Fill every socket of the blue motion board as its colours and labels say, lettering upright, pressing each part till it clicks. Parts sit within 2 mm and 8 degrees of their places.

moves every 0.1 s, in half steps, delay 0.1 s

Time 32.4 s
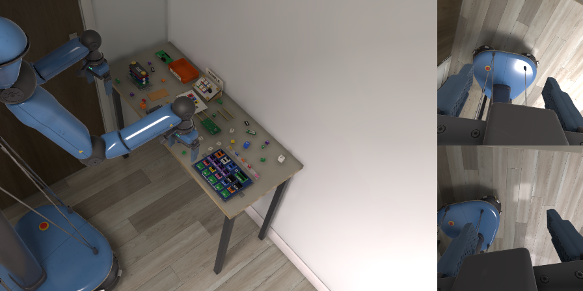C551 R494790469500600500580500440094e423757442 L406792548500600500580500440094e338755512

hold
R492504497 L498500496500508500500
R482512491 L497500490500518500500
R462518484 L494500478500538500500
R442520474 L490504467500562500500
R425522466 L486508459500576500500
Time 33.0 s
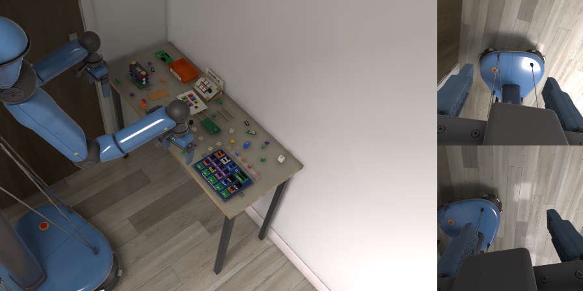C551 R486794466500600500580500440094e415760438 L405793544500600500559500419094e336757510

R419520464 L485510454500584500500
R419514464 L486512452500588500500
R422510467 L486512455500588500500
R439506474 L487512458500584500500
R460504483499500502500 L488514459500580500500
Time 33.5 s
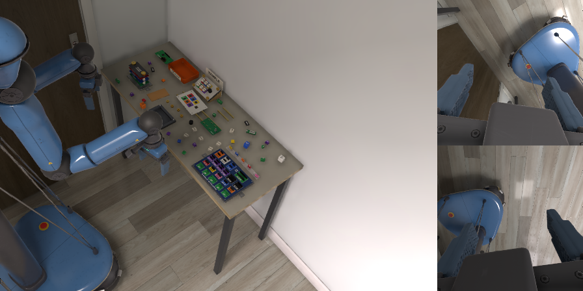C551 R465797457501600500580500440094e394763430 L401796531500600500483500402094e329760504

R479502492 L492512467500564500500
L494508478499544502500
R500500500 L497504488499524502500
hold
hold
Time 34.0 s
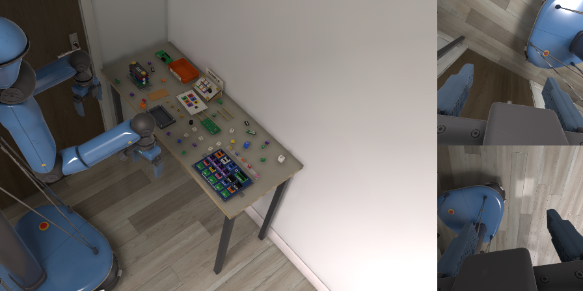C551 R463797456500600500580500440094e392764429 L400798526500600500448500414094e327761501

hold
hold
B502498499
B506494496
B511490493
L504500501500500500500 B515486491
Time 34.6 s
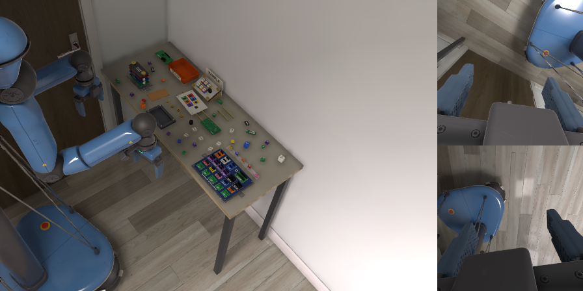C551 R465797455500600500579500439094e395764429 L403797526500600500448500415094e331761502

B519483489
B522479487
B526476484
B528474482
B531472481
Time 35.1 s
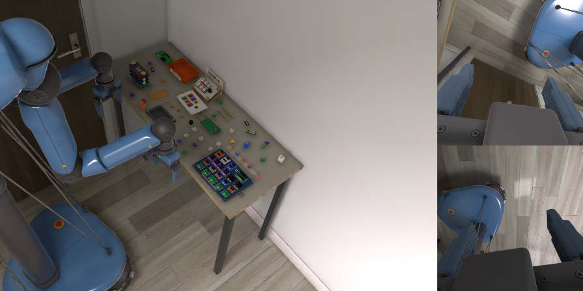C551 R484797451500600500576500435094e411764429 L425797525500600500443500418094e351761505

B533469480
B535466478
B537465477
B538464476
B539464476
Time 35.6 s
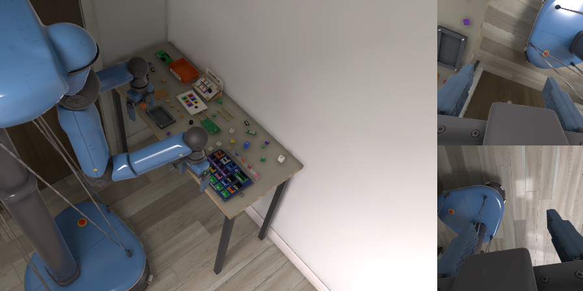C551 R510797442500600500570500428094e436764427 L458797521500600500436500423094e382761508

B539463476
B538464476
B538464476
B537465477
B536466478
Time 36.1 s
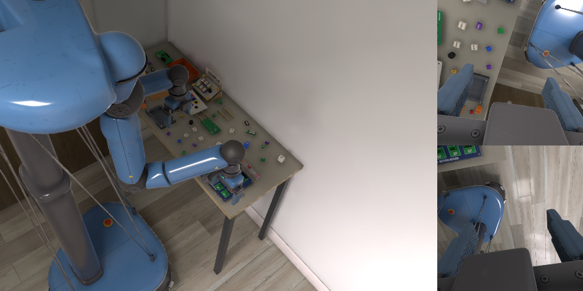C551 R538797431500600500563500422094e463764422 L493797514500600500430500429094e417761507

B533468479
B531471480
B529473482
B526476484
B523479486
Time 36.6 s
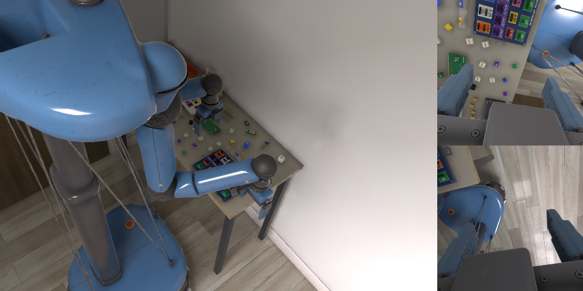C551 R559798419500600500557500418094e483764416 L521798505500600500425500434094e444761504

B519482488
B516486491
B512490493
B508493495
hold
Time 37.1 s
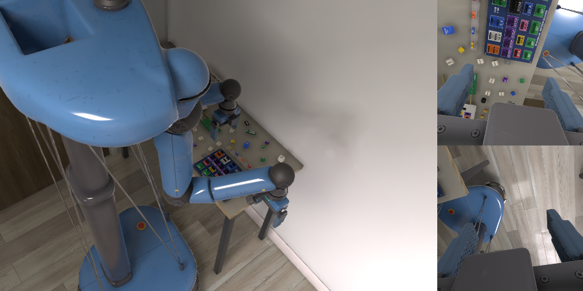C551 R569798414500600500554500416094e493764413 L533798501500600500422500437094e456761503

hold
hold
hold
hold
hold
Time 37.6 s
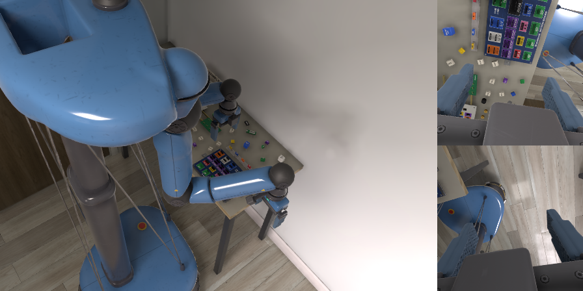C551 R568797414500600500554500416094e493764413 L532797501500600500422500437094e456761503

hold
R500506500 L500506500
R498516499e500518500 L498516499e500516500
R498528499e502534501 L498530499e500534500
R500540500e500542500 L500540500e500542500
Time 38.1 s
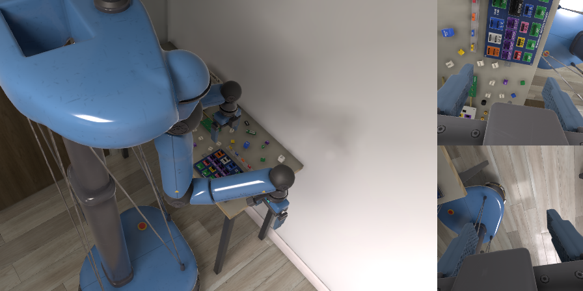C551 R569801413500600500554500416094e493767413 L533802501500600500422500437094e456764503

R502550501e496540499 L502550501e498542499
R500548500e496540499 L500548500e498542499
R500544500e498540499 L500542500e498540499
R500538500e500540500 L500536500e500540500
R498536499e500540500 L500536500e500540500
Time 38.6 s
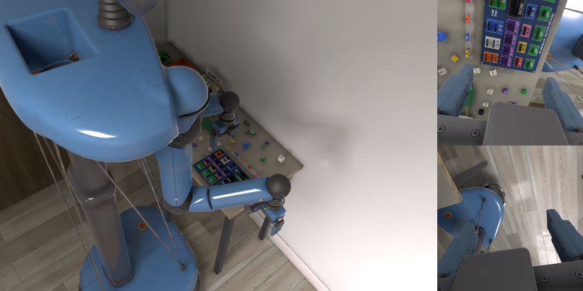C551 R569814414500600500554500416094e492778413 L533814501500600500422500437094e456775503

R500536500e500540500 L500538500e500540500
R500540500e500540500 L500540500e500540500
R500542500e500540500 L500542500e500540500
R500540500e500540500 L500540500e500540500
R500536500e500540500 L500536500e500540500
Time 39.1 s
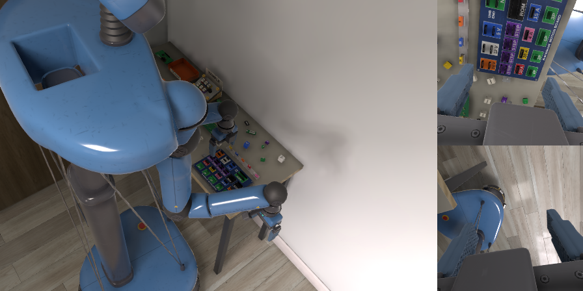C551 R569825414500600500554500416094e492789413 L533825501500600500422500437094e456786503

R500534500e502540501 L500534500e500540500
R500528500e504540501 L500528500e502540501
R500516500e504528501 L500516500e502528501
hold
hold
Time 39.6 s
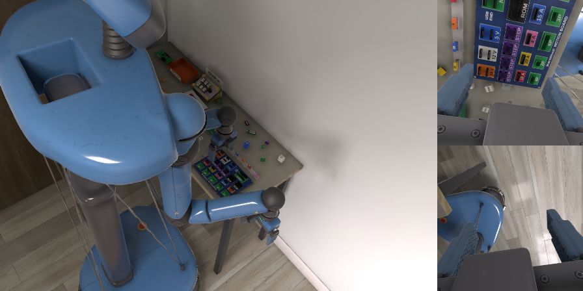C551 R569831414500600500554500416094e493797413 L533831501500600500422500437094e456794503

hold
hold
hold
L509500505500500500460
L520502508500500500460
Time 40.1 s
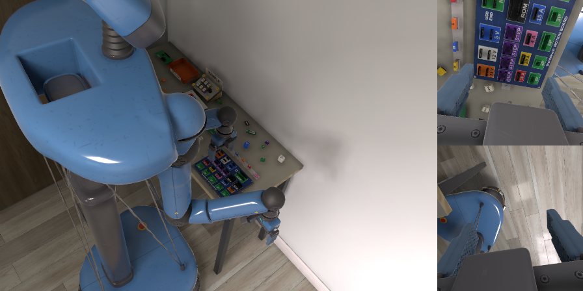C551 R569831414500600500554500416094e493797413 L534831501500600500422500437094e457794503

L540508514500498500460
L556518521
L568536525500498500460
L572552526500498500460
L570558525500498500468
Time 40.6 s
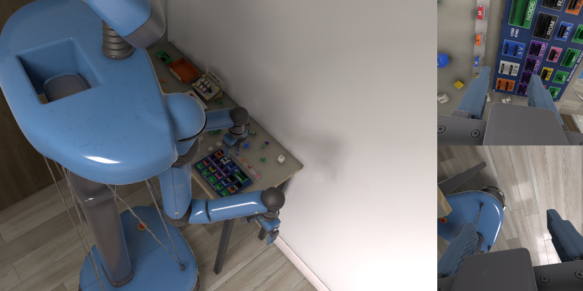C551 R569831414500600500554500416094e493797413 L549839507499600500424499436037e470789504

L562556523
L545544518
L528528511
L513512504
L504504501
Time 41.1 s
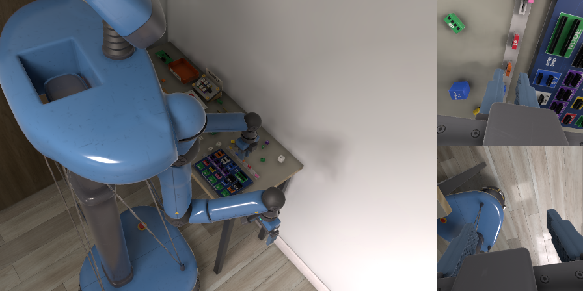C551 R569831414500600500554500416094e493797413 L560849511499600500424499435020e481784506

hold
hold
hold
hold
L500510500500504500494
L500522500501506498500
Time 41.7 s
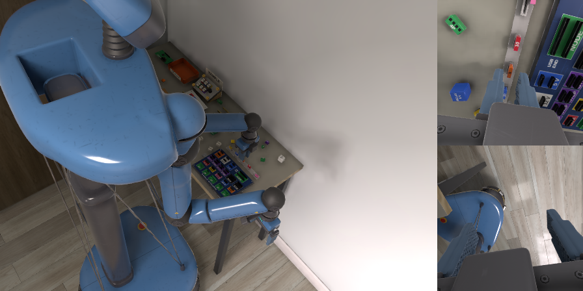C551 R569831414500600500554500416094e493797413 L560850511499600500423499436020e481784506

L500526500501504498500
L500522500
L500516500
L500510500
hold
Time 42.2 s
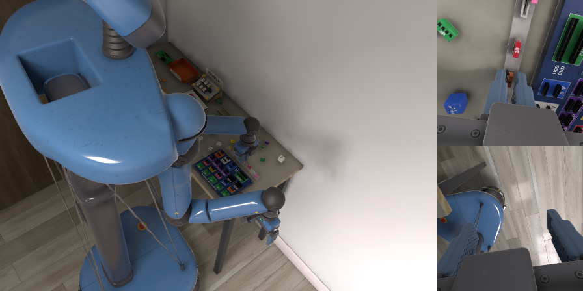C551 R569831414500600500554500416094e493797413 L560855511500600500422500437014e481784506

hold
L500500500500500500486
hold
hold
hold
hold
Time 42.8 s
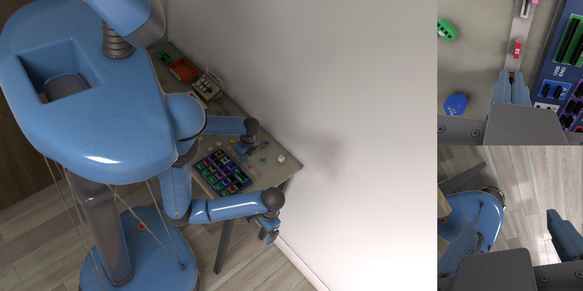C551 R569831414500600500554500416094e493797413 L560856511500600500422500437005e481783506

hold
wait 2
L500482500
L499464498
L494450486
L488446469
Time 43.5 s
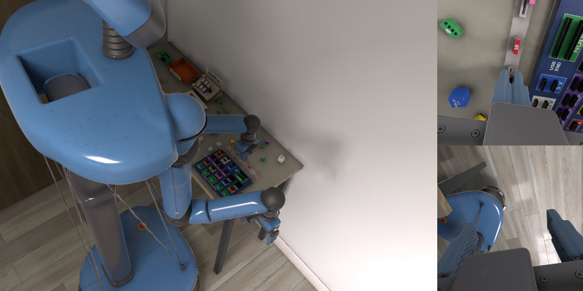C551 R569831414500600500554500416094e493797413 L559847509500600500422500437005e480784506

L482464449
L475484430
L471496418
L472500414
L470502414
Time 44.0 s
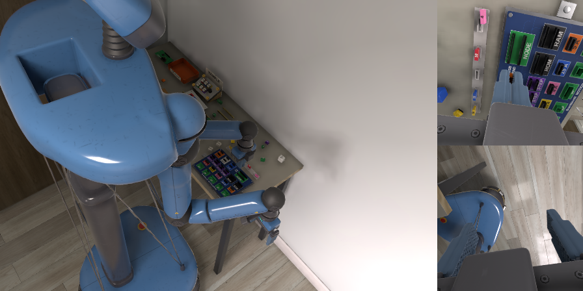C551 R569831414500600500554500416094e493797413 L553844491500600501422500437005e473788499

L471500418
L473510429
L480520442
L488528463
L494528484
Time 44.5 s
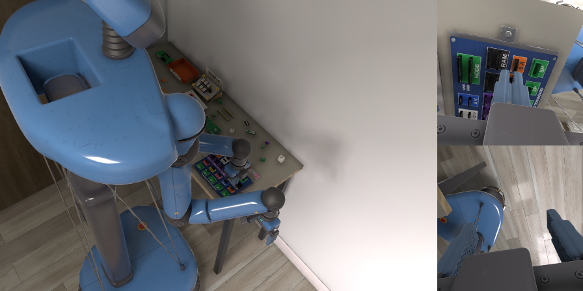C551 R569831413500600500554500416094e493797413 L547848474500600501422500437005e470789494

L499518496
L500506500
L500500500
hold
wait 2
L500502500
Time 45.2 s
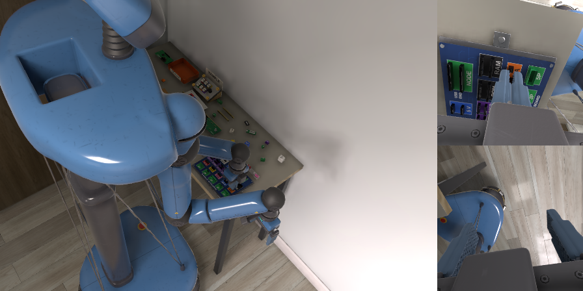C551 R569831414500600500554500416094e493797413 L547850473500600500422500437005e470789493

L500506500
L500508500
L498510499
L498516501
L495526503
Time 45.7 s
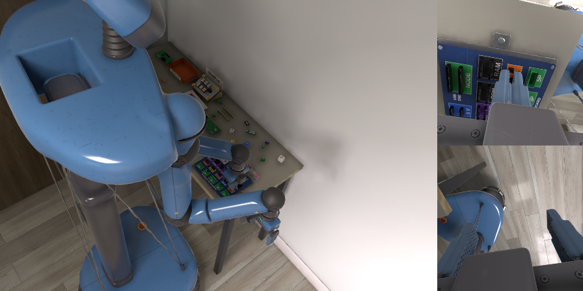C551 R569831414500600500554500416094e493797413 L547852473500600500422500437005e470789493

L493538502
L491546502499500502500
L491542503
L491538502
L495522503
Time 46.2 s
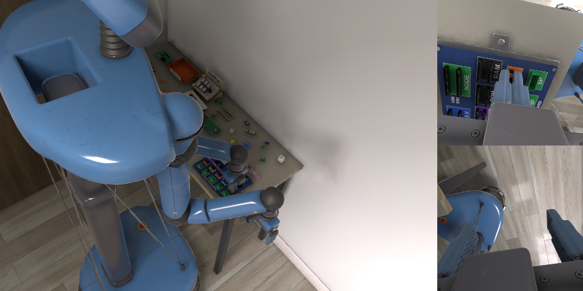C551 R568831413500600500554500416094e493797413 L547853473502600500422501437005e470789494

L498506501
L500502500
hold
hold
hold
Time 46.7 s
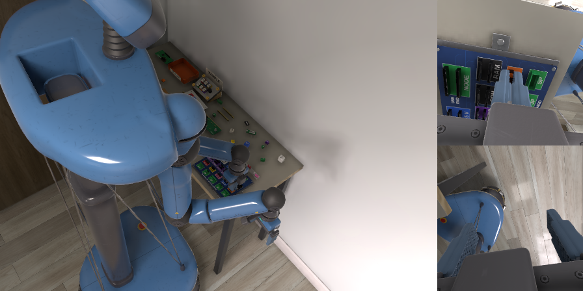C551 R569831414500600500554500416094e493797413 L547853473500600500422500437005e470789494

L500502500500500500510
L500502500500500500508
hold
hold
L500494500
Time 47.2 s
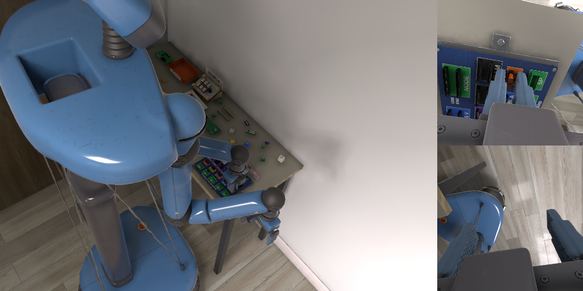C551 R569831414500600500554500416094e493797413 L547853473500600500422500437015e470789494

L500476500
L499460502
L508468507
L521484515500498500507
L540492527500496500500
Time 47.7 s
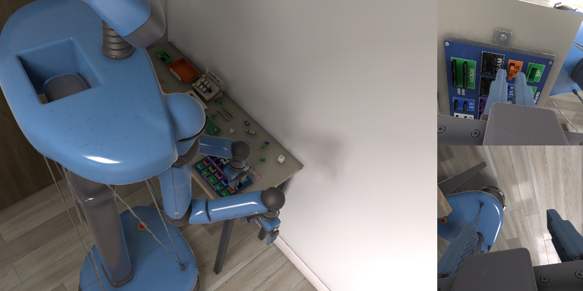C551 R569831414500600500554500416094e493797413 L548847474500600500422500437013e471788494

L560494537500494500500
L568498544499492502500
L572502547500492500500
L570506546500492500500
L563510540500492500500
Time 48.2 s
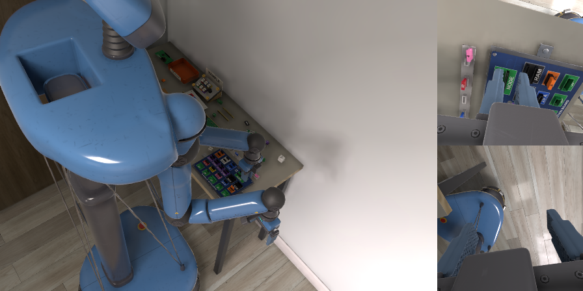C551 R569831414500600500554500416094e493797413 L565847485500600500426499432020e488778496

L546510528501494498500
L528508519
L512504510
L503500503
hold
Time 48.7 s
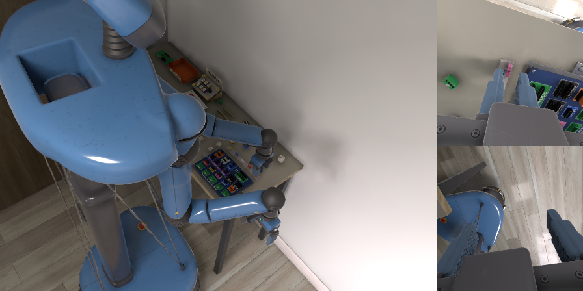C551 R569831414500600500554500416094e493797413 L574849491500600500429500430020e497771498

hold
L502512501500500500494
L501524502
L501526502
L500524500
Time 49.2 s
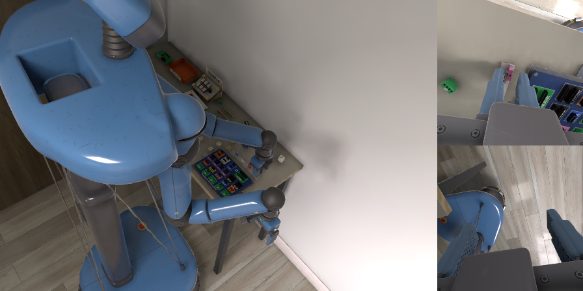C551 R569831414500600500554500416094e493797413 L574853491500600500429500430020e499769498

L500516500
L500508500
L498504499
hold
L500500500500500500486
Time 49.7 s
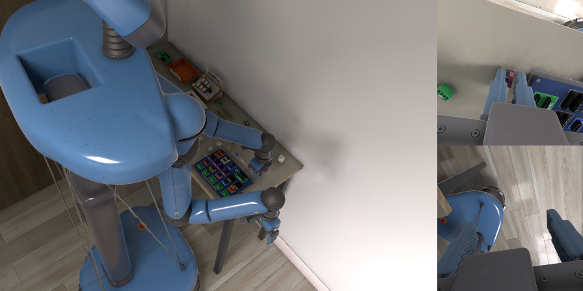C551 R569831414500600500554500416094e493797413 L574855491500600500429500430014e500768498

L500500500
hold
hold
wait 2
L500484500
L498466499
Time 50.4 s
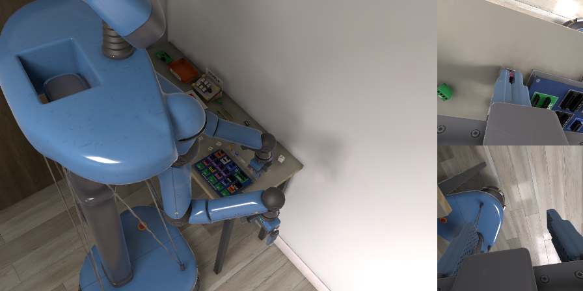C551 R569831414500600500554500416094e493797413 L574855491500600500429500430005e499769498

L485450500
L467444498500502500500
L442462497500504500500
L421484497501506502500
L411496498501506502500
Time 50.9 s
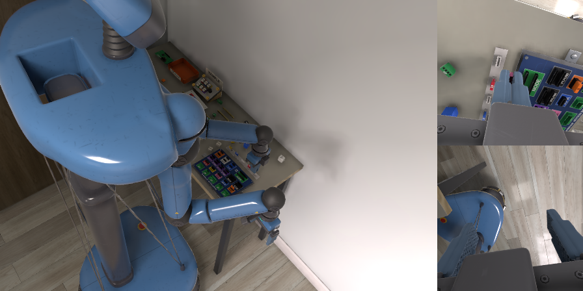C551 R569831414500600500554500416094e493797413 L565844491501600500427500431005e483782498

L409500497500506500500
L407502497500508500500
L407504497499508502500
L420512497499506502500
L436522497499504502500
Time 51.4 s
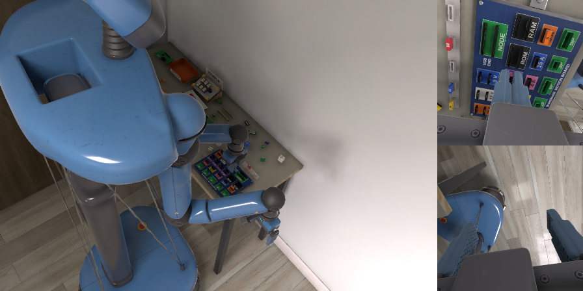C551 R569831414500600500554500416094e493797413 L541844490501600500423500436005e460793500

L461528499
L484530499
L496520501
hold
L500500500
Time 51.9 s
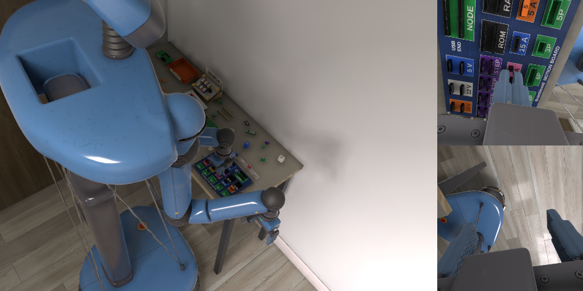C551 R569831414500600500554500416094e493797413 L533850490500600500422500437005e454795500

hold
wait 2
L500502500
L500506500
L500508500
L498510499
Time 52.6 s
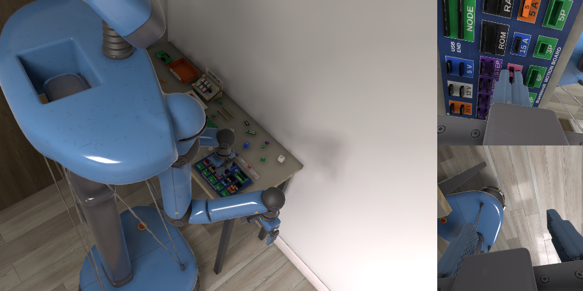C551 R569831414500600500554500416094e493797413 L534851490500600500422500437005e454795500

L496518499
L494528500
L494538500
L492546500
L494542500
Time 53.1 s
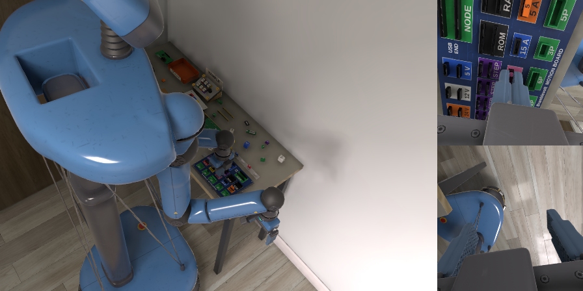C551 R568831413500600500554500416094e493797413 L533853490501600500422501437005e454795500

L494538500
L496524501
L500508500
L500504500
hold
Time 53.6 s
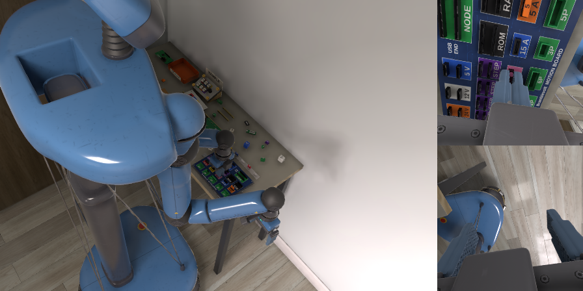C551 R569831414500600500554500416094e493797413 L533853490500600499422499437005e454795500

hold
hold
L500500500
hold
hold
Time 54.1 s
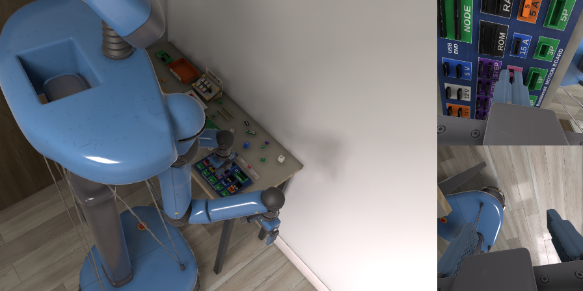C551 R569831414500600500554500416094e493797413 L533853490500600500422500437005e454795500

hold
L500500500500500500510
L500500500500500500508
hold
hold
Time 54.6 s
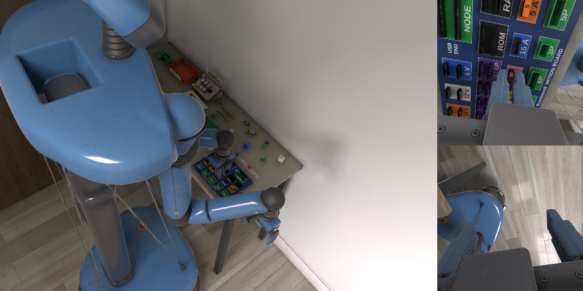C551 R569831414500600500554500416094e493797413 L533853490500600499422500437013e454795500

L500498500
L500484500
L498466499
L491466508500502500500
L485480521500504500515
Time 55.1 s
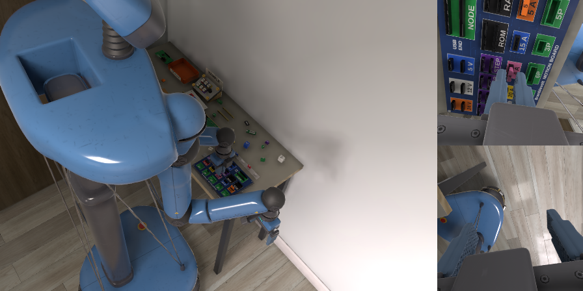C551 R569831414500600500554500416094e493797413 L533847490500600500422500438013e454795501

L470492543500504500500
L456496564502506501500
L447500578502508501500
L443502583500510500500
L442506583500510500500
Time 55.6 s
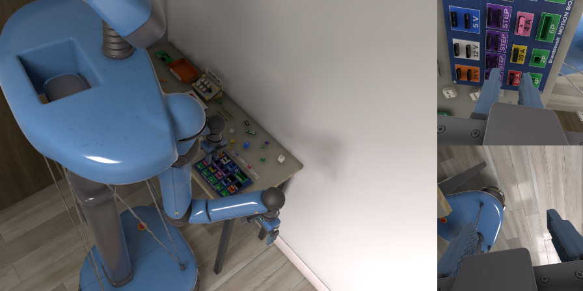C551 R569831414500600500554500416094e493797413 L521846508500600500418500443028e442797504

L442508583500510500500
L444510581502508501500
L450510577502508501500
L461508559502506501500
L474506538502504501500
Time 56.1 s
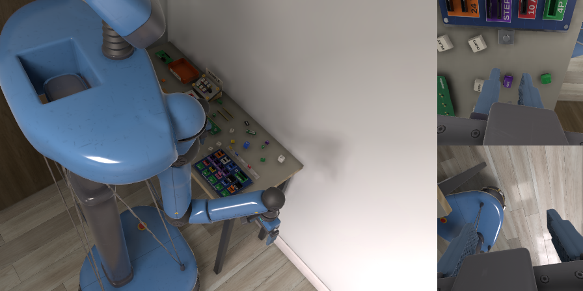C551 R569831414500600500554500416094e493797413 L507849528500600499414500449028e432797503

L488504519
hold
L500500500
hold
L500500500500500500491
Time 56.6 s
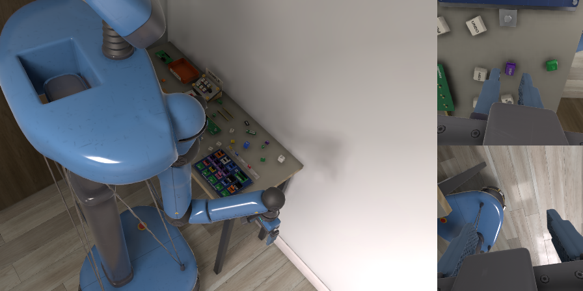C551 R569831414500600500554500416094e493797413 L505849531500600500413500450028e431797502

L500508500
L501520498500498500500
L499526498
L498526499
L500520500
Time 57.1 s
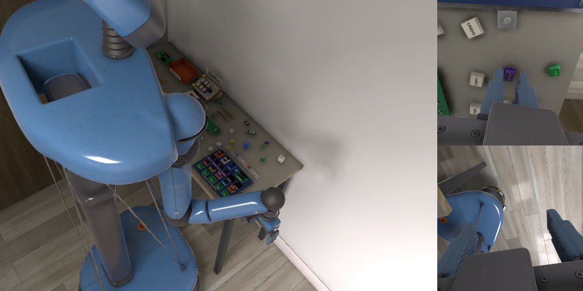C551 R569831414500600500554500416094e493797413 L505854530500600500414500449019e430797502

L500512500
L502504501
hold
L500500500
L500500500500500500481
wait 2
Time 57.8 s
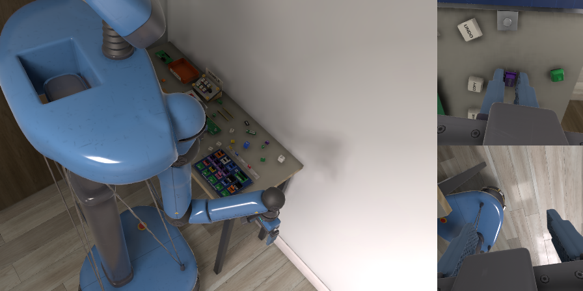C551 R569831414500600500554500416094e493797413 L505856530500600500414500449019e431797502

hold
hold
hold
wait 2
L501484498500498500500
L501466496500492500500
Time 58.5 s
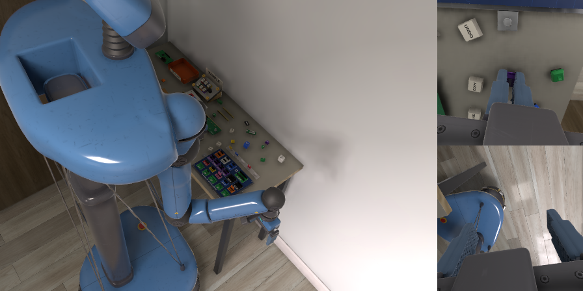C551 R569831414500600500554500416094e493797413 L505856530500600500414500449010e431797502

L509448490500474500500
L517440484500456500500
L525456474500434500500
L531480468500416500500
L535496467498410499500
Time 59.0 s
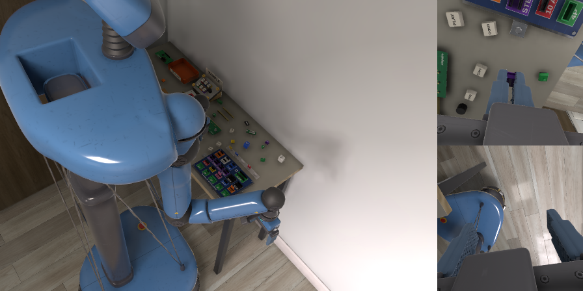C551 R569831414500600500554500416094e493797413 L510843526500600501442501419010e435797504

L534500464498408499500
L534500464500406500500
L534500464500406500500
L536498465498406499500
L533500466498408499500
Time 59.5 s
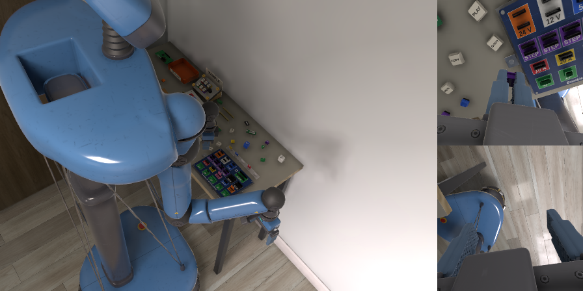C551 R569831414500600500554500416094e493797413 L519843516500600501525501403010e442797504

L533500466500408500500
L534498464500408500500
L534498464501406498500
L534500464501406498500
L534500464498408499500
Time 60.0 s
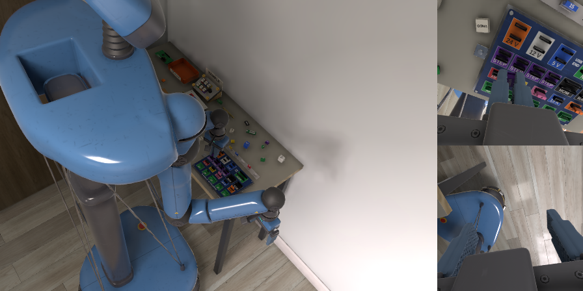C551 R569831414500600500554500416094e493797413 L529843506500600501590500457010e450796504

L535498467498408499500
L535498467500406500500
L533502466500408500500
L528510469501420498500
L522518475501436498500
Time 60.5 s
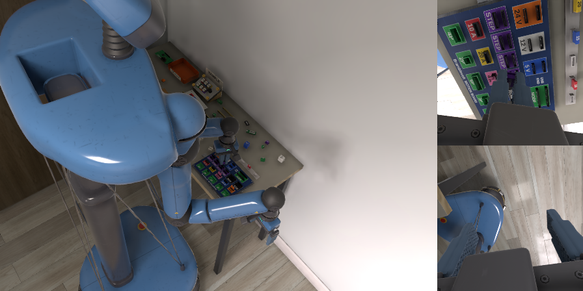C551 R569831414500600500554500416094e493797413 L538844497499600500591500540010e459793501

L515526486500460500500
L506528494498482499500
L502518499
hold
L498500499500500500500
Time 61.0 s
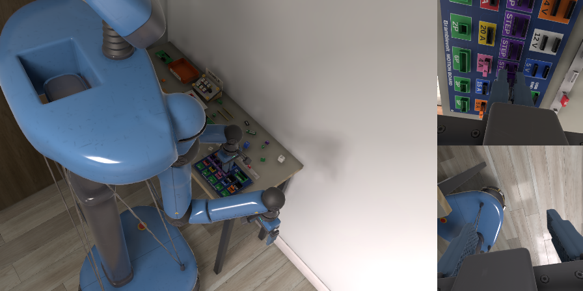C551 R569831414500600500554500416094e493797413 L541850494500600500578500562010e461793501

hold
hold
L500502500
L500506500
L500508500
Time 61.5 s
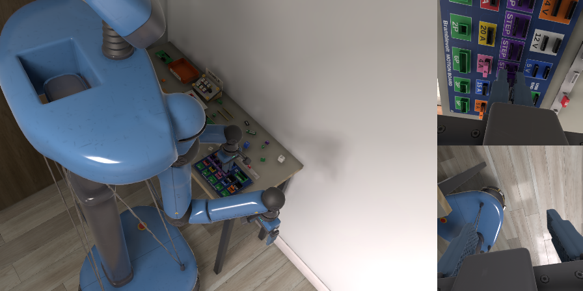C551 R569831414500600500554500416094e493797413 L541850494500600500578500562010e461793501

L500510500
L496516501
L494524500
L494534500
L492540500
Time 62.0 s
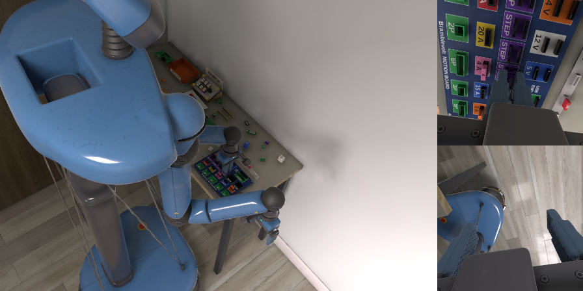C551 R569831413500600500554500416094e493797413 L541852494501600500578499562010e461793501

L491540502
L491538502
L494522500
L498506499
L498502499
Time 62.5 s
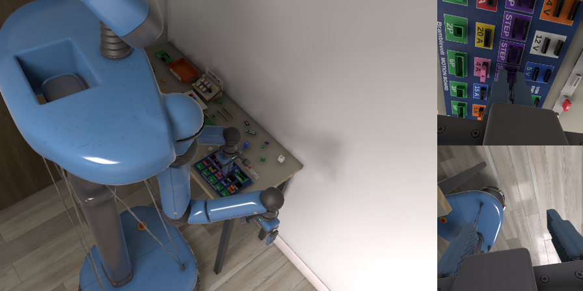C551 R569831413500600500554500416094e493797413 L541852494501600500578499562010e461793501

hold
hold
hold
L498502499500500500510
L498502499500500500508
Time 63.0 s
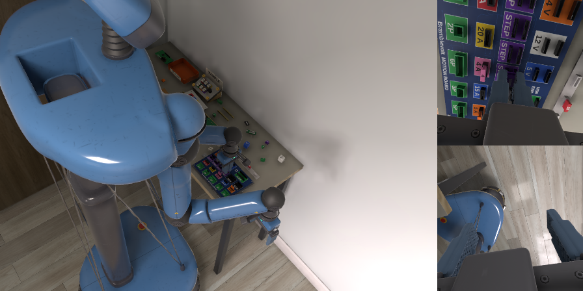C551 R569831413500600500554500416094e493797413 L541852494500600500578500563010e461793501

hold
hold
L500496500
L500478500
L501464502
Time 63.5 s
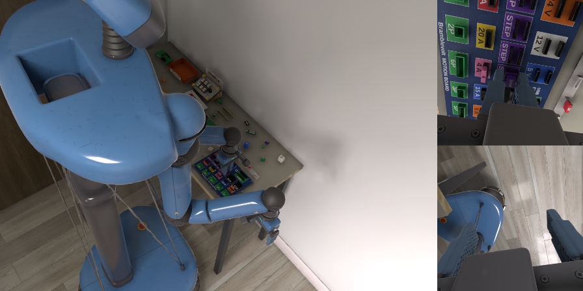C551 R569831414500600500554500416094e493797413 L540852494500600500578500563018e461793501

L507470512
L515484527
L526494552
L536500574499502502503
L543506584
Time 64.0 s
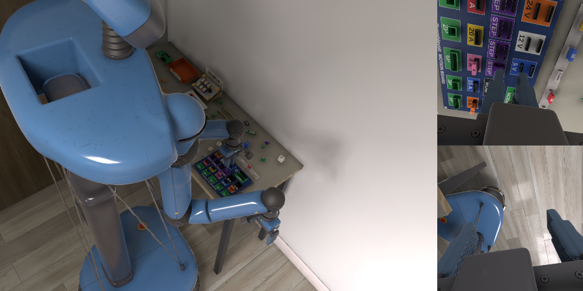C551 R569831413500600500554500416094e493797413 L545846503500600500578500562018e466791504

L542510584
L530510561
L518508537502502499503
L507504517
hold
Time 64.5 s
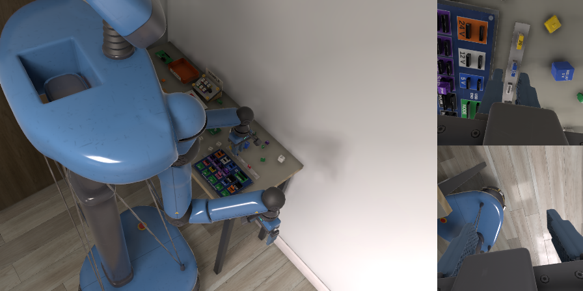C551 R569831414500600500554500416094e493797413 L553849519500600500579500561021e474787509

hold
hold
hold
hold
L500512500500498500492
L498522499
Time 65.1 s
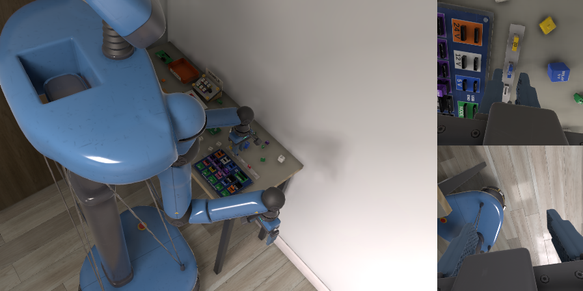C551 R569831414500600500554500416094e493797413 L553849519500600500579500561021e474787509

L498526499500498500500
L500524500
L502518501
L500510500
hold
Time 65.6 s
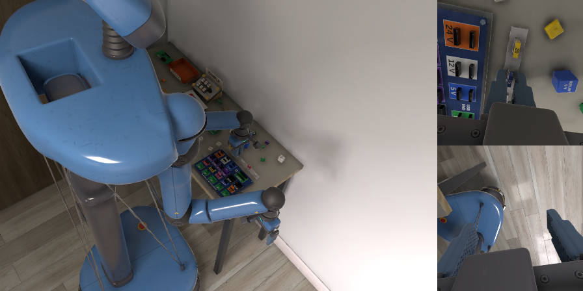C551 R569831414500600500554500416094e493797413 L553855519500600500578500562013e475787509

hold
L500500500500500500487
hold
hold
hold
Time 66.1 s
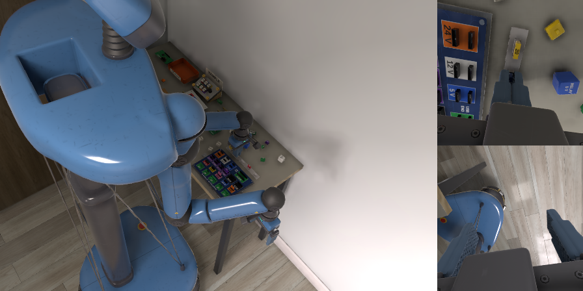C551 R569831414500600500554500416094e493797413 L553856519500600500578500562005e475787509

hold
hold
L498484499
L499466498
L496450486
L490444470
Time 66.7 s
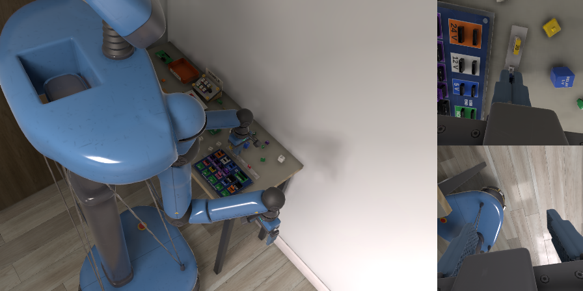C551 R569831414500600500554500416094e493797413 L553849518500600500578500562005e473788508

L480462448
L473484429
L472496419
L471500416
L471500416
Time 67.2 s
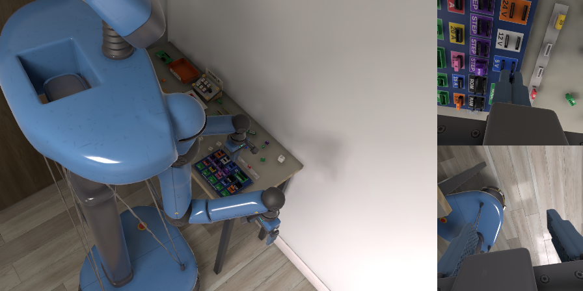C551 R569831413500600500554500416094e493797413 L546844499500600501578500562005e467791502

L471502418
L474510427
L478520441
L488528463
L494530484
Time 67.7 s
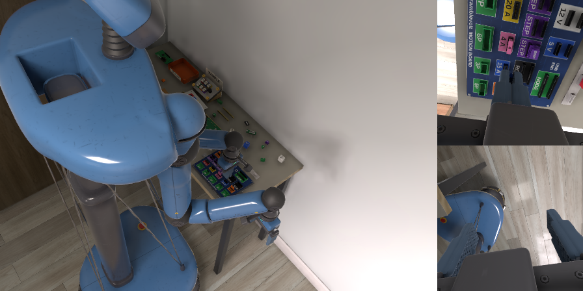C551 R569831413500600500554500416094e493797413 L540848482500600501578500562005e462792497

L499518496
L500506500
hold
hold
L500502500
L500506500
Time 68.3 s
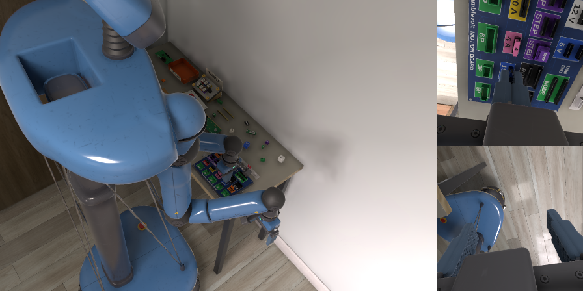C551 R569831414500600500554500416094e493797413 L540850481500600500578500562005e462792497

L500508500
L498510499
L498516501
L496526501
L493536502
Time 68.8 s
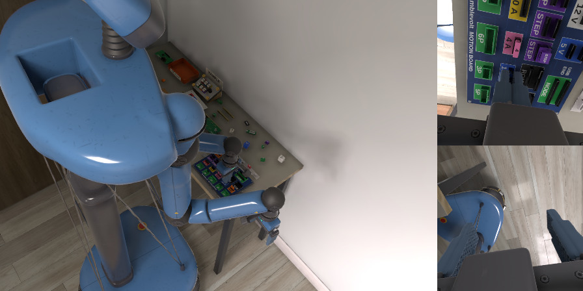C551 R569831413500600500554500416094e493797413 L540852481500600500578500562005e462792497

L491544502
L491542503
L491538502
L495522503
L498506501
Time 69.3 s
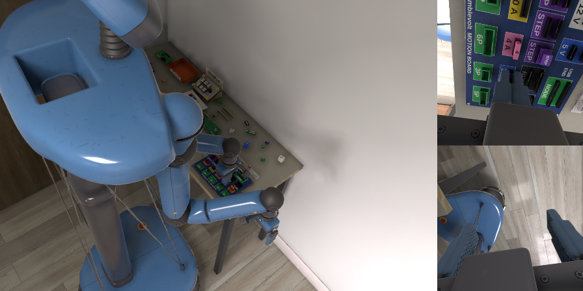C551 R568831413500600500554500416094e493797413 L540853481501600500578499562005e462792497

L498502501
hold
hold
hold
L498502501500500500510
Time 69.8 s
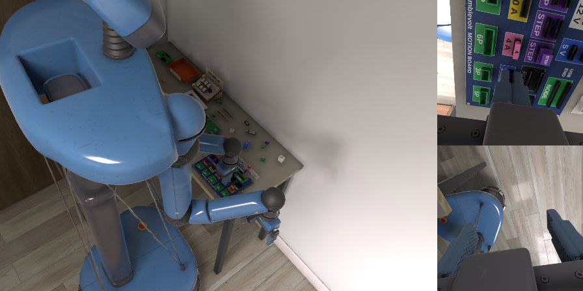C551 R569831413500600500554500416094e493797413 L540853481500600500578500562005e462793497

L498502501499500502508
hold
hold
L500496500
L501478498
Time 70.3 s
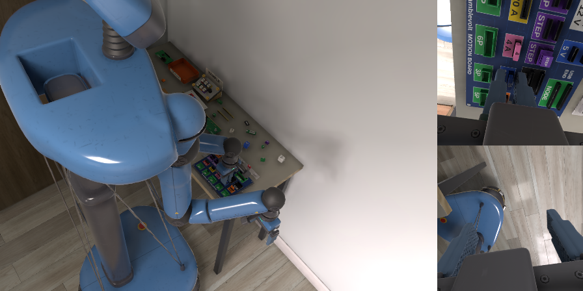C551 R569831414500600500554500416094e493797413 L540853482500600500578500562013e462792497

L502460501
L510466507
L522482517500500500507
L538492532
L555496546
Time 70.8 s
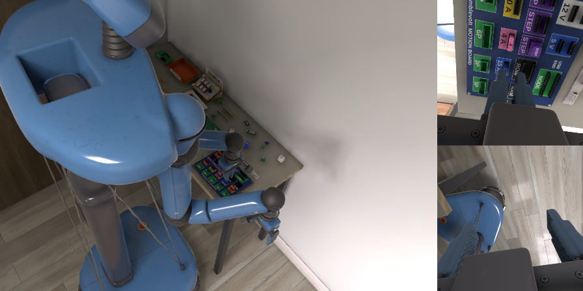C551 R569831413500600500554500416094e493797413 L543846484500600500578500562013e466791498

L566498551
L569500554
L567506554501502498500
L562512550
L545510537
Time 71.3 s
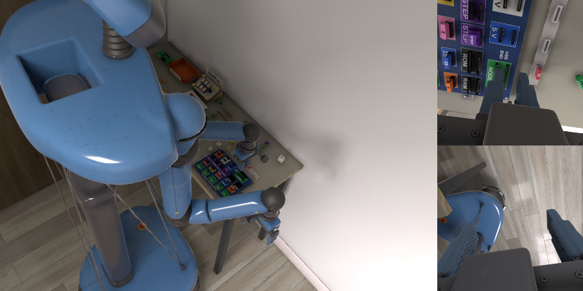C551 R569831414500600500554500416094e493797413 L561847498500600500579500562020e483782502

L527506523
L512504510
hold
hold
hold
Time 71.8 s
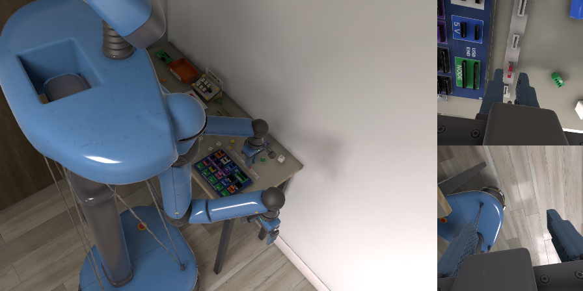C551 R569831414500600500554500416094e493797413 L566849503500600500579500562020e487780503

L501512498500500500493
L501524498500498500500
L500526500
L500524500
L500518500
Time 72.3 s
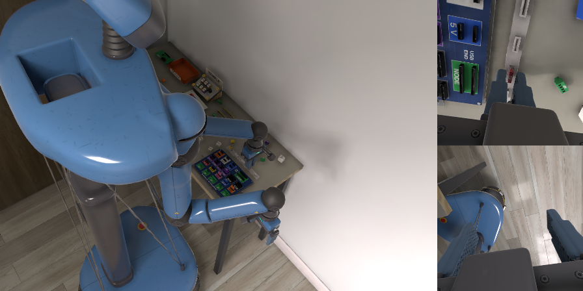C551 R569831414500600500554500416094e493797413 L566853503500600500578500562013e488779503

L500510500
hold
hold
L500500500500500500487
hold
hold
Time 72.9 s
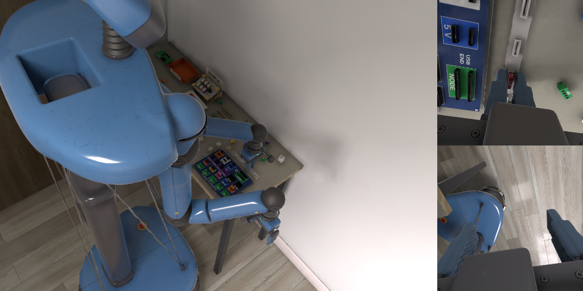C551 R569831414500600500554500416094e493797413 L567856503500600500578500562013e489778503

hold
hold
hold
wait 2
L500484500
L496466501
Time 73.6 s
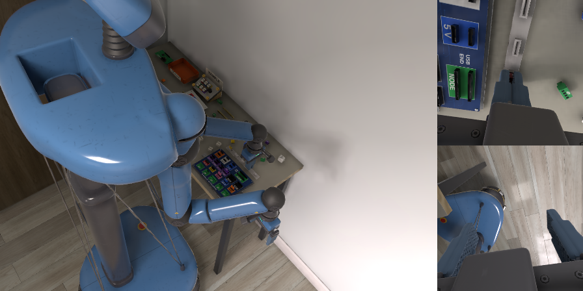C551 R569831414500600500554500416094e493797413 L567855503500600500578500562005e488779503

L483450501
L461446503
L436462506
L412484507
L399496509
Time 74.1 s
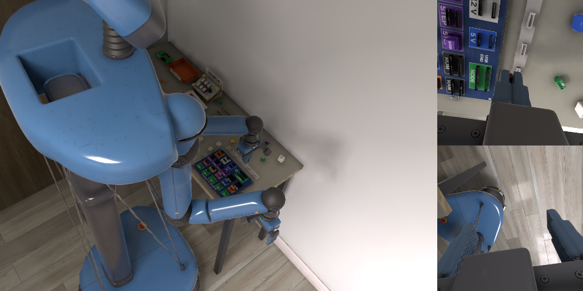C551 R569831413500600500554500416094e493797413 L556844503501600500578499562005e473788503

L393500509
L393502509
L395504508
L408512508
L427522505
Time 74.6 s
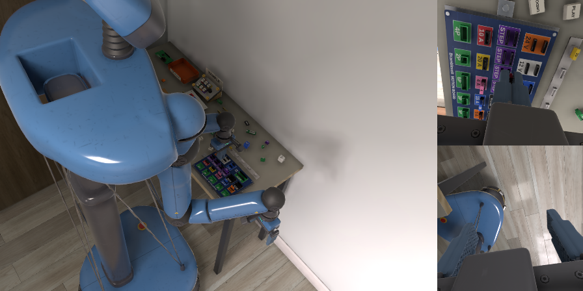C551 R569831414500600500554500416094e493797413 L528844506501600500578500562005e446796504

L455528503
L480530502
L496520501
hold
L498500499
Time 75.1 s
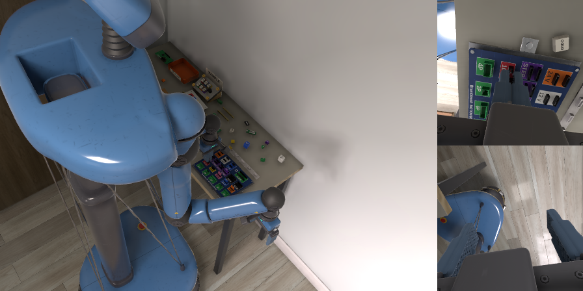C551 R569831414500600500554500416094e493797413 L520850506500600500578500562005e440797503

hold
hold
L500502500
L502506501
L500508500
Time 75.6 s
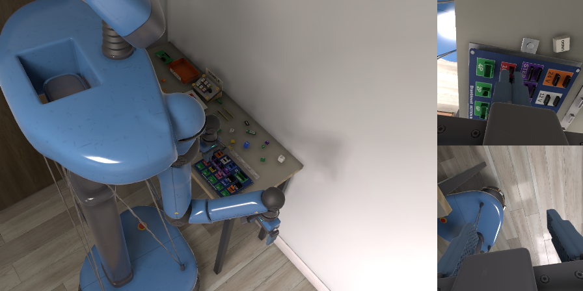C551 R569831414500600500554500416094e493797413 L520851507500600500578500562005e440797503

L500510500
L498516499
L496524501
L494534500
L494536500
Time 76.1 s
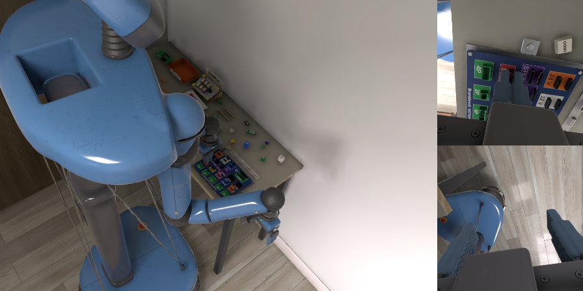C551 R569831413500600500554500416094e493797413 L520853507501600500578499562005e440797503

L492538500
L494536500
L496522501
L498506499
L498504499
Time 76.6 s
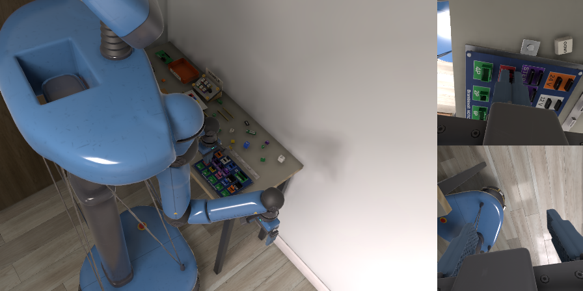C551 R569831413500600500554500416094e493797413 L520853507501600500578500562005e440797503

L498502499
hold
hold
L498502499499500502510
L498502499499500502508
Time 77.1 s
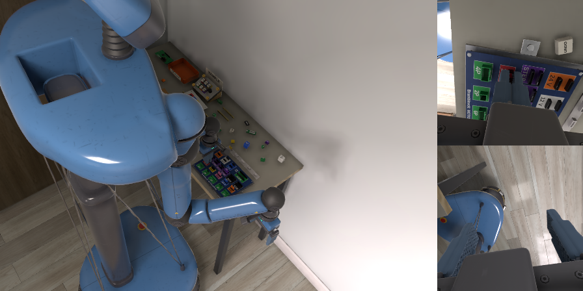C551 R569831413500600500554500416094e493797413 L520853507500600500578500562005e440797503

hold
hold
hold
hold
L502496501
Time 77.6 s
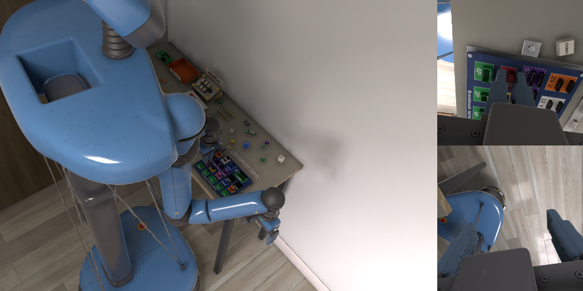C551 R569831414500600500554500416094e493797413 L520853506500600500578500562013e440797503

L502478501
L502460501
L508466507
L520482517500500500507
L540492533
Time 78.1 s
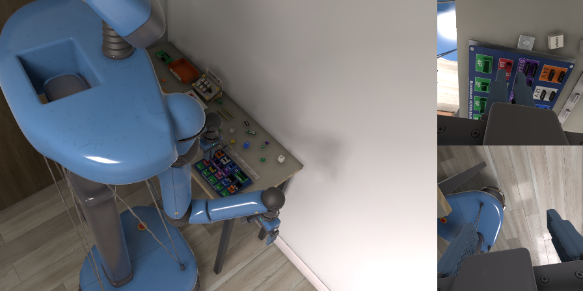C551 R569831413500600500554500416094e493797413 L522847508500600500578500562013e443797504

L557496547
L567498554
L569500554
L567506554
L560510550501502498500
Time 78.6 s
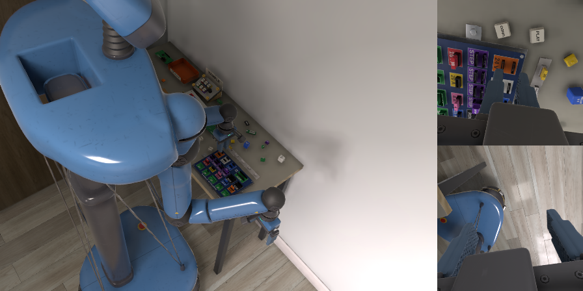C551 R569831414500600500554500416094e493797413 L541847524500600499578501562020e461793508

L545510537
L529508521
L514504508
hold
hold
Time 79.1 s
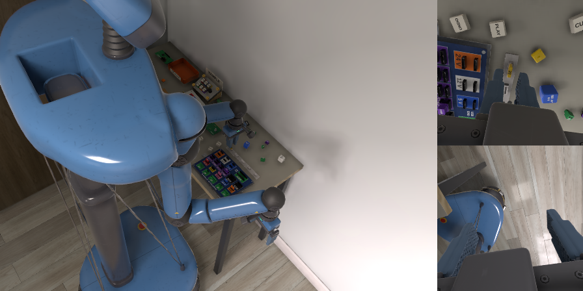C551 R569831414500600500554500416094e493797413 L547849528500600500579500562020e468790511

L498500499
L498502499500500500493
L500512500
L500522500
L500526500
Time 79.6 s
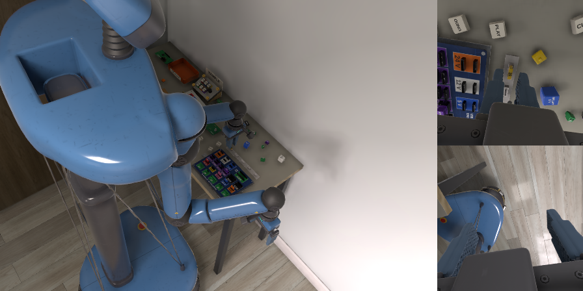C551 R569831414500600500554500416094e493797413 L546851528500600500579500562018e468790511

L498524499
L500518500
L500510500
hold
hold
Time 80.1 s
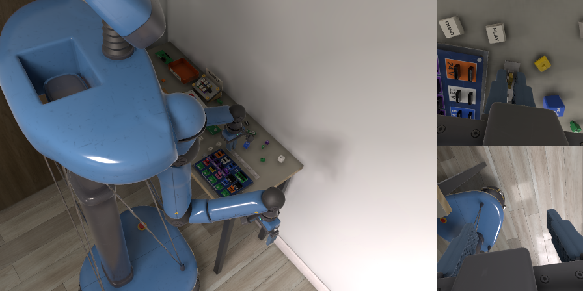C551 R569831414500600500554500416094e493797413 L546856528500600500579500562013e469790511

L500500500500500500487
hold
hold
hold
hold
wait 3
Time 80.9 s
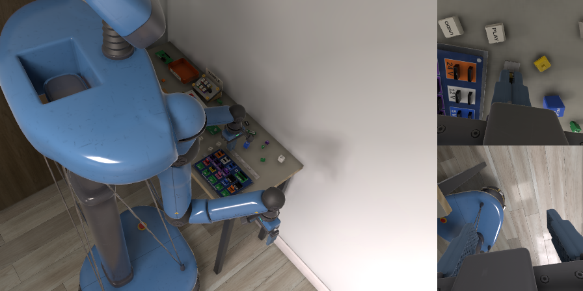C551 R569831414500600500554500416094e493797413 L547856528500600500579500562005e469790511

L498484499
L497466497
L490450486
L480446471
L464462445
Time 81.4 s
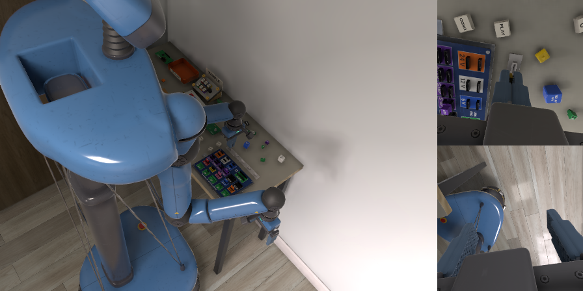C551 R569831414500600500554500416094e493797413 L544846525501600500579500562005e465791509

L451484427499498502500
L442496416
L441502413
L448512424
L460520440
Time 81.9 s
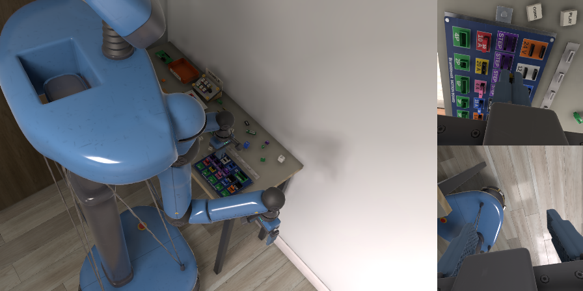C551 R569831413500600500554500416094e493797413 L530845503500600500578500562005e451796503

L476528463
L490530484500500500500
L495520494
hold
hold
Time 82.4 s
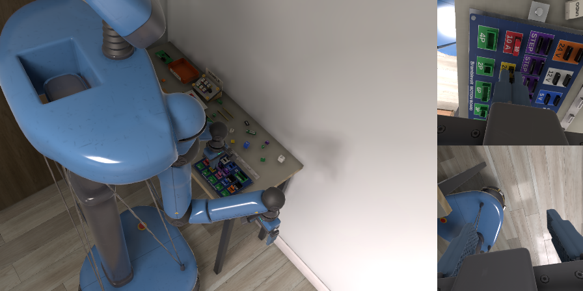C551 R569831414500600500554500416094e493797413 L526850498500600500578500562005e447796502

hold
L502502501
L502506501
L500508500
L498510499
L498516499
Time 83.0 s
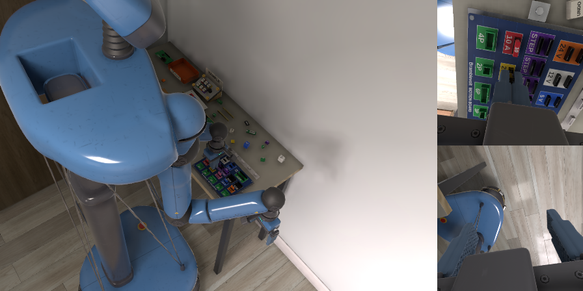C551 R569831414500600500554500416094e493797413 L527852498500600500578500562005e447796502

L496524501
L494534500
L493540502
hold
L494536500
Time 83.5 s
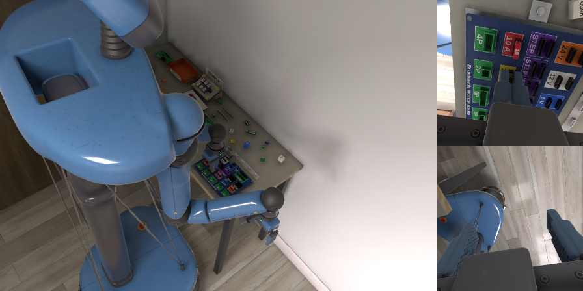C551 R568831413500600500554500416094e493797413 L527853498502600500578499562005e447796502

L496522501
L498506499
L498504499
L498502499
R498498499
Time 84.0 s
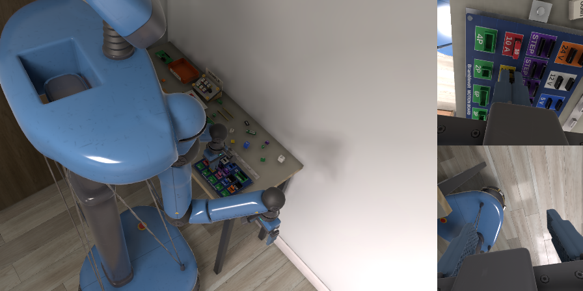C551 R569831414500600500554500416094e493797413 L527853498500600500578500562005e447796502

hold
L500502500499500502510
L500502500499500502508
hold
hold
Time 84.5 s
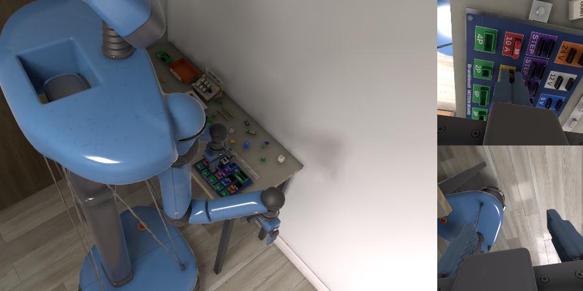C551 R569831414500600500554500416094e493797413 L527853498500600500578500562005e447796502

hold
hold
L500496500
L498478499
L501460502
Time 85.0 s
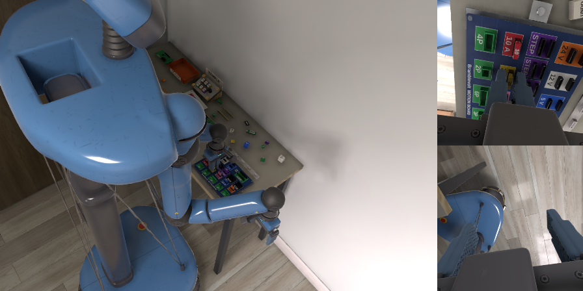C551 R569831414500600500554500416094e493797413 L527851498500600500578500562013e447796502

L512468510500498500500
L523486520500494500525
L543494538500492500500
L564494557500488500500
L576496567500486500500
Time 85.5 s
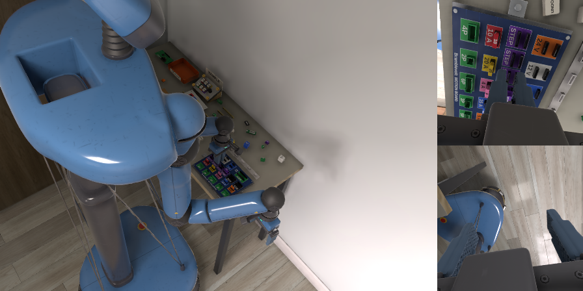C551 R569831413500600500554500416094e493797413 L536846506500600500574501567014e457794504

L579498570500486500500
L579498572501486498500
L577498571502486499500
L575498569502486499500
L569500561501486498500
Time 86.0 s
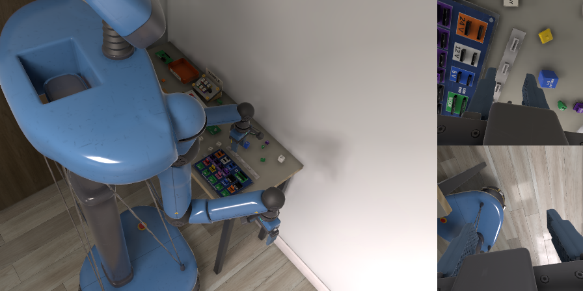C551 R569831414500600500554500416094e493797413 L557846526500600500564500576038e479785511

L551502545500490500500
L531502528500494500500
L515500513
hold
hold
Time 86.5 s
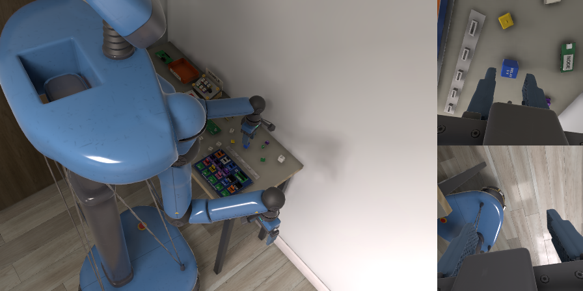C551 R569831414500600500554500416094e493797413 L565847533500600500560501580038e488778516

hold
L498516499500498500494
L498530499
L498534499
L500532500
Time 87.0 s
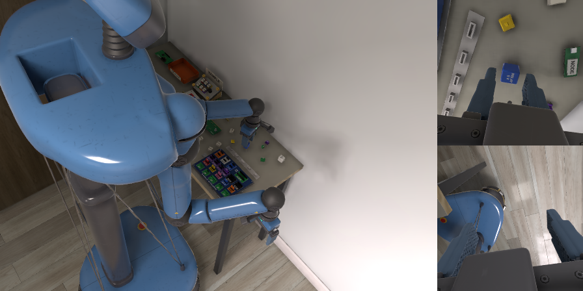C551 R569831414500600500554500416094e493797413 L565852533499600500560501580037e489777516

L500522500
L500510500
L500504500
hold
hold
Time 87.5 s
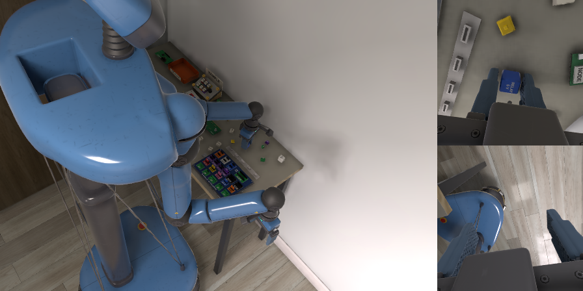C551 R569831414500600500554500416094e493797413 L565855533500600500560501580032e490777516

L500498500500500500468
hold
hold
hold
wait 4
L499484498
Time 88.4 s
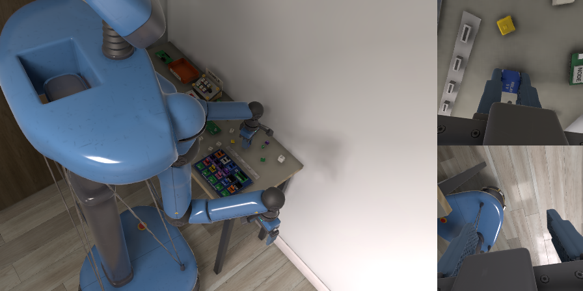C551 R569831414500600500554500416094e493797413 L565855533500600500560501580023e490777516

L497466495
L489448482500504500500
L478442464500510500500
L465458443500514500500
L456480426500518500500
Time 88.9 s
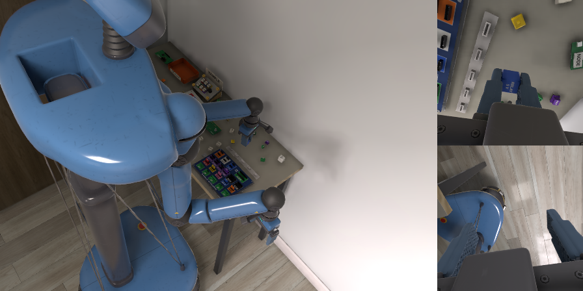C551 R569831414500600500554500416094e493797413 L561843525500600500564500577023e482783512

L450494416499522502500
L452500417499522502500
L457510428500518500500
L465522443500514500500
L479528465499508502500
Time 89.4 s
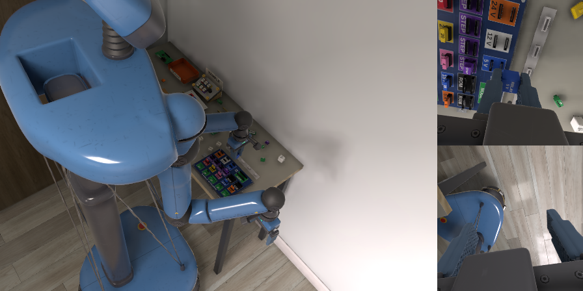C551 R569831413500600500554500416094e493797413 L549845505500600500577499564023e469790504

L490530484
L497520495498502499500
hold
hold
hold
L500502500
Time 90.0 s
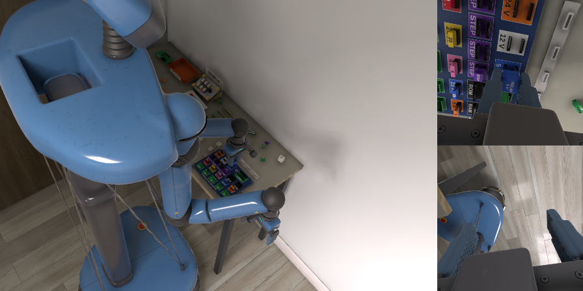C551 R569831414500600500554500416094e493797413 L548849503500600500578500562023e468790503

L500506500
L499508502
L498510501
L498516501
L496526501
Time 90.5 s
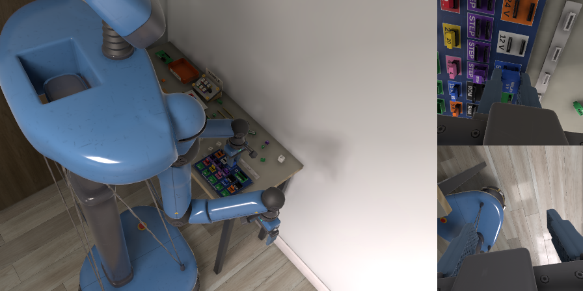C551 R569831413500600500554500416094e493797413 L548850503500600500578500562023e468790503

L494538500
L491546502
L489544501
L491542502
L494524500
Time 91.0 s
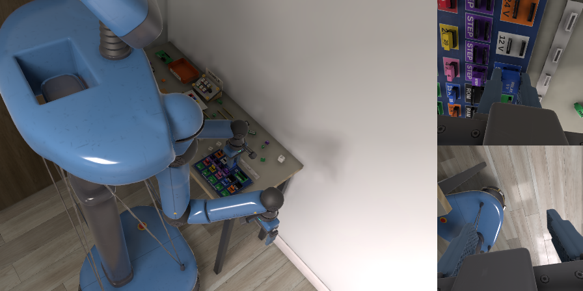C551 R568831413500600500554500416094e493797413 L548851503501600500578499562023e468790503

L498508501
L498504501
hold
hold
hold
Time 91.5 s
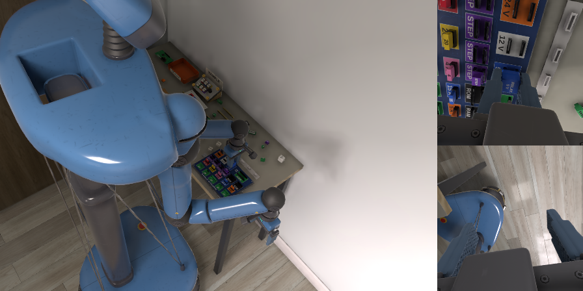C551 R569831413500600500554500416094e493797413 L548851503500600500578500562023e468791503

L500500500500500500500
hold
hold
hold
L500500500500500500510
L500500500500500500508
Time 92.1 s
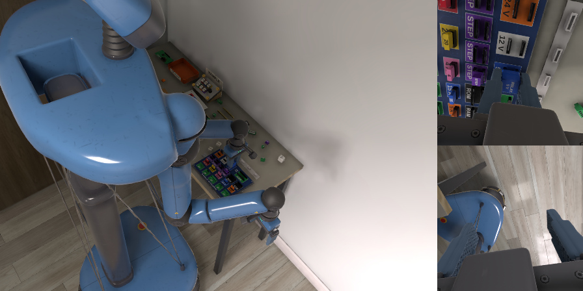C551 R569831414500600500554500416094e493797413 L548851503500600500578500562023e467791503

hold
hold
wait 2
L500498500
L498478499
L498454501
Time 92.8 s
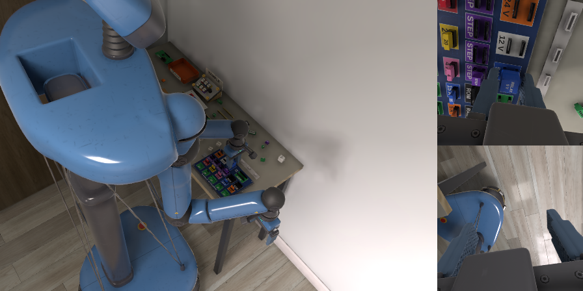C551 R569831414500600500554500416094e493797413 L548851503500600500578500562031e467791503

L496456513499498502500
L492476533499496502494
L483490564500492500500
L476496593500488500500
L470496614500488500500
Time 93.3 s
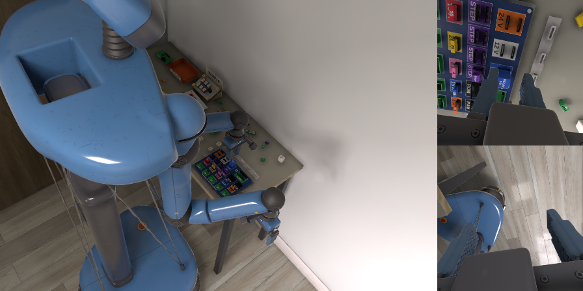C551 R569831413500600500554500416094e493797413 L545843513500600500575500566026e465791507

L467498624502486501500
L466502626502486501500
L469504624502486501500
L468510626502486501500
L468516626502486501500
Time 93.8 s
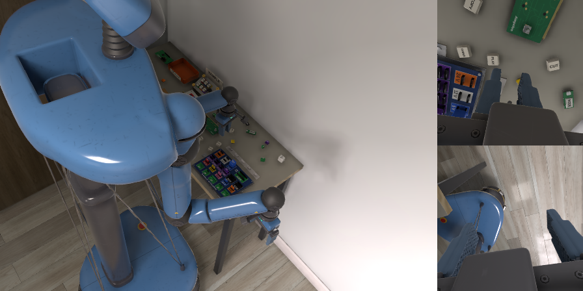C551 R569831414500600500554500416094e493797413 L536843547500600500566500575025e463791517

L469520622500486500500
L472522613500486500500
L478518587502490501500
L485512556502494501500
L494504527
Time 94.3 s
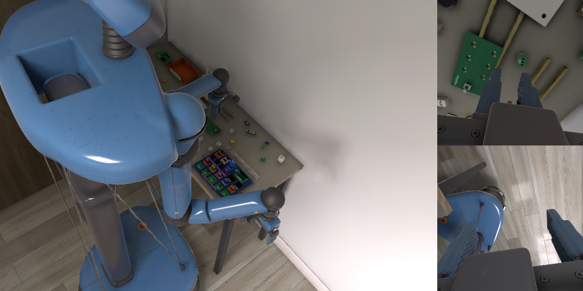C551 R569831414500600500554500416094e493797413 L528849576500600499557501582025e465788528

hold
hold
L500500500
L500502500500500500494
L498510499
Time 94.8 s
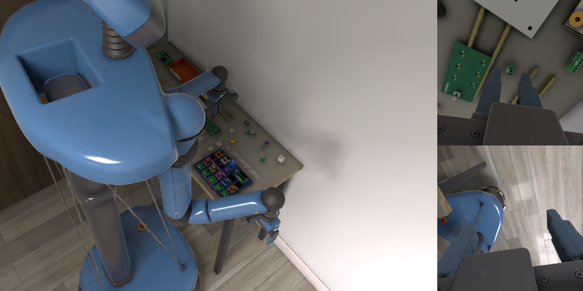C551 R569831414500600500554500416094e493797413 L528849578500600500557500582025e465787529

L498522499
L498528499500502500500
L500528500
L500522500
L500512500
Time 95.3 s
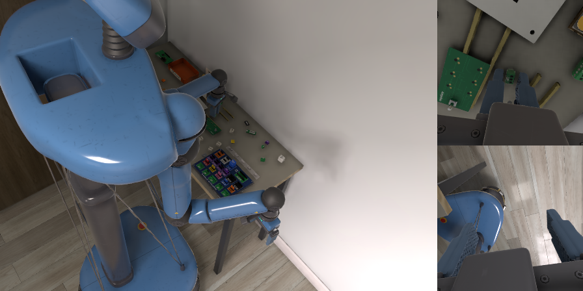C551 R569831414500600500554500416094e493797413 L528856578500600499557501582019e466787529

L500504500
hold
L499500498500500500481
hold
L500500500
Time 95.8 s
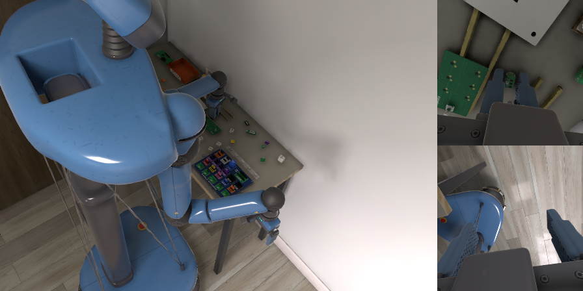C551 R569831414500600500554500416094e493797413 L528856577500600500557500582019e466787529

hold
hold
hold
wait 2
L500484500
L499464498
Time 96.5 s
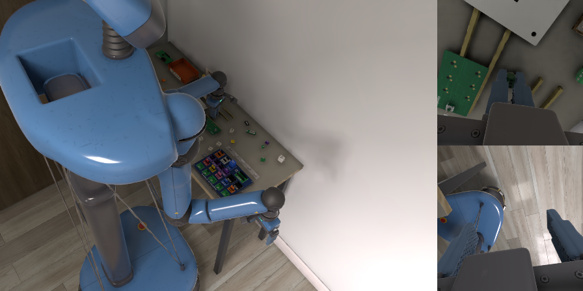C551 R569831414500600500554500416094e493797413 L528856578500600500557501582011e465787529

L500446487
L502442471500502500500
L504458445500504500500
L503482420500506500500
L504496403500508500500
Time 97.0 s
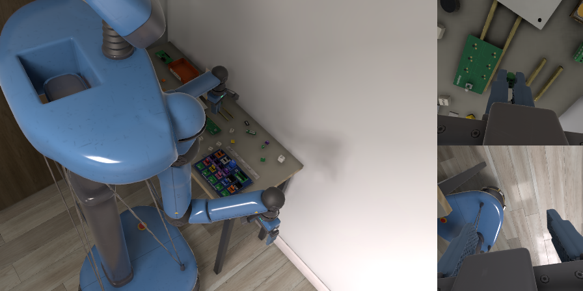C551 R569831414500600500554500416094e493797413 L528844569500600500559500581011e462791522

L506498397500508500500
L507500395500508500500
L506500397498508501500
L506500397498508501500
L506500397498508499500
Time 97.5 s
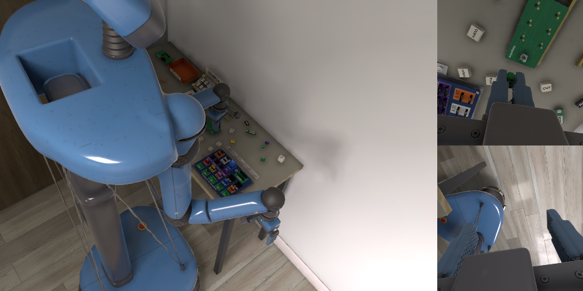C551 R569831414500600500554500416094e493797413 L530844541500600500565500576011e456794511

L507500395500510500500
L507500395500510500500
L507500395498508499500
L506500397498508499500
L506500397498508499500
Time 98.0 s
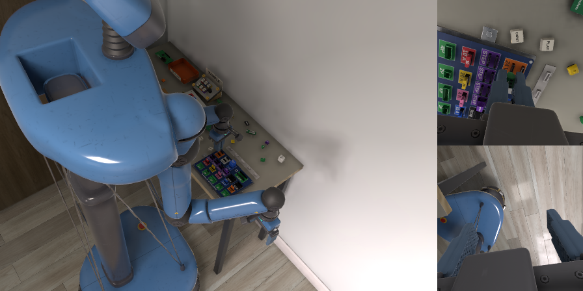C551 R569831414500600500554500416094e493797413 L532844512500600501571500570011e453795504

L506500397498508499500
L509500396498508499500
L508502398500508500500
L506510412500508500500
L504518430498506499500
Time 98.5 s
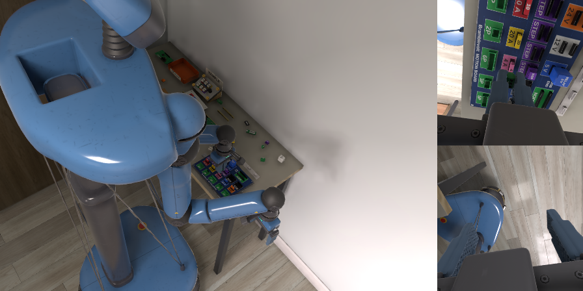C551 R569831414500600500554500416094e493797413 L533844484500600501576499564011e456794498

L503526457
L501530482
L502518494
L501504498500502500500
hold
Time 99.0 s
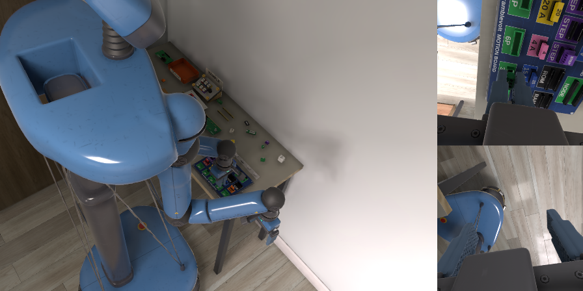C551 R569831414500600500554500416094e493797413 L534850476500600500578500563011e457794497

hold
L500502500
L500506500
L499508502
L499510502
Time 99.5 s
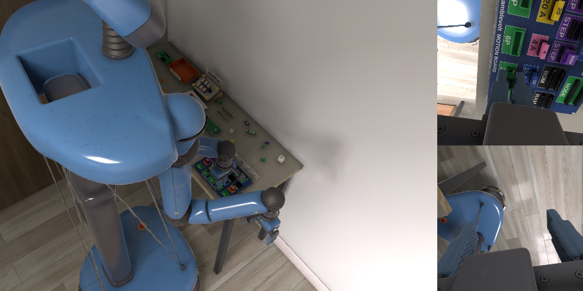C551 R569831414500600500554500416094e493797413 L534851476500600500578500562011e457794497

L498516501
L496526501
L495536503
L493544502
L493540502
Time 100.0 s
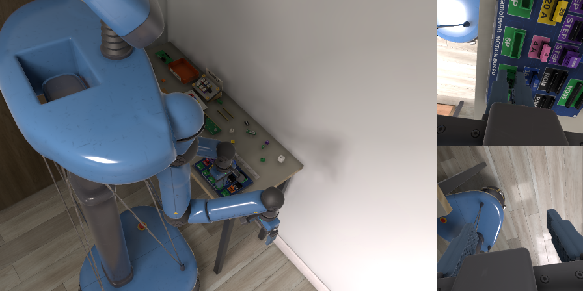C551 R568831413500600500554500416094e493797413 L534853476501600500578499562011e457794497

L493536502
L496522501
L498506501
L500504500
hold
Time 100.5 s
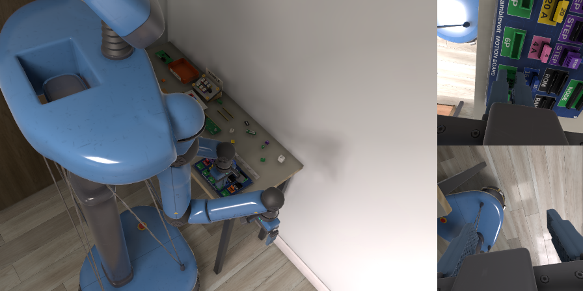C551 R569831414500600500554500416094e493797413 L534853476500600500578500562011e457794497

L500502500
hold
L500502500500500500510
L500502500500500500508
hold
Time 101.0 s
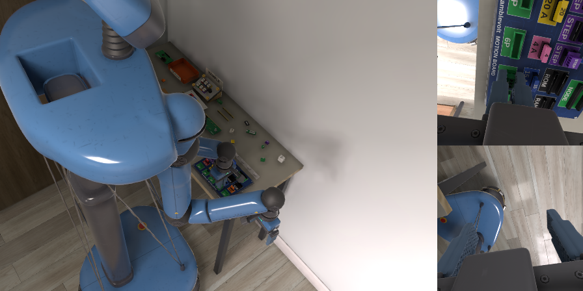C551 R569831414500600500554500416094e493797413 L534853476500600500578500562011e457794497

hold
L500498500
L500478500
L499460502
L499464516
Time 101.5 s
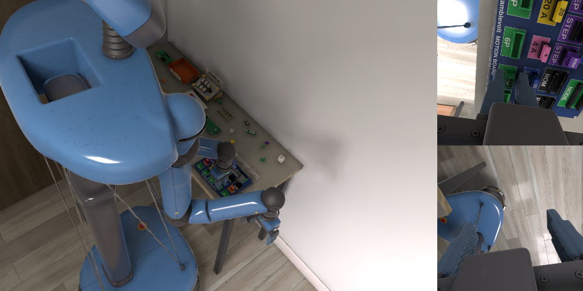C551 R569831414500600500554500416094e493797413 L534850476500600500578500562019e457794497

L500478535499498502506
L501478567
L500472596502498501500
L499468613
L499466619501498502500
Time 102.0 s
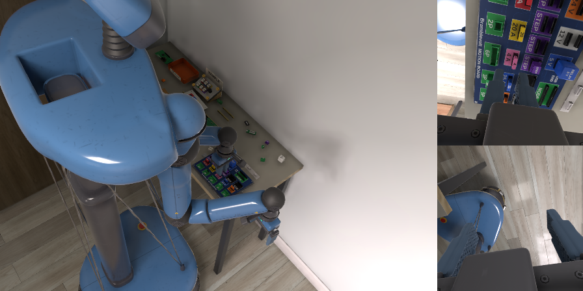C551 R569831414500600500554500416094e493797413 L534842493500600500577500564022e455794502

L501466621503498503500
L503466622504498501500
L503468622504498501500
L501472621
L500480623503498503500
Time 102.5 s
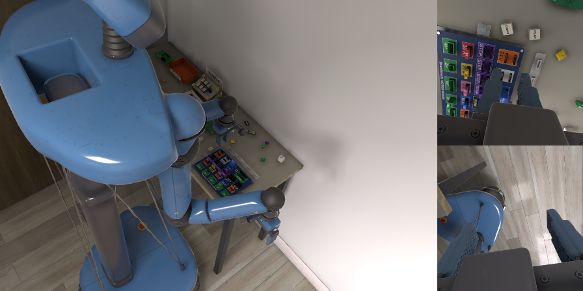C551 R569831413500600500554500416094e493797413 L535833526498600502576500565025e460793510

L500490623
L503496622502498501500
L503500622502496501500
L501500621504496501500
L501498621504498501500
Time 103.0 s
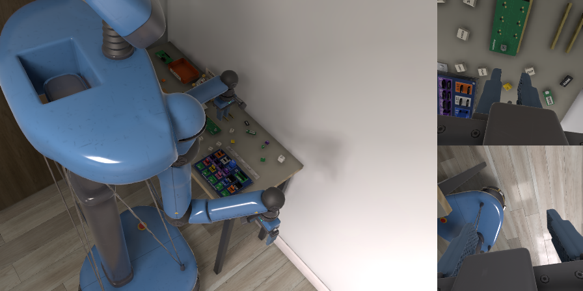C551 R569831414500600500554500416094e493797413 L535831559497600502574501567025e468788523

L501500621504498501500
L503500622
L503502616502498501500
L502504605502498501500
L501506578
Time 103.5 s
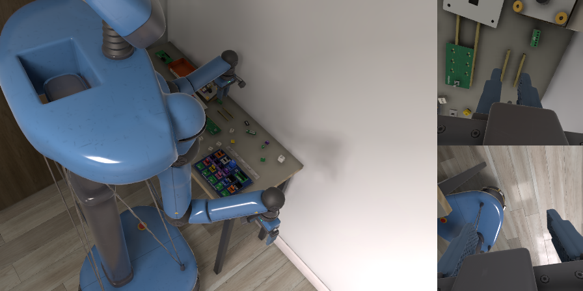C551 R569831414500600500554500416094e493797413 L535832592495600504573501568025e477777540

L500504548
L500500521
hold
L501500498502500501500
L501500498
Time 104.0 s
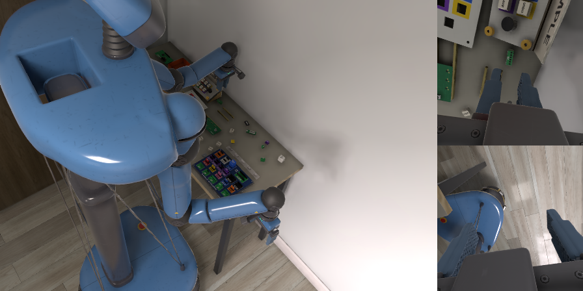C551 R569831414500600500554500416094e493797413 L535833601495600504573500568025e479773545

hold
L500500500500498500495
L500506500500496500500
L500514500500496500500
L500532500500496500500
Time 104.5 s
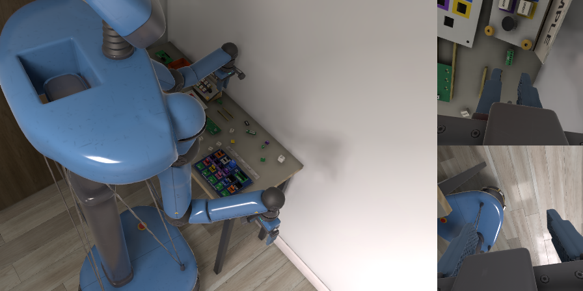C551 R569831414500600500554500416094e493797413 L535834601495600505571501570020e479773545

L500546500
L500554500
L500554500
L500554500
L500552500
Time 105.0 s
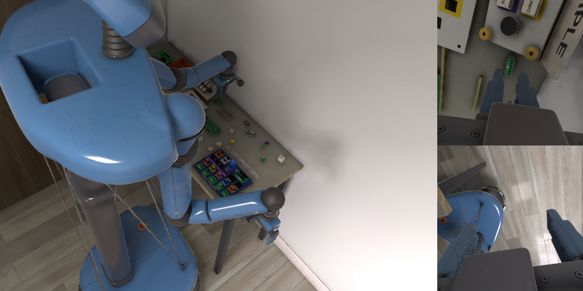C551 R569831414500600500554500416094e493797413 L535849601495600504571501571020e481771546

L500542500
L500530500
L500518500
L500510500
hold
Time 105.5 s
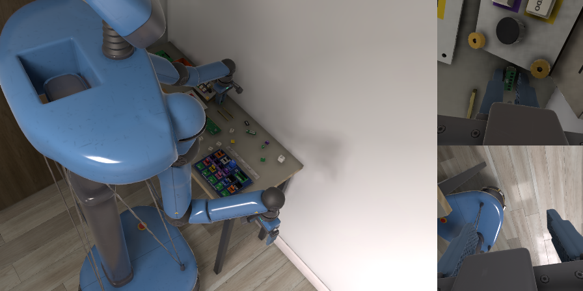C551 R569831414500600500554500416094e493797413 L535856601495600505571501571020e483767549

hold
L500498500500500500480
hold
hold
hold
hold
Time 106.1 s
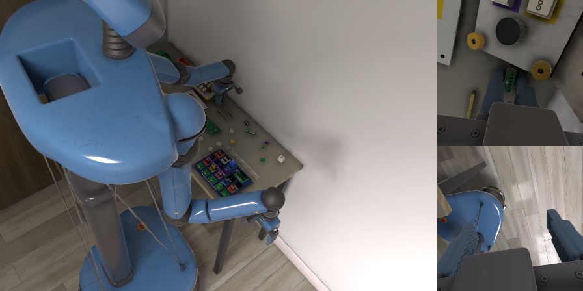C551 R569831414500600500554500416094e493797413 L535856601495600505571500571011e483767549

hold
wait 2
L498484499
L498464499
L498440499
L501420498
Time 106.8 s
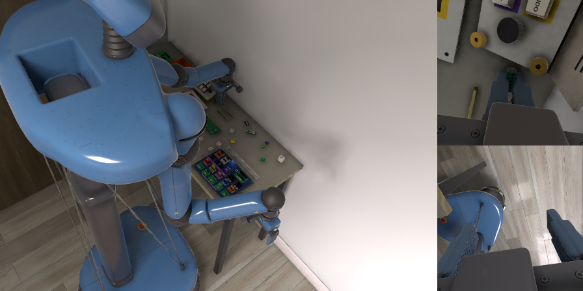C551 R569831414500600500554500416094e493797413 L535851601495600505571500571011e480771546

L499412496500500500500
L500418487
L498442464
L495468434499502502500
L494488404500504500500
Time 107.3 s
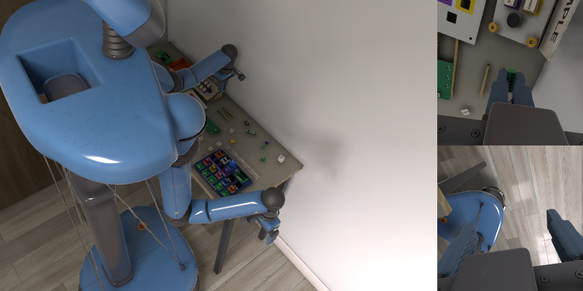C551 R569831414500600500554500416094e493797413 L534832596495600505571500571011e476778539

L492498383500504500500
L490500374
L491500372498502501500
L493502372498504501500
L493502372
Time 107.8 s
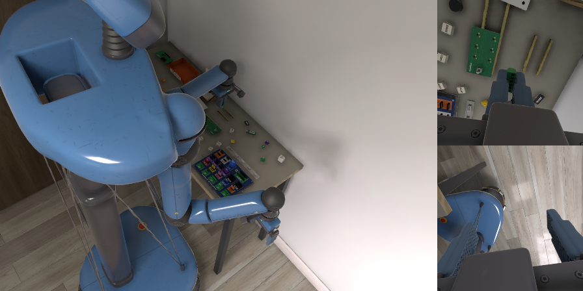C551 R569831413500600500554500416094e493797413 L532830563495600505573500568011e466789520

L493502372500504500500
L491502372
L491504372498504499500
L491508372
L493510372498502501500
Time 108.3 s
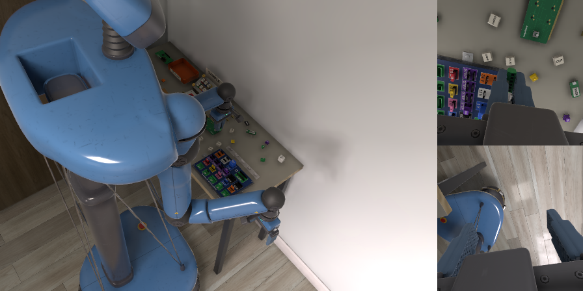C551 R569831414500600500554500416094e493797413 L530831529496600506576499566011e456794508

L493512370498504501500
L493524370
L492540374500504500500
L492562389
L494574410498502499500
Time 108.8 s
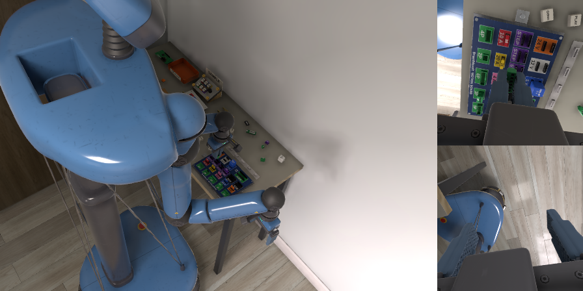C551 R569831414500600500554500416094e493797413 L528838495495600507578499563011e452795500

L498564445
L499544475
L501524490
hold
hold
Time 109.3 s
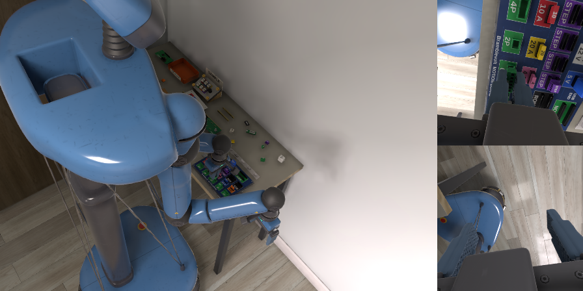C551 R569831414500600500554500416094e493797413 L527850485496600506578500563011e452795499

hold
L500502500
L500506500
L500508500
L498510499
L498516501
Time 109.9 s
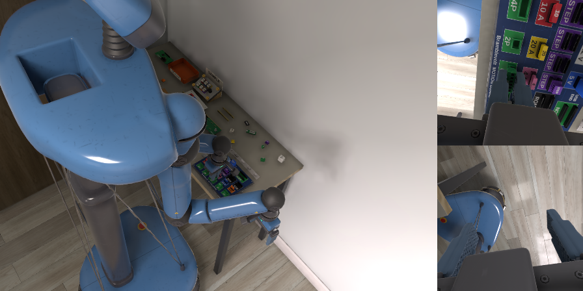C551 R569831414500600500554500416094e493797413 L527851485496600506578500563011e452795499

L496526501
L493536502
L493542502
L493540502
L493536502
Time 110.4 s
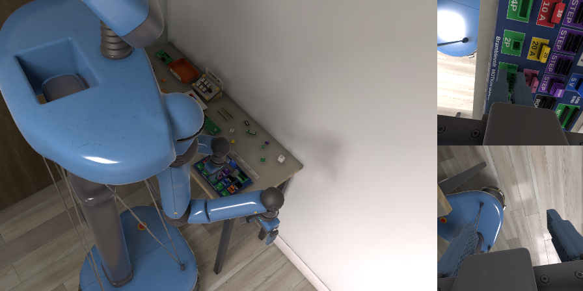C551 R568831413500600500554500416094e493797413 L527853485497600506578499563011e452795499

L496522501
L498506501
L500504500
hold
hold
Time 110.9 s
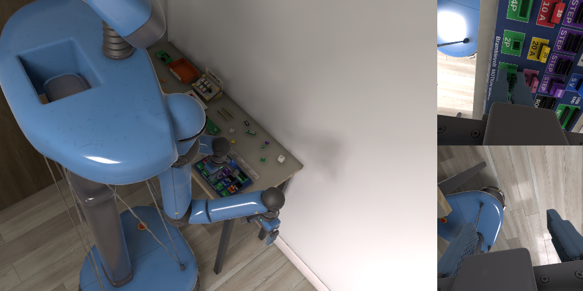C551 R569831414500600500554500416094e493797413 L527853485496600506578500563011e452795499

hold
L500500500
hold
hold
hold
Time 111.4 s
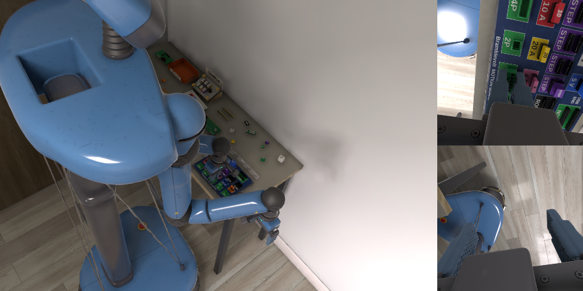C551 R569831414500600500554500416094e493797413 L527853485496600506578500563011e452795499

L500500500500500500510
L500500500500500500508
hold
hold
hold
hold
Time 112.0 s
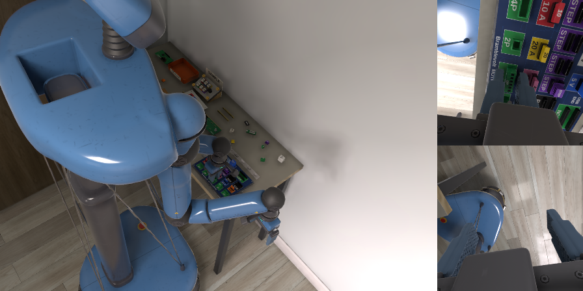C551 R569831414500600500554500416094e493797413 L527853485496600506578500563019e452795499

L500498500
L500482500
L498464501
L491468510500504500500
L480486523499510502508
L458494548498518501500
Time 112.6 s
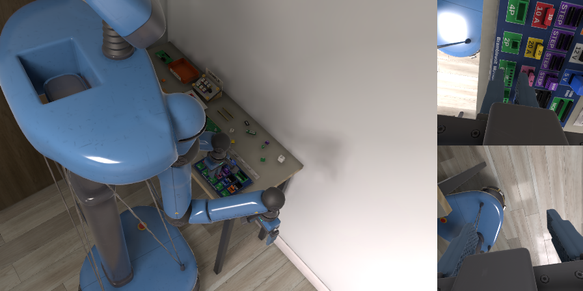C551 R569831413500600500554500416094e493797413 L525847487496600505580500560019e450796500

L439492571498526501500
L425494588498532501500
L419498595498534499500
L418500596500534500500
L419500595499536502500
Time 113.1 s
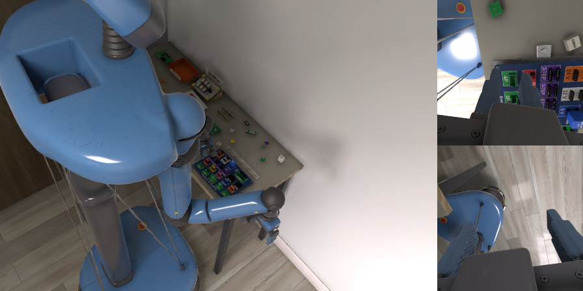C551 R569831414500600500554500416094e493797413 L505846510497600504594501535027e428797503

L419500595499536502500
L418502596500536500500
L418502597500536500500
L418500598499536502500
L420500599499534502500
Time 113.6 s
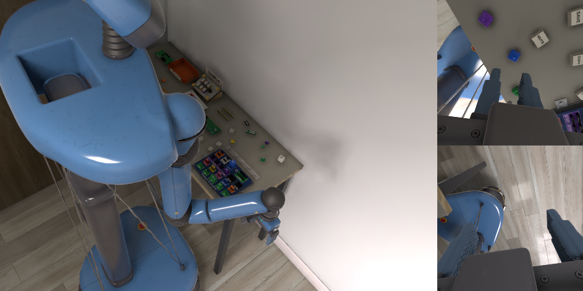C551 R569831414500600500554500416094e493797413 L483846536498600502600502501027e417795493

L420500597499534502500
L420500597500536500500
L418500598500536500500
L418502598499536502500
L417500600501536502500
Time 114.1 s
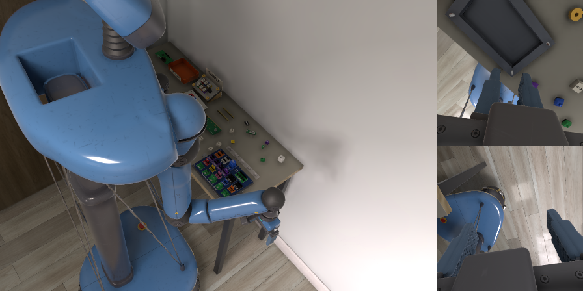C551 R569831413500600500554500416094e493797413 L461846562499600501595501468027e427796490

L417502600502536501500
L417502600500536500500
L417504600499536502500
L420508599499534502500
L423510596500534500500
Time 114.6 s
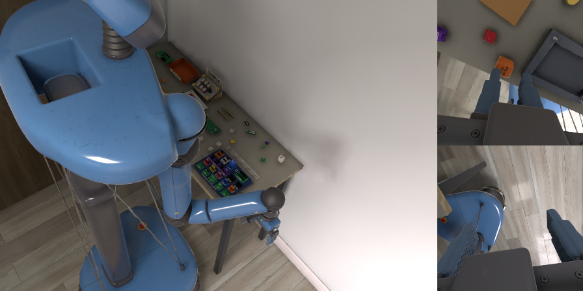C551 R569831414500600500554500416094e493797413 L439847589500600500579500439027e434797509

L427508591500532500500
L443506571499524502500
L463504547501516502500
L482502524502508501500
L493500508
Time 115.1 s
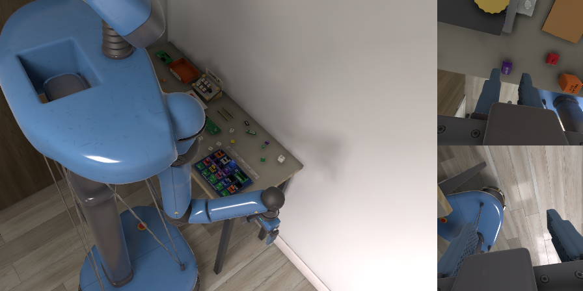C551 R569831414500600500554500416094e493797413 L425849604500600500565500424027e431795525

hold
hold
L502512501500500500492
L502524501
L502528501
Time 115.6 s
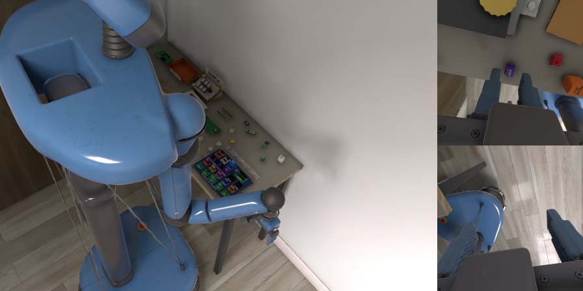C551 R569831414500600500554500416094e493797413 L426852605500600500565500424022e432795525

L500524500
L499516502
L500510500
hold
hold
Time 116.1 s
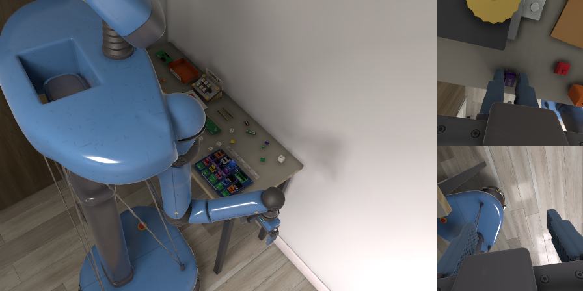C551 R569831414500600500554500416094e493797413 L426856605500600500565500424019e432795525

L500500500500502500481
hold
L500498500500500500500
hold
hold
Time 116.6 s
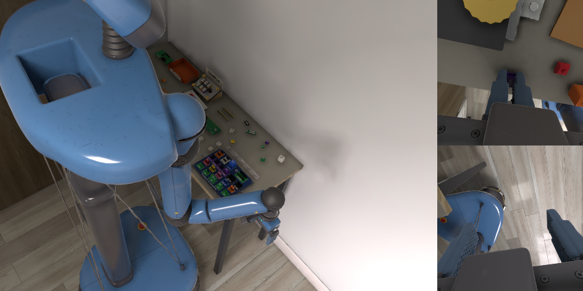C551 R569831414500600500554500416094e493797413 L426856605500600500565500424010e432795525

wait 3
L500484500
L503466497500498500500
L520442481500492500500
L538428464500484500500
L562442441500476500500
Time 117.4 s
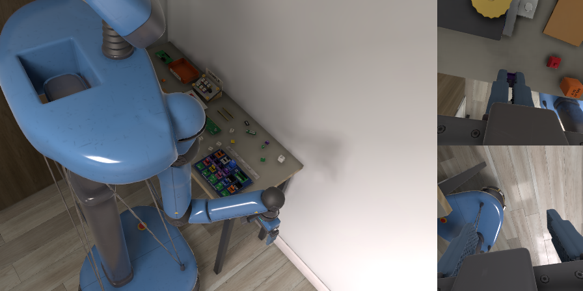C551 R569831414500600500554500416094e493797413 L430844601500600500570500428010e433795521

L582466422498468499500
L589486412498464499500
L592498411498462499500
L594502411499462498500
L594502411501462498500
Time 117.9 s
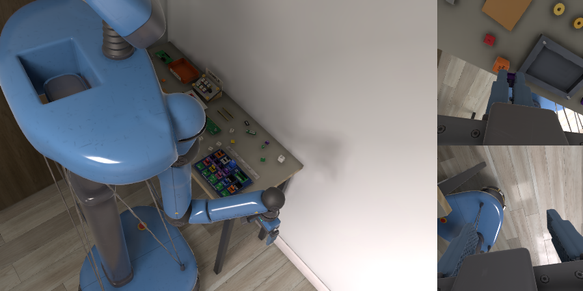C551 R569831414500600500554500416094e493797413 L451840581499600500587501451010e433797503

L594502411500462500500
L594502411499462498500
L592500411499462498500
L592500411499462498500
L594502411499462498500
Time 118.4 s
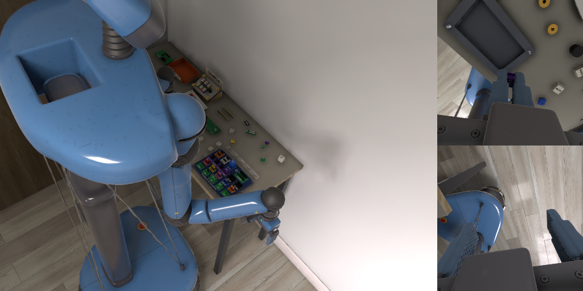C551 R569831414500600500554500416094e493797413 L476840557499600501599501485010e427797496

L594502411499462498500
L594502411498462499500
L596500412498464499500
L596500412499464498500
L594500411499462498500
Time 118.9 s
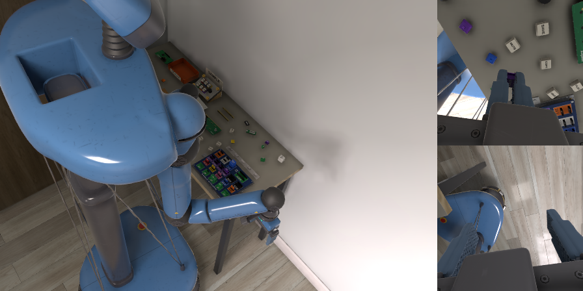C551 R569831414500600500554500416094e493797413 L502840533499600501598501519010e431797502

L594502411498462499500
L594500411498462499500
L594500411499462498500
L588506416499464498500
L571524432498472499500
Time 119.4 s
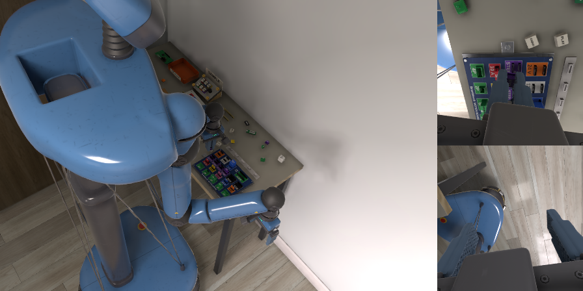C551 R569831414500600500554500416094e493797413 L526840509500600501586500552010e450796504

L552540453498480499500
L528542475499488498500
L509536490
L501520498
L500506500500500500500
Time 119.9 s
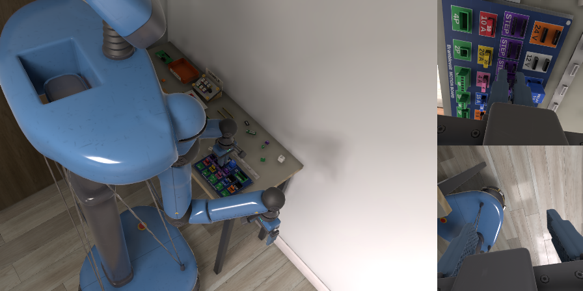C551 R569831414500600500554500416094e493797413 L536849501500600500578500562010e456794503

hold
hold
L501502498
L501506498
L500508500
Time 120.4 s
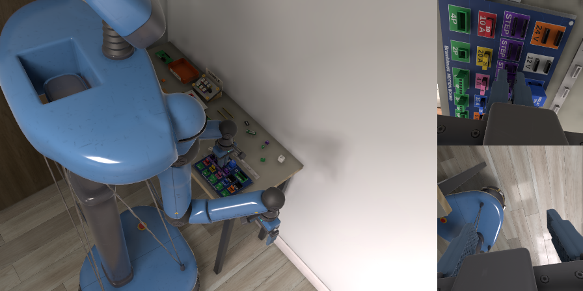C551 R569831414500600500554500416094e493797413 L536850500500600500578500562010e456794503

L498510501
L498516501
L496524501
L494536500
L494546500
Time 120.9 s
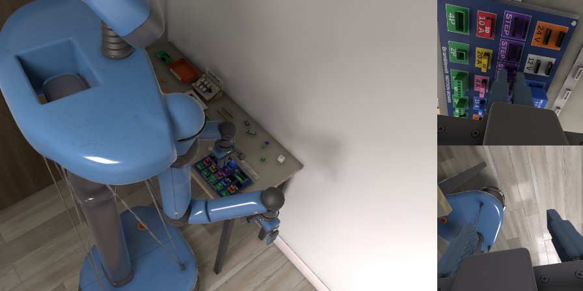C551 R568831413500600500554500416094e493797413 L536851501501600500578499562010e455794503

L494542500
L494536500
L496520499
L500506500
L500502500
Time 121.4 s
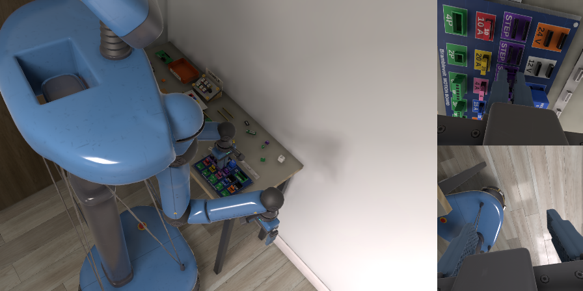C551 R568831413500600500554500416094e493797413 L536852501501600500578499562010e455795503

hold
hold
hold
L501500498500500500510
L501500498500500500508
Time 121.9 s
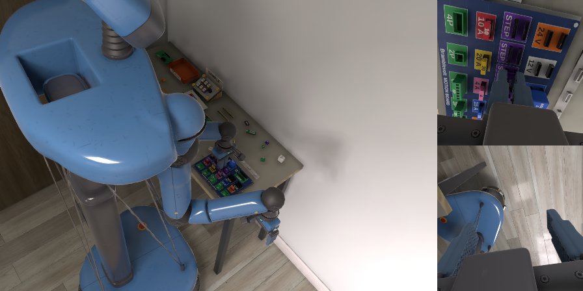C551 R569831413500600500554500416094e493797413 L536852501500600500578500563010e456794503

hold
hold
L500496500
L500476500
L499458504
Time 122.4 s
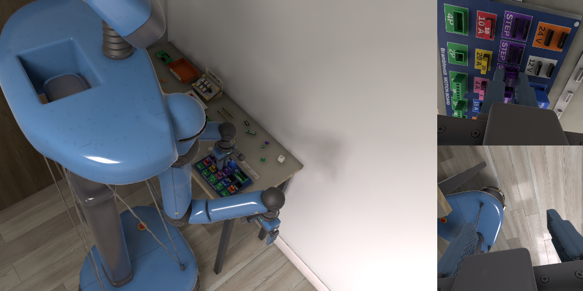C551 R569831413500600500554500416094e493797413 L536850500500600500578500563018e456794503

L488466511500506500500
L472484523499514502519
L447492544499524502500
L426490565500532500500
L414490576502538501500
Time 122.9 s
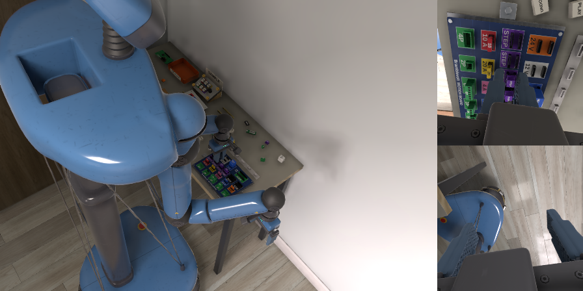C551 R569831413500600500554500416094e493797413 L528845508500600499586500551029e446796504

L409490581502542501500
L407492580500544500500
L407496580500544500500
L408498583502544501500
L408500583502544501500
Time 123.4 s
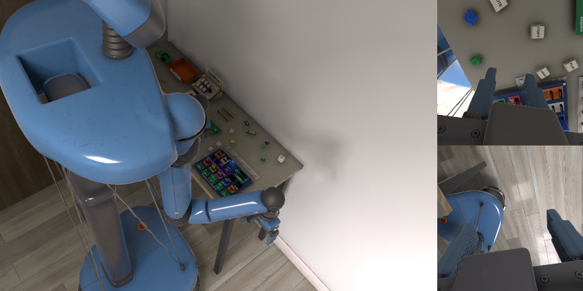C551 R569831414500600500554500416094e493797413 L503843530501600499599499514037e428797501

L408502583501542502500
L408502583501542502500
L408500583502544501500
L406502584502544501500
L405504584504542501500
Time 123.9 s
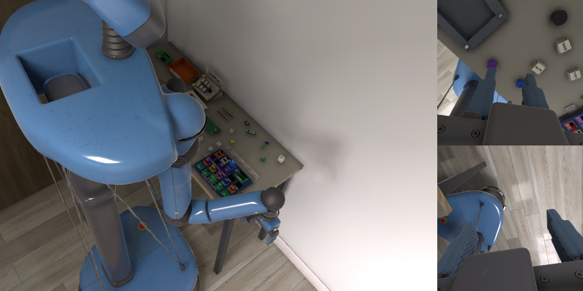C551 R569831414500600500554500416094e493797413 L478843552501600499596499473037e425796493

L407506585503542503500
L407510585501544502500
L407512585501544502500
L411512580501540502500
L419512574501538502500
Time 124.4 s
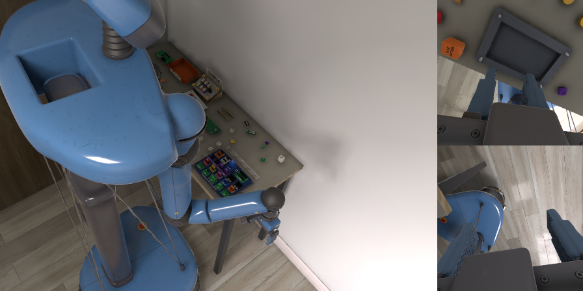C551 R569831414500600500554500416094e493797413 L453845574501600499578499438037e432797499

L439508555502528501500
L462504536502518501500
L482502518
L494500506
hold
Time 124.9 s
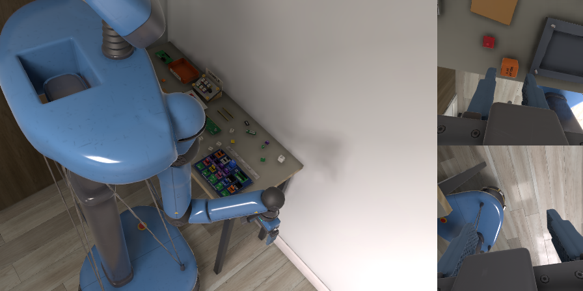C551 R569831414500600500554500416094e493797413 L441847585500600500565500424037e433797506

L500500500
L500504500500500500495
L500516500
L500528500500502500500
L502532501
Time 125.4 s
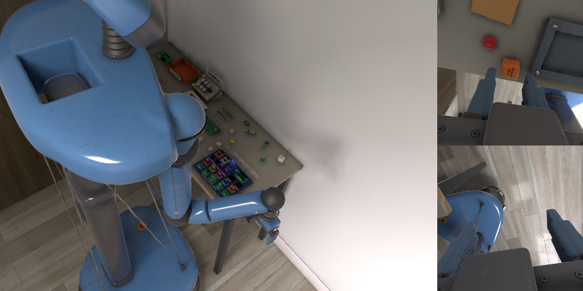C551 R569831414500600500554500416094e493797413 L441849585500600500565500424037e433797505

L502532501
L500522500
L498512499
hold
L500500500
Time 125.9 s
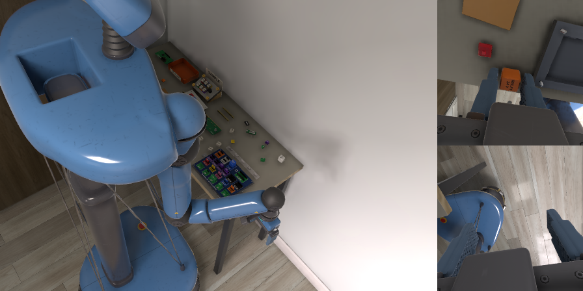C551 R569831414500600500554500416094e493797413 L441855585500600500564500424032e433797505

L500498500500500500468
hold
hold
hold
hold
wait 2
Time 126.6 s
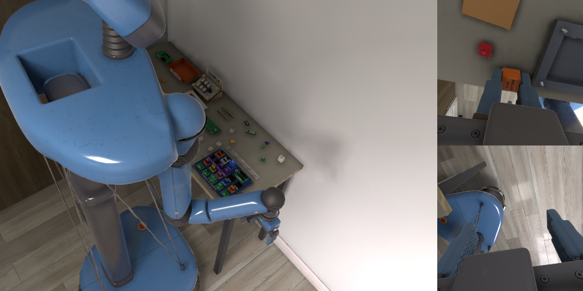C551 R569831414500600500554500416094e493797413 L441855585500600500564500424023e433797505

hold
L500484500
L502466501500498500500
L508448494500496500500
L519440485500490500500
L545458468500480500500
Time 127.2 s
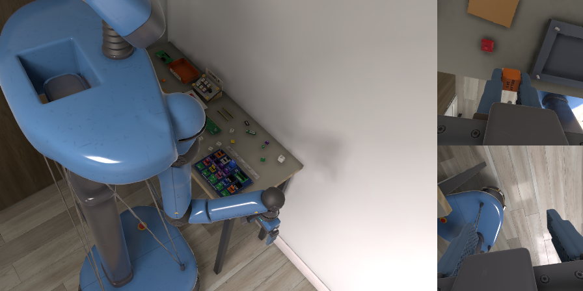C551 R569831414500600500554500416094e493797413 L442847584500600500566500425023e433797505

L569482452500468500500
L586494438498460499500
L596498433498456499500
L598500432501454498500
L599502430501452498500
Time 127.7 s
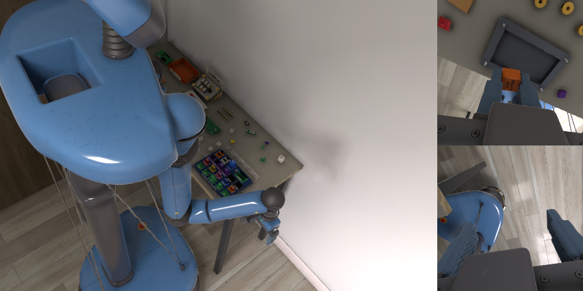C551 R569831414500600500554500416094e493797413 L463842569499600500587501451023e430797497

L599502430499452498500
L599502430499454498500
L601500430499454498500
L601500430499454498500
L600500432499452498500
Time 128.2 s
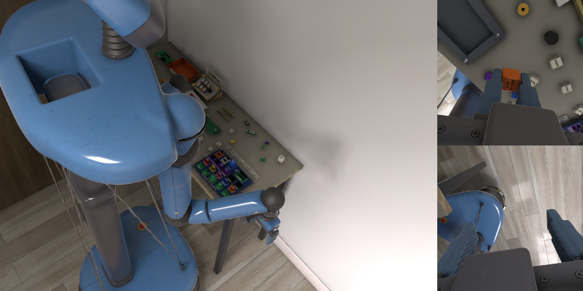C551 R569831414500600500554500416094e493797413 L490842550499600501600501493023e430797501

L601502430498452499500
L601500430498454499500
L601500430499454498500
L601500430499452498500
L598502432498454499500
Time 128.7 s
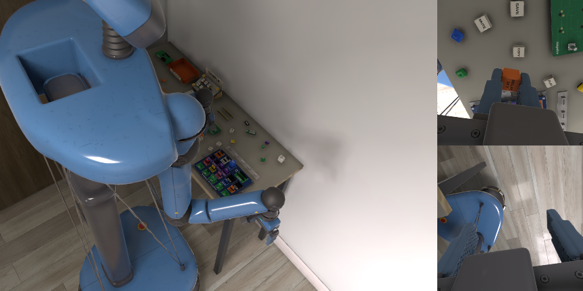C551 R569831414500600500554500416094e493797413 L517843531500600500593500537023e444797507

L587510441500460500500
L569518452501468498500
L543526469499480498500
L519530487499490498500
L507520498
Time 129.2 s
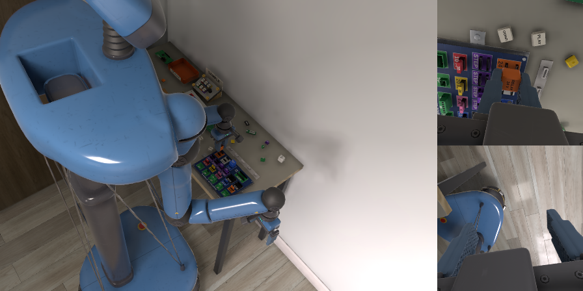C551 R569831413500600500554500416094e493797413 L535847519500600500579500562023e456794507

hold
L500500500500500500500
hold
hold
L500502500
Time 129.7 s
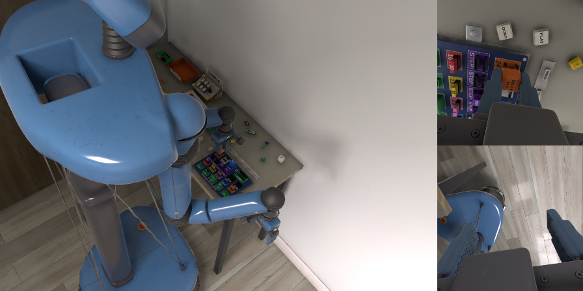C551 R569831414500600500554500416094e493797413 L535849519500600500578500562023e456794507

L500504500
L500508500
L498510499
L498516499
L496526499
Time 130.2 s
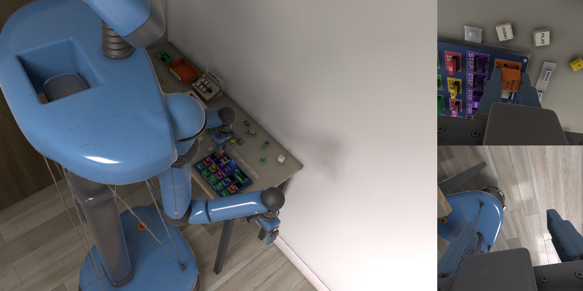C551 R569831413500600500554500416094e493797413 L535850518501600500578500562023e456794507

L494536500
L492544500
L492542500
L492540500
L496524501
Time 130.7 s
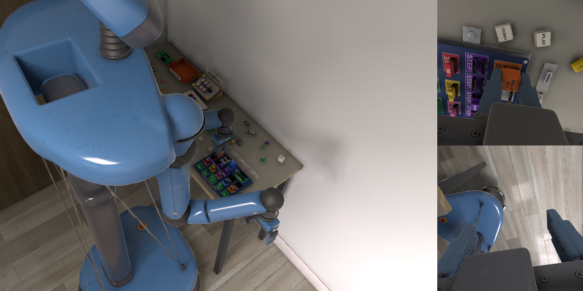C551 R568831413500600500554500416094e493797413 L535851518501600501578499563023e456794507

L498508499
L500504500
hold
hold
hold
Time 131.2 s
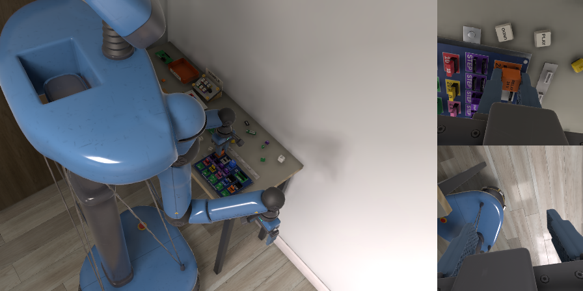C551 R569831413500600500554500416094e493797413 L535851518500600500578500563023e456794507

L500500500
hold
hold
hold
L500500500500500500510
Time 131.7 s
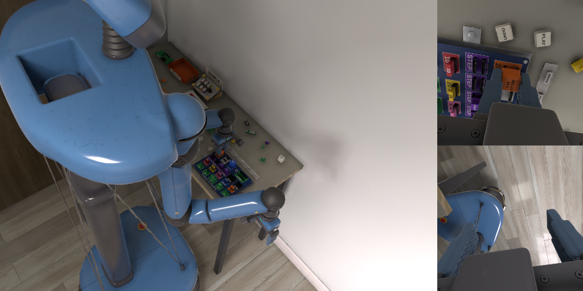C551 R569831414500600500554500416094e493797413 L535851518500600500578500562023e456794507

L500500500500500500508
hold
hold
L500498500
L500478500
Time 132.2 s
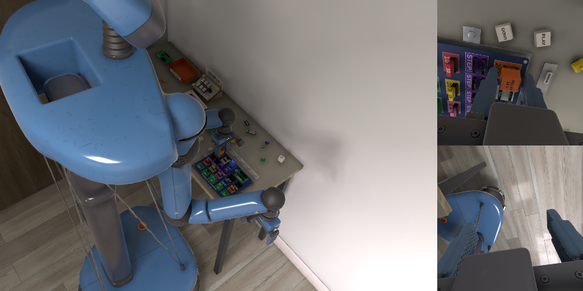C551 R569831414500600500554500416094e493797413 L535851518500600500578500562031e456794507

L498454501
L489458509
L475480520499500502494
L452492540
L428494560500498500500
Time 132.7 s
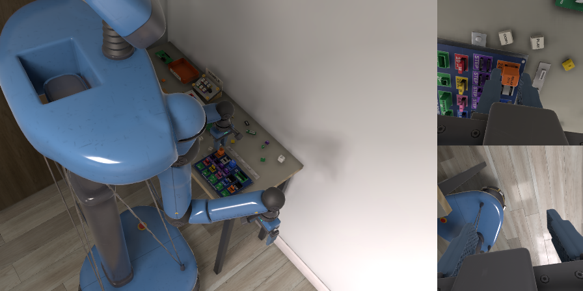C551 R569831413500600500554500416094e493797413 L528843525500600500578500563025e452795507

L411496571
L405498578500498500500
L405498580
L405500580
L405500580502498501500
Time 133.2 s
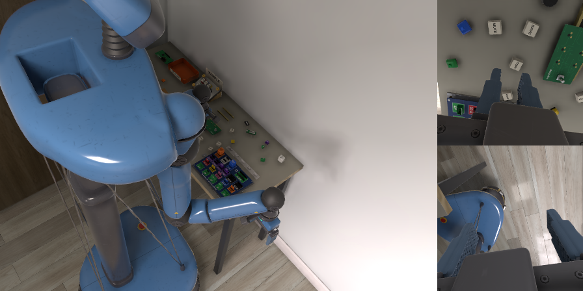C551 R569831414500600500554500416094e493797413 L504843544501600499577500564025e436797505

L404500582
L404500582501498502500
L404502582501498502500
L404502582
L402500581502498501500
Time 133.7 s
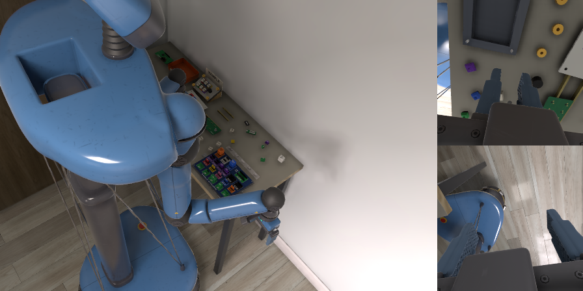C551 R569831414500600500554500416094e493797413 L478843566501600499576500565025e432797502

L404500582
L404500582501498502500
L404500584
L404502584
L404506584502498501500
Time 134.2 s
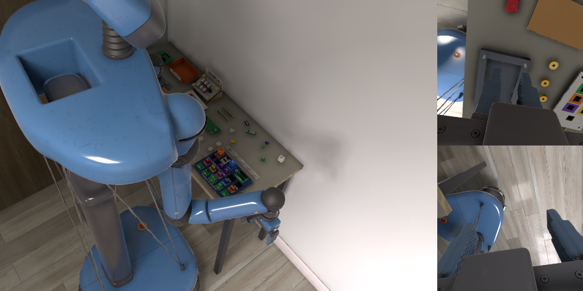C551 R569831414500600500554500416094e493797413 L452843588501600499575500566025e435797511

L404508584
L402510581501498502500
L402512583
L404512584
L404512584500498500500
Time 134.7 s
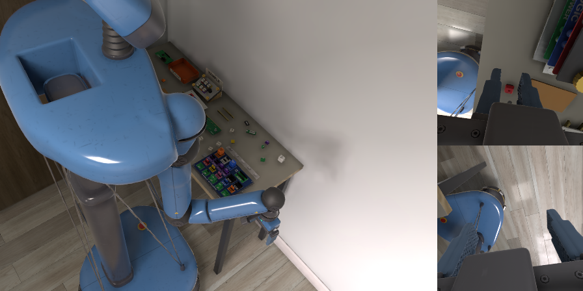C551 R569831414500600500554500416094e493797413 L426846609500600500574500567025e431793530

L407512580
L412512576501498502500
L432508559
L457504537
L479502521
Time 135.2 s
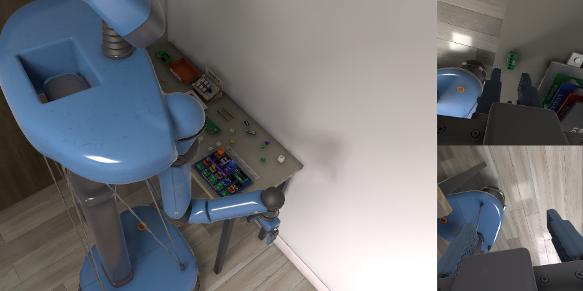C551 R569831414500600500554500416094e493797413 L406849626500600499573500568025e423784549

hold
hold
hold
L500512500500500500494
L500524500
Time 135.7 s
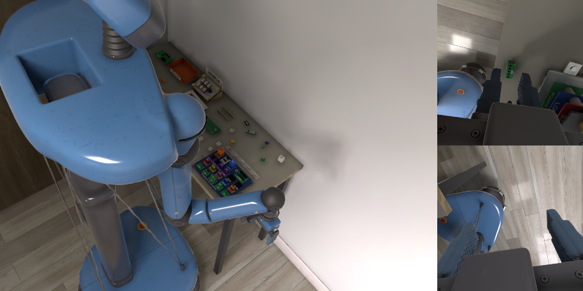C551 R569831414500600500554500416094e493797413 L405850627500600500573500568025e423784550

L500530500
L499528502
L500518500
L500508500
L500504500
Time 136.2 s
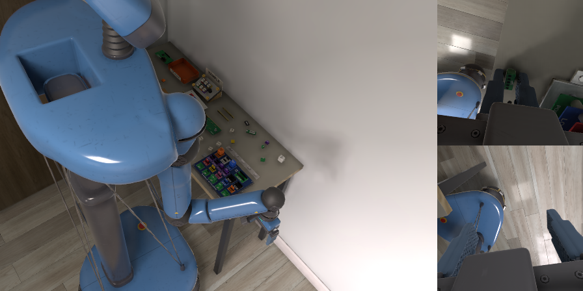C551 R569831414500600500554500416094e493797413 L405856627500600500573500568019e422783551

hold
hold
L500500500500500500481
hold
hold
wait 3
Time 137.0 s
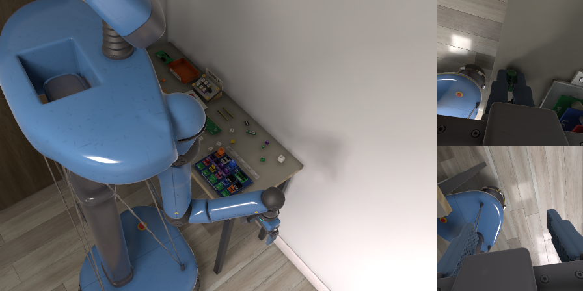C551 R569831414500600500554500416094e493797413 L405857627500600500573500568011e422783551

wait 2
L500482500
L503464497500502500500
L513448483500510500500
L529442465500518500500
L550458440500532500500
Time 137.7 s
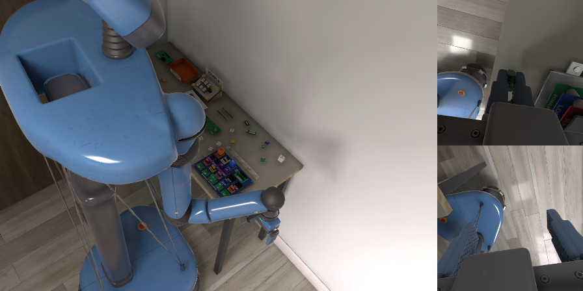C551 R569831414500600500554500416094e493797413 L407848625500600500576500565011e424786545

L568480420498546499500
L578496407498554499500
L584500402498556499500
L584502402498558499500
L582502402498558499500
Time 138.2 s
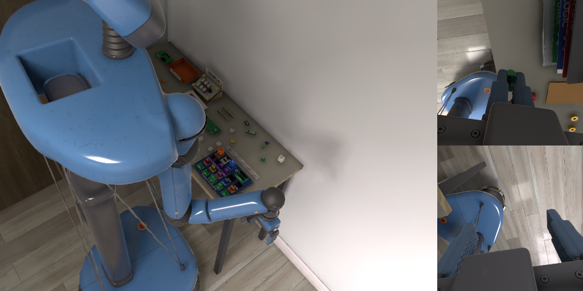C551 R569831414500600500554500416094e493797413 L426844602499600500597500525011e432796521

L582502402498558499500
L584502402501558498500
L585502400499556498500
L583502400498556499500
L582502402498558499500
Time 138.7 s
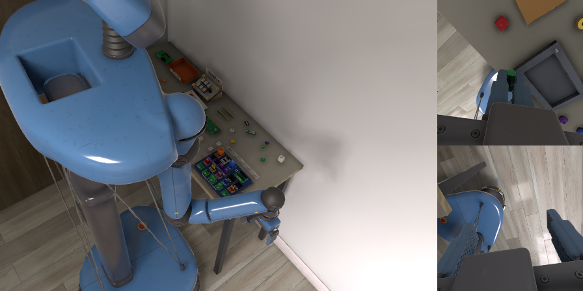C551 R569831414500600500554500416094e493797413 L449844576500600500596501472011e431797496

L584502402498558499500
L584500402499556498500
L584500402499556498500
L584502402499558498500
L582502402498558499500
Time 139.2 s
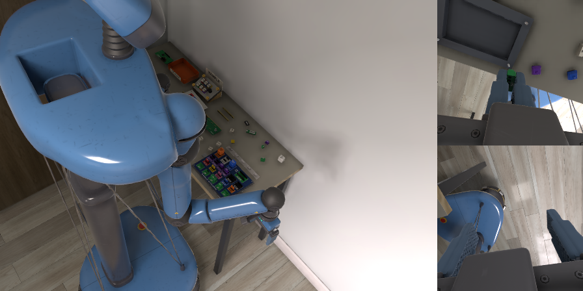C551 R569831414500600500554500416094e493797413 L471844549499600501569501427011e420795489

L582502402498558499500
L584502402498556499500
L584500402498556499500
L584500402498558499500
L586500403499558498500
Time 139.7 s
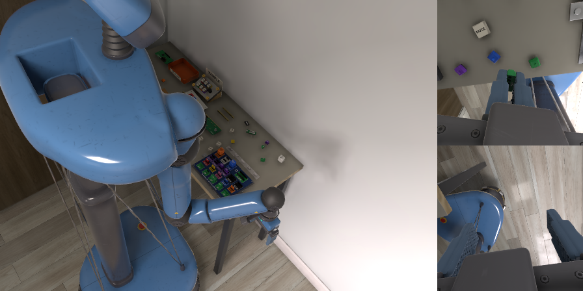C551 R569831414500600500554500416094e493797413 L493844523499600501522501402011e420796500

L585502400498556499500
L585502400498556499500
L585500400498558499500
L585500400498558499500
L585500400498558499500
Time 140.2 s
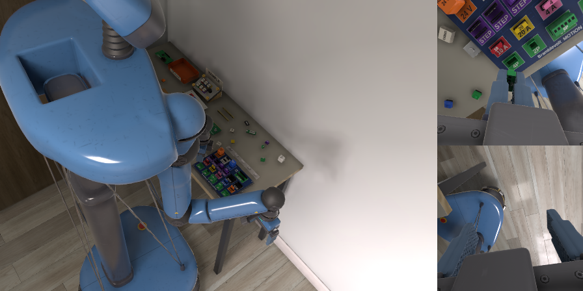C551 R569831414500600500554500416094e493797413 L516844497500600501469501405011e440797502

L585500400498556499500
L582500404498556499500
L572508415498550499500
L558518432498540499500
L536528457498524499500
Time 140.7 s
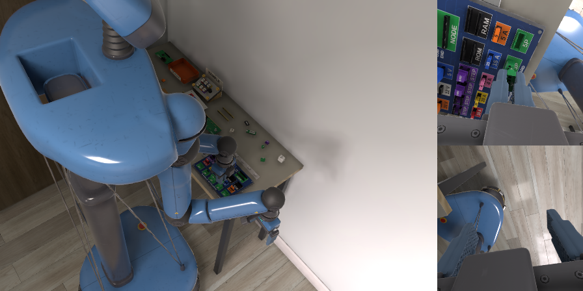C551 R569831413500600500554500416094e493797413 L537845472500600500427500431011e462792494

L517530480500512500500
L506518494
L502504499
hold
hold
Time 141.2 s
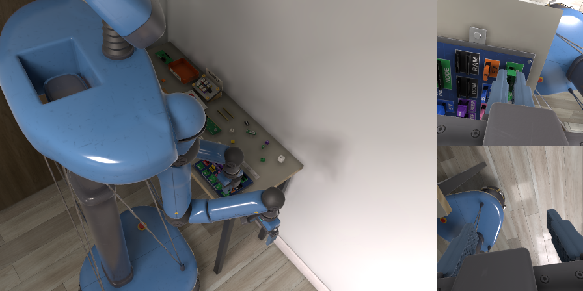C551 R569831414500600500554500416094e493797413 L540850468500600500422500438011e465791493

L500504500
L500506500
L500508500
L498510499
L498516501
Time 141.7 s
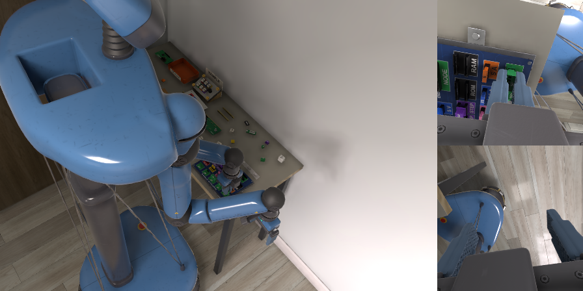C551 R569831414500600500554500416094e493797413 L540852468500600500422500438011e465791493

L496526501
L495538503500500500500
L493546504
L493544504
L493538504
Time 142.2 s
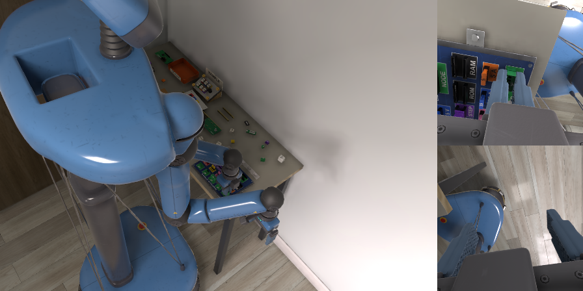C551 R568831413500600500554500416094e493797413 L541853468501600500422501437011e465791493

L495522503
L498508501
L500504500
hold
hold
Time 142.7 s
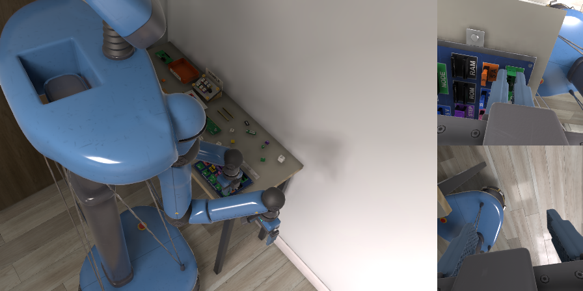C551 R569831414500600500554500416094e493797413 L541853468500600500422500438011e465791493

hold
L500500500
hold
hold
hold
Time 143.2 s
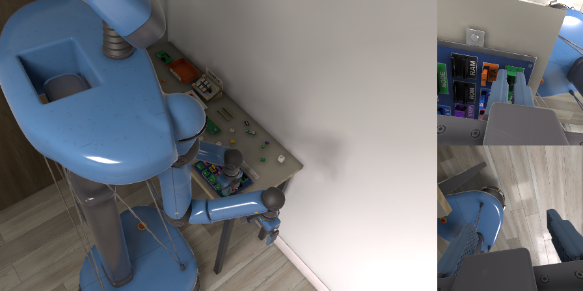C551 R569831414500600500554500416094e493797413 L541853468500600500422500438011e465791493

L500500500500500500510
L500500500500500500508
hold
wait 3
L500498500
L500482500
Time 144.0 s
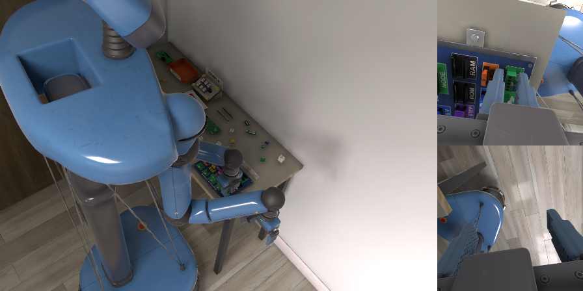C551 R569831414500600500554500416094e493797413 L541853468500600500422500438019e465791493

L499464502
L501468511500496500500
L503482524500492500514
L508486548500486500500
L513482573500478500500
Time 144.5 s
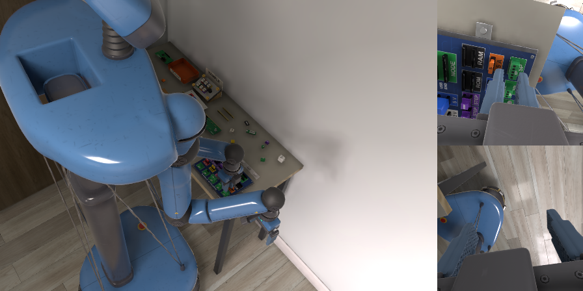C551 R569831413500600500554500416094e493797413 L541847472500600500425500434019e464791495

L514482590500474500500
L515480594500472500500
L515480596500470500500
L515478596502470501500
L517480597502472501500
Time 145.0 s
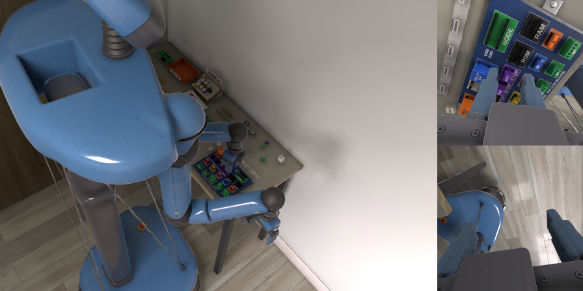C551 R569831414500600500554500416094e493797413 L545841497500600499444500417033e466791502

L517480597500472500500
L517480597500470500500
L517478597502470501500
L517478597502472501500
L515480594500472500500
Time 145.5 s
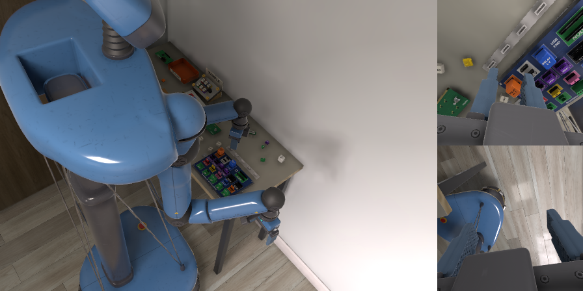C551 R569831414500600500554500416094e493797413 L550836523500600500469500405033e473788511

L514480592500472500500
L513482588502474501500
L511488568502480499500
L508494542501486498500
L504498520
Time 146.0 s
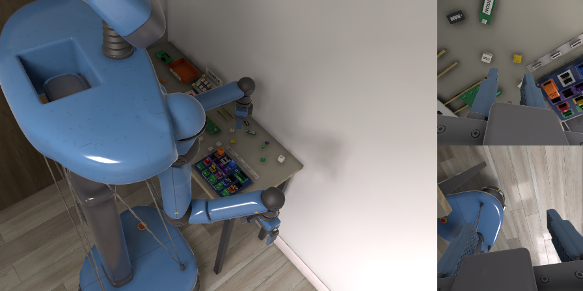C551 R569831414500600500554500416094e493797413 L553832545500600500491500400033e479783520

hold
L500500500502500501500
hold
hold
B503506492
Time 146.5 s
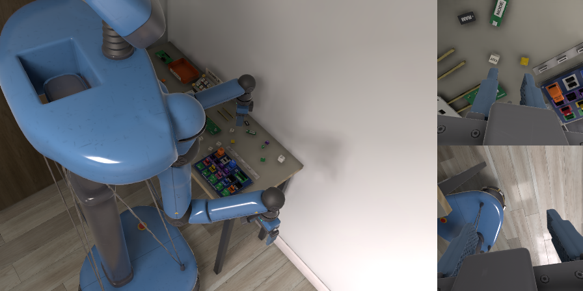C551 R569831414500600500554500416094e493797413 L554831547500600500493500400033e479783520

B510518476
L499500502 B518531457
B523539446
B523541445
B520536452
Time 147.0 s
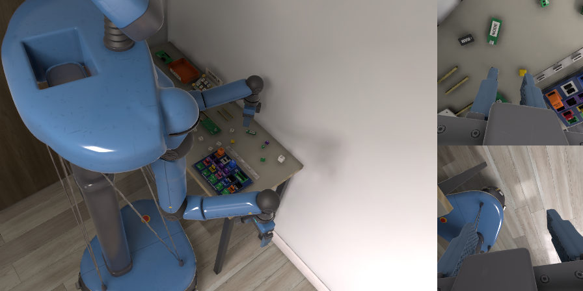C551 R563831413500600500543500409094e487797424 L566831547500600500480500402033e490783532

B514525465
B506510483
hold
hold
hold
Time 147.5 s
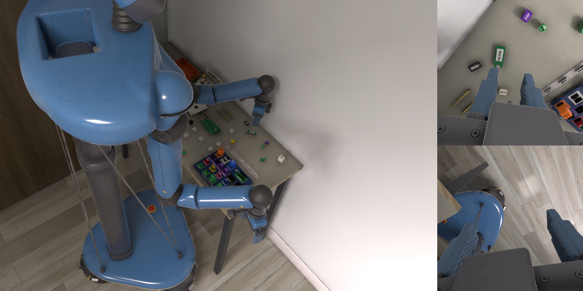C551 R559831414500600500535500406094e484797429 L573832547500600500471500404033e495783537

hold
hold
hold
hold
hold
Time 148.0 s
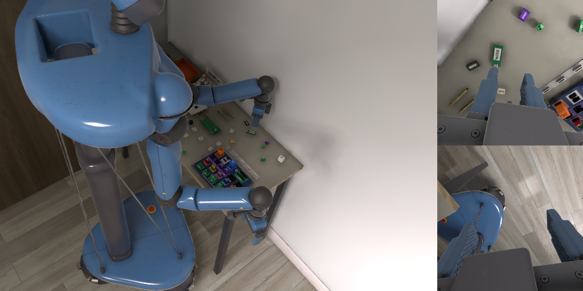C551 R559831414500600500535500406094e484797429 L573832547500600500472500404033e494783537

hold
L498516506
L497538516
L496562526
L496572530500498500500
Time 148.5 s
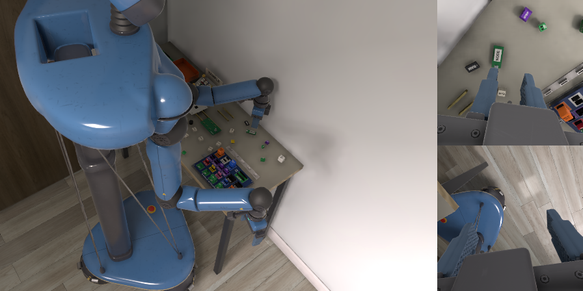C551 R559831413500600500535500406094e484797429 L573837549500600500472500404033e494783538

L496560524
L497538516
L497518508
hold
hold
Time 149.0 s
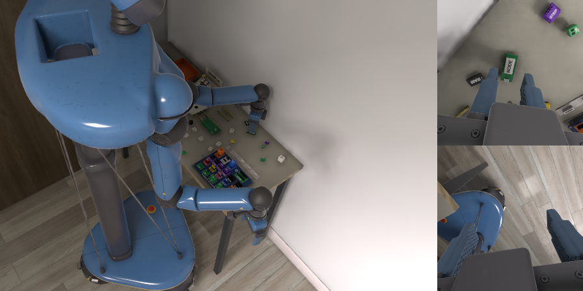C551 R559831413500600500535500406094e484797429 L572849554500600500472500404033e494783539

hold
hold
L502512500500500500494
L502526502
L500532502
L500530502
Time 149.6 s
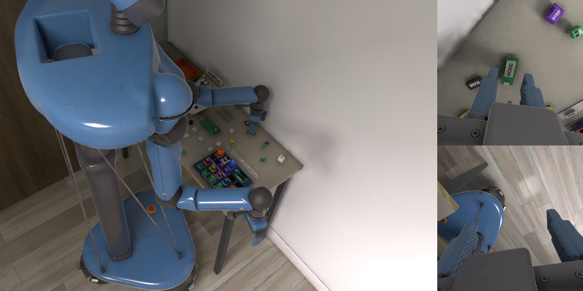C551 R559831413500600500535500406094e484797429 L572853554500600500472500404033e495783540

L500522500
L500512500
hold
hold
L498500500500502500473
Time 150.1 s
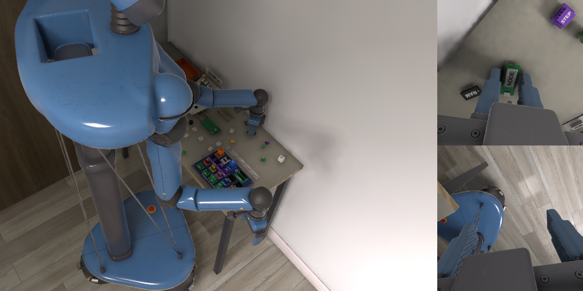C551 R559831413500600500535500406094e484797429 L572857554500600500472500404027e495782540

L498500500
hold
hold
hold
hold
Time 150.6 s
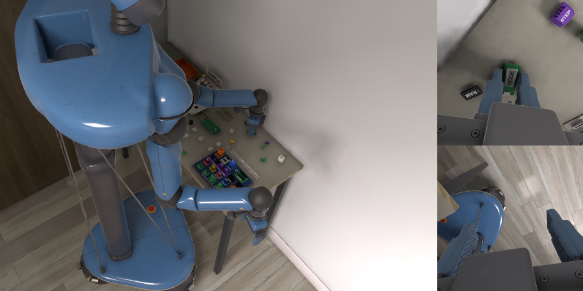C551 R559831413500600500535500406094e484797429 L572857554500600500472500404019e495782540

hold
hold
L500482500
L500464498
L495448484500504500500
L491442465500508500500
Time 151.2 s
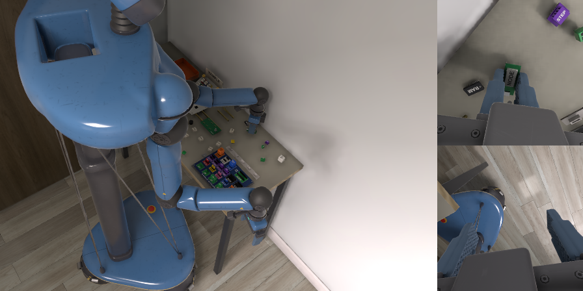C551 R559831413500600500535500406094e484797429 L572852554500600500471500404019e493783539

L488458441500516500500
L484482421500522500500
L481494408500526500500
L477498404498526502500
L479500402498526500500
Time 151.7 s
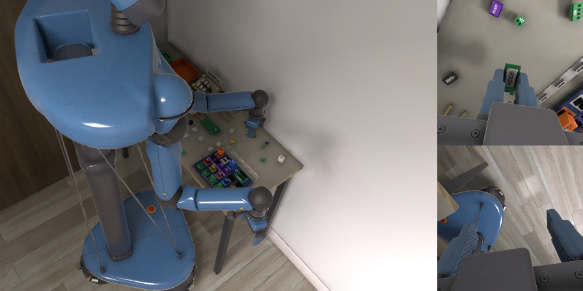C551 R559831413500600500535500406094e484797429 L568844534500600501454501411019e487787531

L479502402500526500500
L479500402500526500500
L479500404498526500500
L479500404498526500500
L481500406500526500500
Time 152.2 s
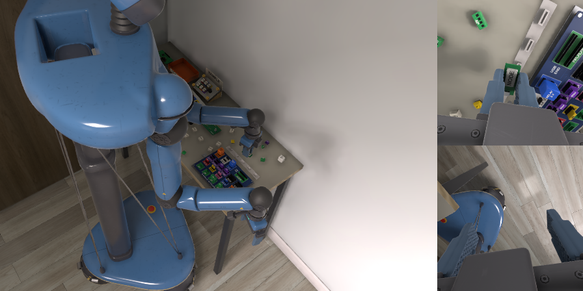C551 R559831413500600500535500406094e484797429 L562844507500600500434500425019e483789522

L482508418500522500500
L485518435498518500500
L491528459498512502500
L497530482
L498518496
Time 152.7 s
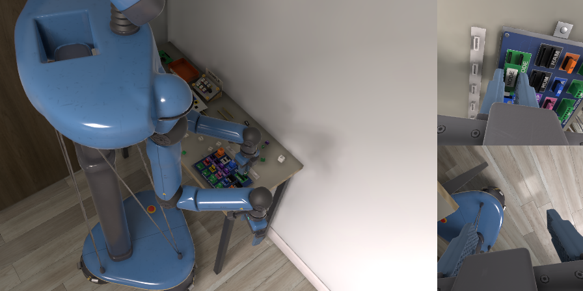C551 R559831413500600500535500406094e484797429 L558849490500600500422500437019e483788517

hold
hold
hold
L500500500
L500502500
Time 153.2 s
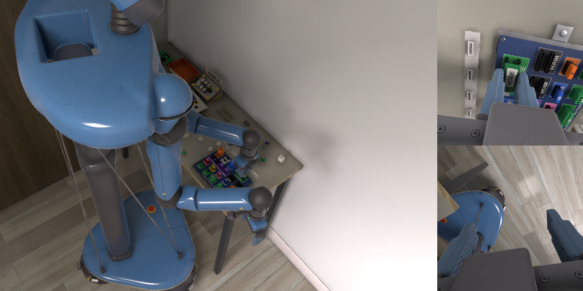C551 R559831413500600500535500406094e484797429 L558851490500600500422500437019e483788517

L500506500
L500508500
L500508500
L498512500
L496520502
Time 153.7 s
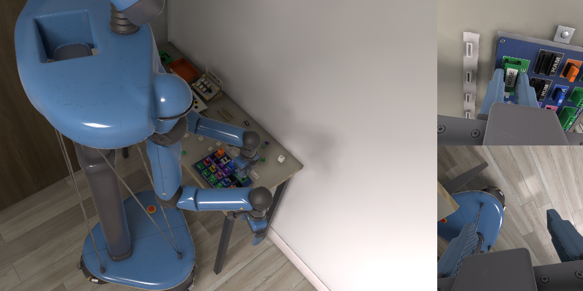C551 R559831413500600500535500406094e484797429 L558852490500600500422500437019e483788517

L494532504
L494546504
L492544503
L492544503502500502500
L494534504
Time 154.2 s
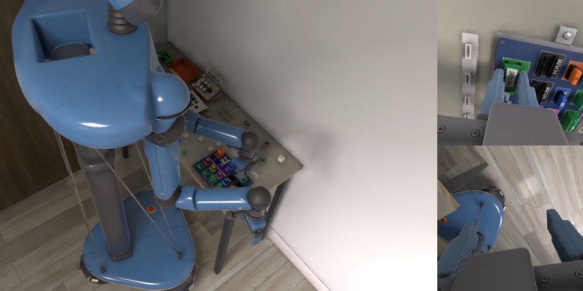C551 R558831413500600500535500406094e484797429 L558853490502600500422501437019e483788517

L498514502
L500504500
L500502500
hold
hold
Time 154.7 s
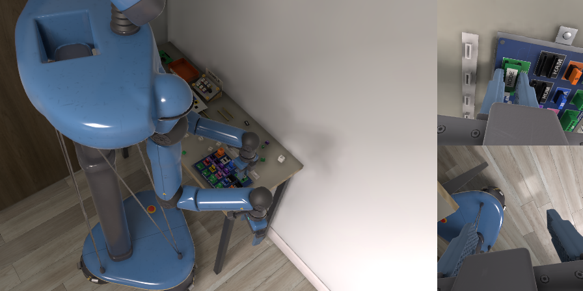C551 R559831413500600500535500406094e484797429 L558853490501600500422500437019e483788517

hold
L500502500500502500510
L500502500500502500508
hold
hold
hold
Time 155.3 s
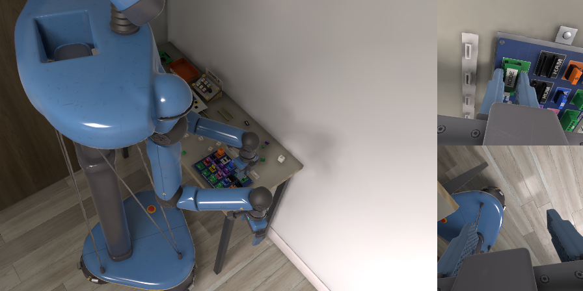C551 R559831413500600500535500406094e484797429 L558854490501600500422500438028e483788517

hold
L500490500
L500472500
L506466506500492500500
L517474519500482502500
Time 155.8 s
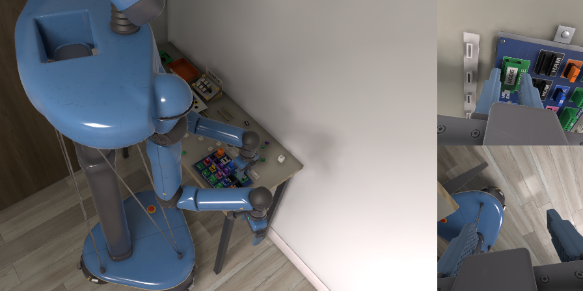C551 R559831413500600500535500406094e484797429 L558850490501600500422500437027e483788517

L539482539500462502500
L566488561500440500500
L580494578500426500500
L584504582500420500500
L571512569500432500500
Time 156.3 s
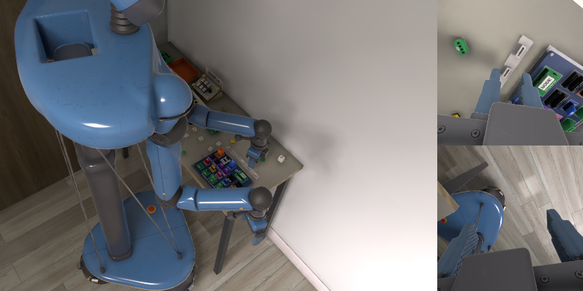C551 R559831413500600500535500406094e484797429 L576847507500600500470500405027e498780521

L549512548500454498500
L526508528502474498500
hold
hold
hold
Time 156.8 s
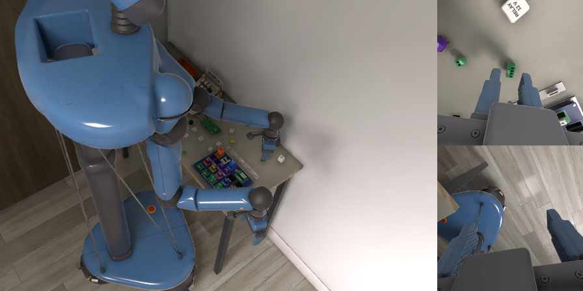C551 R559831413500600500535500406094e484797429 L583849514500600500492500400027e505775523

hold
L500514500500500500493
L500526498
L500530498
L500528500
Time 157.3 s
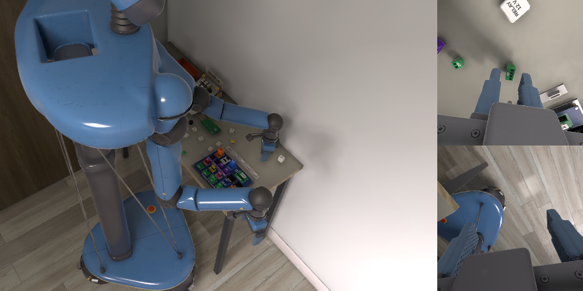C551 R559831413500600500535500406094e484797429 L583853514500600500492500400020e506774523

L498520500
L500510500
L500504500
hold
L500500500500500500480
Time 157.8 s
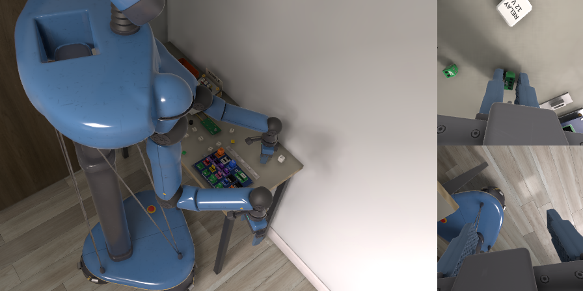C551 R559831413500600500535500406094e484797429 L583857514500600500492500400020e507773523

L500498500
hold
hold
hold
hold
hold
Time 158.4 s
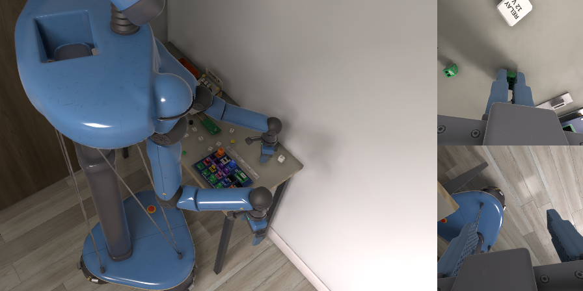C551 R559831413500600500535500406094e484797429 L583856514500600500492500400011e507773523

hold
L500484500
L496464500500496500500
L480442497500482500500
L460430493500464500500
L439444489500444500500
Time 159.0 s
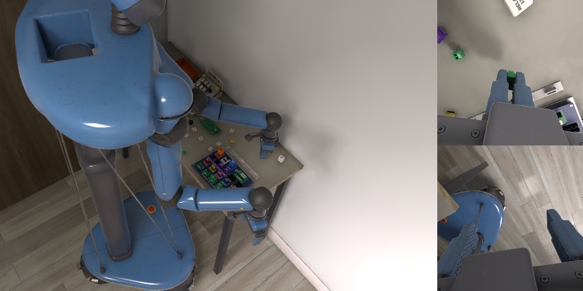C551 R559831413500600500535500406094e484797429 L579845513501600500506500400011e499780523

L423468486500426502500
L413486483498418502500
L411496483498414502500
L411502485500414502500
L411502483500414502500
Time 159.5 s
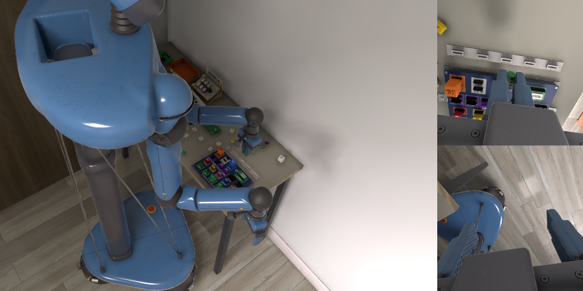C551 R559831413500600500535500406094e484797429 L556840509500600500573500431011e478791524

L411502483500416500500
L411502483500416500500
L411502485500414502500
L413500485500414502500
L413502483500416500500
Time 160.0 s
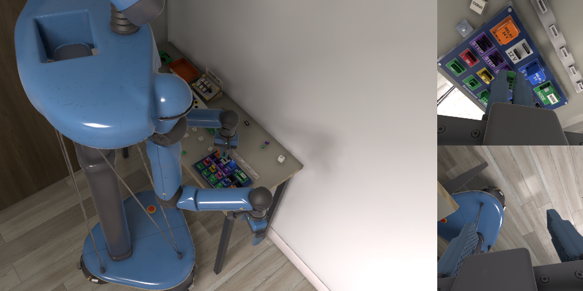C551 R559831413500600500535500406094e484797429 L530841504500600500599500513011e457797527

L415506484500418500500
L427524487498426500500
L441540490498440502500
L462542493500464502500
L484534497500482500500
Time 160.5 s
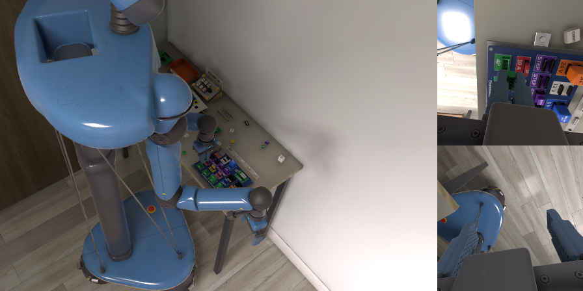C551 R559831413500600500535500406094e484797429 L514848502500600500580500560011e441797532

L496520500
hold
hold
hold
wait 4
L500502500
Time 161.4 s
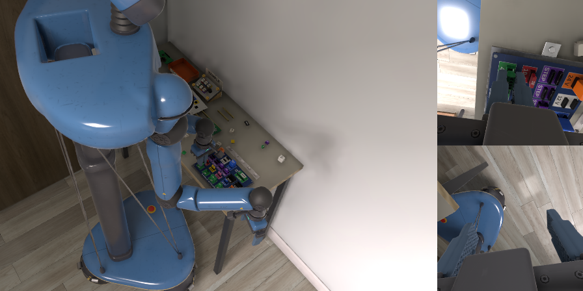C551 R559831413500600500535500406094e484797429 L514850502500600500578500563011e440797533

L500504500
L500508500
L500510500
L500516502
L498526502
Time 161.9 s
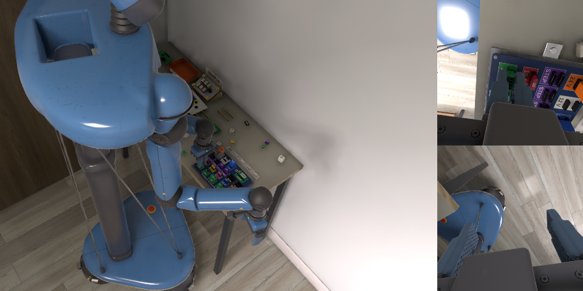C551 R559831413500600500535500406094e484797429 L514852501500600500578500563011e440797533

L498534504
L496538504
L496534504
L496532504
L498520502
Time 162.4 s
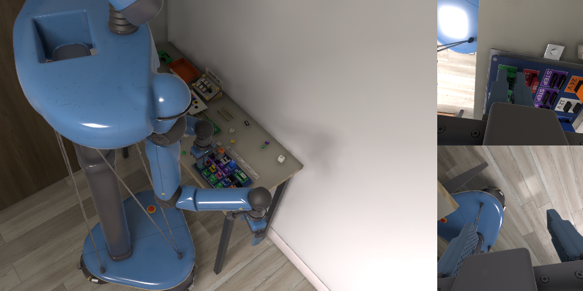C551 R558831413500600500535500406094e484797429 L514853501501600500578499563011e440797533

L500506502
L500504502
hold
hold
hold
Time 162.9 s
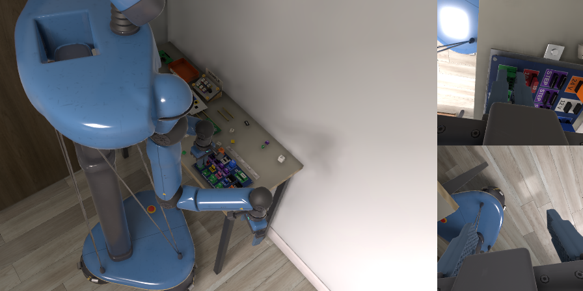C551 R559831413500600500535500406094e484797429 L514853501500600500578500562011e440797533

L500500500
hold
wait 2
L500500500500500500510
L500500500500500500508
hold
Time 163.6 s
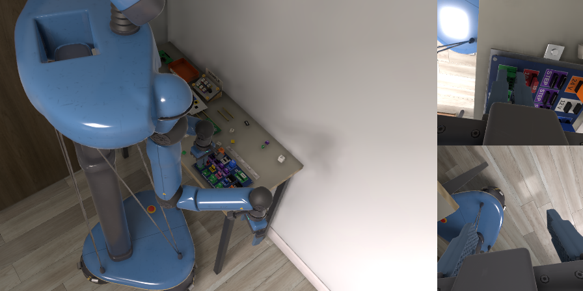C551 R559831413500600500535500406094e484797429 L514853501500600500578500562011e440797533

hold
L500498500
L500482502
L502464502
L512466505500508500500
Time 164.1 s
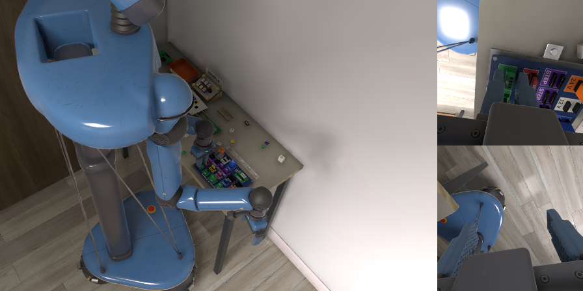C551 R559831413500600500535500406094e484797429 L514850502500600500578500562019e440797533

L525480512500520500506
L551484522500538500500
L576482534500556500500
L591482541500568500500
L597486543502574500500
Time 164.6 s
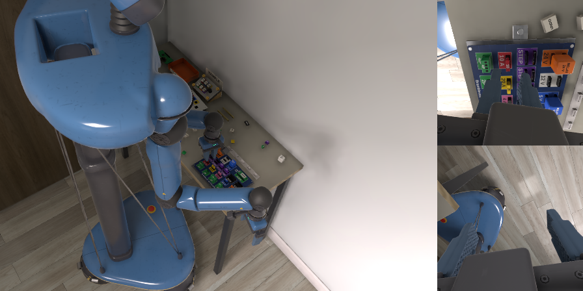C551 R559831413500600500535500406094e484797429 L527844508500600499595500533025e453797529

L599492543502576500500
L601496544500576500500
L601500544500576498500
L601502544500576498500
L599508545500576500500
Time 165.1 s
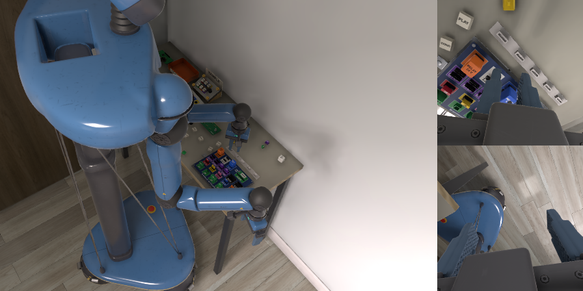C551 R559831413500600500535500406094e484797429 L557843521500600500590500456025e478791528

L601516544500576498500
L597520541500574498500
L589520539502570498500
L568516531502554498500
L545512519500534498500
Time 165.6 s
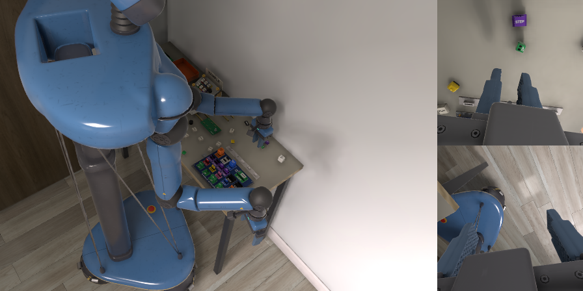C551 R559831413500600500535500406094e484797429 L580848531499600500549500413025e503777531

L521506508500518498500
L506502500
hold
hold
L500500500
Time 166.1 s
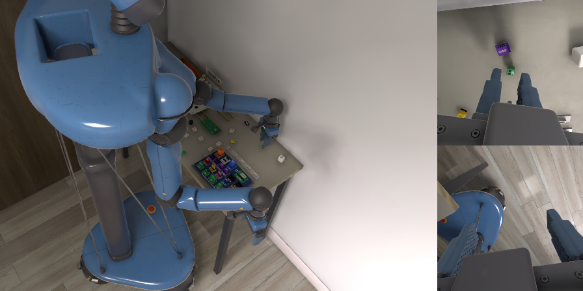C551 R559831413500600500535500406094e484797429 L585849533500600500539500408025e506775531

hold
hold
L500500498
hold
L500500500
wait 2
L500512500500496500495
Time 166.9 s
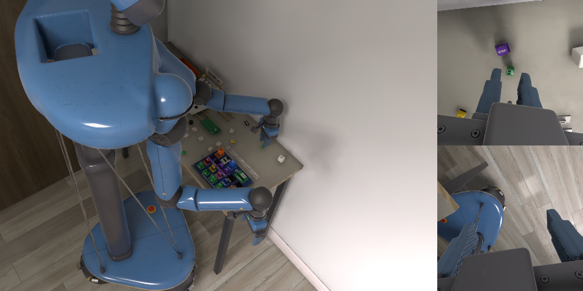C551 R559831413500600500535500406094e484797429 L585849533500600500539500408025e506774531

L500526500500494500500
L498530500
L498526500
L500518500
L500510500
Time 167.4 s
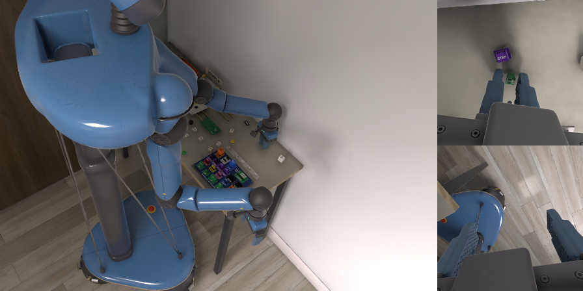C551 R559831413500600500535500406094e484797429 L585856533500600500541500409020e508772532

L500504500
hold
hold
L500500500500500500480
hold
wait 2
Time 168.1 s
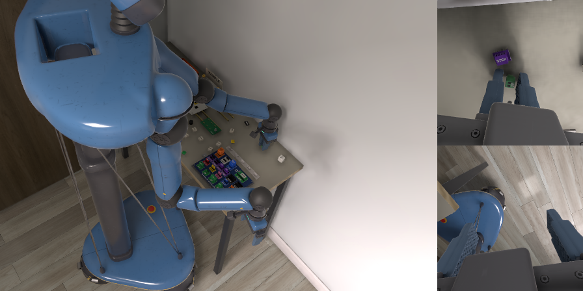C551 R559831413500600500535500406094e484797429 L585857533500600500541500409020e509772532

hold
hold
hold
hold
L500484500
L498464498
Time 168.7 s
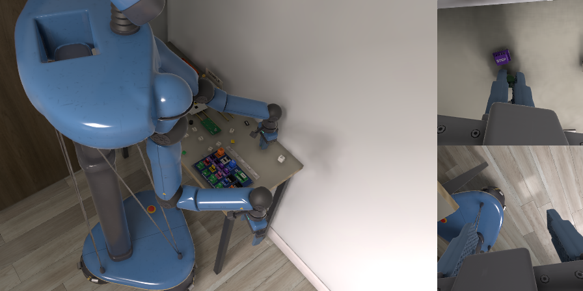C551 R559831413500600500535500406094e484797429 L585855533500600500541500409011e508773532

L486442493500506500500
L471428484500516500500
L444442466500532500500
L421466452500546502500
L404488443500556502500
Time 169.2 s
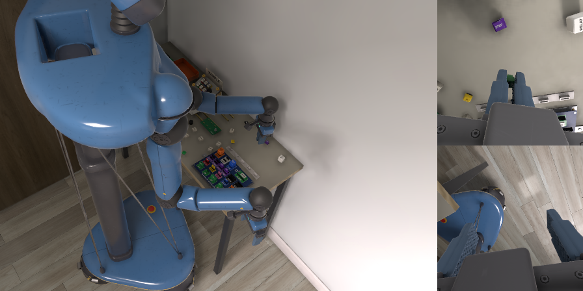C551 R559831413500600500535500406094e484797429 L574841526501600500520500402011e493784529

L398498438500560502500
L396502436500562502500
L396502436500562502500
L396502436500562502500
L396502436500560500500
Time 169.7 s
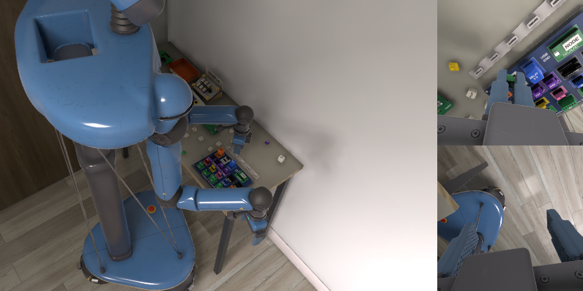C551 R559831413500600500535500406094e484797429 L546841509500600500464500407011e469794526

L398502436500560500500
L400506440500560502500
L416524450498550502500
L437542461498538502500
L466544477500522502500
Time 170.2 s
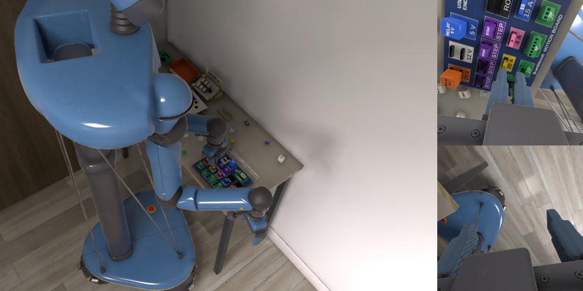C551 R559831413500600500535500406094e484797429 L522845495500600500424500434011e450797528

L487536491500508500500
L496520498
hold
L500500500
hold
L500500500
L500502500
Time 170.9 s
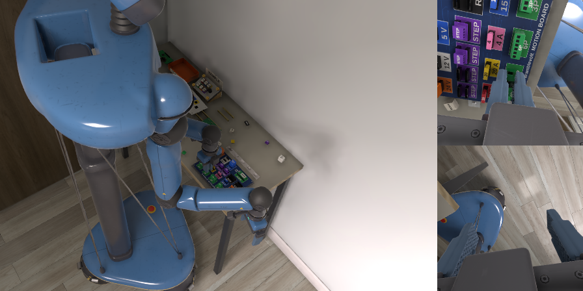C551 R559831413500600500535500406094e484797429 L520850493500600500422500437011e449797529

L500506500
L500508500
L500510500
L498516500
L496526502
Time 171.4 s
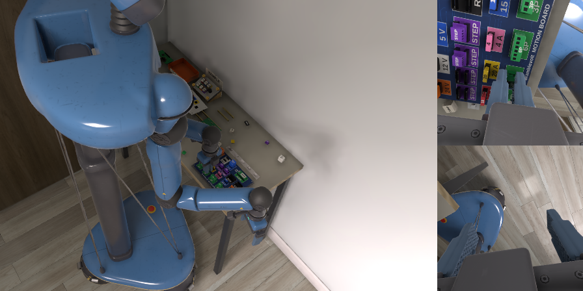C551 R559831413500600500535500406094e484797429 L520852493500600500422500437011e449797529

L498534504
L496540504
L496536504
L496534504
L498520502
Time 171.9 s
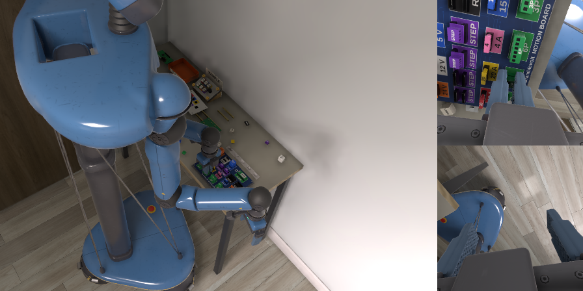C551 R558831413500600500535500406094e484797429 L520853493501600500422501437011e449797529

L500508502
L500504502
hold
hold
hold
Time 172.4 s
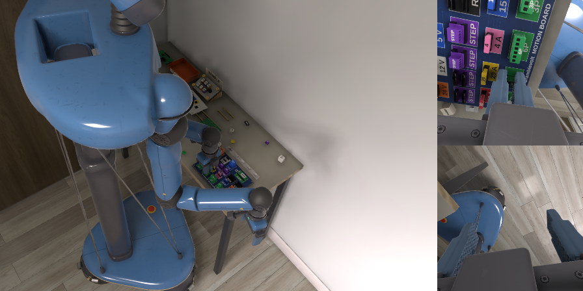C551 R559831413500600500535500406094e484797429 L520853493500600500422500437011e449797529

L500500500
hold
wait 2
L500500500500500500510
L500500500500500500508
hold
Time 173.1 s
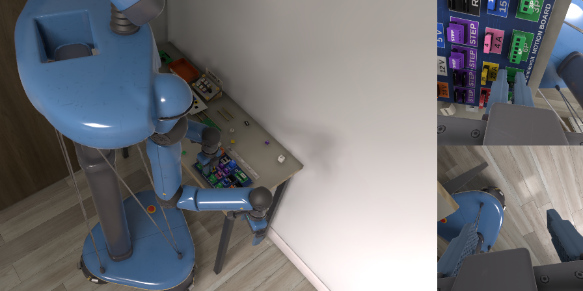C551 R559831413500600500535500406094e484797429 L520853493500600500422500437011e449797529

hold
L500498500
L500482500
L502464502
L507466511500502500500
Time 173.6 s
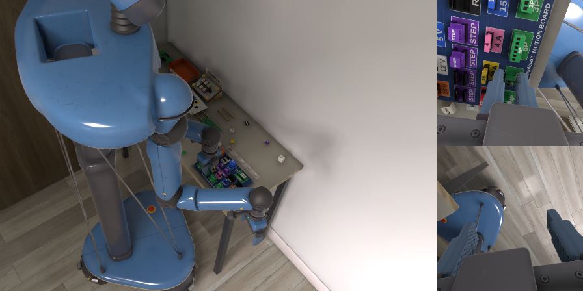C551 R559831413500600500535500406094e484797429 L520850493500600500422500437019e449797529

L514480523500504500522
L527486544500506500500
L541480567500508500500
L548480582500510500500
L554486588500512500500
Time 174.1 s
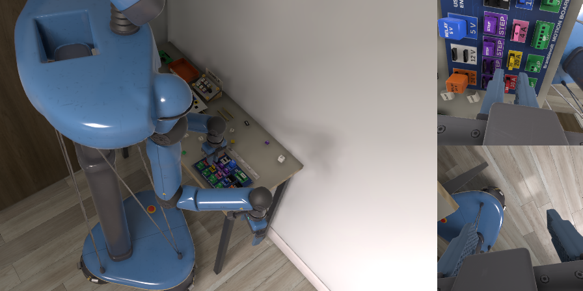C551 R559831413500600500535500406094e484797429 L528844505500600499419500442027e453797529

L553494592502512500500
L555498592502512500500
L555504590502512500500
L555508590502510500500
L555512592502510500500
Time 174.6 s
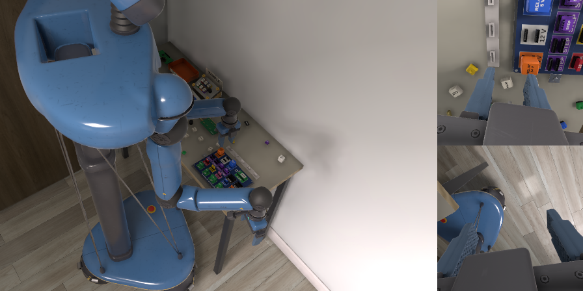C551 R559831413500600500535500406094e484797429 L542844530500600499413499451041e465795531

L555512592500512498500
L553512590500512498500
L553514590502512500500
L554514588502510500500
L550512582502510498500
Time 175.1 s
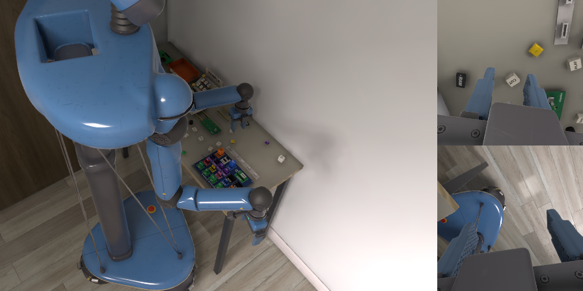C551 R559831413500600500535500406094e484797429 L557847555499600499408499461041e481790539

L538510561502508498500
L525506540500506500500
L513502519
hold
hold
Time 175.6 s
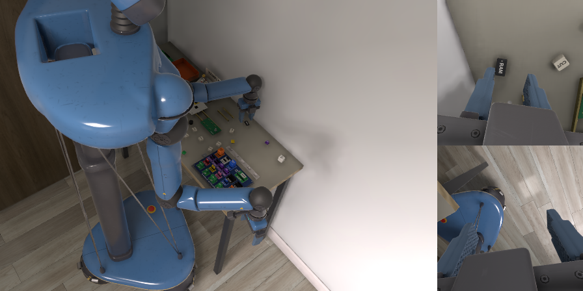C551 R559831413500600500535500406094e484797429 L565849567499600499406499466041e489785544

hold
L500500500
L502506500
L504518502500496500500
L504528502500494500500
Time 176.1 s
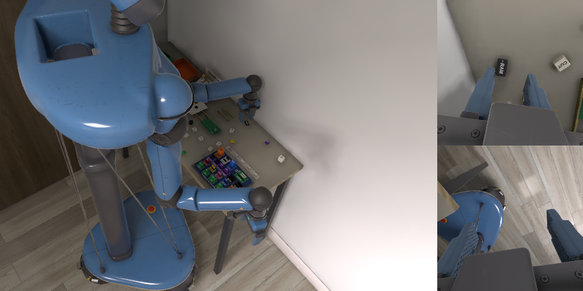C551 R559831413500600500535500406094e484797429 L565851567500600500406499465041e489785544

L502532502
L500528502
L500518500
L500508500
hold
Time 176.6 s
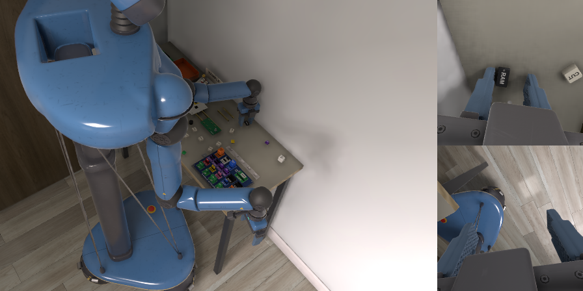C551 R559831413500600500535500406094e484797429 L565857568500600499407499463041e490784544

L500500500
L500500500500500498460
hold
hold
hold
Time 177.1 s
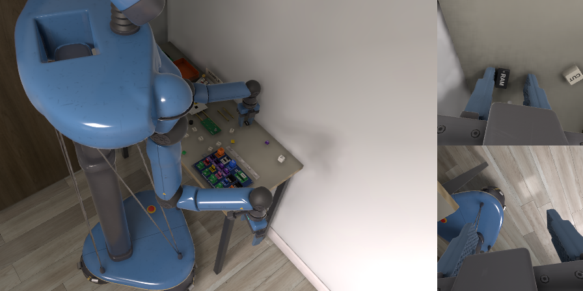C551 R559831413500600500535500406094e484797429 L565857568500600500407500463036e490785544

hold
hold
hold
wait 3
L500482498
L500464496500496500500
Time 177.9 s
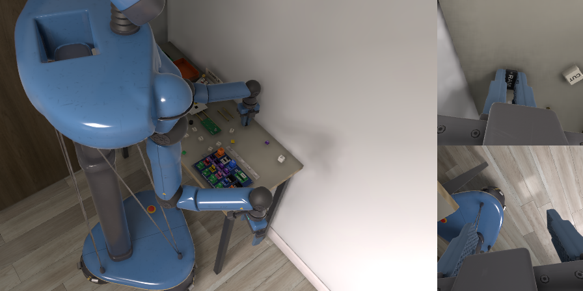C551 R559831413500600500535500406094e484797429 L565857568500600500407500463014e490785544

L497442484500482502500
L495430465500464502500
L492444445500440500500
L489468429500422500500
L488486421500414502500
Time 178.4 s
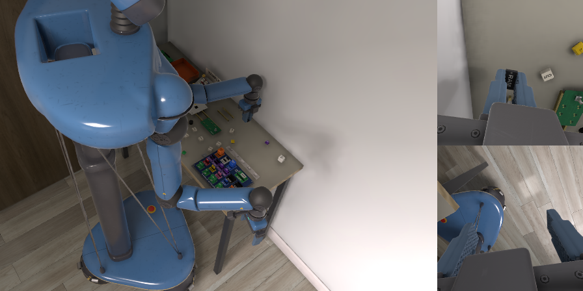C551 R559831413500600500535500406094e484797429 L564842558501600500425501433014e486788539

L490496421498412502500
L490500421498412500500
L490500421500412500500
L490500419500410500500
L490500419498410500500
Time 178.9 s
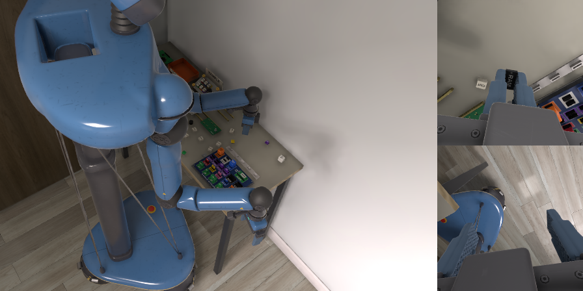C551 R559831413500600500535500406094e484797429 L562841537500600501499501400014e482790532

L490500421498410500500
L490500421498410500500
L490500421500410500500
L490500421500410500500
L490500421498410500500
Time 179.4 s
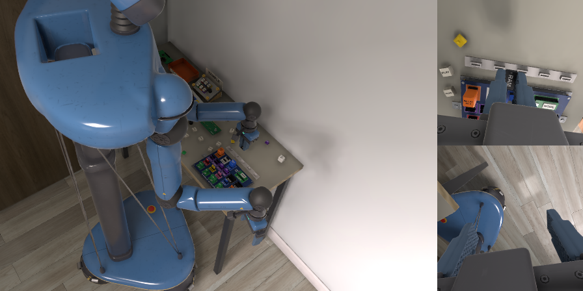C551 R559831413500600500535500406094e484797429 L559841512500600501580500439014e480790525

L490500419498412500500
L490500419500412500500
L490498421500410500500
L490500421498410500500
L490506423498412500500
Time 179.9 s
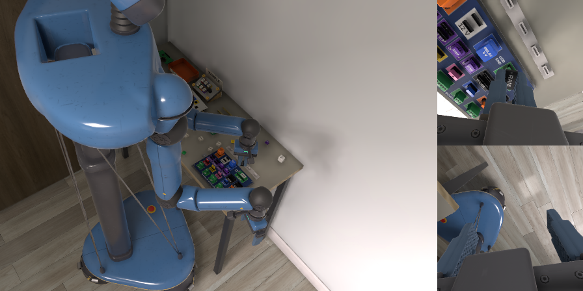C551 R559831413500600500535500406094e484797429 L556841493500600501599500510014e481789518

L491522433500424500500
L494538445500438500500
L497542466498460500500
L497534486498482498500
L498518496
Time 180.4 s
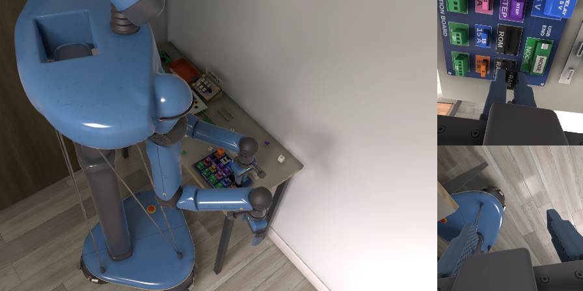C551 R559831413500600500535500406094e484797429 L554850478500600500579500561014e482788513

L500506500500498500500
L500500500
hold
hold
hold
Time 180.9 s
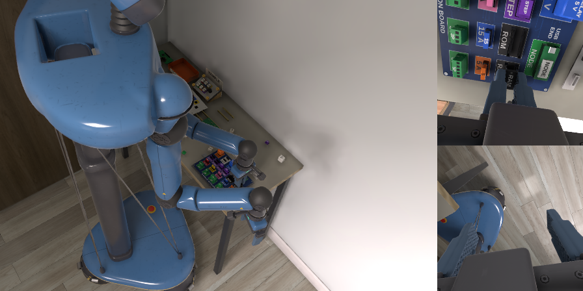C551 R559831413500600500535500406094e484797429 L554851478500600500578500563014e482788513

hold
L498498500
hold
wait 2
L500502500
L500506500
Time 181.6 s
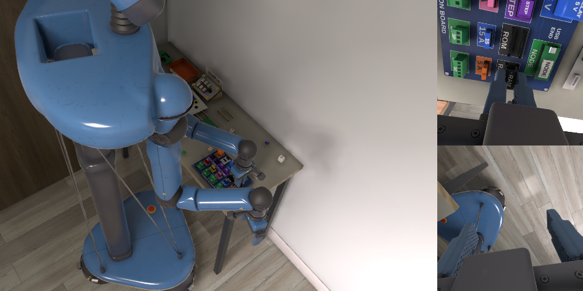C551 R559831413500600500535500406094e484797429 L554851478500600500578500563014e482788513

L500508500
L500510500
L498514502
L496518502
L494528504
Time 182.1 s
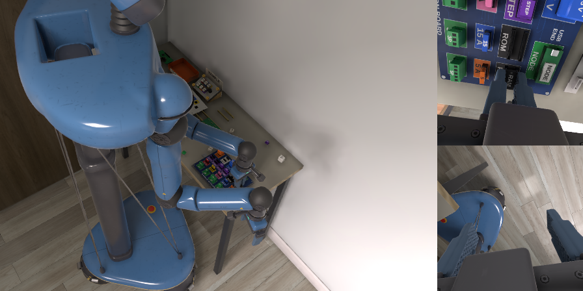C551 R559831413500600500535500406094e484797429 L554853478500600500578500563014e483787513

L492540503
L492544503
L492540503
L496524504
L498506502
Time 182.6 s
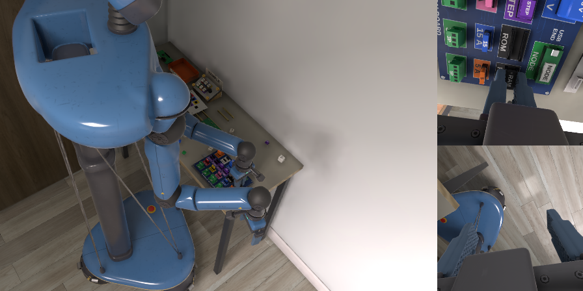C551 R558831413500600500535500406094e484797429 L554853478501600500578499563014e483788513

L498502500
hold
L500502500
hold
L500502500500500500510
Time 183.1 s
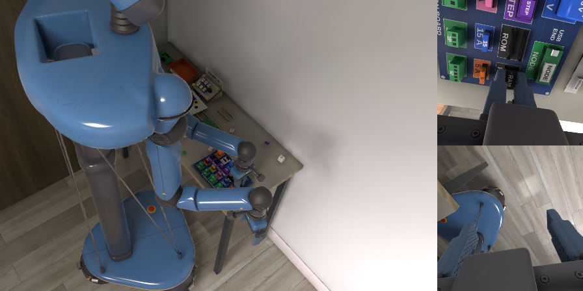C551 R559831413500600500535500406094e484797429 L554853478500600500578500563014e482788513

L500502500500500500508
hold
hold
L500496500
L498482500
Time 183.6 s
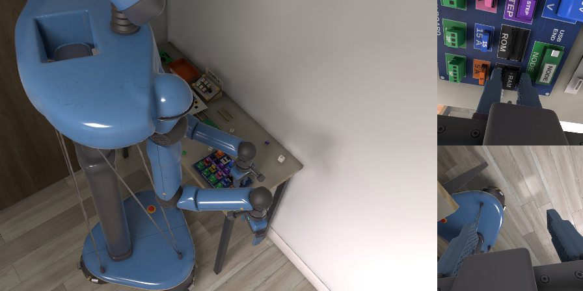C551 R559831413500600500535500406094e484797429 L554854478500600500578500563022e482788513

L498470502
L491474513
L482484531500500502505
L465484560
L450478582500500500500
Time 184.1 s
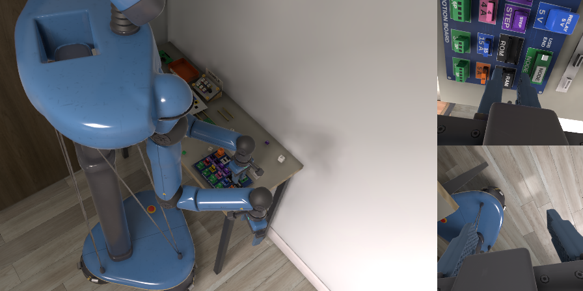C551 R559831413500600500535500406094e484797429 L550847485500600500578500563028e477791517

L441476596
L436478604
L436486606
L436494606
L438500606
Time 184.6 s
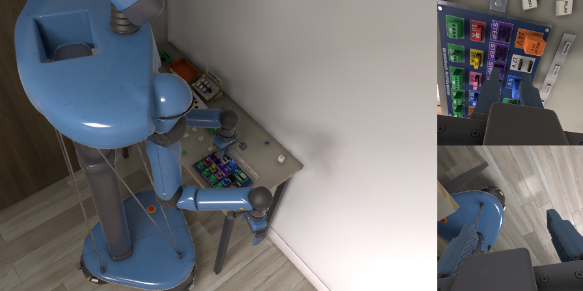C551 R559831413500600500535500406094e484797429 L533842512500600499578500563027e456797528

L436502606
L436500606502502500500
L436500606
L436502606
L438502606
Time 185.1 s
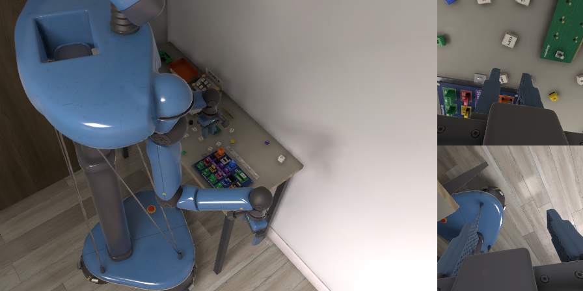C551 R559831413500600500535500406094e484797429 L516843541501600499578500562027e438797529

L438500606
L436500606
L436500606
L436502606
L436502608
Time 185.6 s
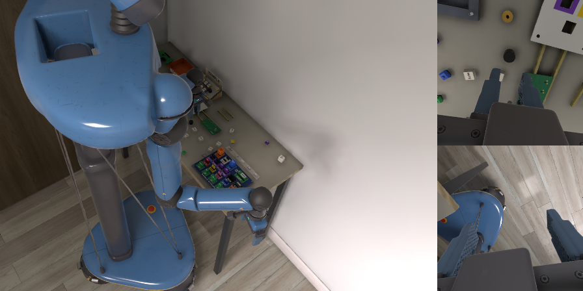C551 R559831413500600500535500406094e484797429 L499843569501600499578500562027e435796522

L436500608
L438500606
L438500608
L436500608
L436500608
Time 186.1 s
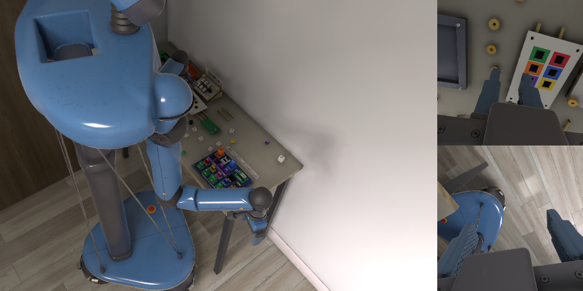C551 R559831413500600500535500406094e484797429 L482843597501600499578500562027e445797528

L436502608
L436502610
L436504608
L436508608
L436512608
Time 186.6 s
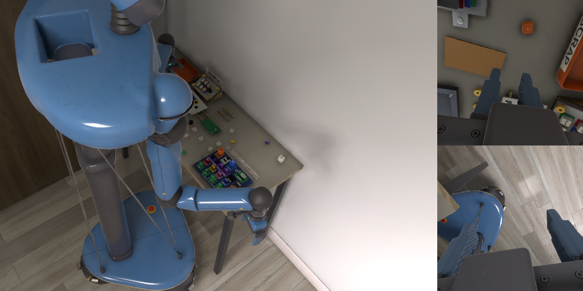C551 R559831413500600500535500406094e484797429 L465844626501600499578500562027e449795548

L436512608
L436512608
L436512608
L438512602
L443510594502502502500
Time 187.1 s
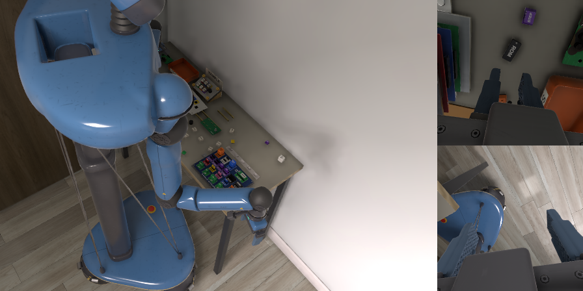C551 R559831413500600500535500406094e484797429 L448848654501600499578500562027e446786575

L459508571
L475504544
L488502521
hold
hold
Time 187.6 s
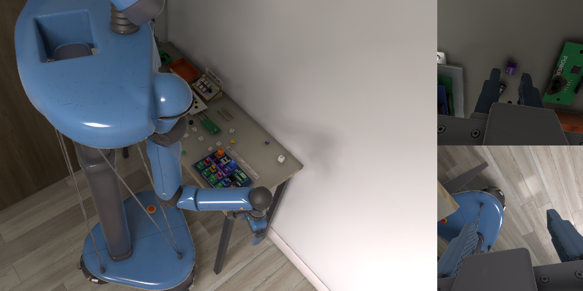C551 R559831413500600500535500406094e484797429 L441849665500600500579500561027e444778586

hold
L500510502500500500491
L500522504500502500500
L500528502
L500526500
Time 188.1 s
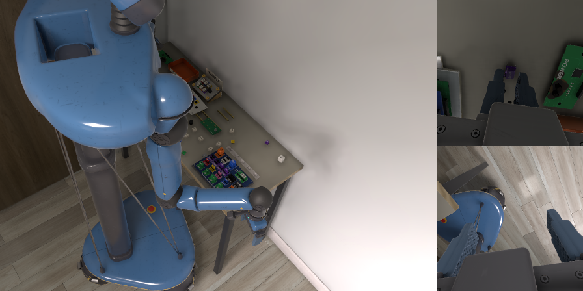C551 R559831413500600500535500406094e484797429 L441853665500600500580500561018e444777587

L500518500
L500510500
hold
hold
L498498500500500500482
hold
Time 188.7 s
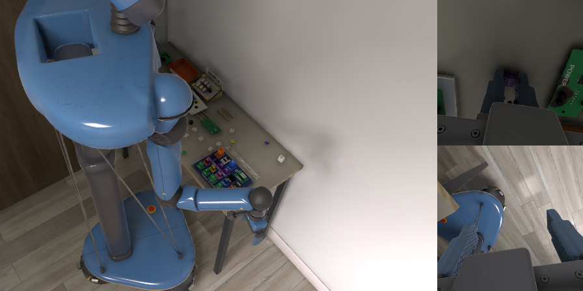C551 R559831413500600500535500406094e484797429 L441856665500600500580500561018e444777588

L500500500
hold
hold
hold
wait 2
L500484498
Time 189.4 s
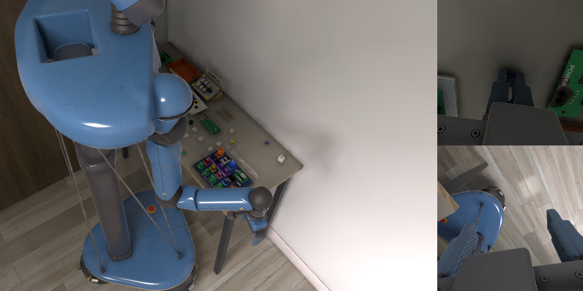C551 R559831413500600500535500406094e484797429 L441856665500600500580500561010e444777588

L502464494500504500500
L512442477500514500500
L526428454500526500500
L542442427500542500500
L553466406498556500500
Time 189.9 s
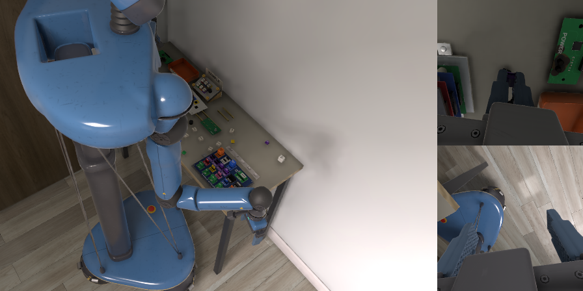C551 R559831414500600500535500406094e484797429 L446842656500600501590500544010e446785575

L558488394498562500500
L560498390498564500500
L560502390498564500500
L560502390498564500500
L560502390498564500500
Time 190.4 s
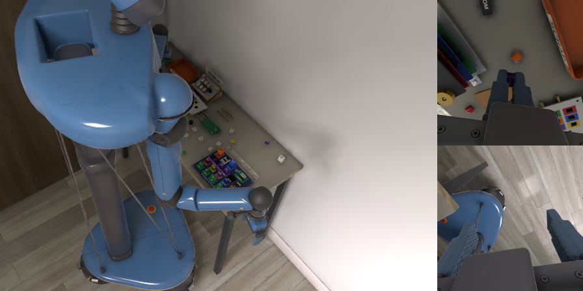C551 R559831413500600500535500406094e484797429 L462840627500600501599501487010e449795549

L562502390498564500500
L562502390498564500500
L560502392498566498500
L560500392498566498500
L560500390500564500500
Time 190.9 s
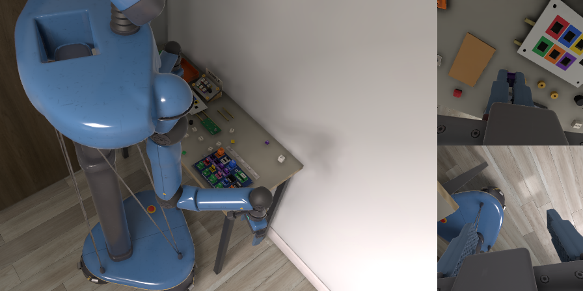C551 R559831413500600500535500406094e484797429 L479840597500600500574500432010e444797527

L560502390500564500500
L560502390498564498500
L562502390498564498500
L562502390498566500500
L560502392498566500500
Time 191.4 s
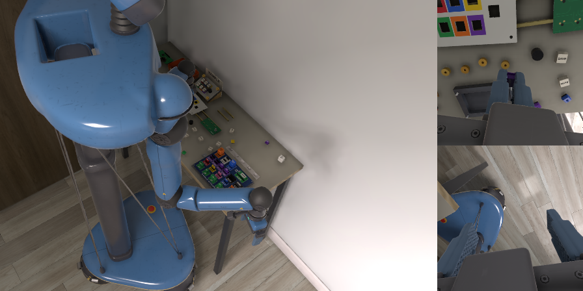C551 R559831413500600500535500406094e484797429 L495840568500600501522501403010e433796521

L560502390498564500500
L560500390498564500500
L562500390496564500500
L562502390496564500500
L562502390498564498500
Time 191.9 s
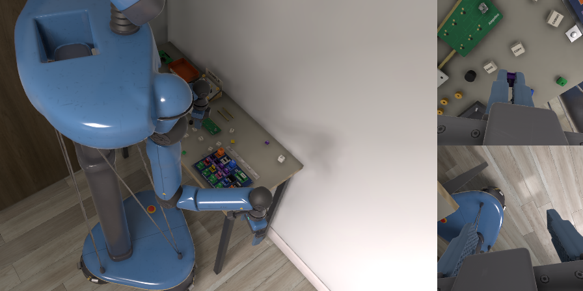C551 R559831413500600500535500406094e484797429 L512840539499600501463500407010e434796529

L560502390498564498500
L558506396498560500500
L546524415498550500500
L533540440498536500500
L518542467498520500500
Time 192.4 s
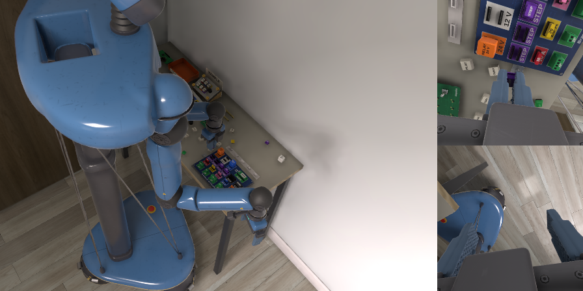C551 R559831413500600500535500406094e484797429 L525845515500600500424500435010e447797530

L507536488
L502520498
L500506500
hold
hold
L500502498
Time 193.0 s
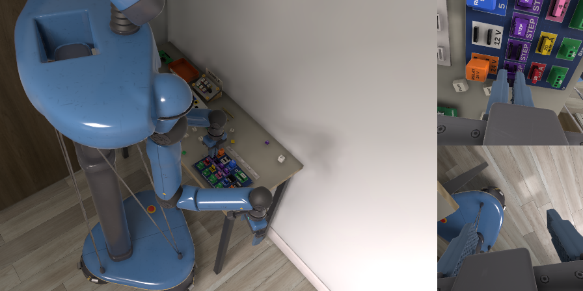C551 R559831413500600500535500406094e484797429 L526850513500600500422500437010e448797530

L500506498
L500508500
L500510500
L498516500
L496524502
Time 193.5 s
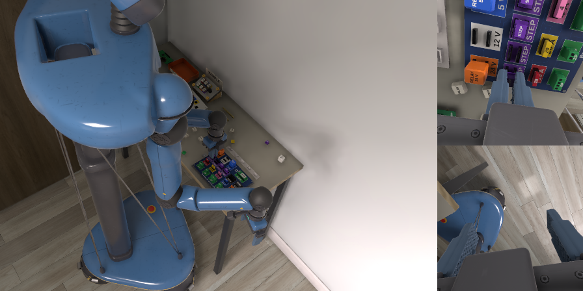C551 R559831413500600500535500406094e484797429 L526851513500600500422500437010e448797530

L496532502
L494536502
L494538502
L494534502
L496520500
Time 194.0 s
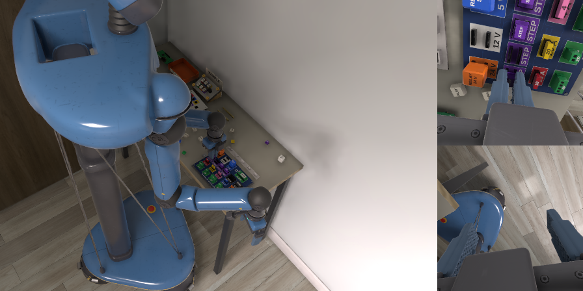C551 R558831413500600500535500406094e484797429 L526852513502600500422501438010e448797530

L498506500
L500502500
hold
hold
hold
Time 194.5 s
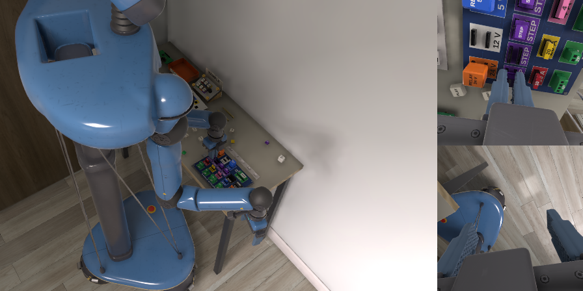C551 R559831413500600500535500406094e484797429 L526852513500600500422500437010e448797530

L500502500500500500510
L500502500500500500508
hold
hold
L500496500
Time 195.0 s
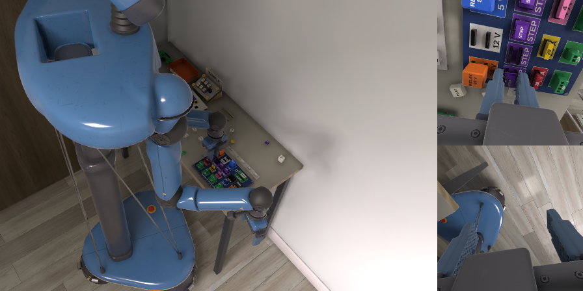C551 R559831413500600500535500406094e484797429 L526853513500600500422500437018e448797530

L500474500
L498456502
L491466513
L482484533500502500510
L465492562500506500500
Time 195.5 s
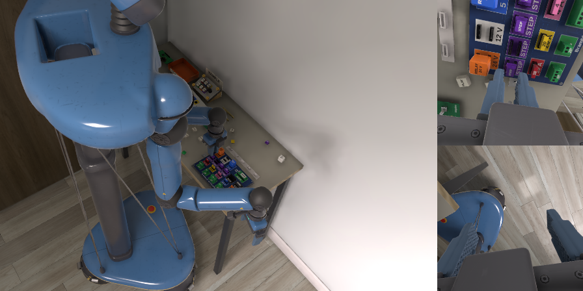C551 R559831413500600500535500406094e484797429 L525846515500600500422500438018e446797530

L449490586500506500500
L440488602502506500500
L438490610502508500500
L437494612502508500500
L437496612502508500500
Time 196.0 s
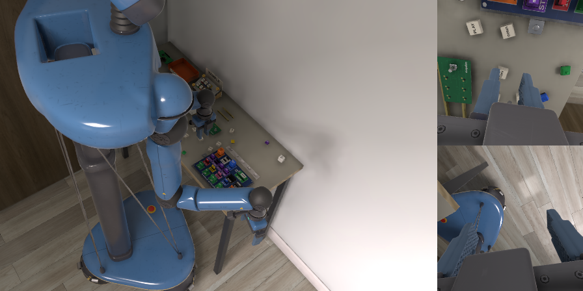C551 R559831414500600500535500406094e484797429 L510843541501600499418500443028e431796527

L437498612502508502500
L438500612502508502500
L438500612502508500500
L436500612502506500500
L437500614502506502500
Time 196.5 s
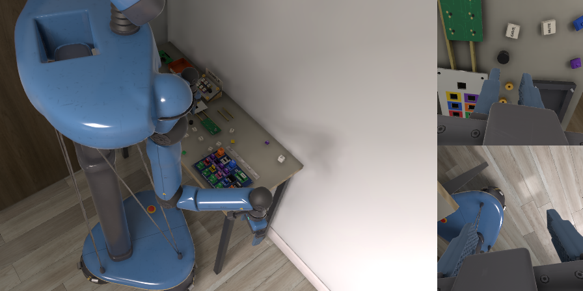C551 R559831413500600500535500406094e484797429 L493843570501600499414500449028e434796519

L437500614502508502500
L437502614502508500500
L437502614502508500500
L437504614502508502500
L435508615502508502500
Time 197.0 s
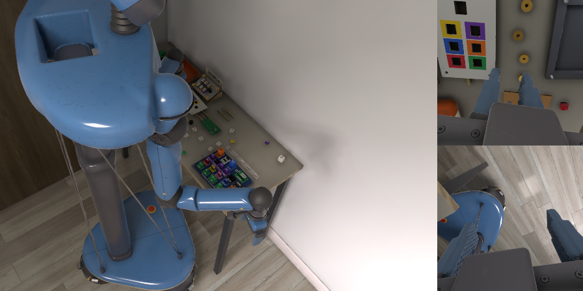C551 R559831413500600500535500406094e484797429 L476843601501600499411500455028e446797531

L435512615502508502500
L437512614502508502500
L437512614502508500500
L437512614502506500500
L440512608502506502500
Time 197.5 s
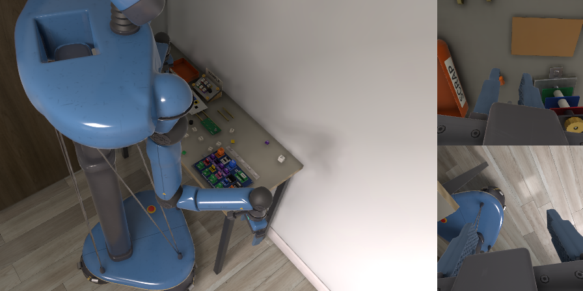C551 R559831413500600500535500406094e484797429 L459847631501600499408500462028e448794555

L444510600502506502500
L458508575502506500500
L474504548
L490502523
hold
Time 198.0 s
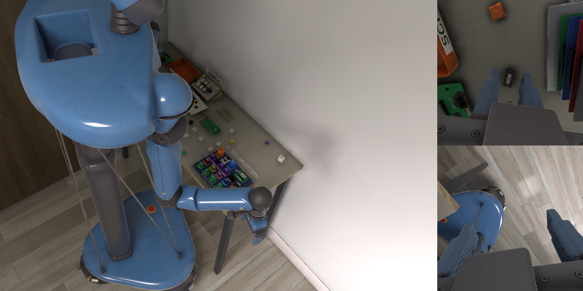C551 R559831414500600500535500406094e484797429 L448849651501600499406500466028e446787571

L500498500
hold
L500502502500500500496
L500514506500502500500
L497526510
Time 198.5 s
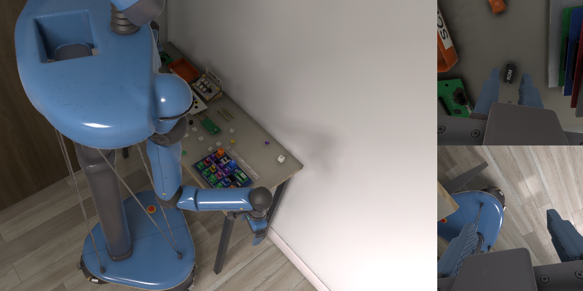C551 R559831413500600500535500406094e484797429 L448850652500600500406500466028e446787572

L497532508
L500532502
L500522500
L500510500
hold
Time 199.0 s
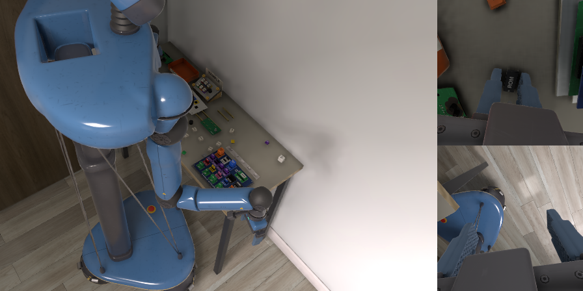C551 R559831413500600500535500406094e484797429 L447857653500600500406500466024e446786574

hold
L500500500500502500476
hold
hold
hold
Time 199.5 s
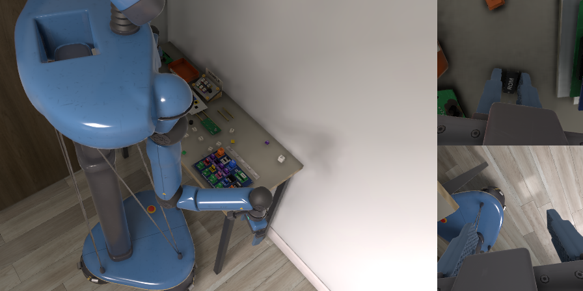C551 R559831413500600500535500406094e484797429 L447857653500600500405500467024e446786574

hold
hold
hold
hold
L500484498
L502464494
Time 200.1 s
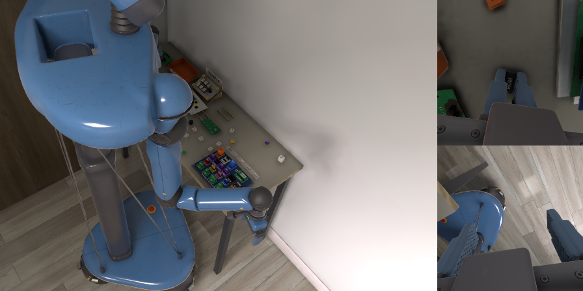C551 R559831413500600500535500406094e484797429 L447856653500600500405500467014e446787573

L514442477500498500500
L528430454500496500500
L544442427500496500500
L555466406498494500500
L562486394498494500500
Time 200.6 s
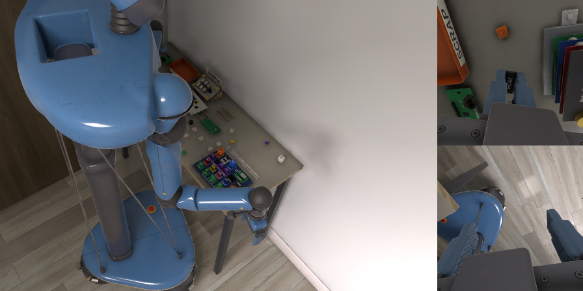C551 R559831413500600500535500406094e484797429 L456842638500600501407500464014e449793559

L566498391498494500500
L566502391498494500500
L564502390498494500500
L564502390500494500500
L564502390500494498500
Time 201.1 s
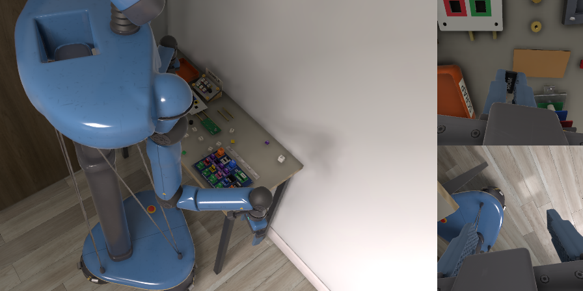C551 R559831413500600500535500406094e484797429 L474841608499600501409500459014e447797534

L564500390498494498500
L566502391498492500500
L566502391498492500500
L564502390498494498500
L564502392498494498500
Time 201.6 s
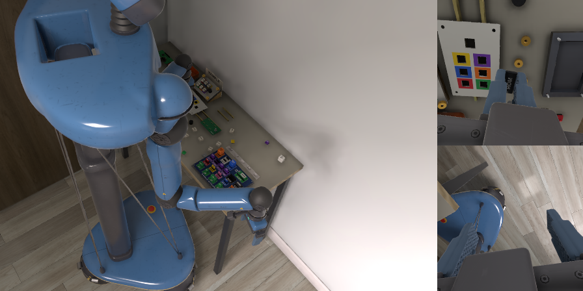C551 R559831413500600500535500406094e484797429 L492841579500600501412500453014e437796522

L564502392498494498500
L566500391498494500500
L566500391498494500500
L566502391498494498500
L566502391498494498500
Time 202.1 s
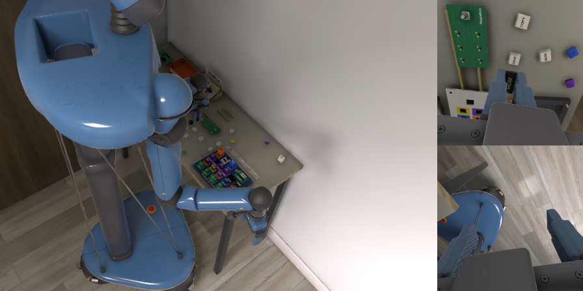C551 R559831413500600500535500406094e484797429 L509841550500600501414501448014e434796527

L564500390498494500500
L564500390498492500500
L566500391498492500500
L566500391498494500500
L566500391498494500500
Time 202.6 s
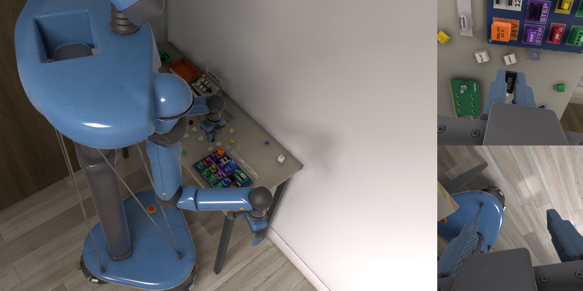C551 R559831413500600500535500406094e484797429 L527841520500600501418500443014e449797530

L566502391498494500500
L566502391498494500500
L564504392498494500500
L557522406498494498500
L546540425498496498500
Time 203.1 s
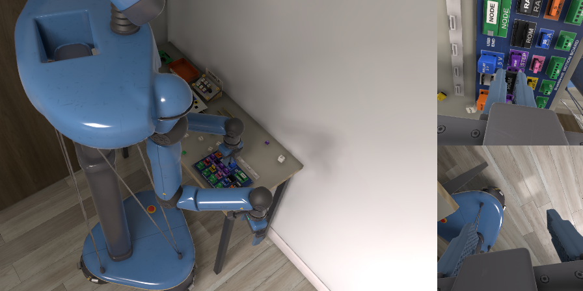C551 R559831413500600500535500406094e484797429 L544843492500600501421500439014e470794521

L528542452
L514534477498498500500
L505520492
hold
L498502500
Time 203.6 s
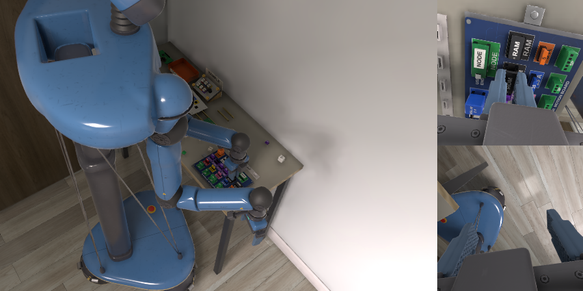C551 R559831413500600500535500406094e484797429 L548851486500600500422500437014e474792518

hold
L500500500
hold
L500502502
L500504502
L500506500
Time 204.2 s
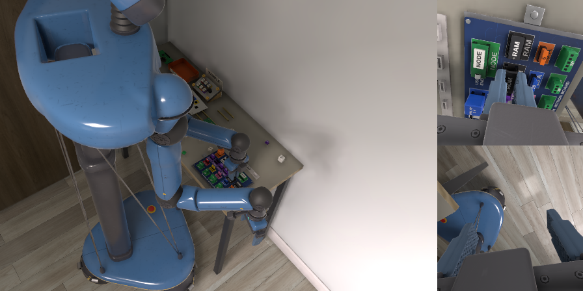C551 R559831413500600500535500406094e484797429 L548851486500600500422500437014e474792518

L500508500
L500512500
L498518500
L496522502
L494534504
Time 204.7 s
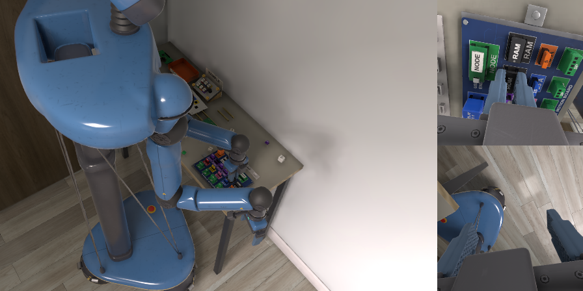C551 R559831413500600500535500406094e484797429 L548853486501600500422500437014e474792518

L492542503
hold
L494532504
L498514502
L500504502
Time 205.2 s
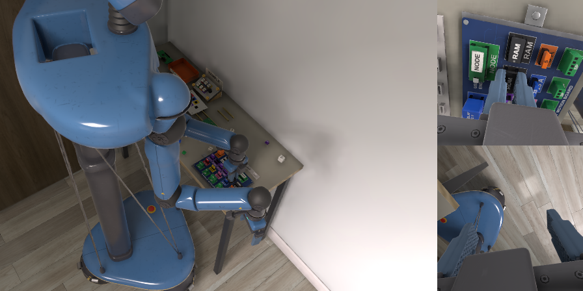C551 R558831413500600500535500406094e484797429 L548853486501600500422501437014e474792518

L500502500
hold
hold
hold
L500502500502500502510
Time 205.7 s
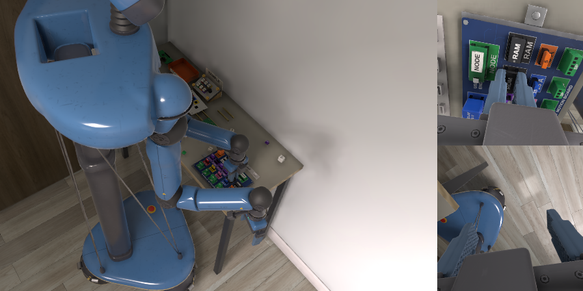C551 R559831413500600500535500406094e484797429 L548853486501600500422500437014e474792518

L500502500502500502508
hold
hold
L500490500500500500500
L498474500
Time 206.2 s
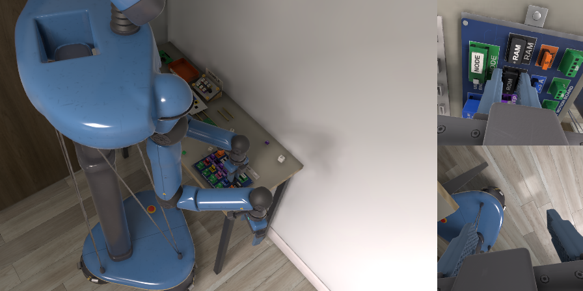C551 R559831413500600500535500406094e484797429 L548853486500600500422500437022e475792518

L501468508500494500500
L508470523500482500500
L519464548500462500515
L526450576500440500500
L535440597500422500500
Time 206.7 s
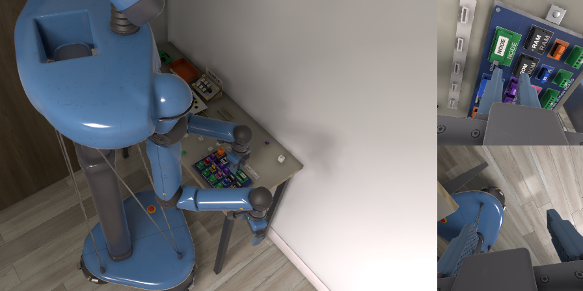C551 R559831413500600500535500406094e484797429 L552841499500600500449500414023e476792521

L538440607500414500500
L538452609500412500500
L540468609500410500500
L540484609502410500500
L540496611502410502500
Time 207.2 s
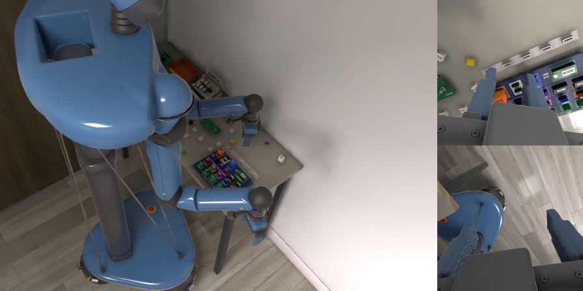C551 R559831413500600500535500406094e484797429 L563831529500600500531500405037e484789529

L538500607500412500500
L536500603500416498500
L530498584502432500500
L522498558502454500500
L512500529500474500500
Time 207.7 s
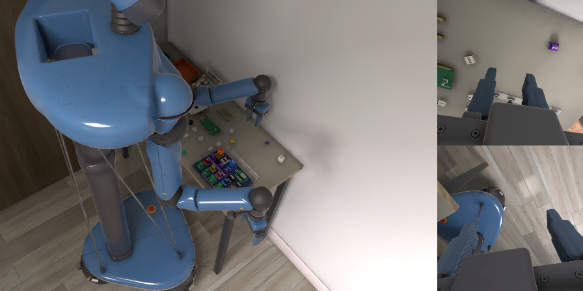C551 R559831414500600500535500406094e484797429 L571831550500600500579500439037e493784538

L503500510
hold
hold
hold
B501499499
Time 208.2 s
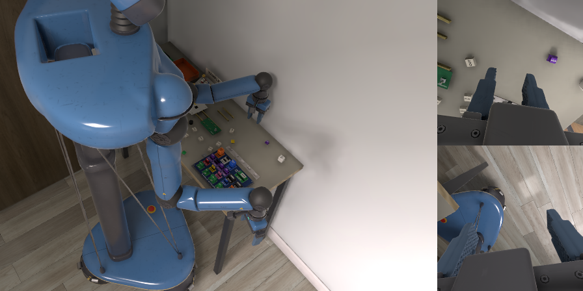C551 R559831413500600500535500406094e484797429 L571831552500600500582500443037e493783539

B504496489
B510489472
L502500496502500500500 B516482455
B519477447
B519478447
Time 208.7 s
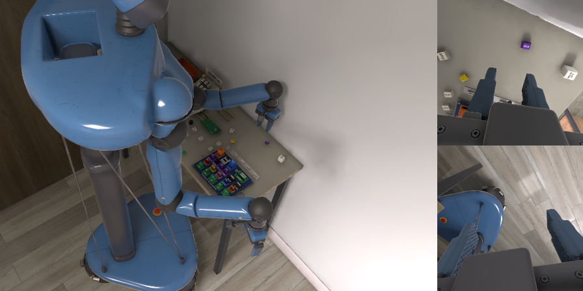C551 R558831396500600499523499403094e487797420 L587831532500600500574500433037e509784528

L502500498 B516482456
B510489473
hold
hold
hold
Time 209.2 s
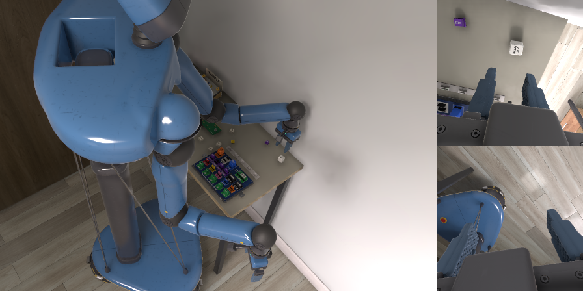C551 R558831383500600500515500401094e488797413 L599831515500600501568501427037e520784518

hold
hold
hold
hold
hold
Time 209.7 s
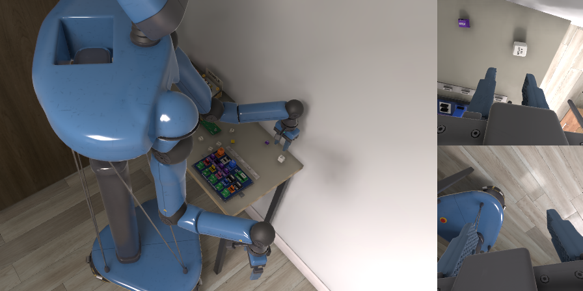C551 R558831382500600500515500401094e488797414 L599831515500600500568501427037e519784519

hold
hold
L504510499
L512526498
L520548499
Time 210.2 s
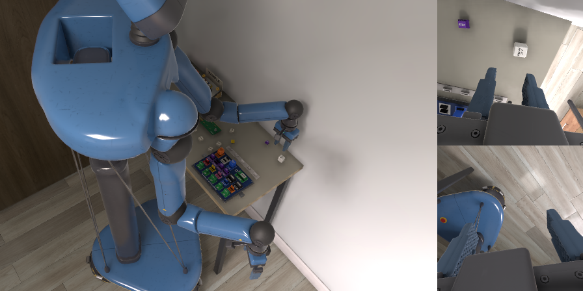C551 R558831383500600500515500401094e488797414 L600835515500600500568500427037e520783519

L524566499
L518558500
L512538500
L506518501500498498500
L502506500
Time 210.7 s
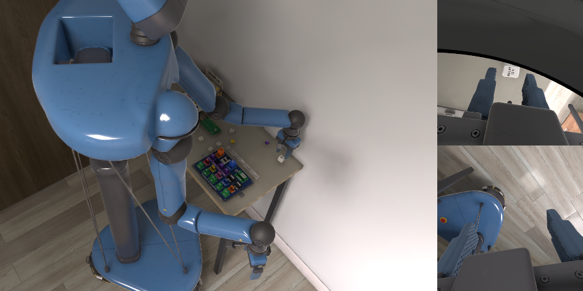C551 R558831383500600500515500401094e488797414 L604847515500600500569500427037e524780519

hold
hold
L500514500500496500495
L500528498498492500500
L500534498
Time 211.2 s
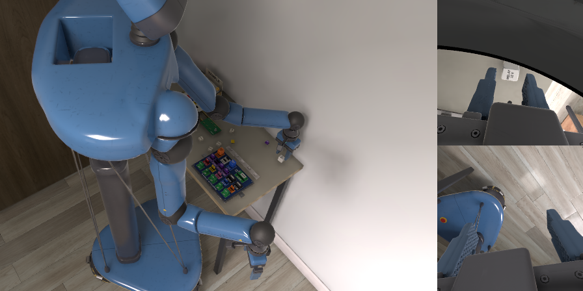C551 R558831383500600500515500401094e488797414 L604850515500600500571500430037e525780518

L500532500500498500500
L498522500
L498510500
L500504500
hold
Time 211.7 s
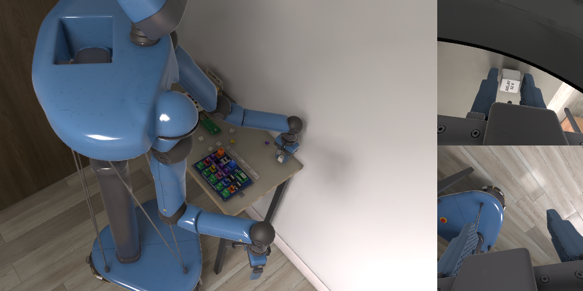C551 R558831383500600500515500401094e488797414 L604855515500600500572500430032e526779518

hold
L498500500500500500468
hold
hold
hold
hold
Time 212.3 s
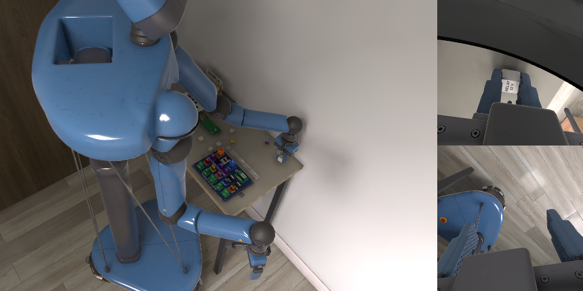C551 R558831383500600500515500401094e488797414 L604855515500600500572500430023e526779518

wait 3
L500482498
L496464499500504500500
L476442499500520500500
L451428498500538500500
L421442494500560500500
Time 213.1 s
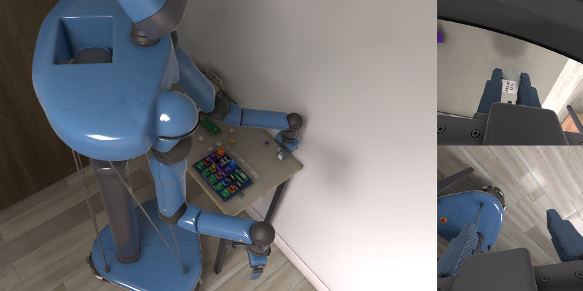C551 R558831383500600500515500401094e488797414 L600846515501600500564499423023e518784519

L396466492500580502500
L384486493500588502500
L382496494500590502500
L382502492500592502500
L382502492500592500500
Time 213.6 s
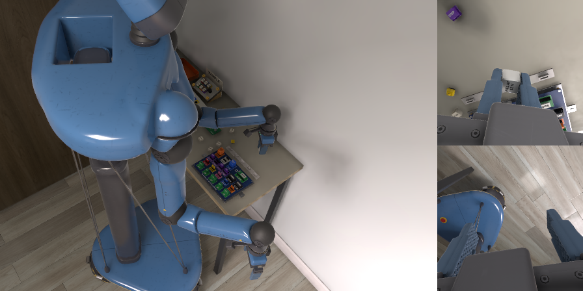C551 R558831383500600500515500401094e488797414 L572839513500600500494500400023e490795519

L382502492500592500500
L390506493500586502500
L412524494500568502500
L437542496500548500500
L467544498500528500500
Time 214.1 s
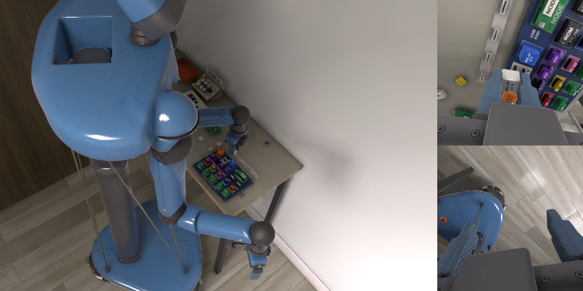C551 R558831383500600500515500401094e488797414 L544843511500600500427500431023e464797522

L490534499
L498520500
hold
hold
hold
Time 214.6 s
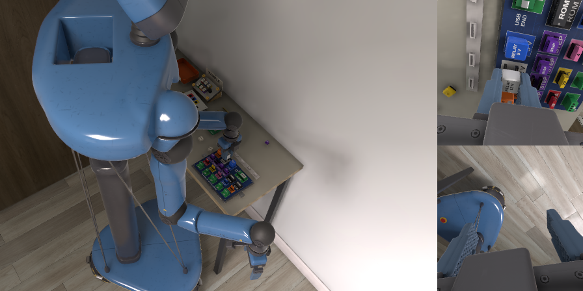C551 R558831383500600500515500401094e488797414 L541849511500600500422500437023e462797522

L500502500
L502506500
L500508500
L500510500
L498516500
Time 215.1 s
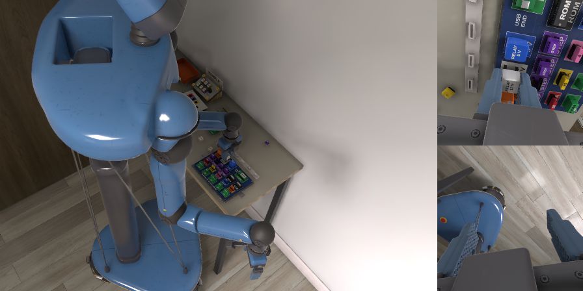C551 R558831383500600500515500401094e488797414 L541850511500600500422500437023e462797522

L498524500
L496534501
L496538501
L494536501
L496534501
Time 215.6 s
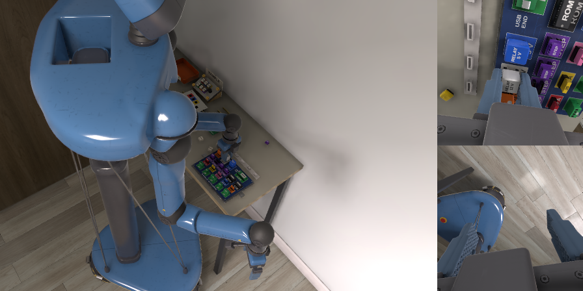C551 R557831383500600500515500401094e488797414 L541851511501600500422501437023e462797522

L498520500
L500506500
L500504500
L500502500
hold
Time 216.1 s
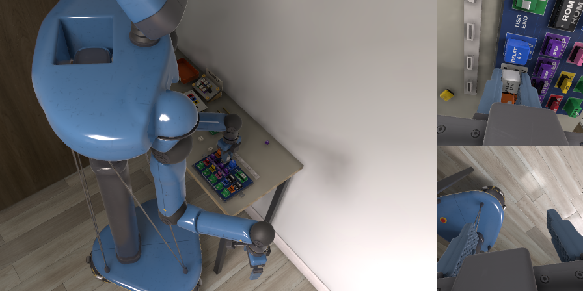C551 R558831383500600500515500401094e488797414 L541851511500600500422500437023e462797522

hold
L500502500500500500510
L500502500500500500508
hold
hold
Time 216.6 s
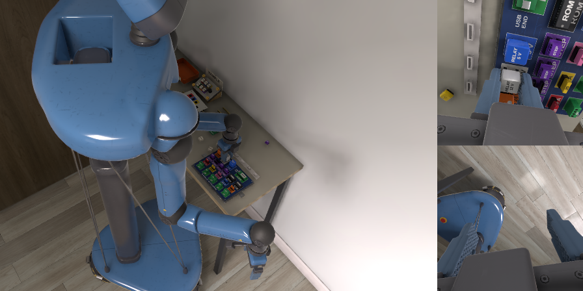C551 R558831383500600500515500401094e488797414 L541852511500600500422500437033e462797522

L500496500
L500472500
L502450502
L511458507
L522478513498496500496
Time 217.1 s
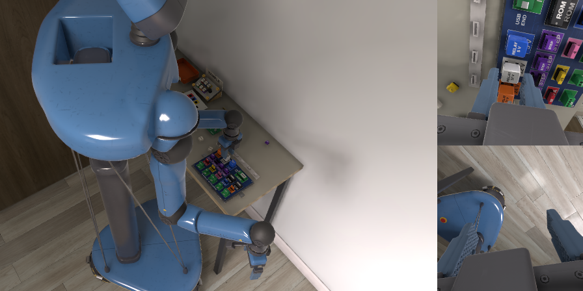C551 R558831383500600500515500401094e488797414 L542844512500600500422500437031e464797522

L544490524498492498500
L563494536498490498500
L574498543500490498500
L579500546500490498500
L579502546498488498500
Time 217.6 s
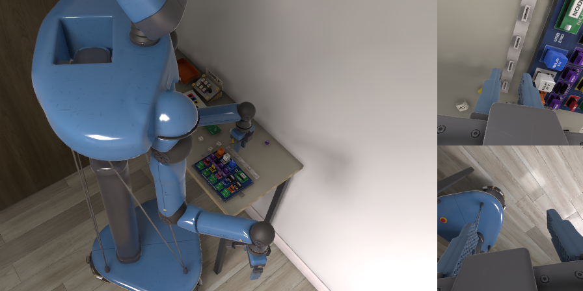C551 R558831383500600500515500401094e488797414 L559843521502600498428500431027e479797521

L579504546497488496500
L579510544499488496500
L579516544497488496500
L576520542497488496500
L568520539499490496500
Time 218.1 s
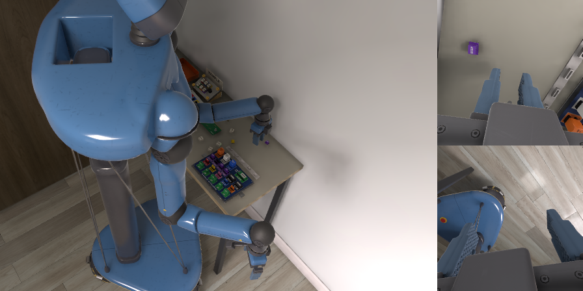C551 R558831383500600500515500401094e488797414 L581846533504600496436500423027e499793525

L550516530500492498500
L531510518500494498500
L513504508
L502500502
hold
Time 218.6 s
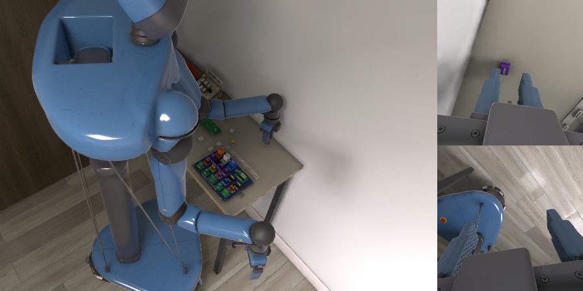C551 R558831383500600500515500401094e488797414 L588849538506600496440500420027e506790527

hold
L503512504505506507497
L503524506508510511500
L503528504505506507500
L500526502
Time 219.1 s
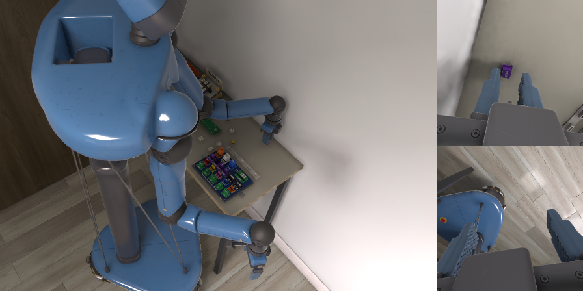C551 R558831383500600500515500401094e488797414 L589853539500600499436500423024e510788527

L500518500
L500510500
hold
hold
L500500500502500500476
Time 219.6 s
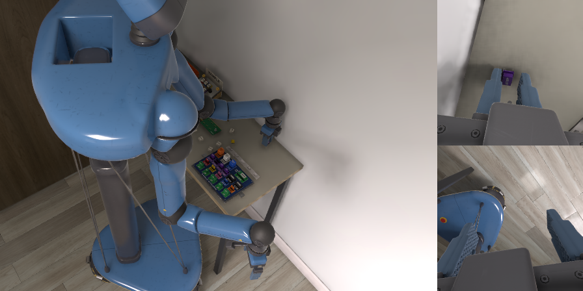C551 R558831383500600500515500401094e488797414 L589856539500600499436500423024e511788527

hold
L500500498500500500500
hold
hold
hold
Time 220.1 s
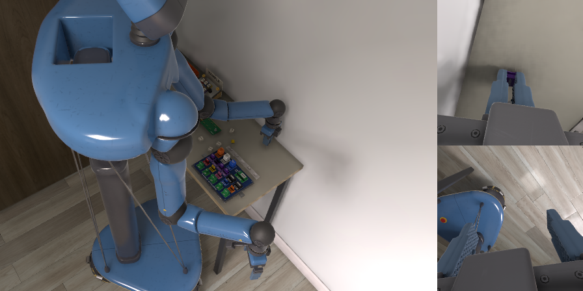C551 R558831383500600500515500401094e488797414 L589856539500600500436500423010e510788527

hold
hold
L498482500
L494464499
L481442490500502500500
L463430479500504500500
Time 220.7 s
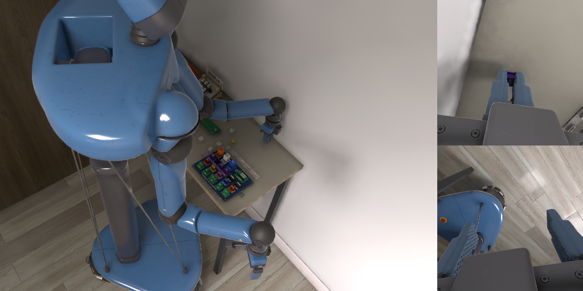C551 R558831383500600500515500401094e488797414 L587849538501600500436500423010e508789526

L439444466500506502500
L419466456500508502500
L409486452498510502500
L409496452498510502500
L409500452500510500500
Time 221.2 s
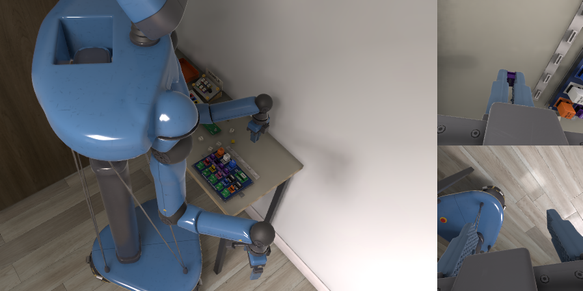C551 R558831383500600500515500401094e488797414 L567840527500600500430500428010e488796522

L409502452500508500500
L409502450500508502500
L409500450498510502500
L411502451498510500500
L417506455500508500500
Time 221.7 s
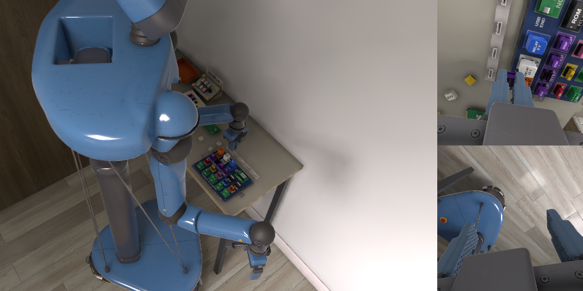C551 R558831383500600500515500401094e488797414 L540840512500600500424501435010e464797521

L433524465500506500500
L452540474498504502500
L474542485
L491536495
L500520500
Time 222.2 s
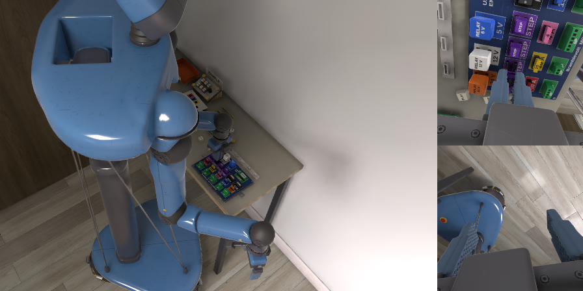C551 R558831383500600500515500401094e488797414 L531849507500600500422500437010e453795525

L500506500
hold
hold
L500502500
L500506500
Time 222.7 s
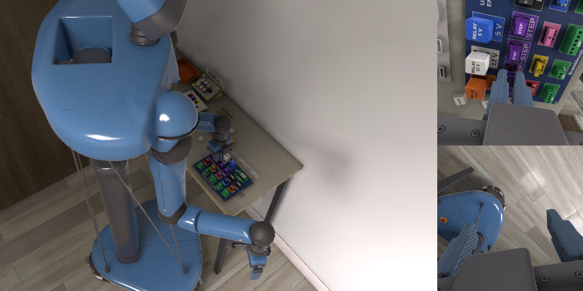C551 R558831383500600500515500401094e488797414 L531850507500600500422500437010e453795525

L500508500
L500510500
L498516500
L498524500
L496532501500502500500
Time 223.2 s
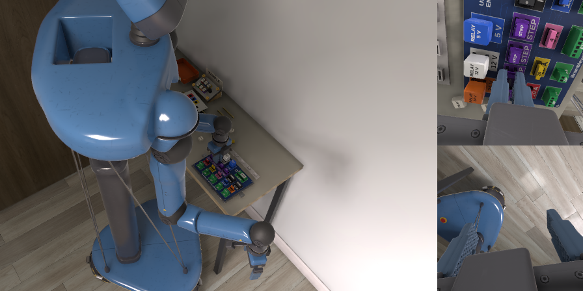C551 R558831383500600500515500401094e488797414 L531852507500600500422500437010e453795525

L496536503
L496534503500500502500
L496532503
L498520500
L498506500
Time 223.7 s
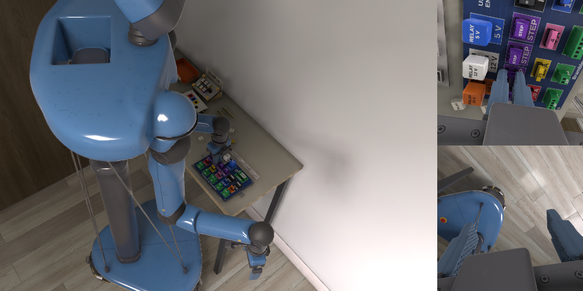C551 R557831383500600500515500401094e488797414 L531852507501600500422501437010e452795525

L500502500
hold
hold
hold
L500502500500500500510
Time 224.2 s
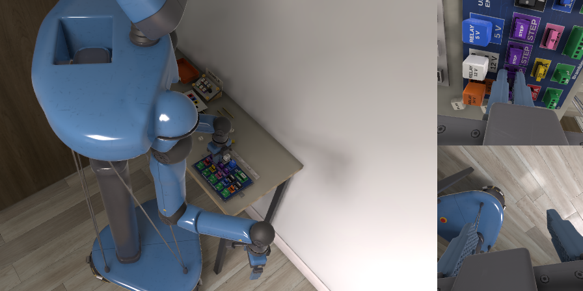C551 R558831383500600500515500401094e488797414 L531852507500600500422500437010e453795525

L500502500500500500508
hold
hold
L500496500
L500474500
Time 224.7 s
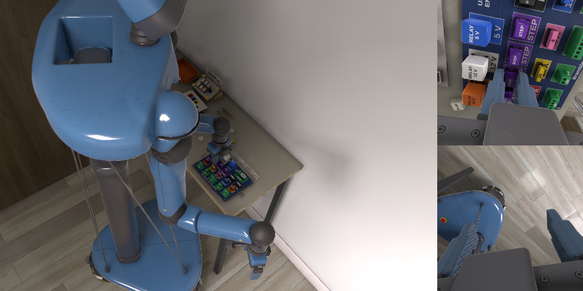C551 R558831383500600500515500401094e488797414 L531852507500600500422500437018e453795525

L500454502
L499460510
L497474523500500500532
L492472543
L490462560
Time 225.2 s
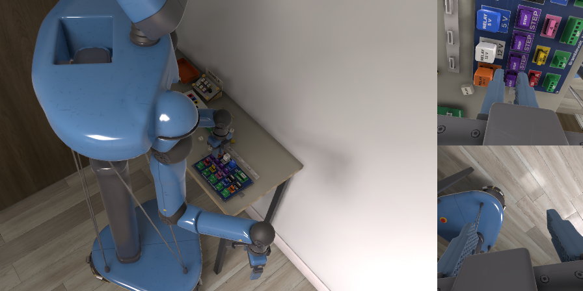C551 R558831383500600500515500401094e488797414 L530843512500600500422500437018e451795523

L489456570
L490456574
L490462574
L489472568
L493484551
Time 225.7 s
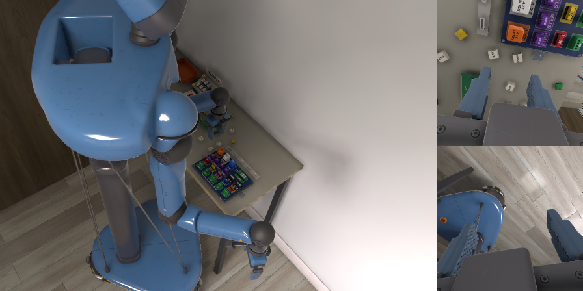C551 R558831383500600500515500401094e488797414 L527832531501600499422500437050e451795516

L496494533
L498498514
hold
hold
L500500500
hold
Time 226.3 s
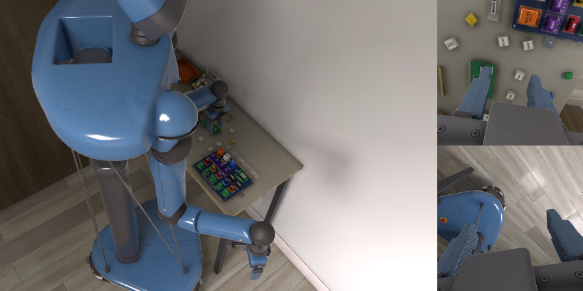C551 R558831383500600500515500401094e488797414 L526831536500600500422500437050e452795515

hold
L502500502
hold
L500500500
hold
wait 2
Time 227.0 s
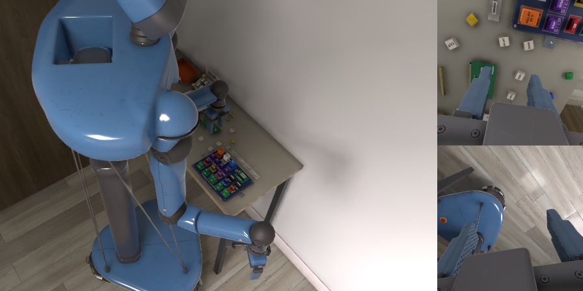C551 R558831383500600500515500401094e488797414 L527831536500600500422500437050e452795515

hold
hold
hold
hold
hold
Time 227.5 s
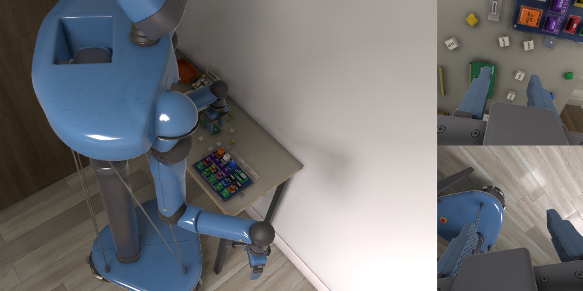C551 R558831383500600500515500401094e488797414 L527831536500600500422500437050e452795515

done
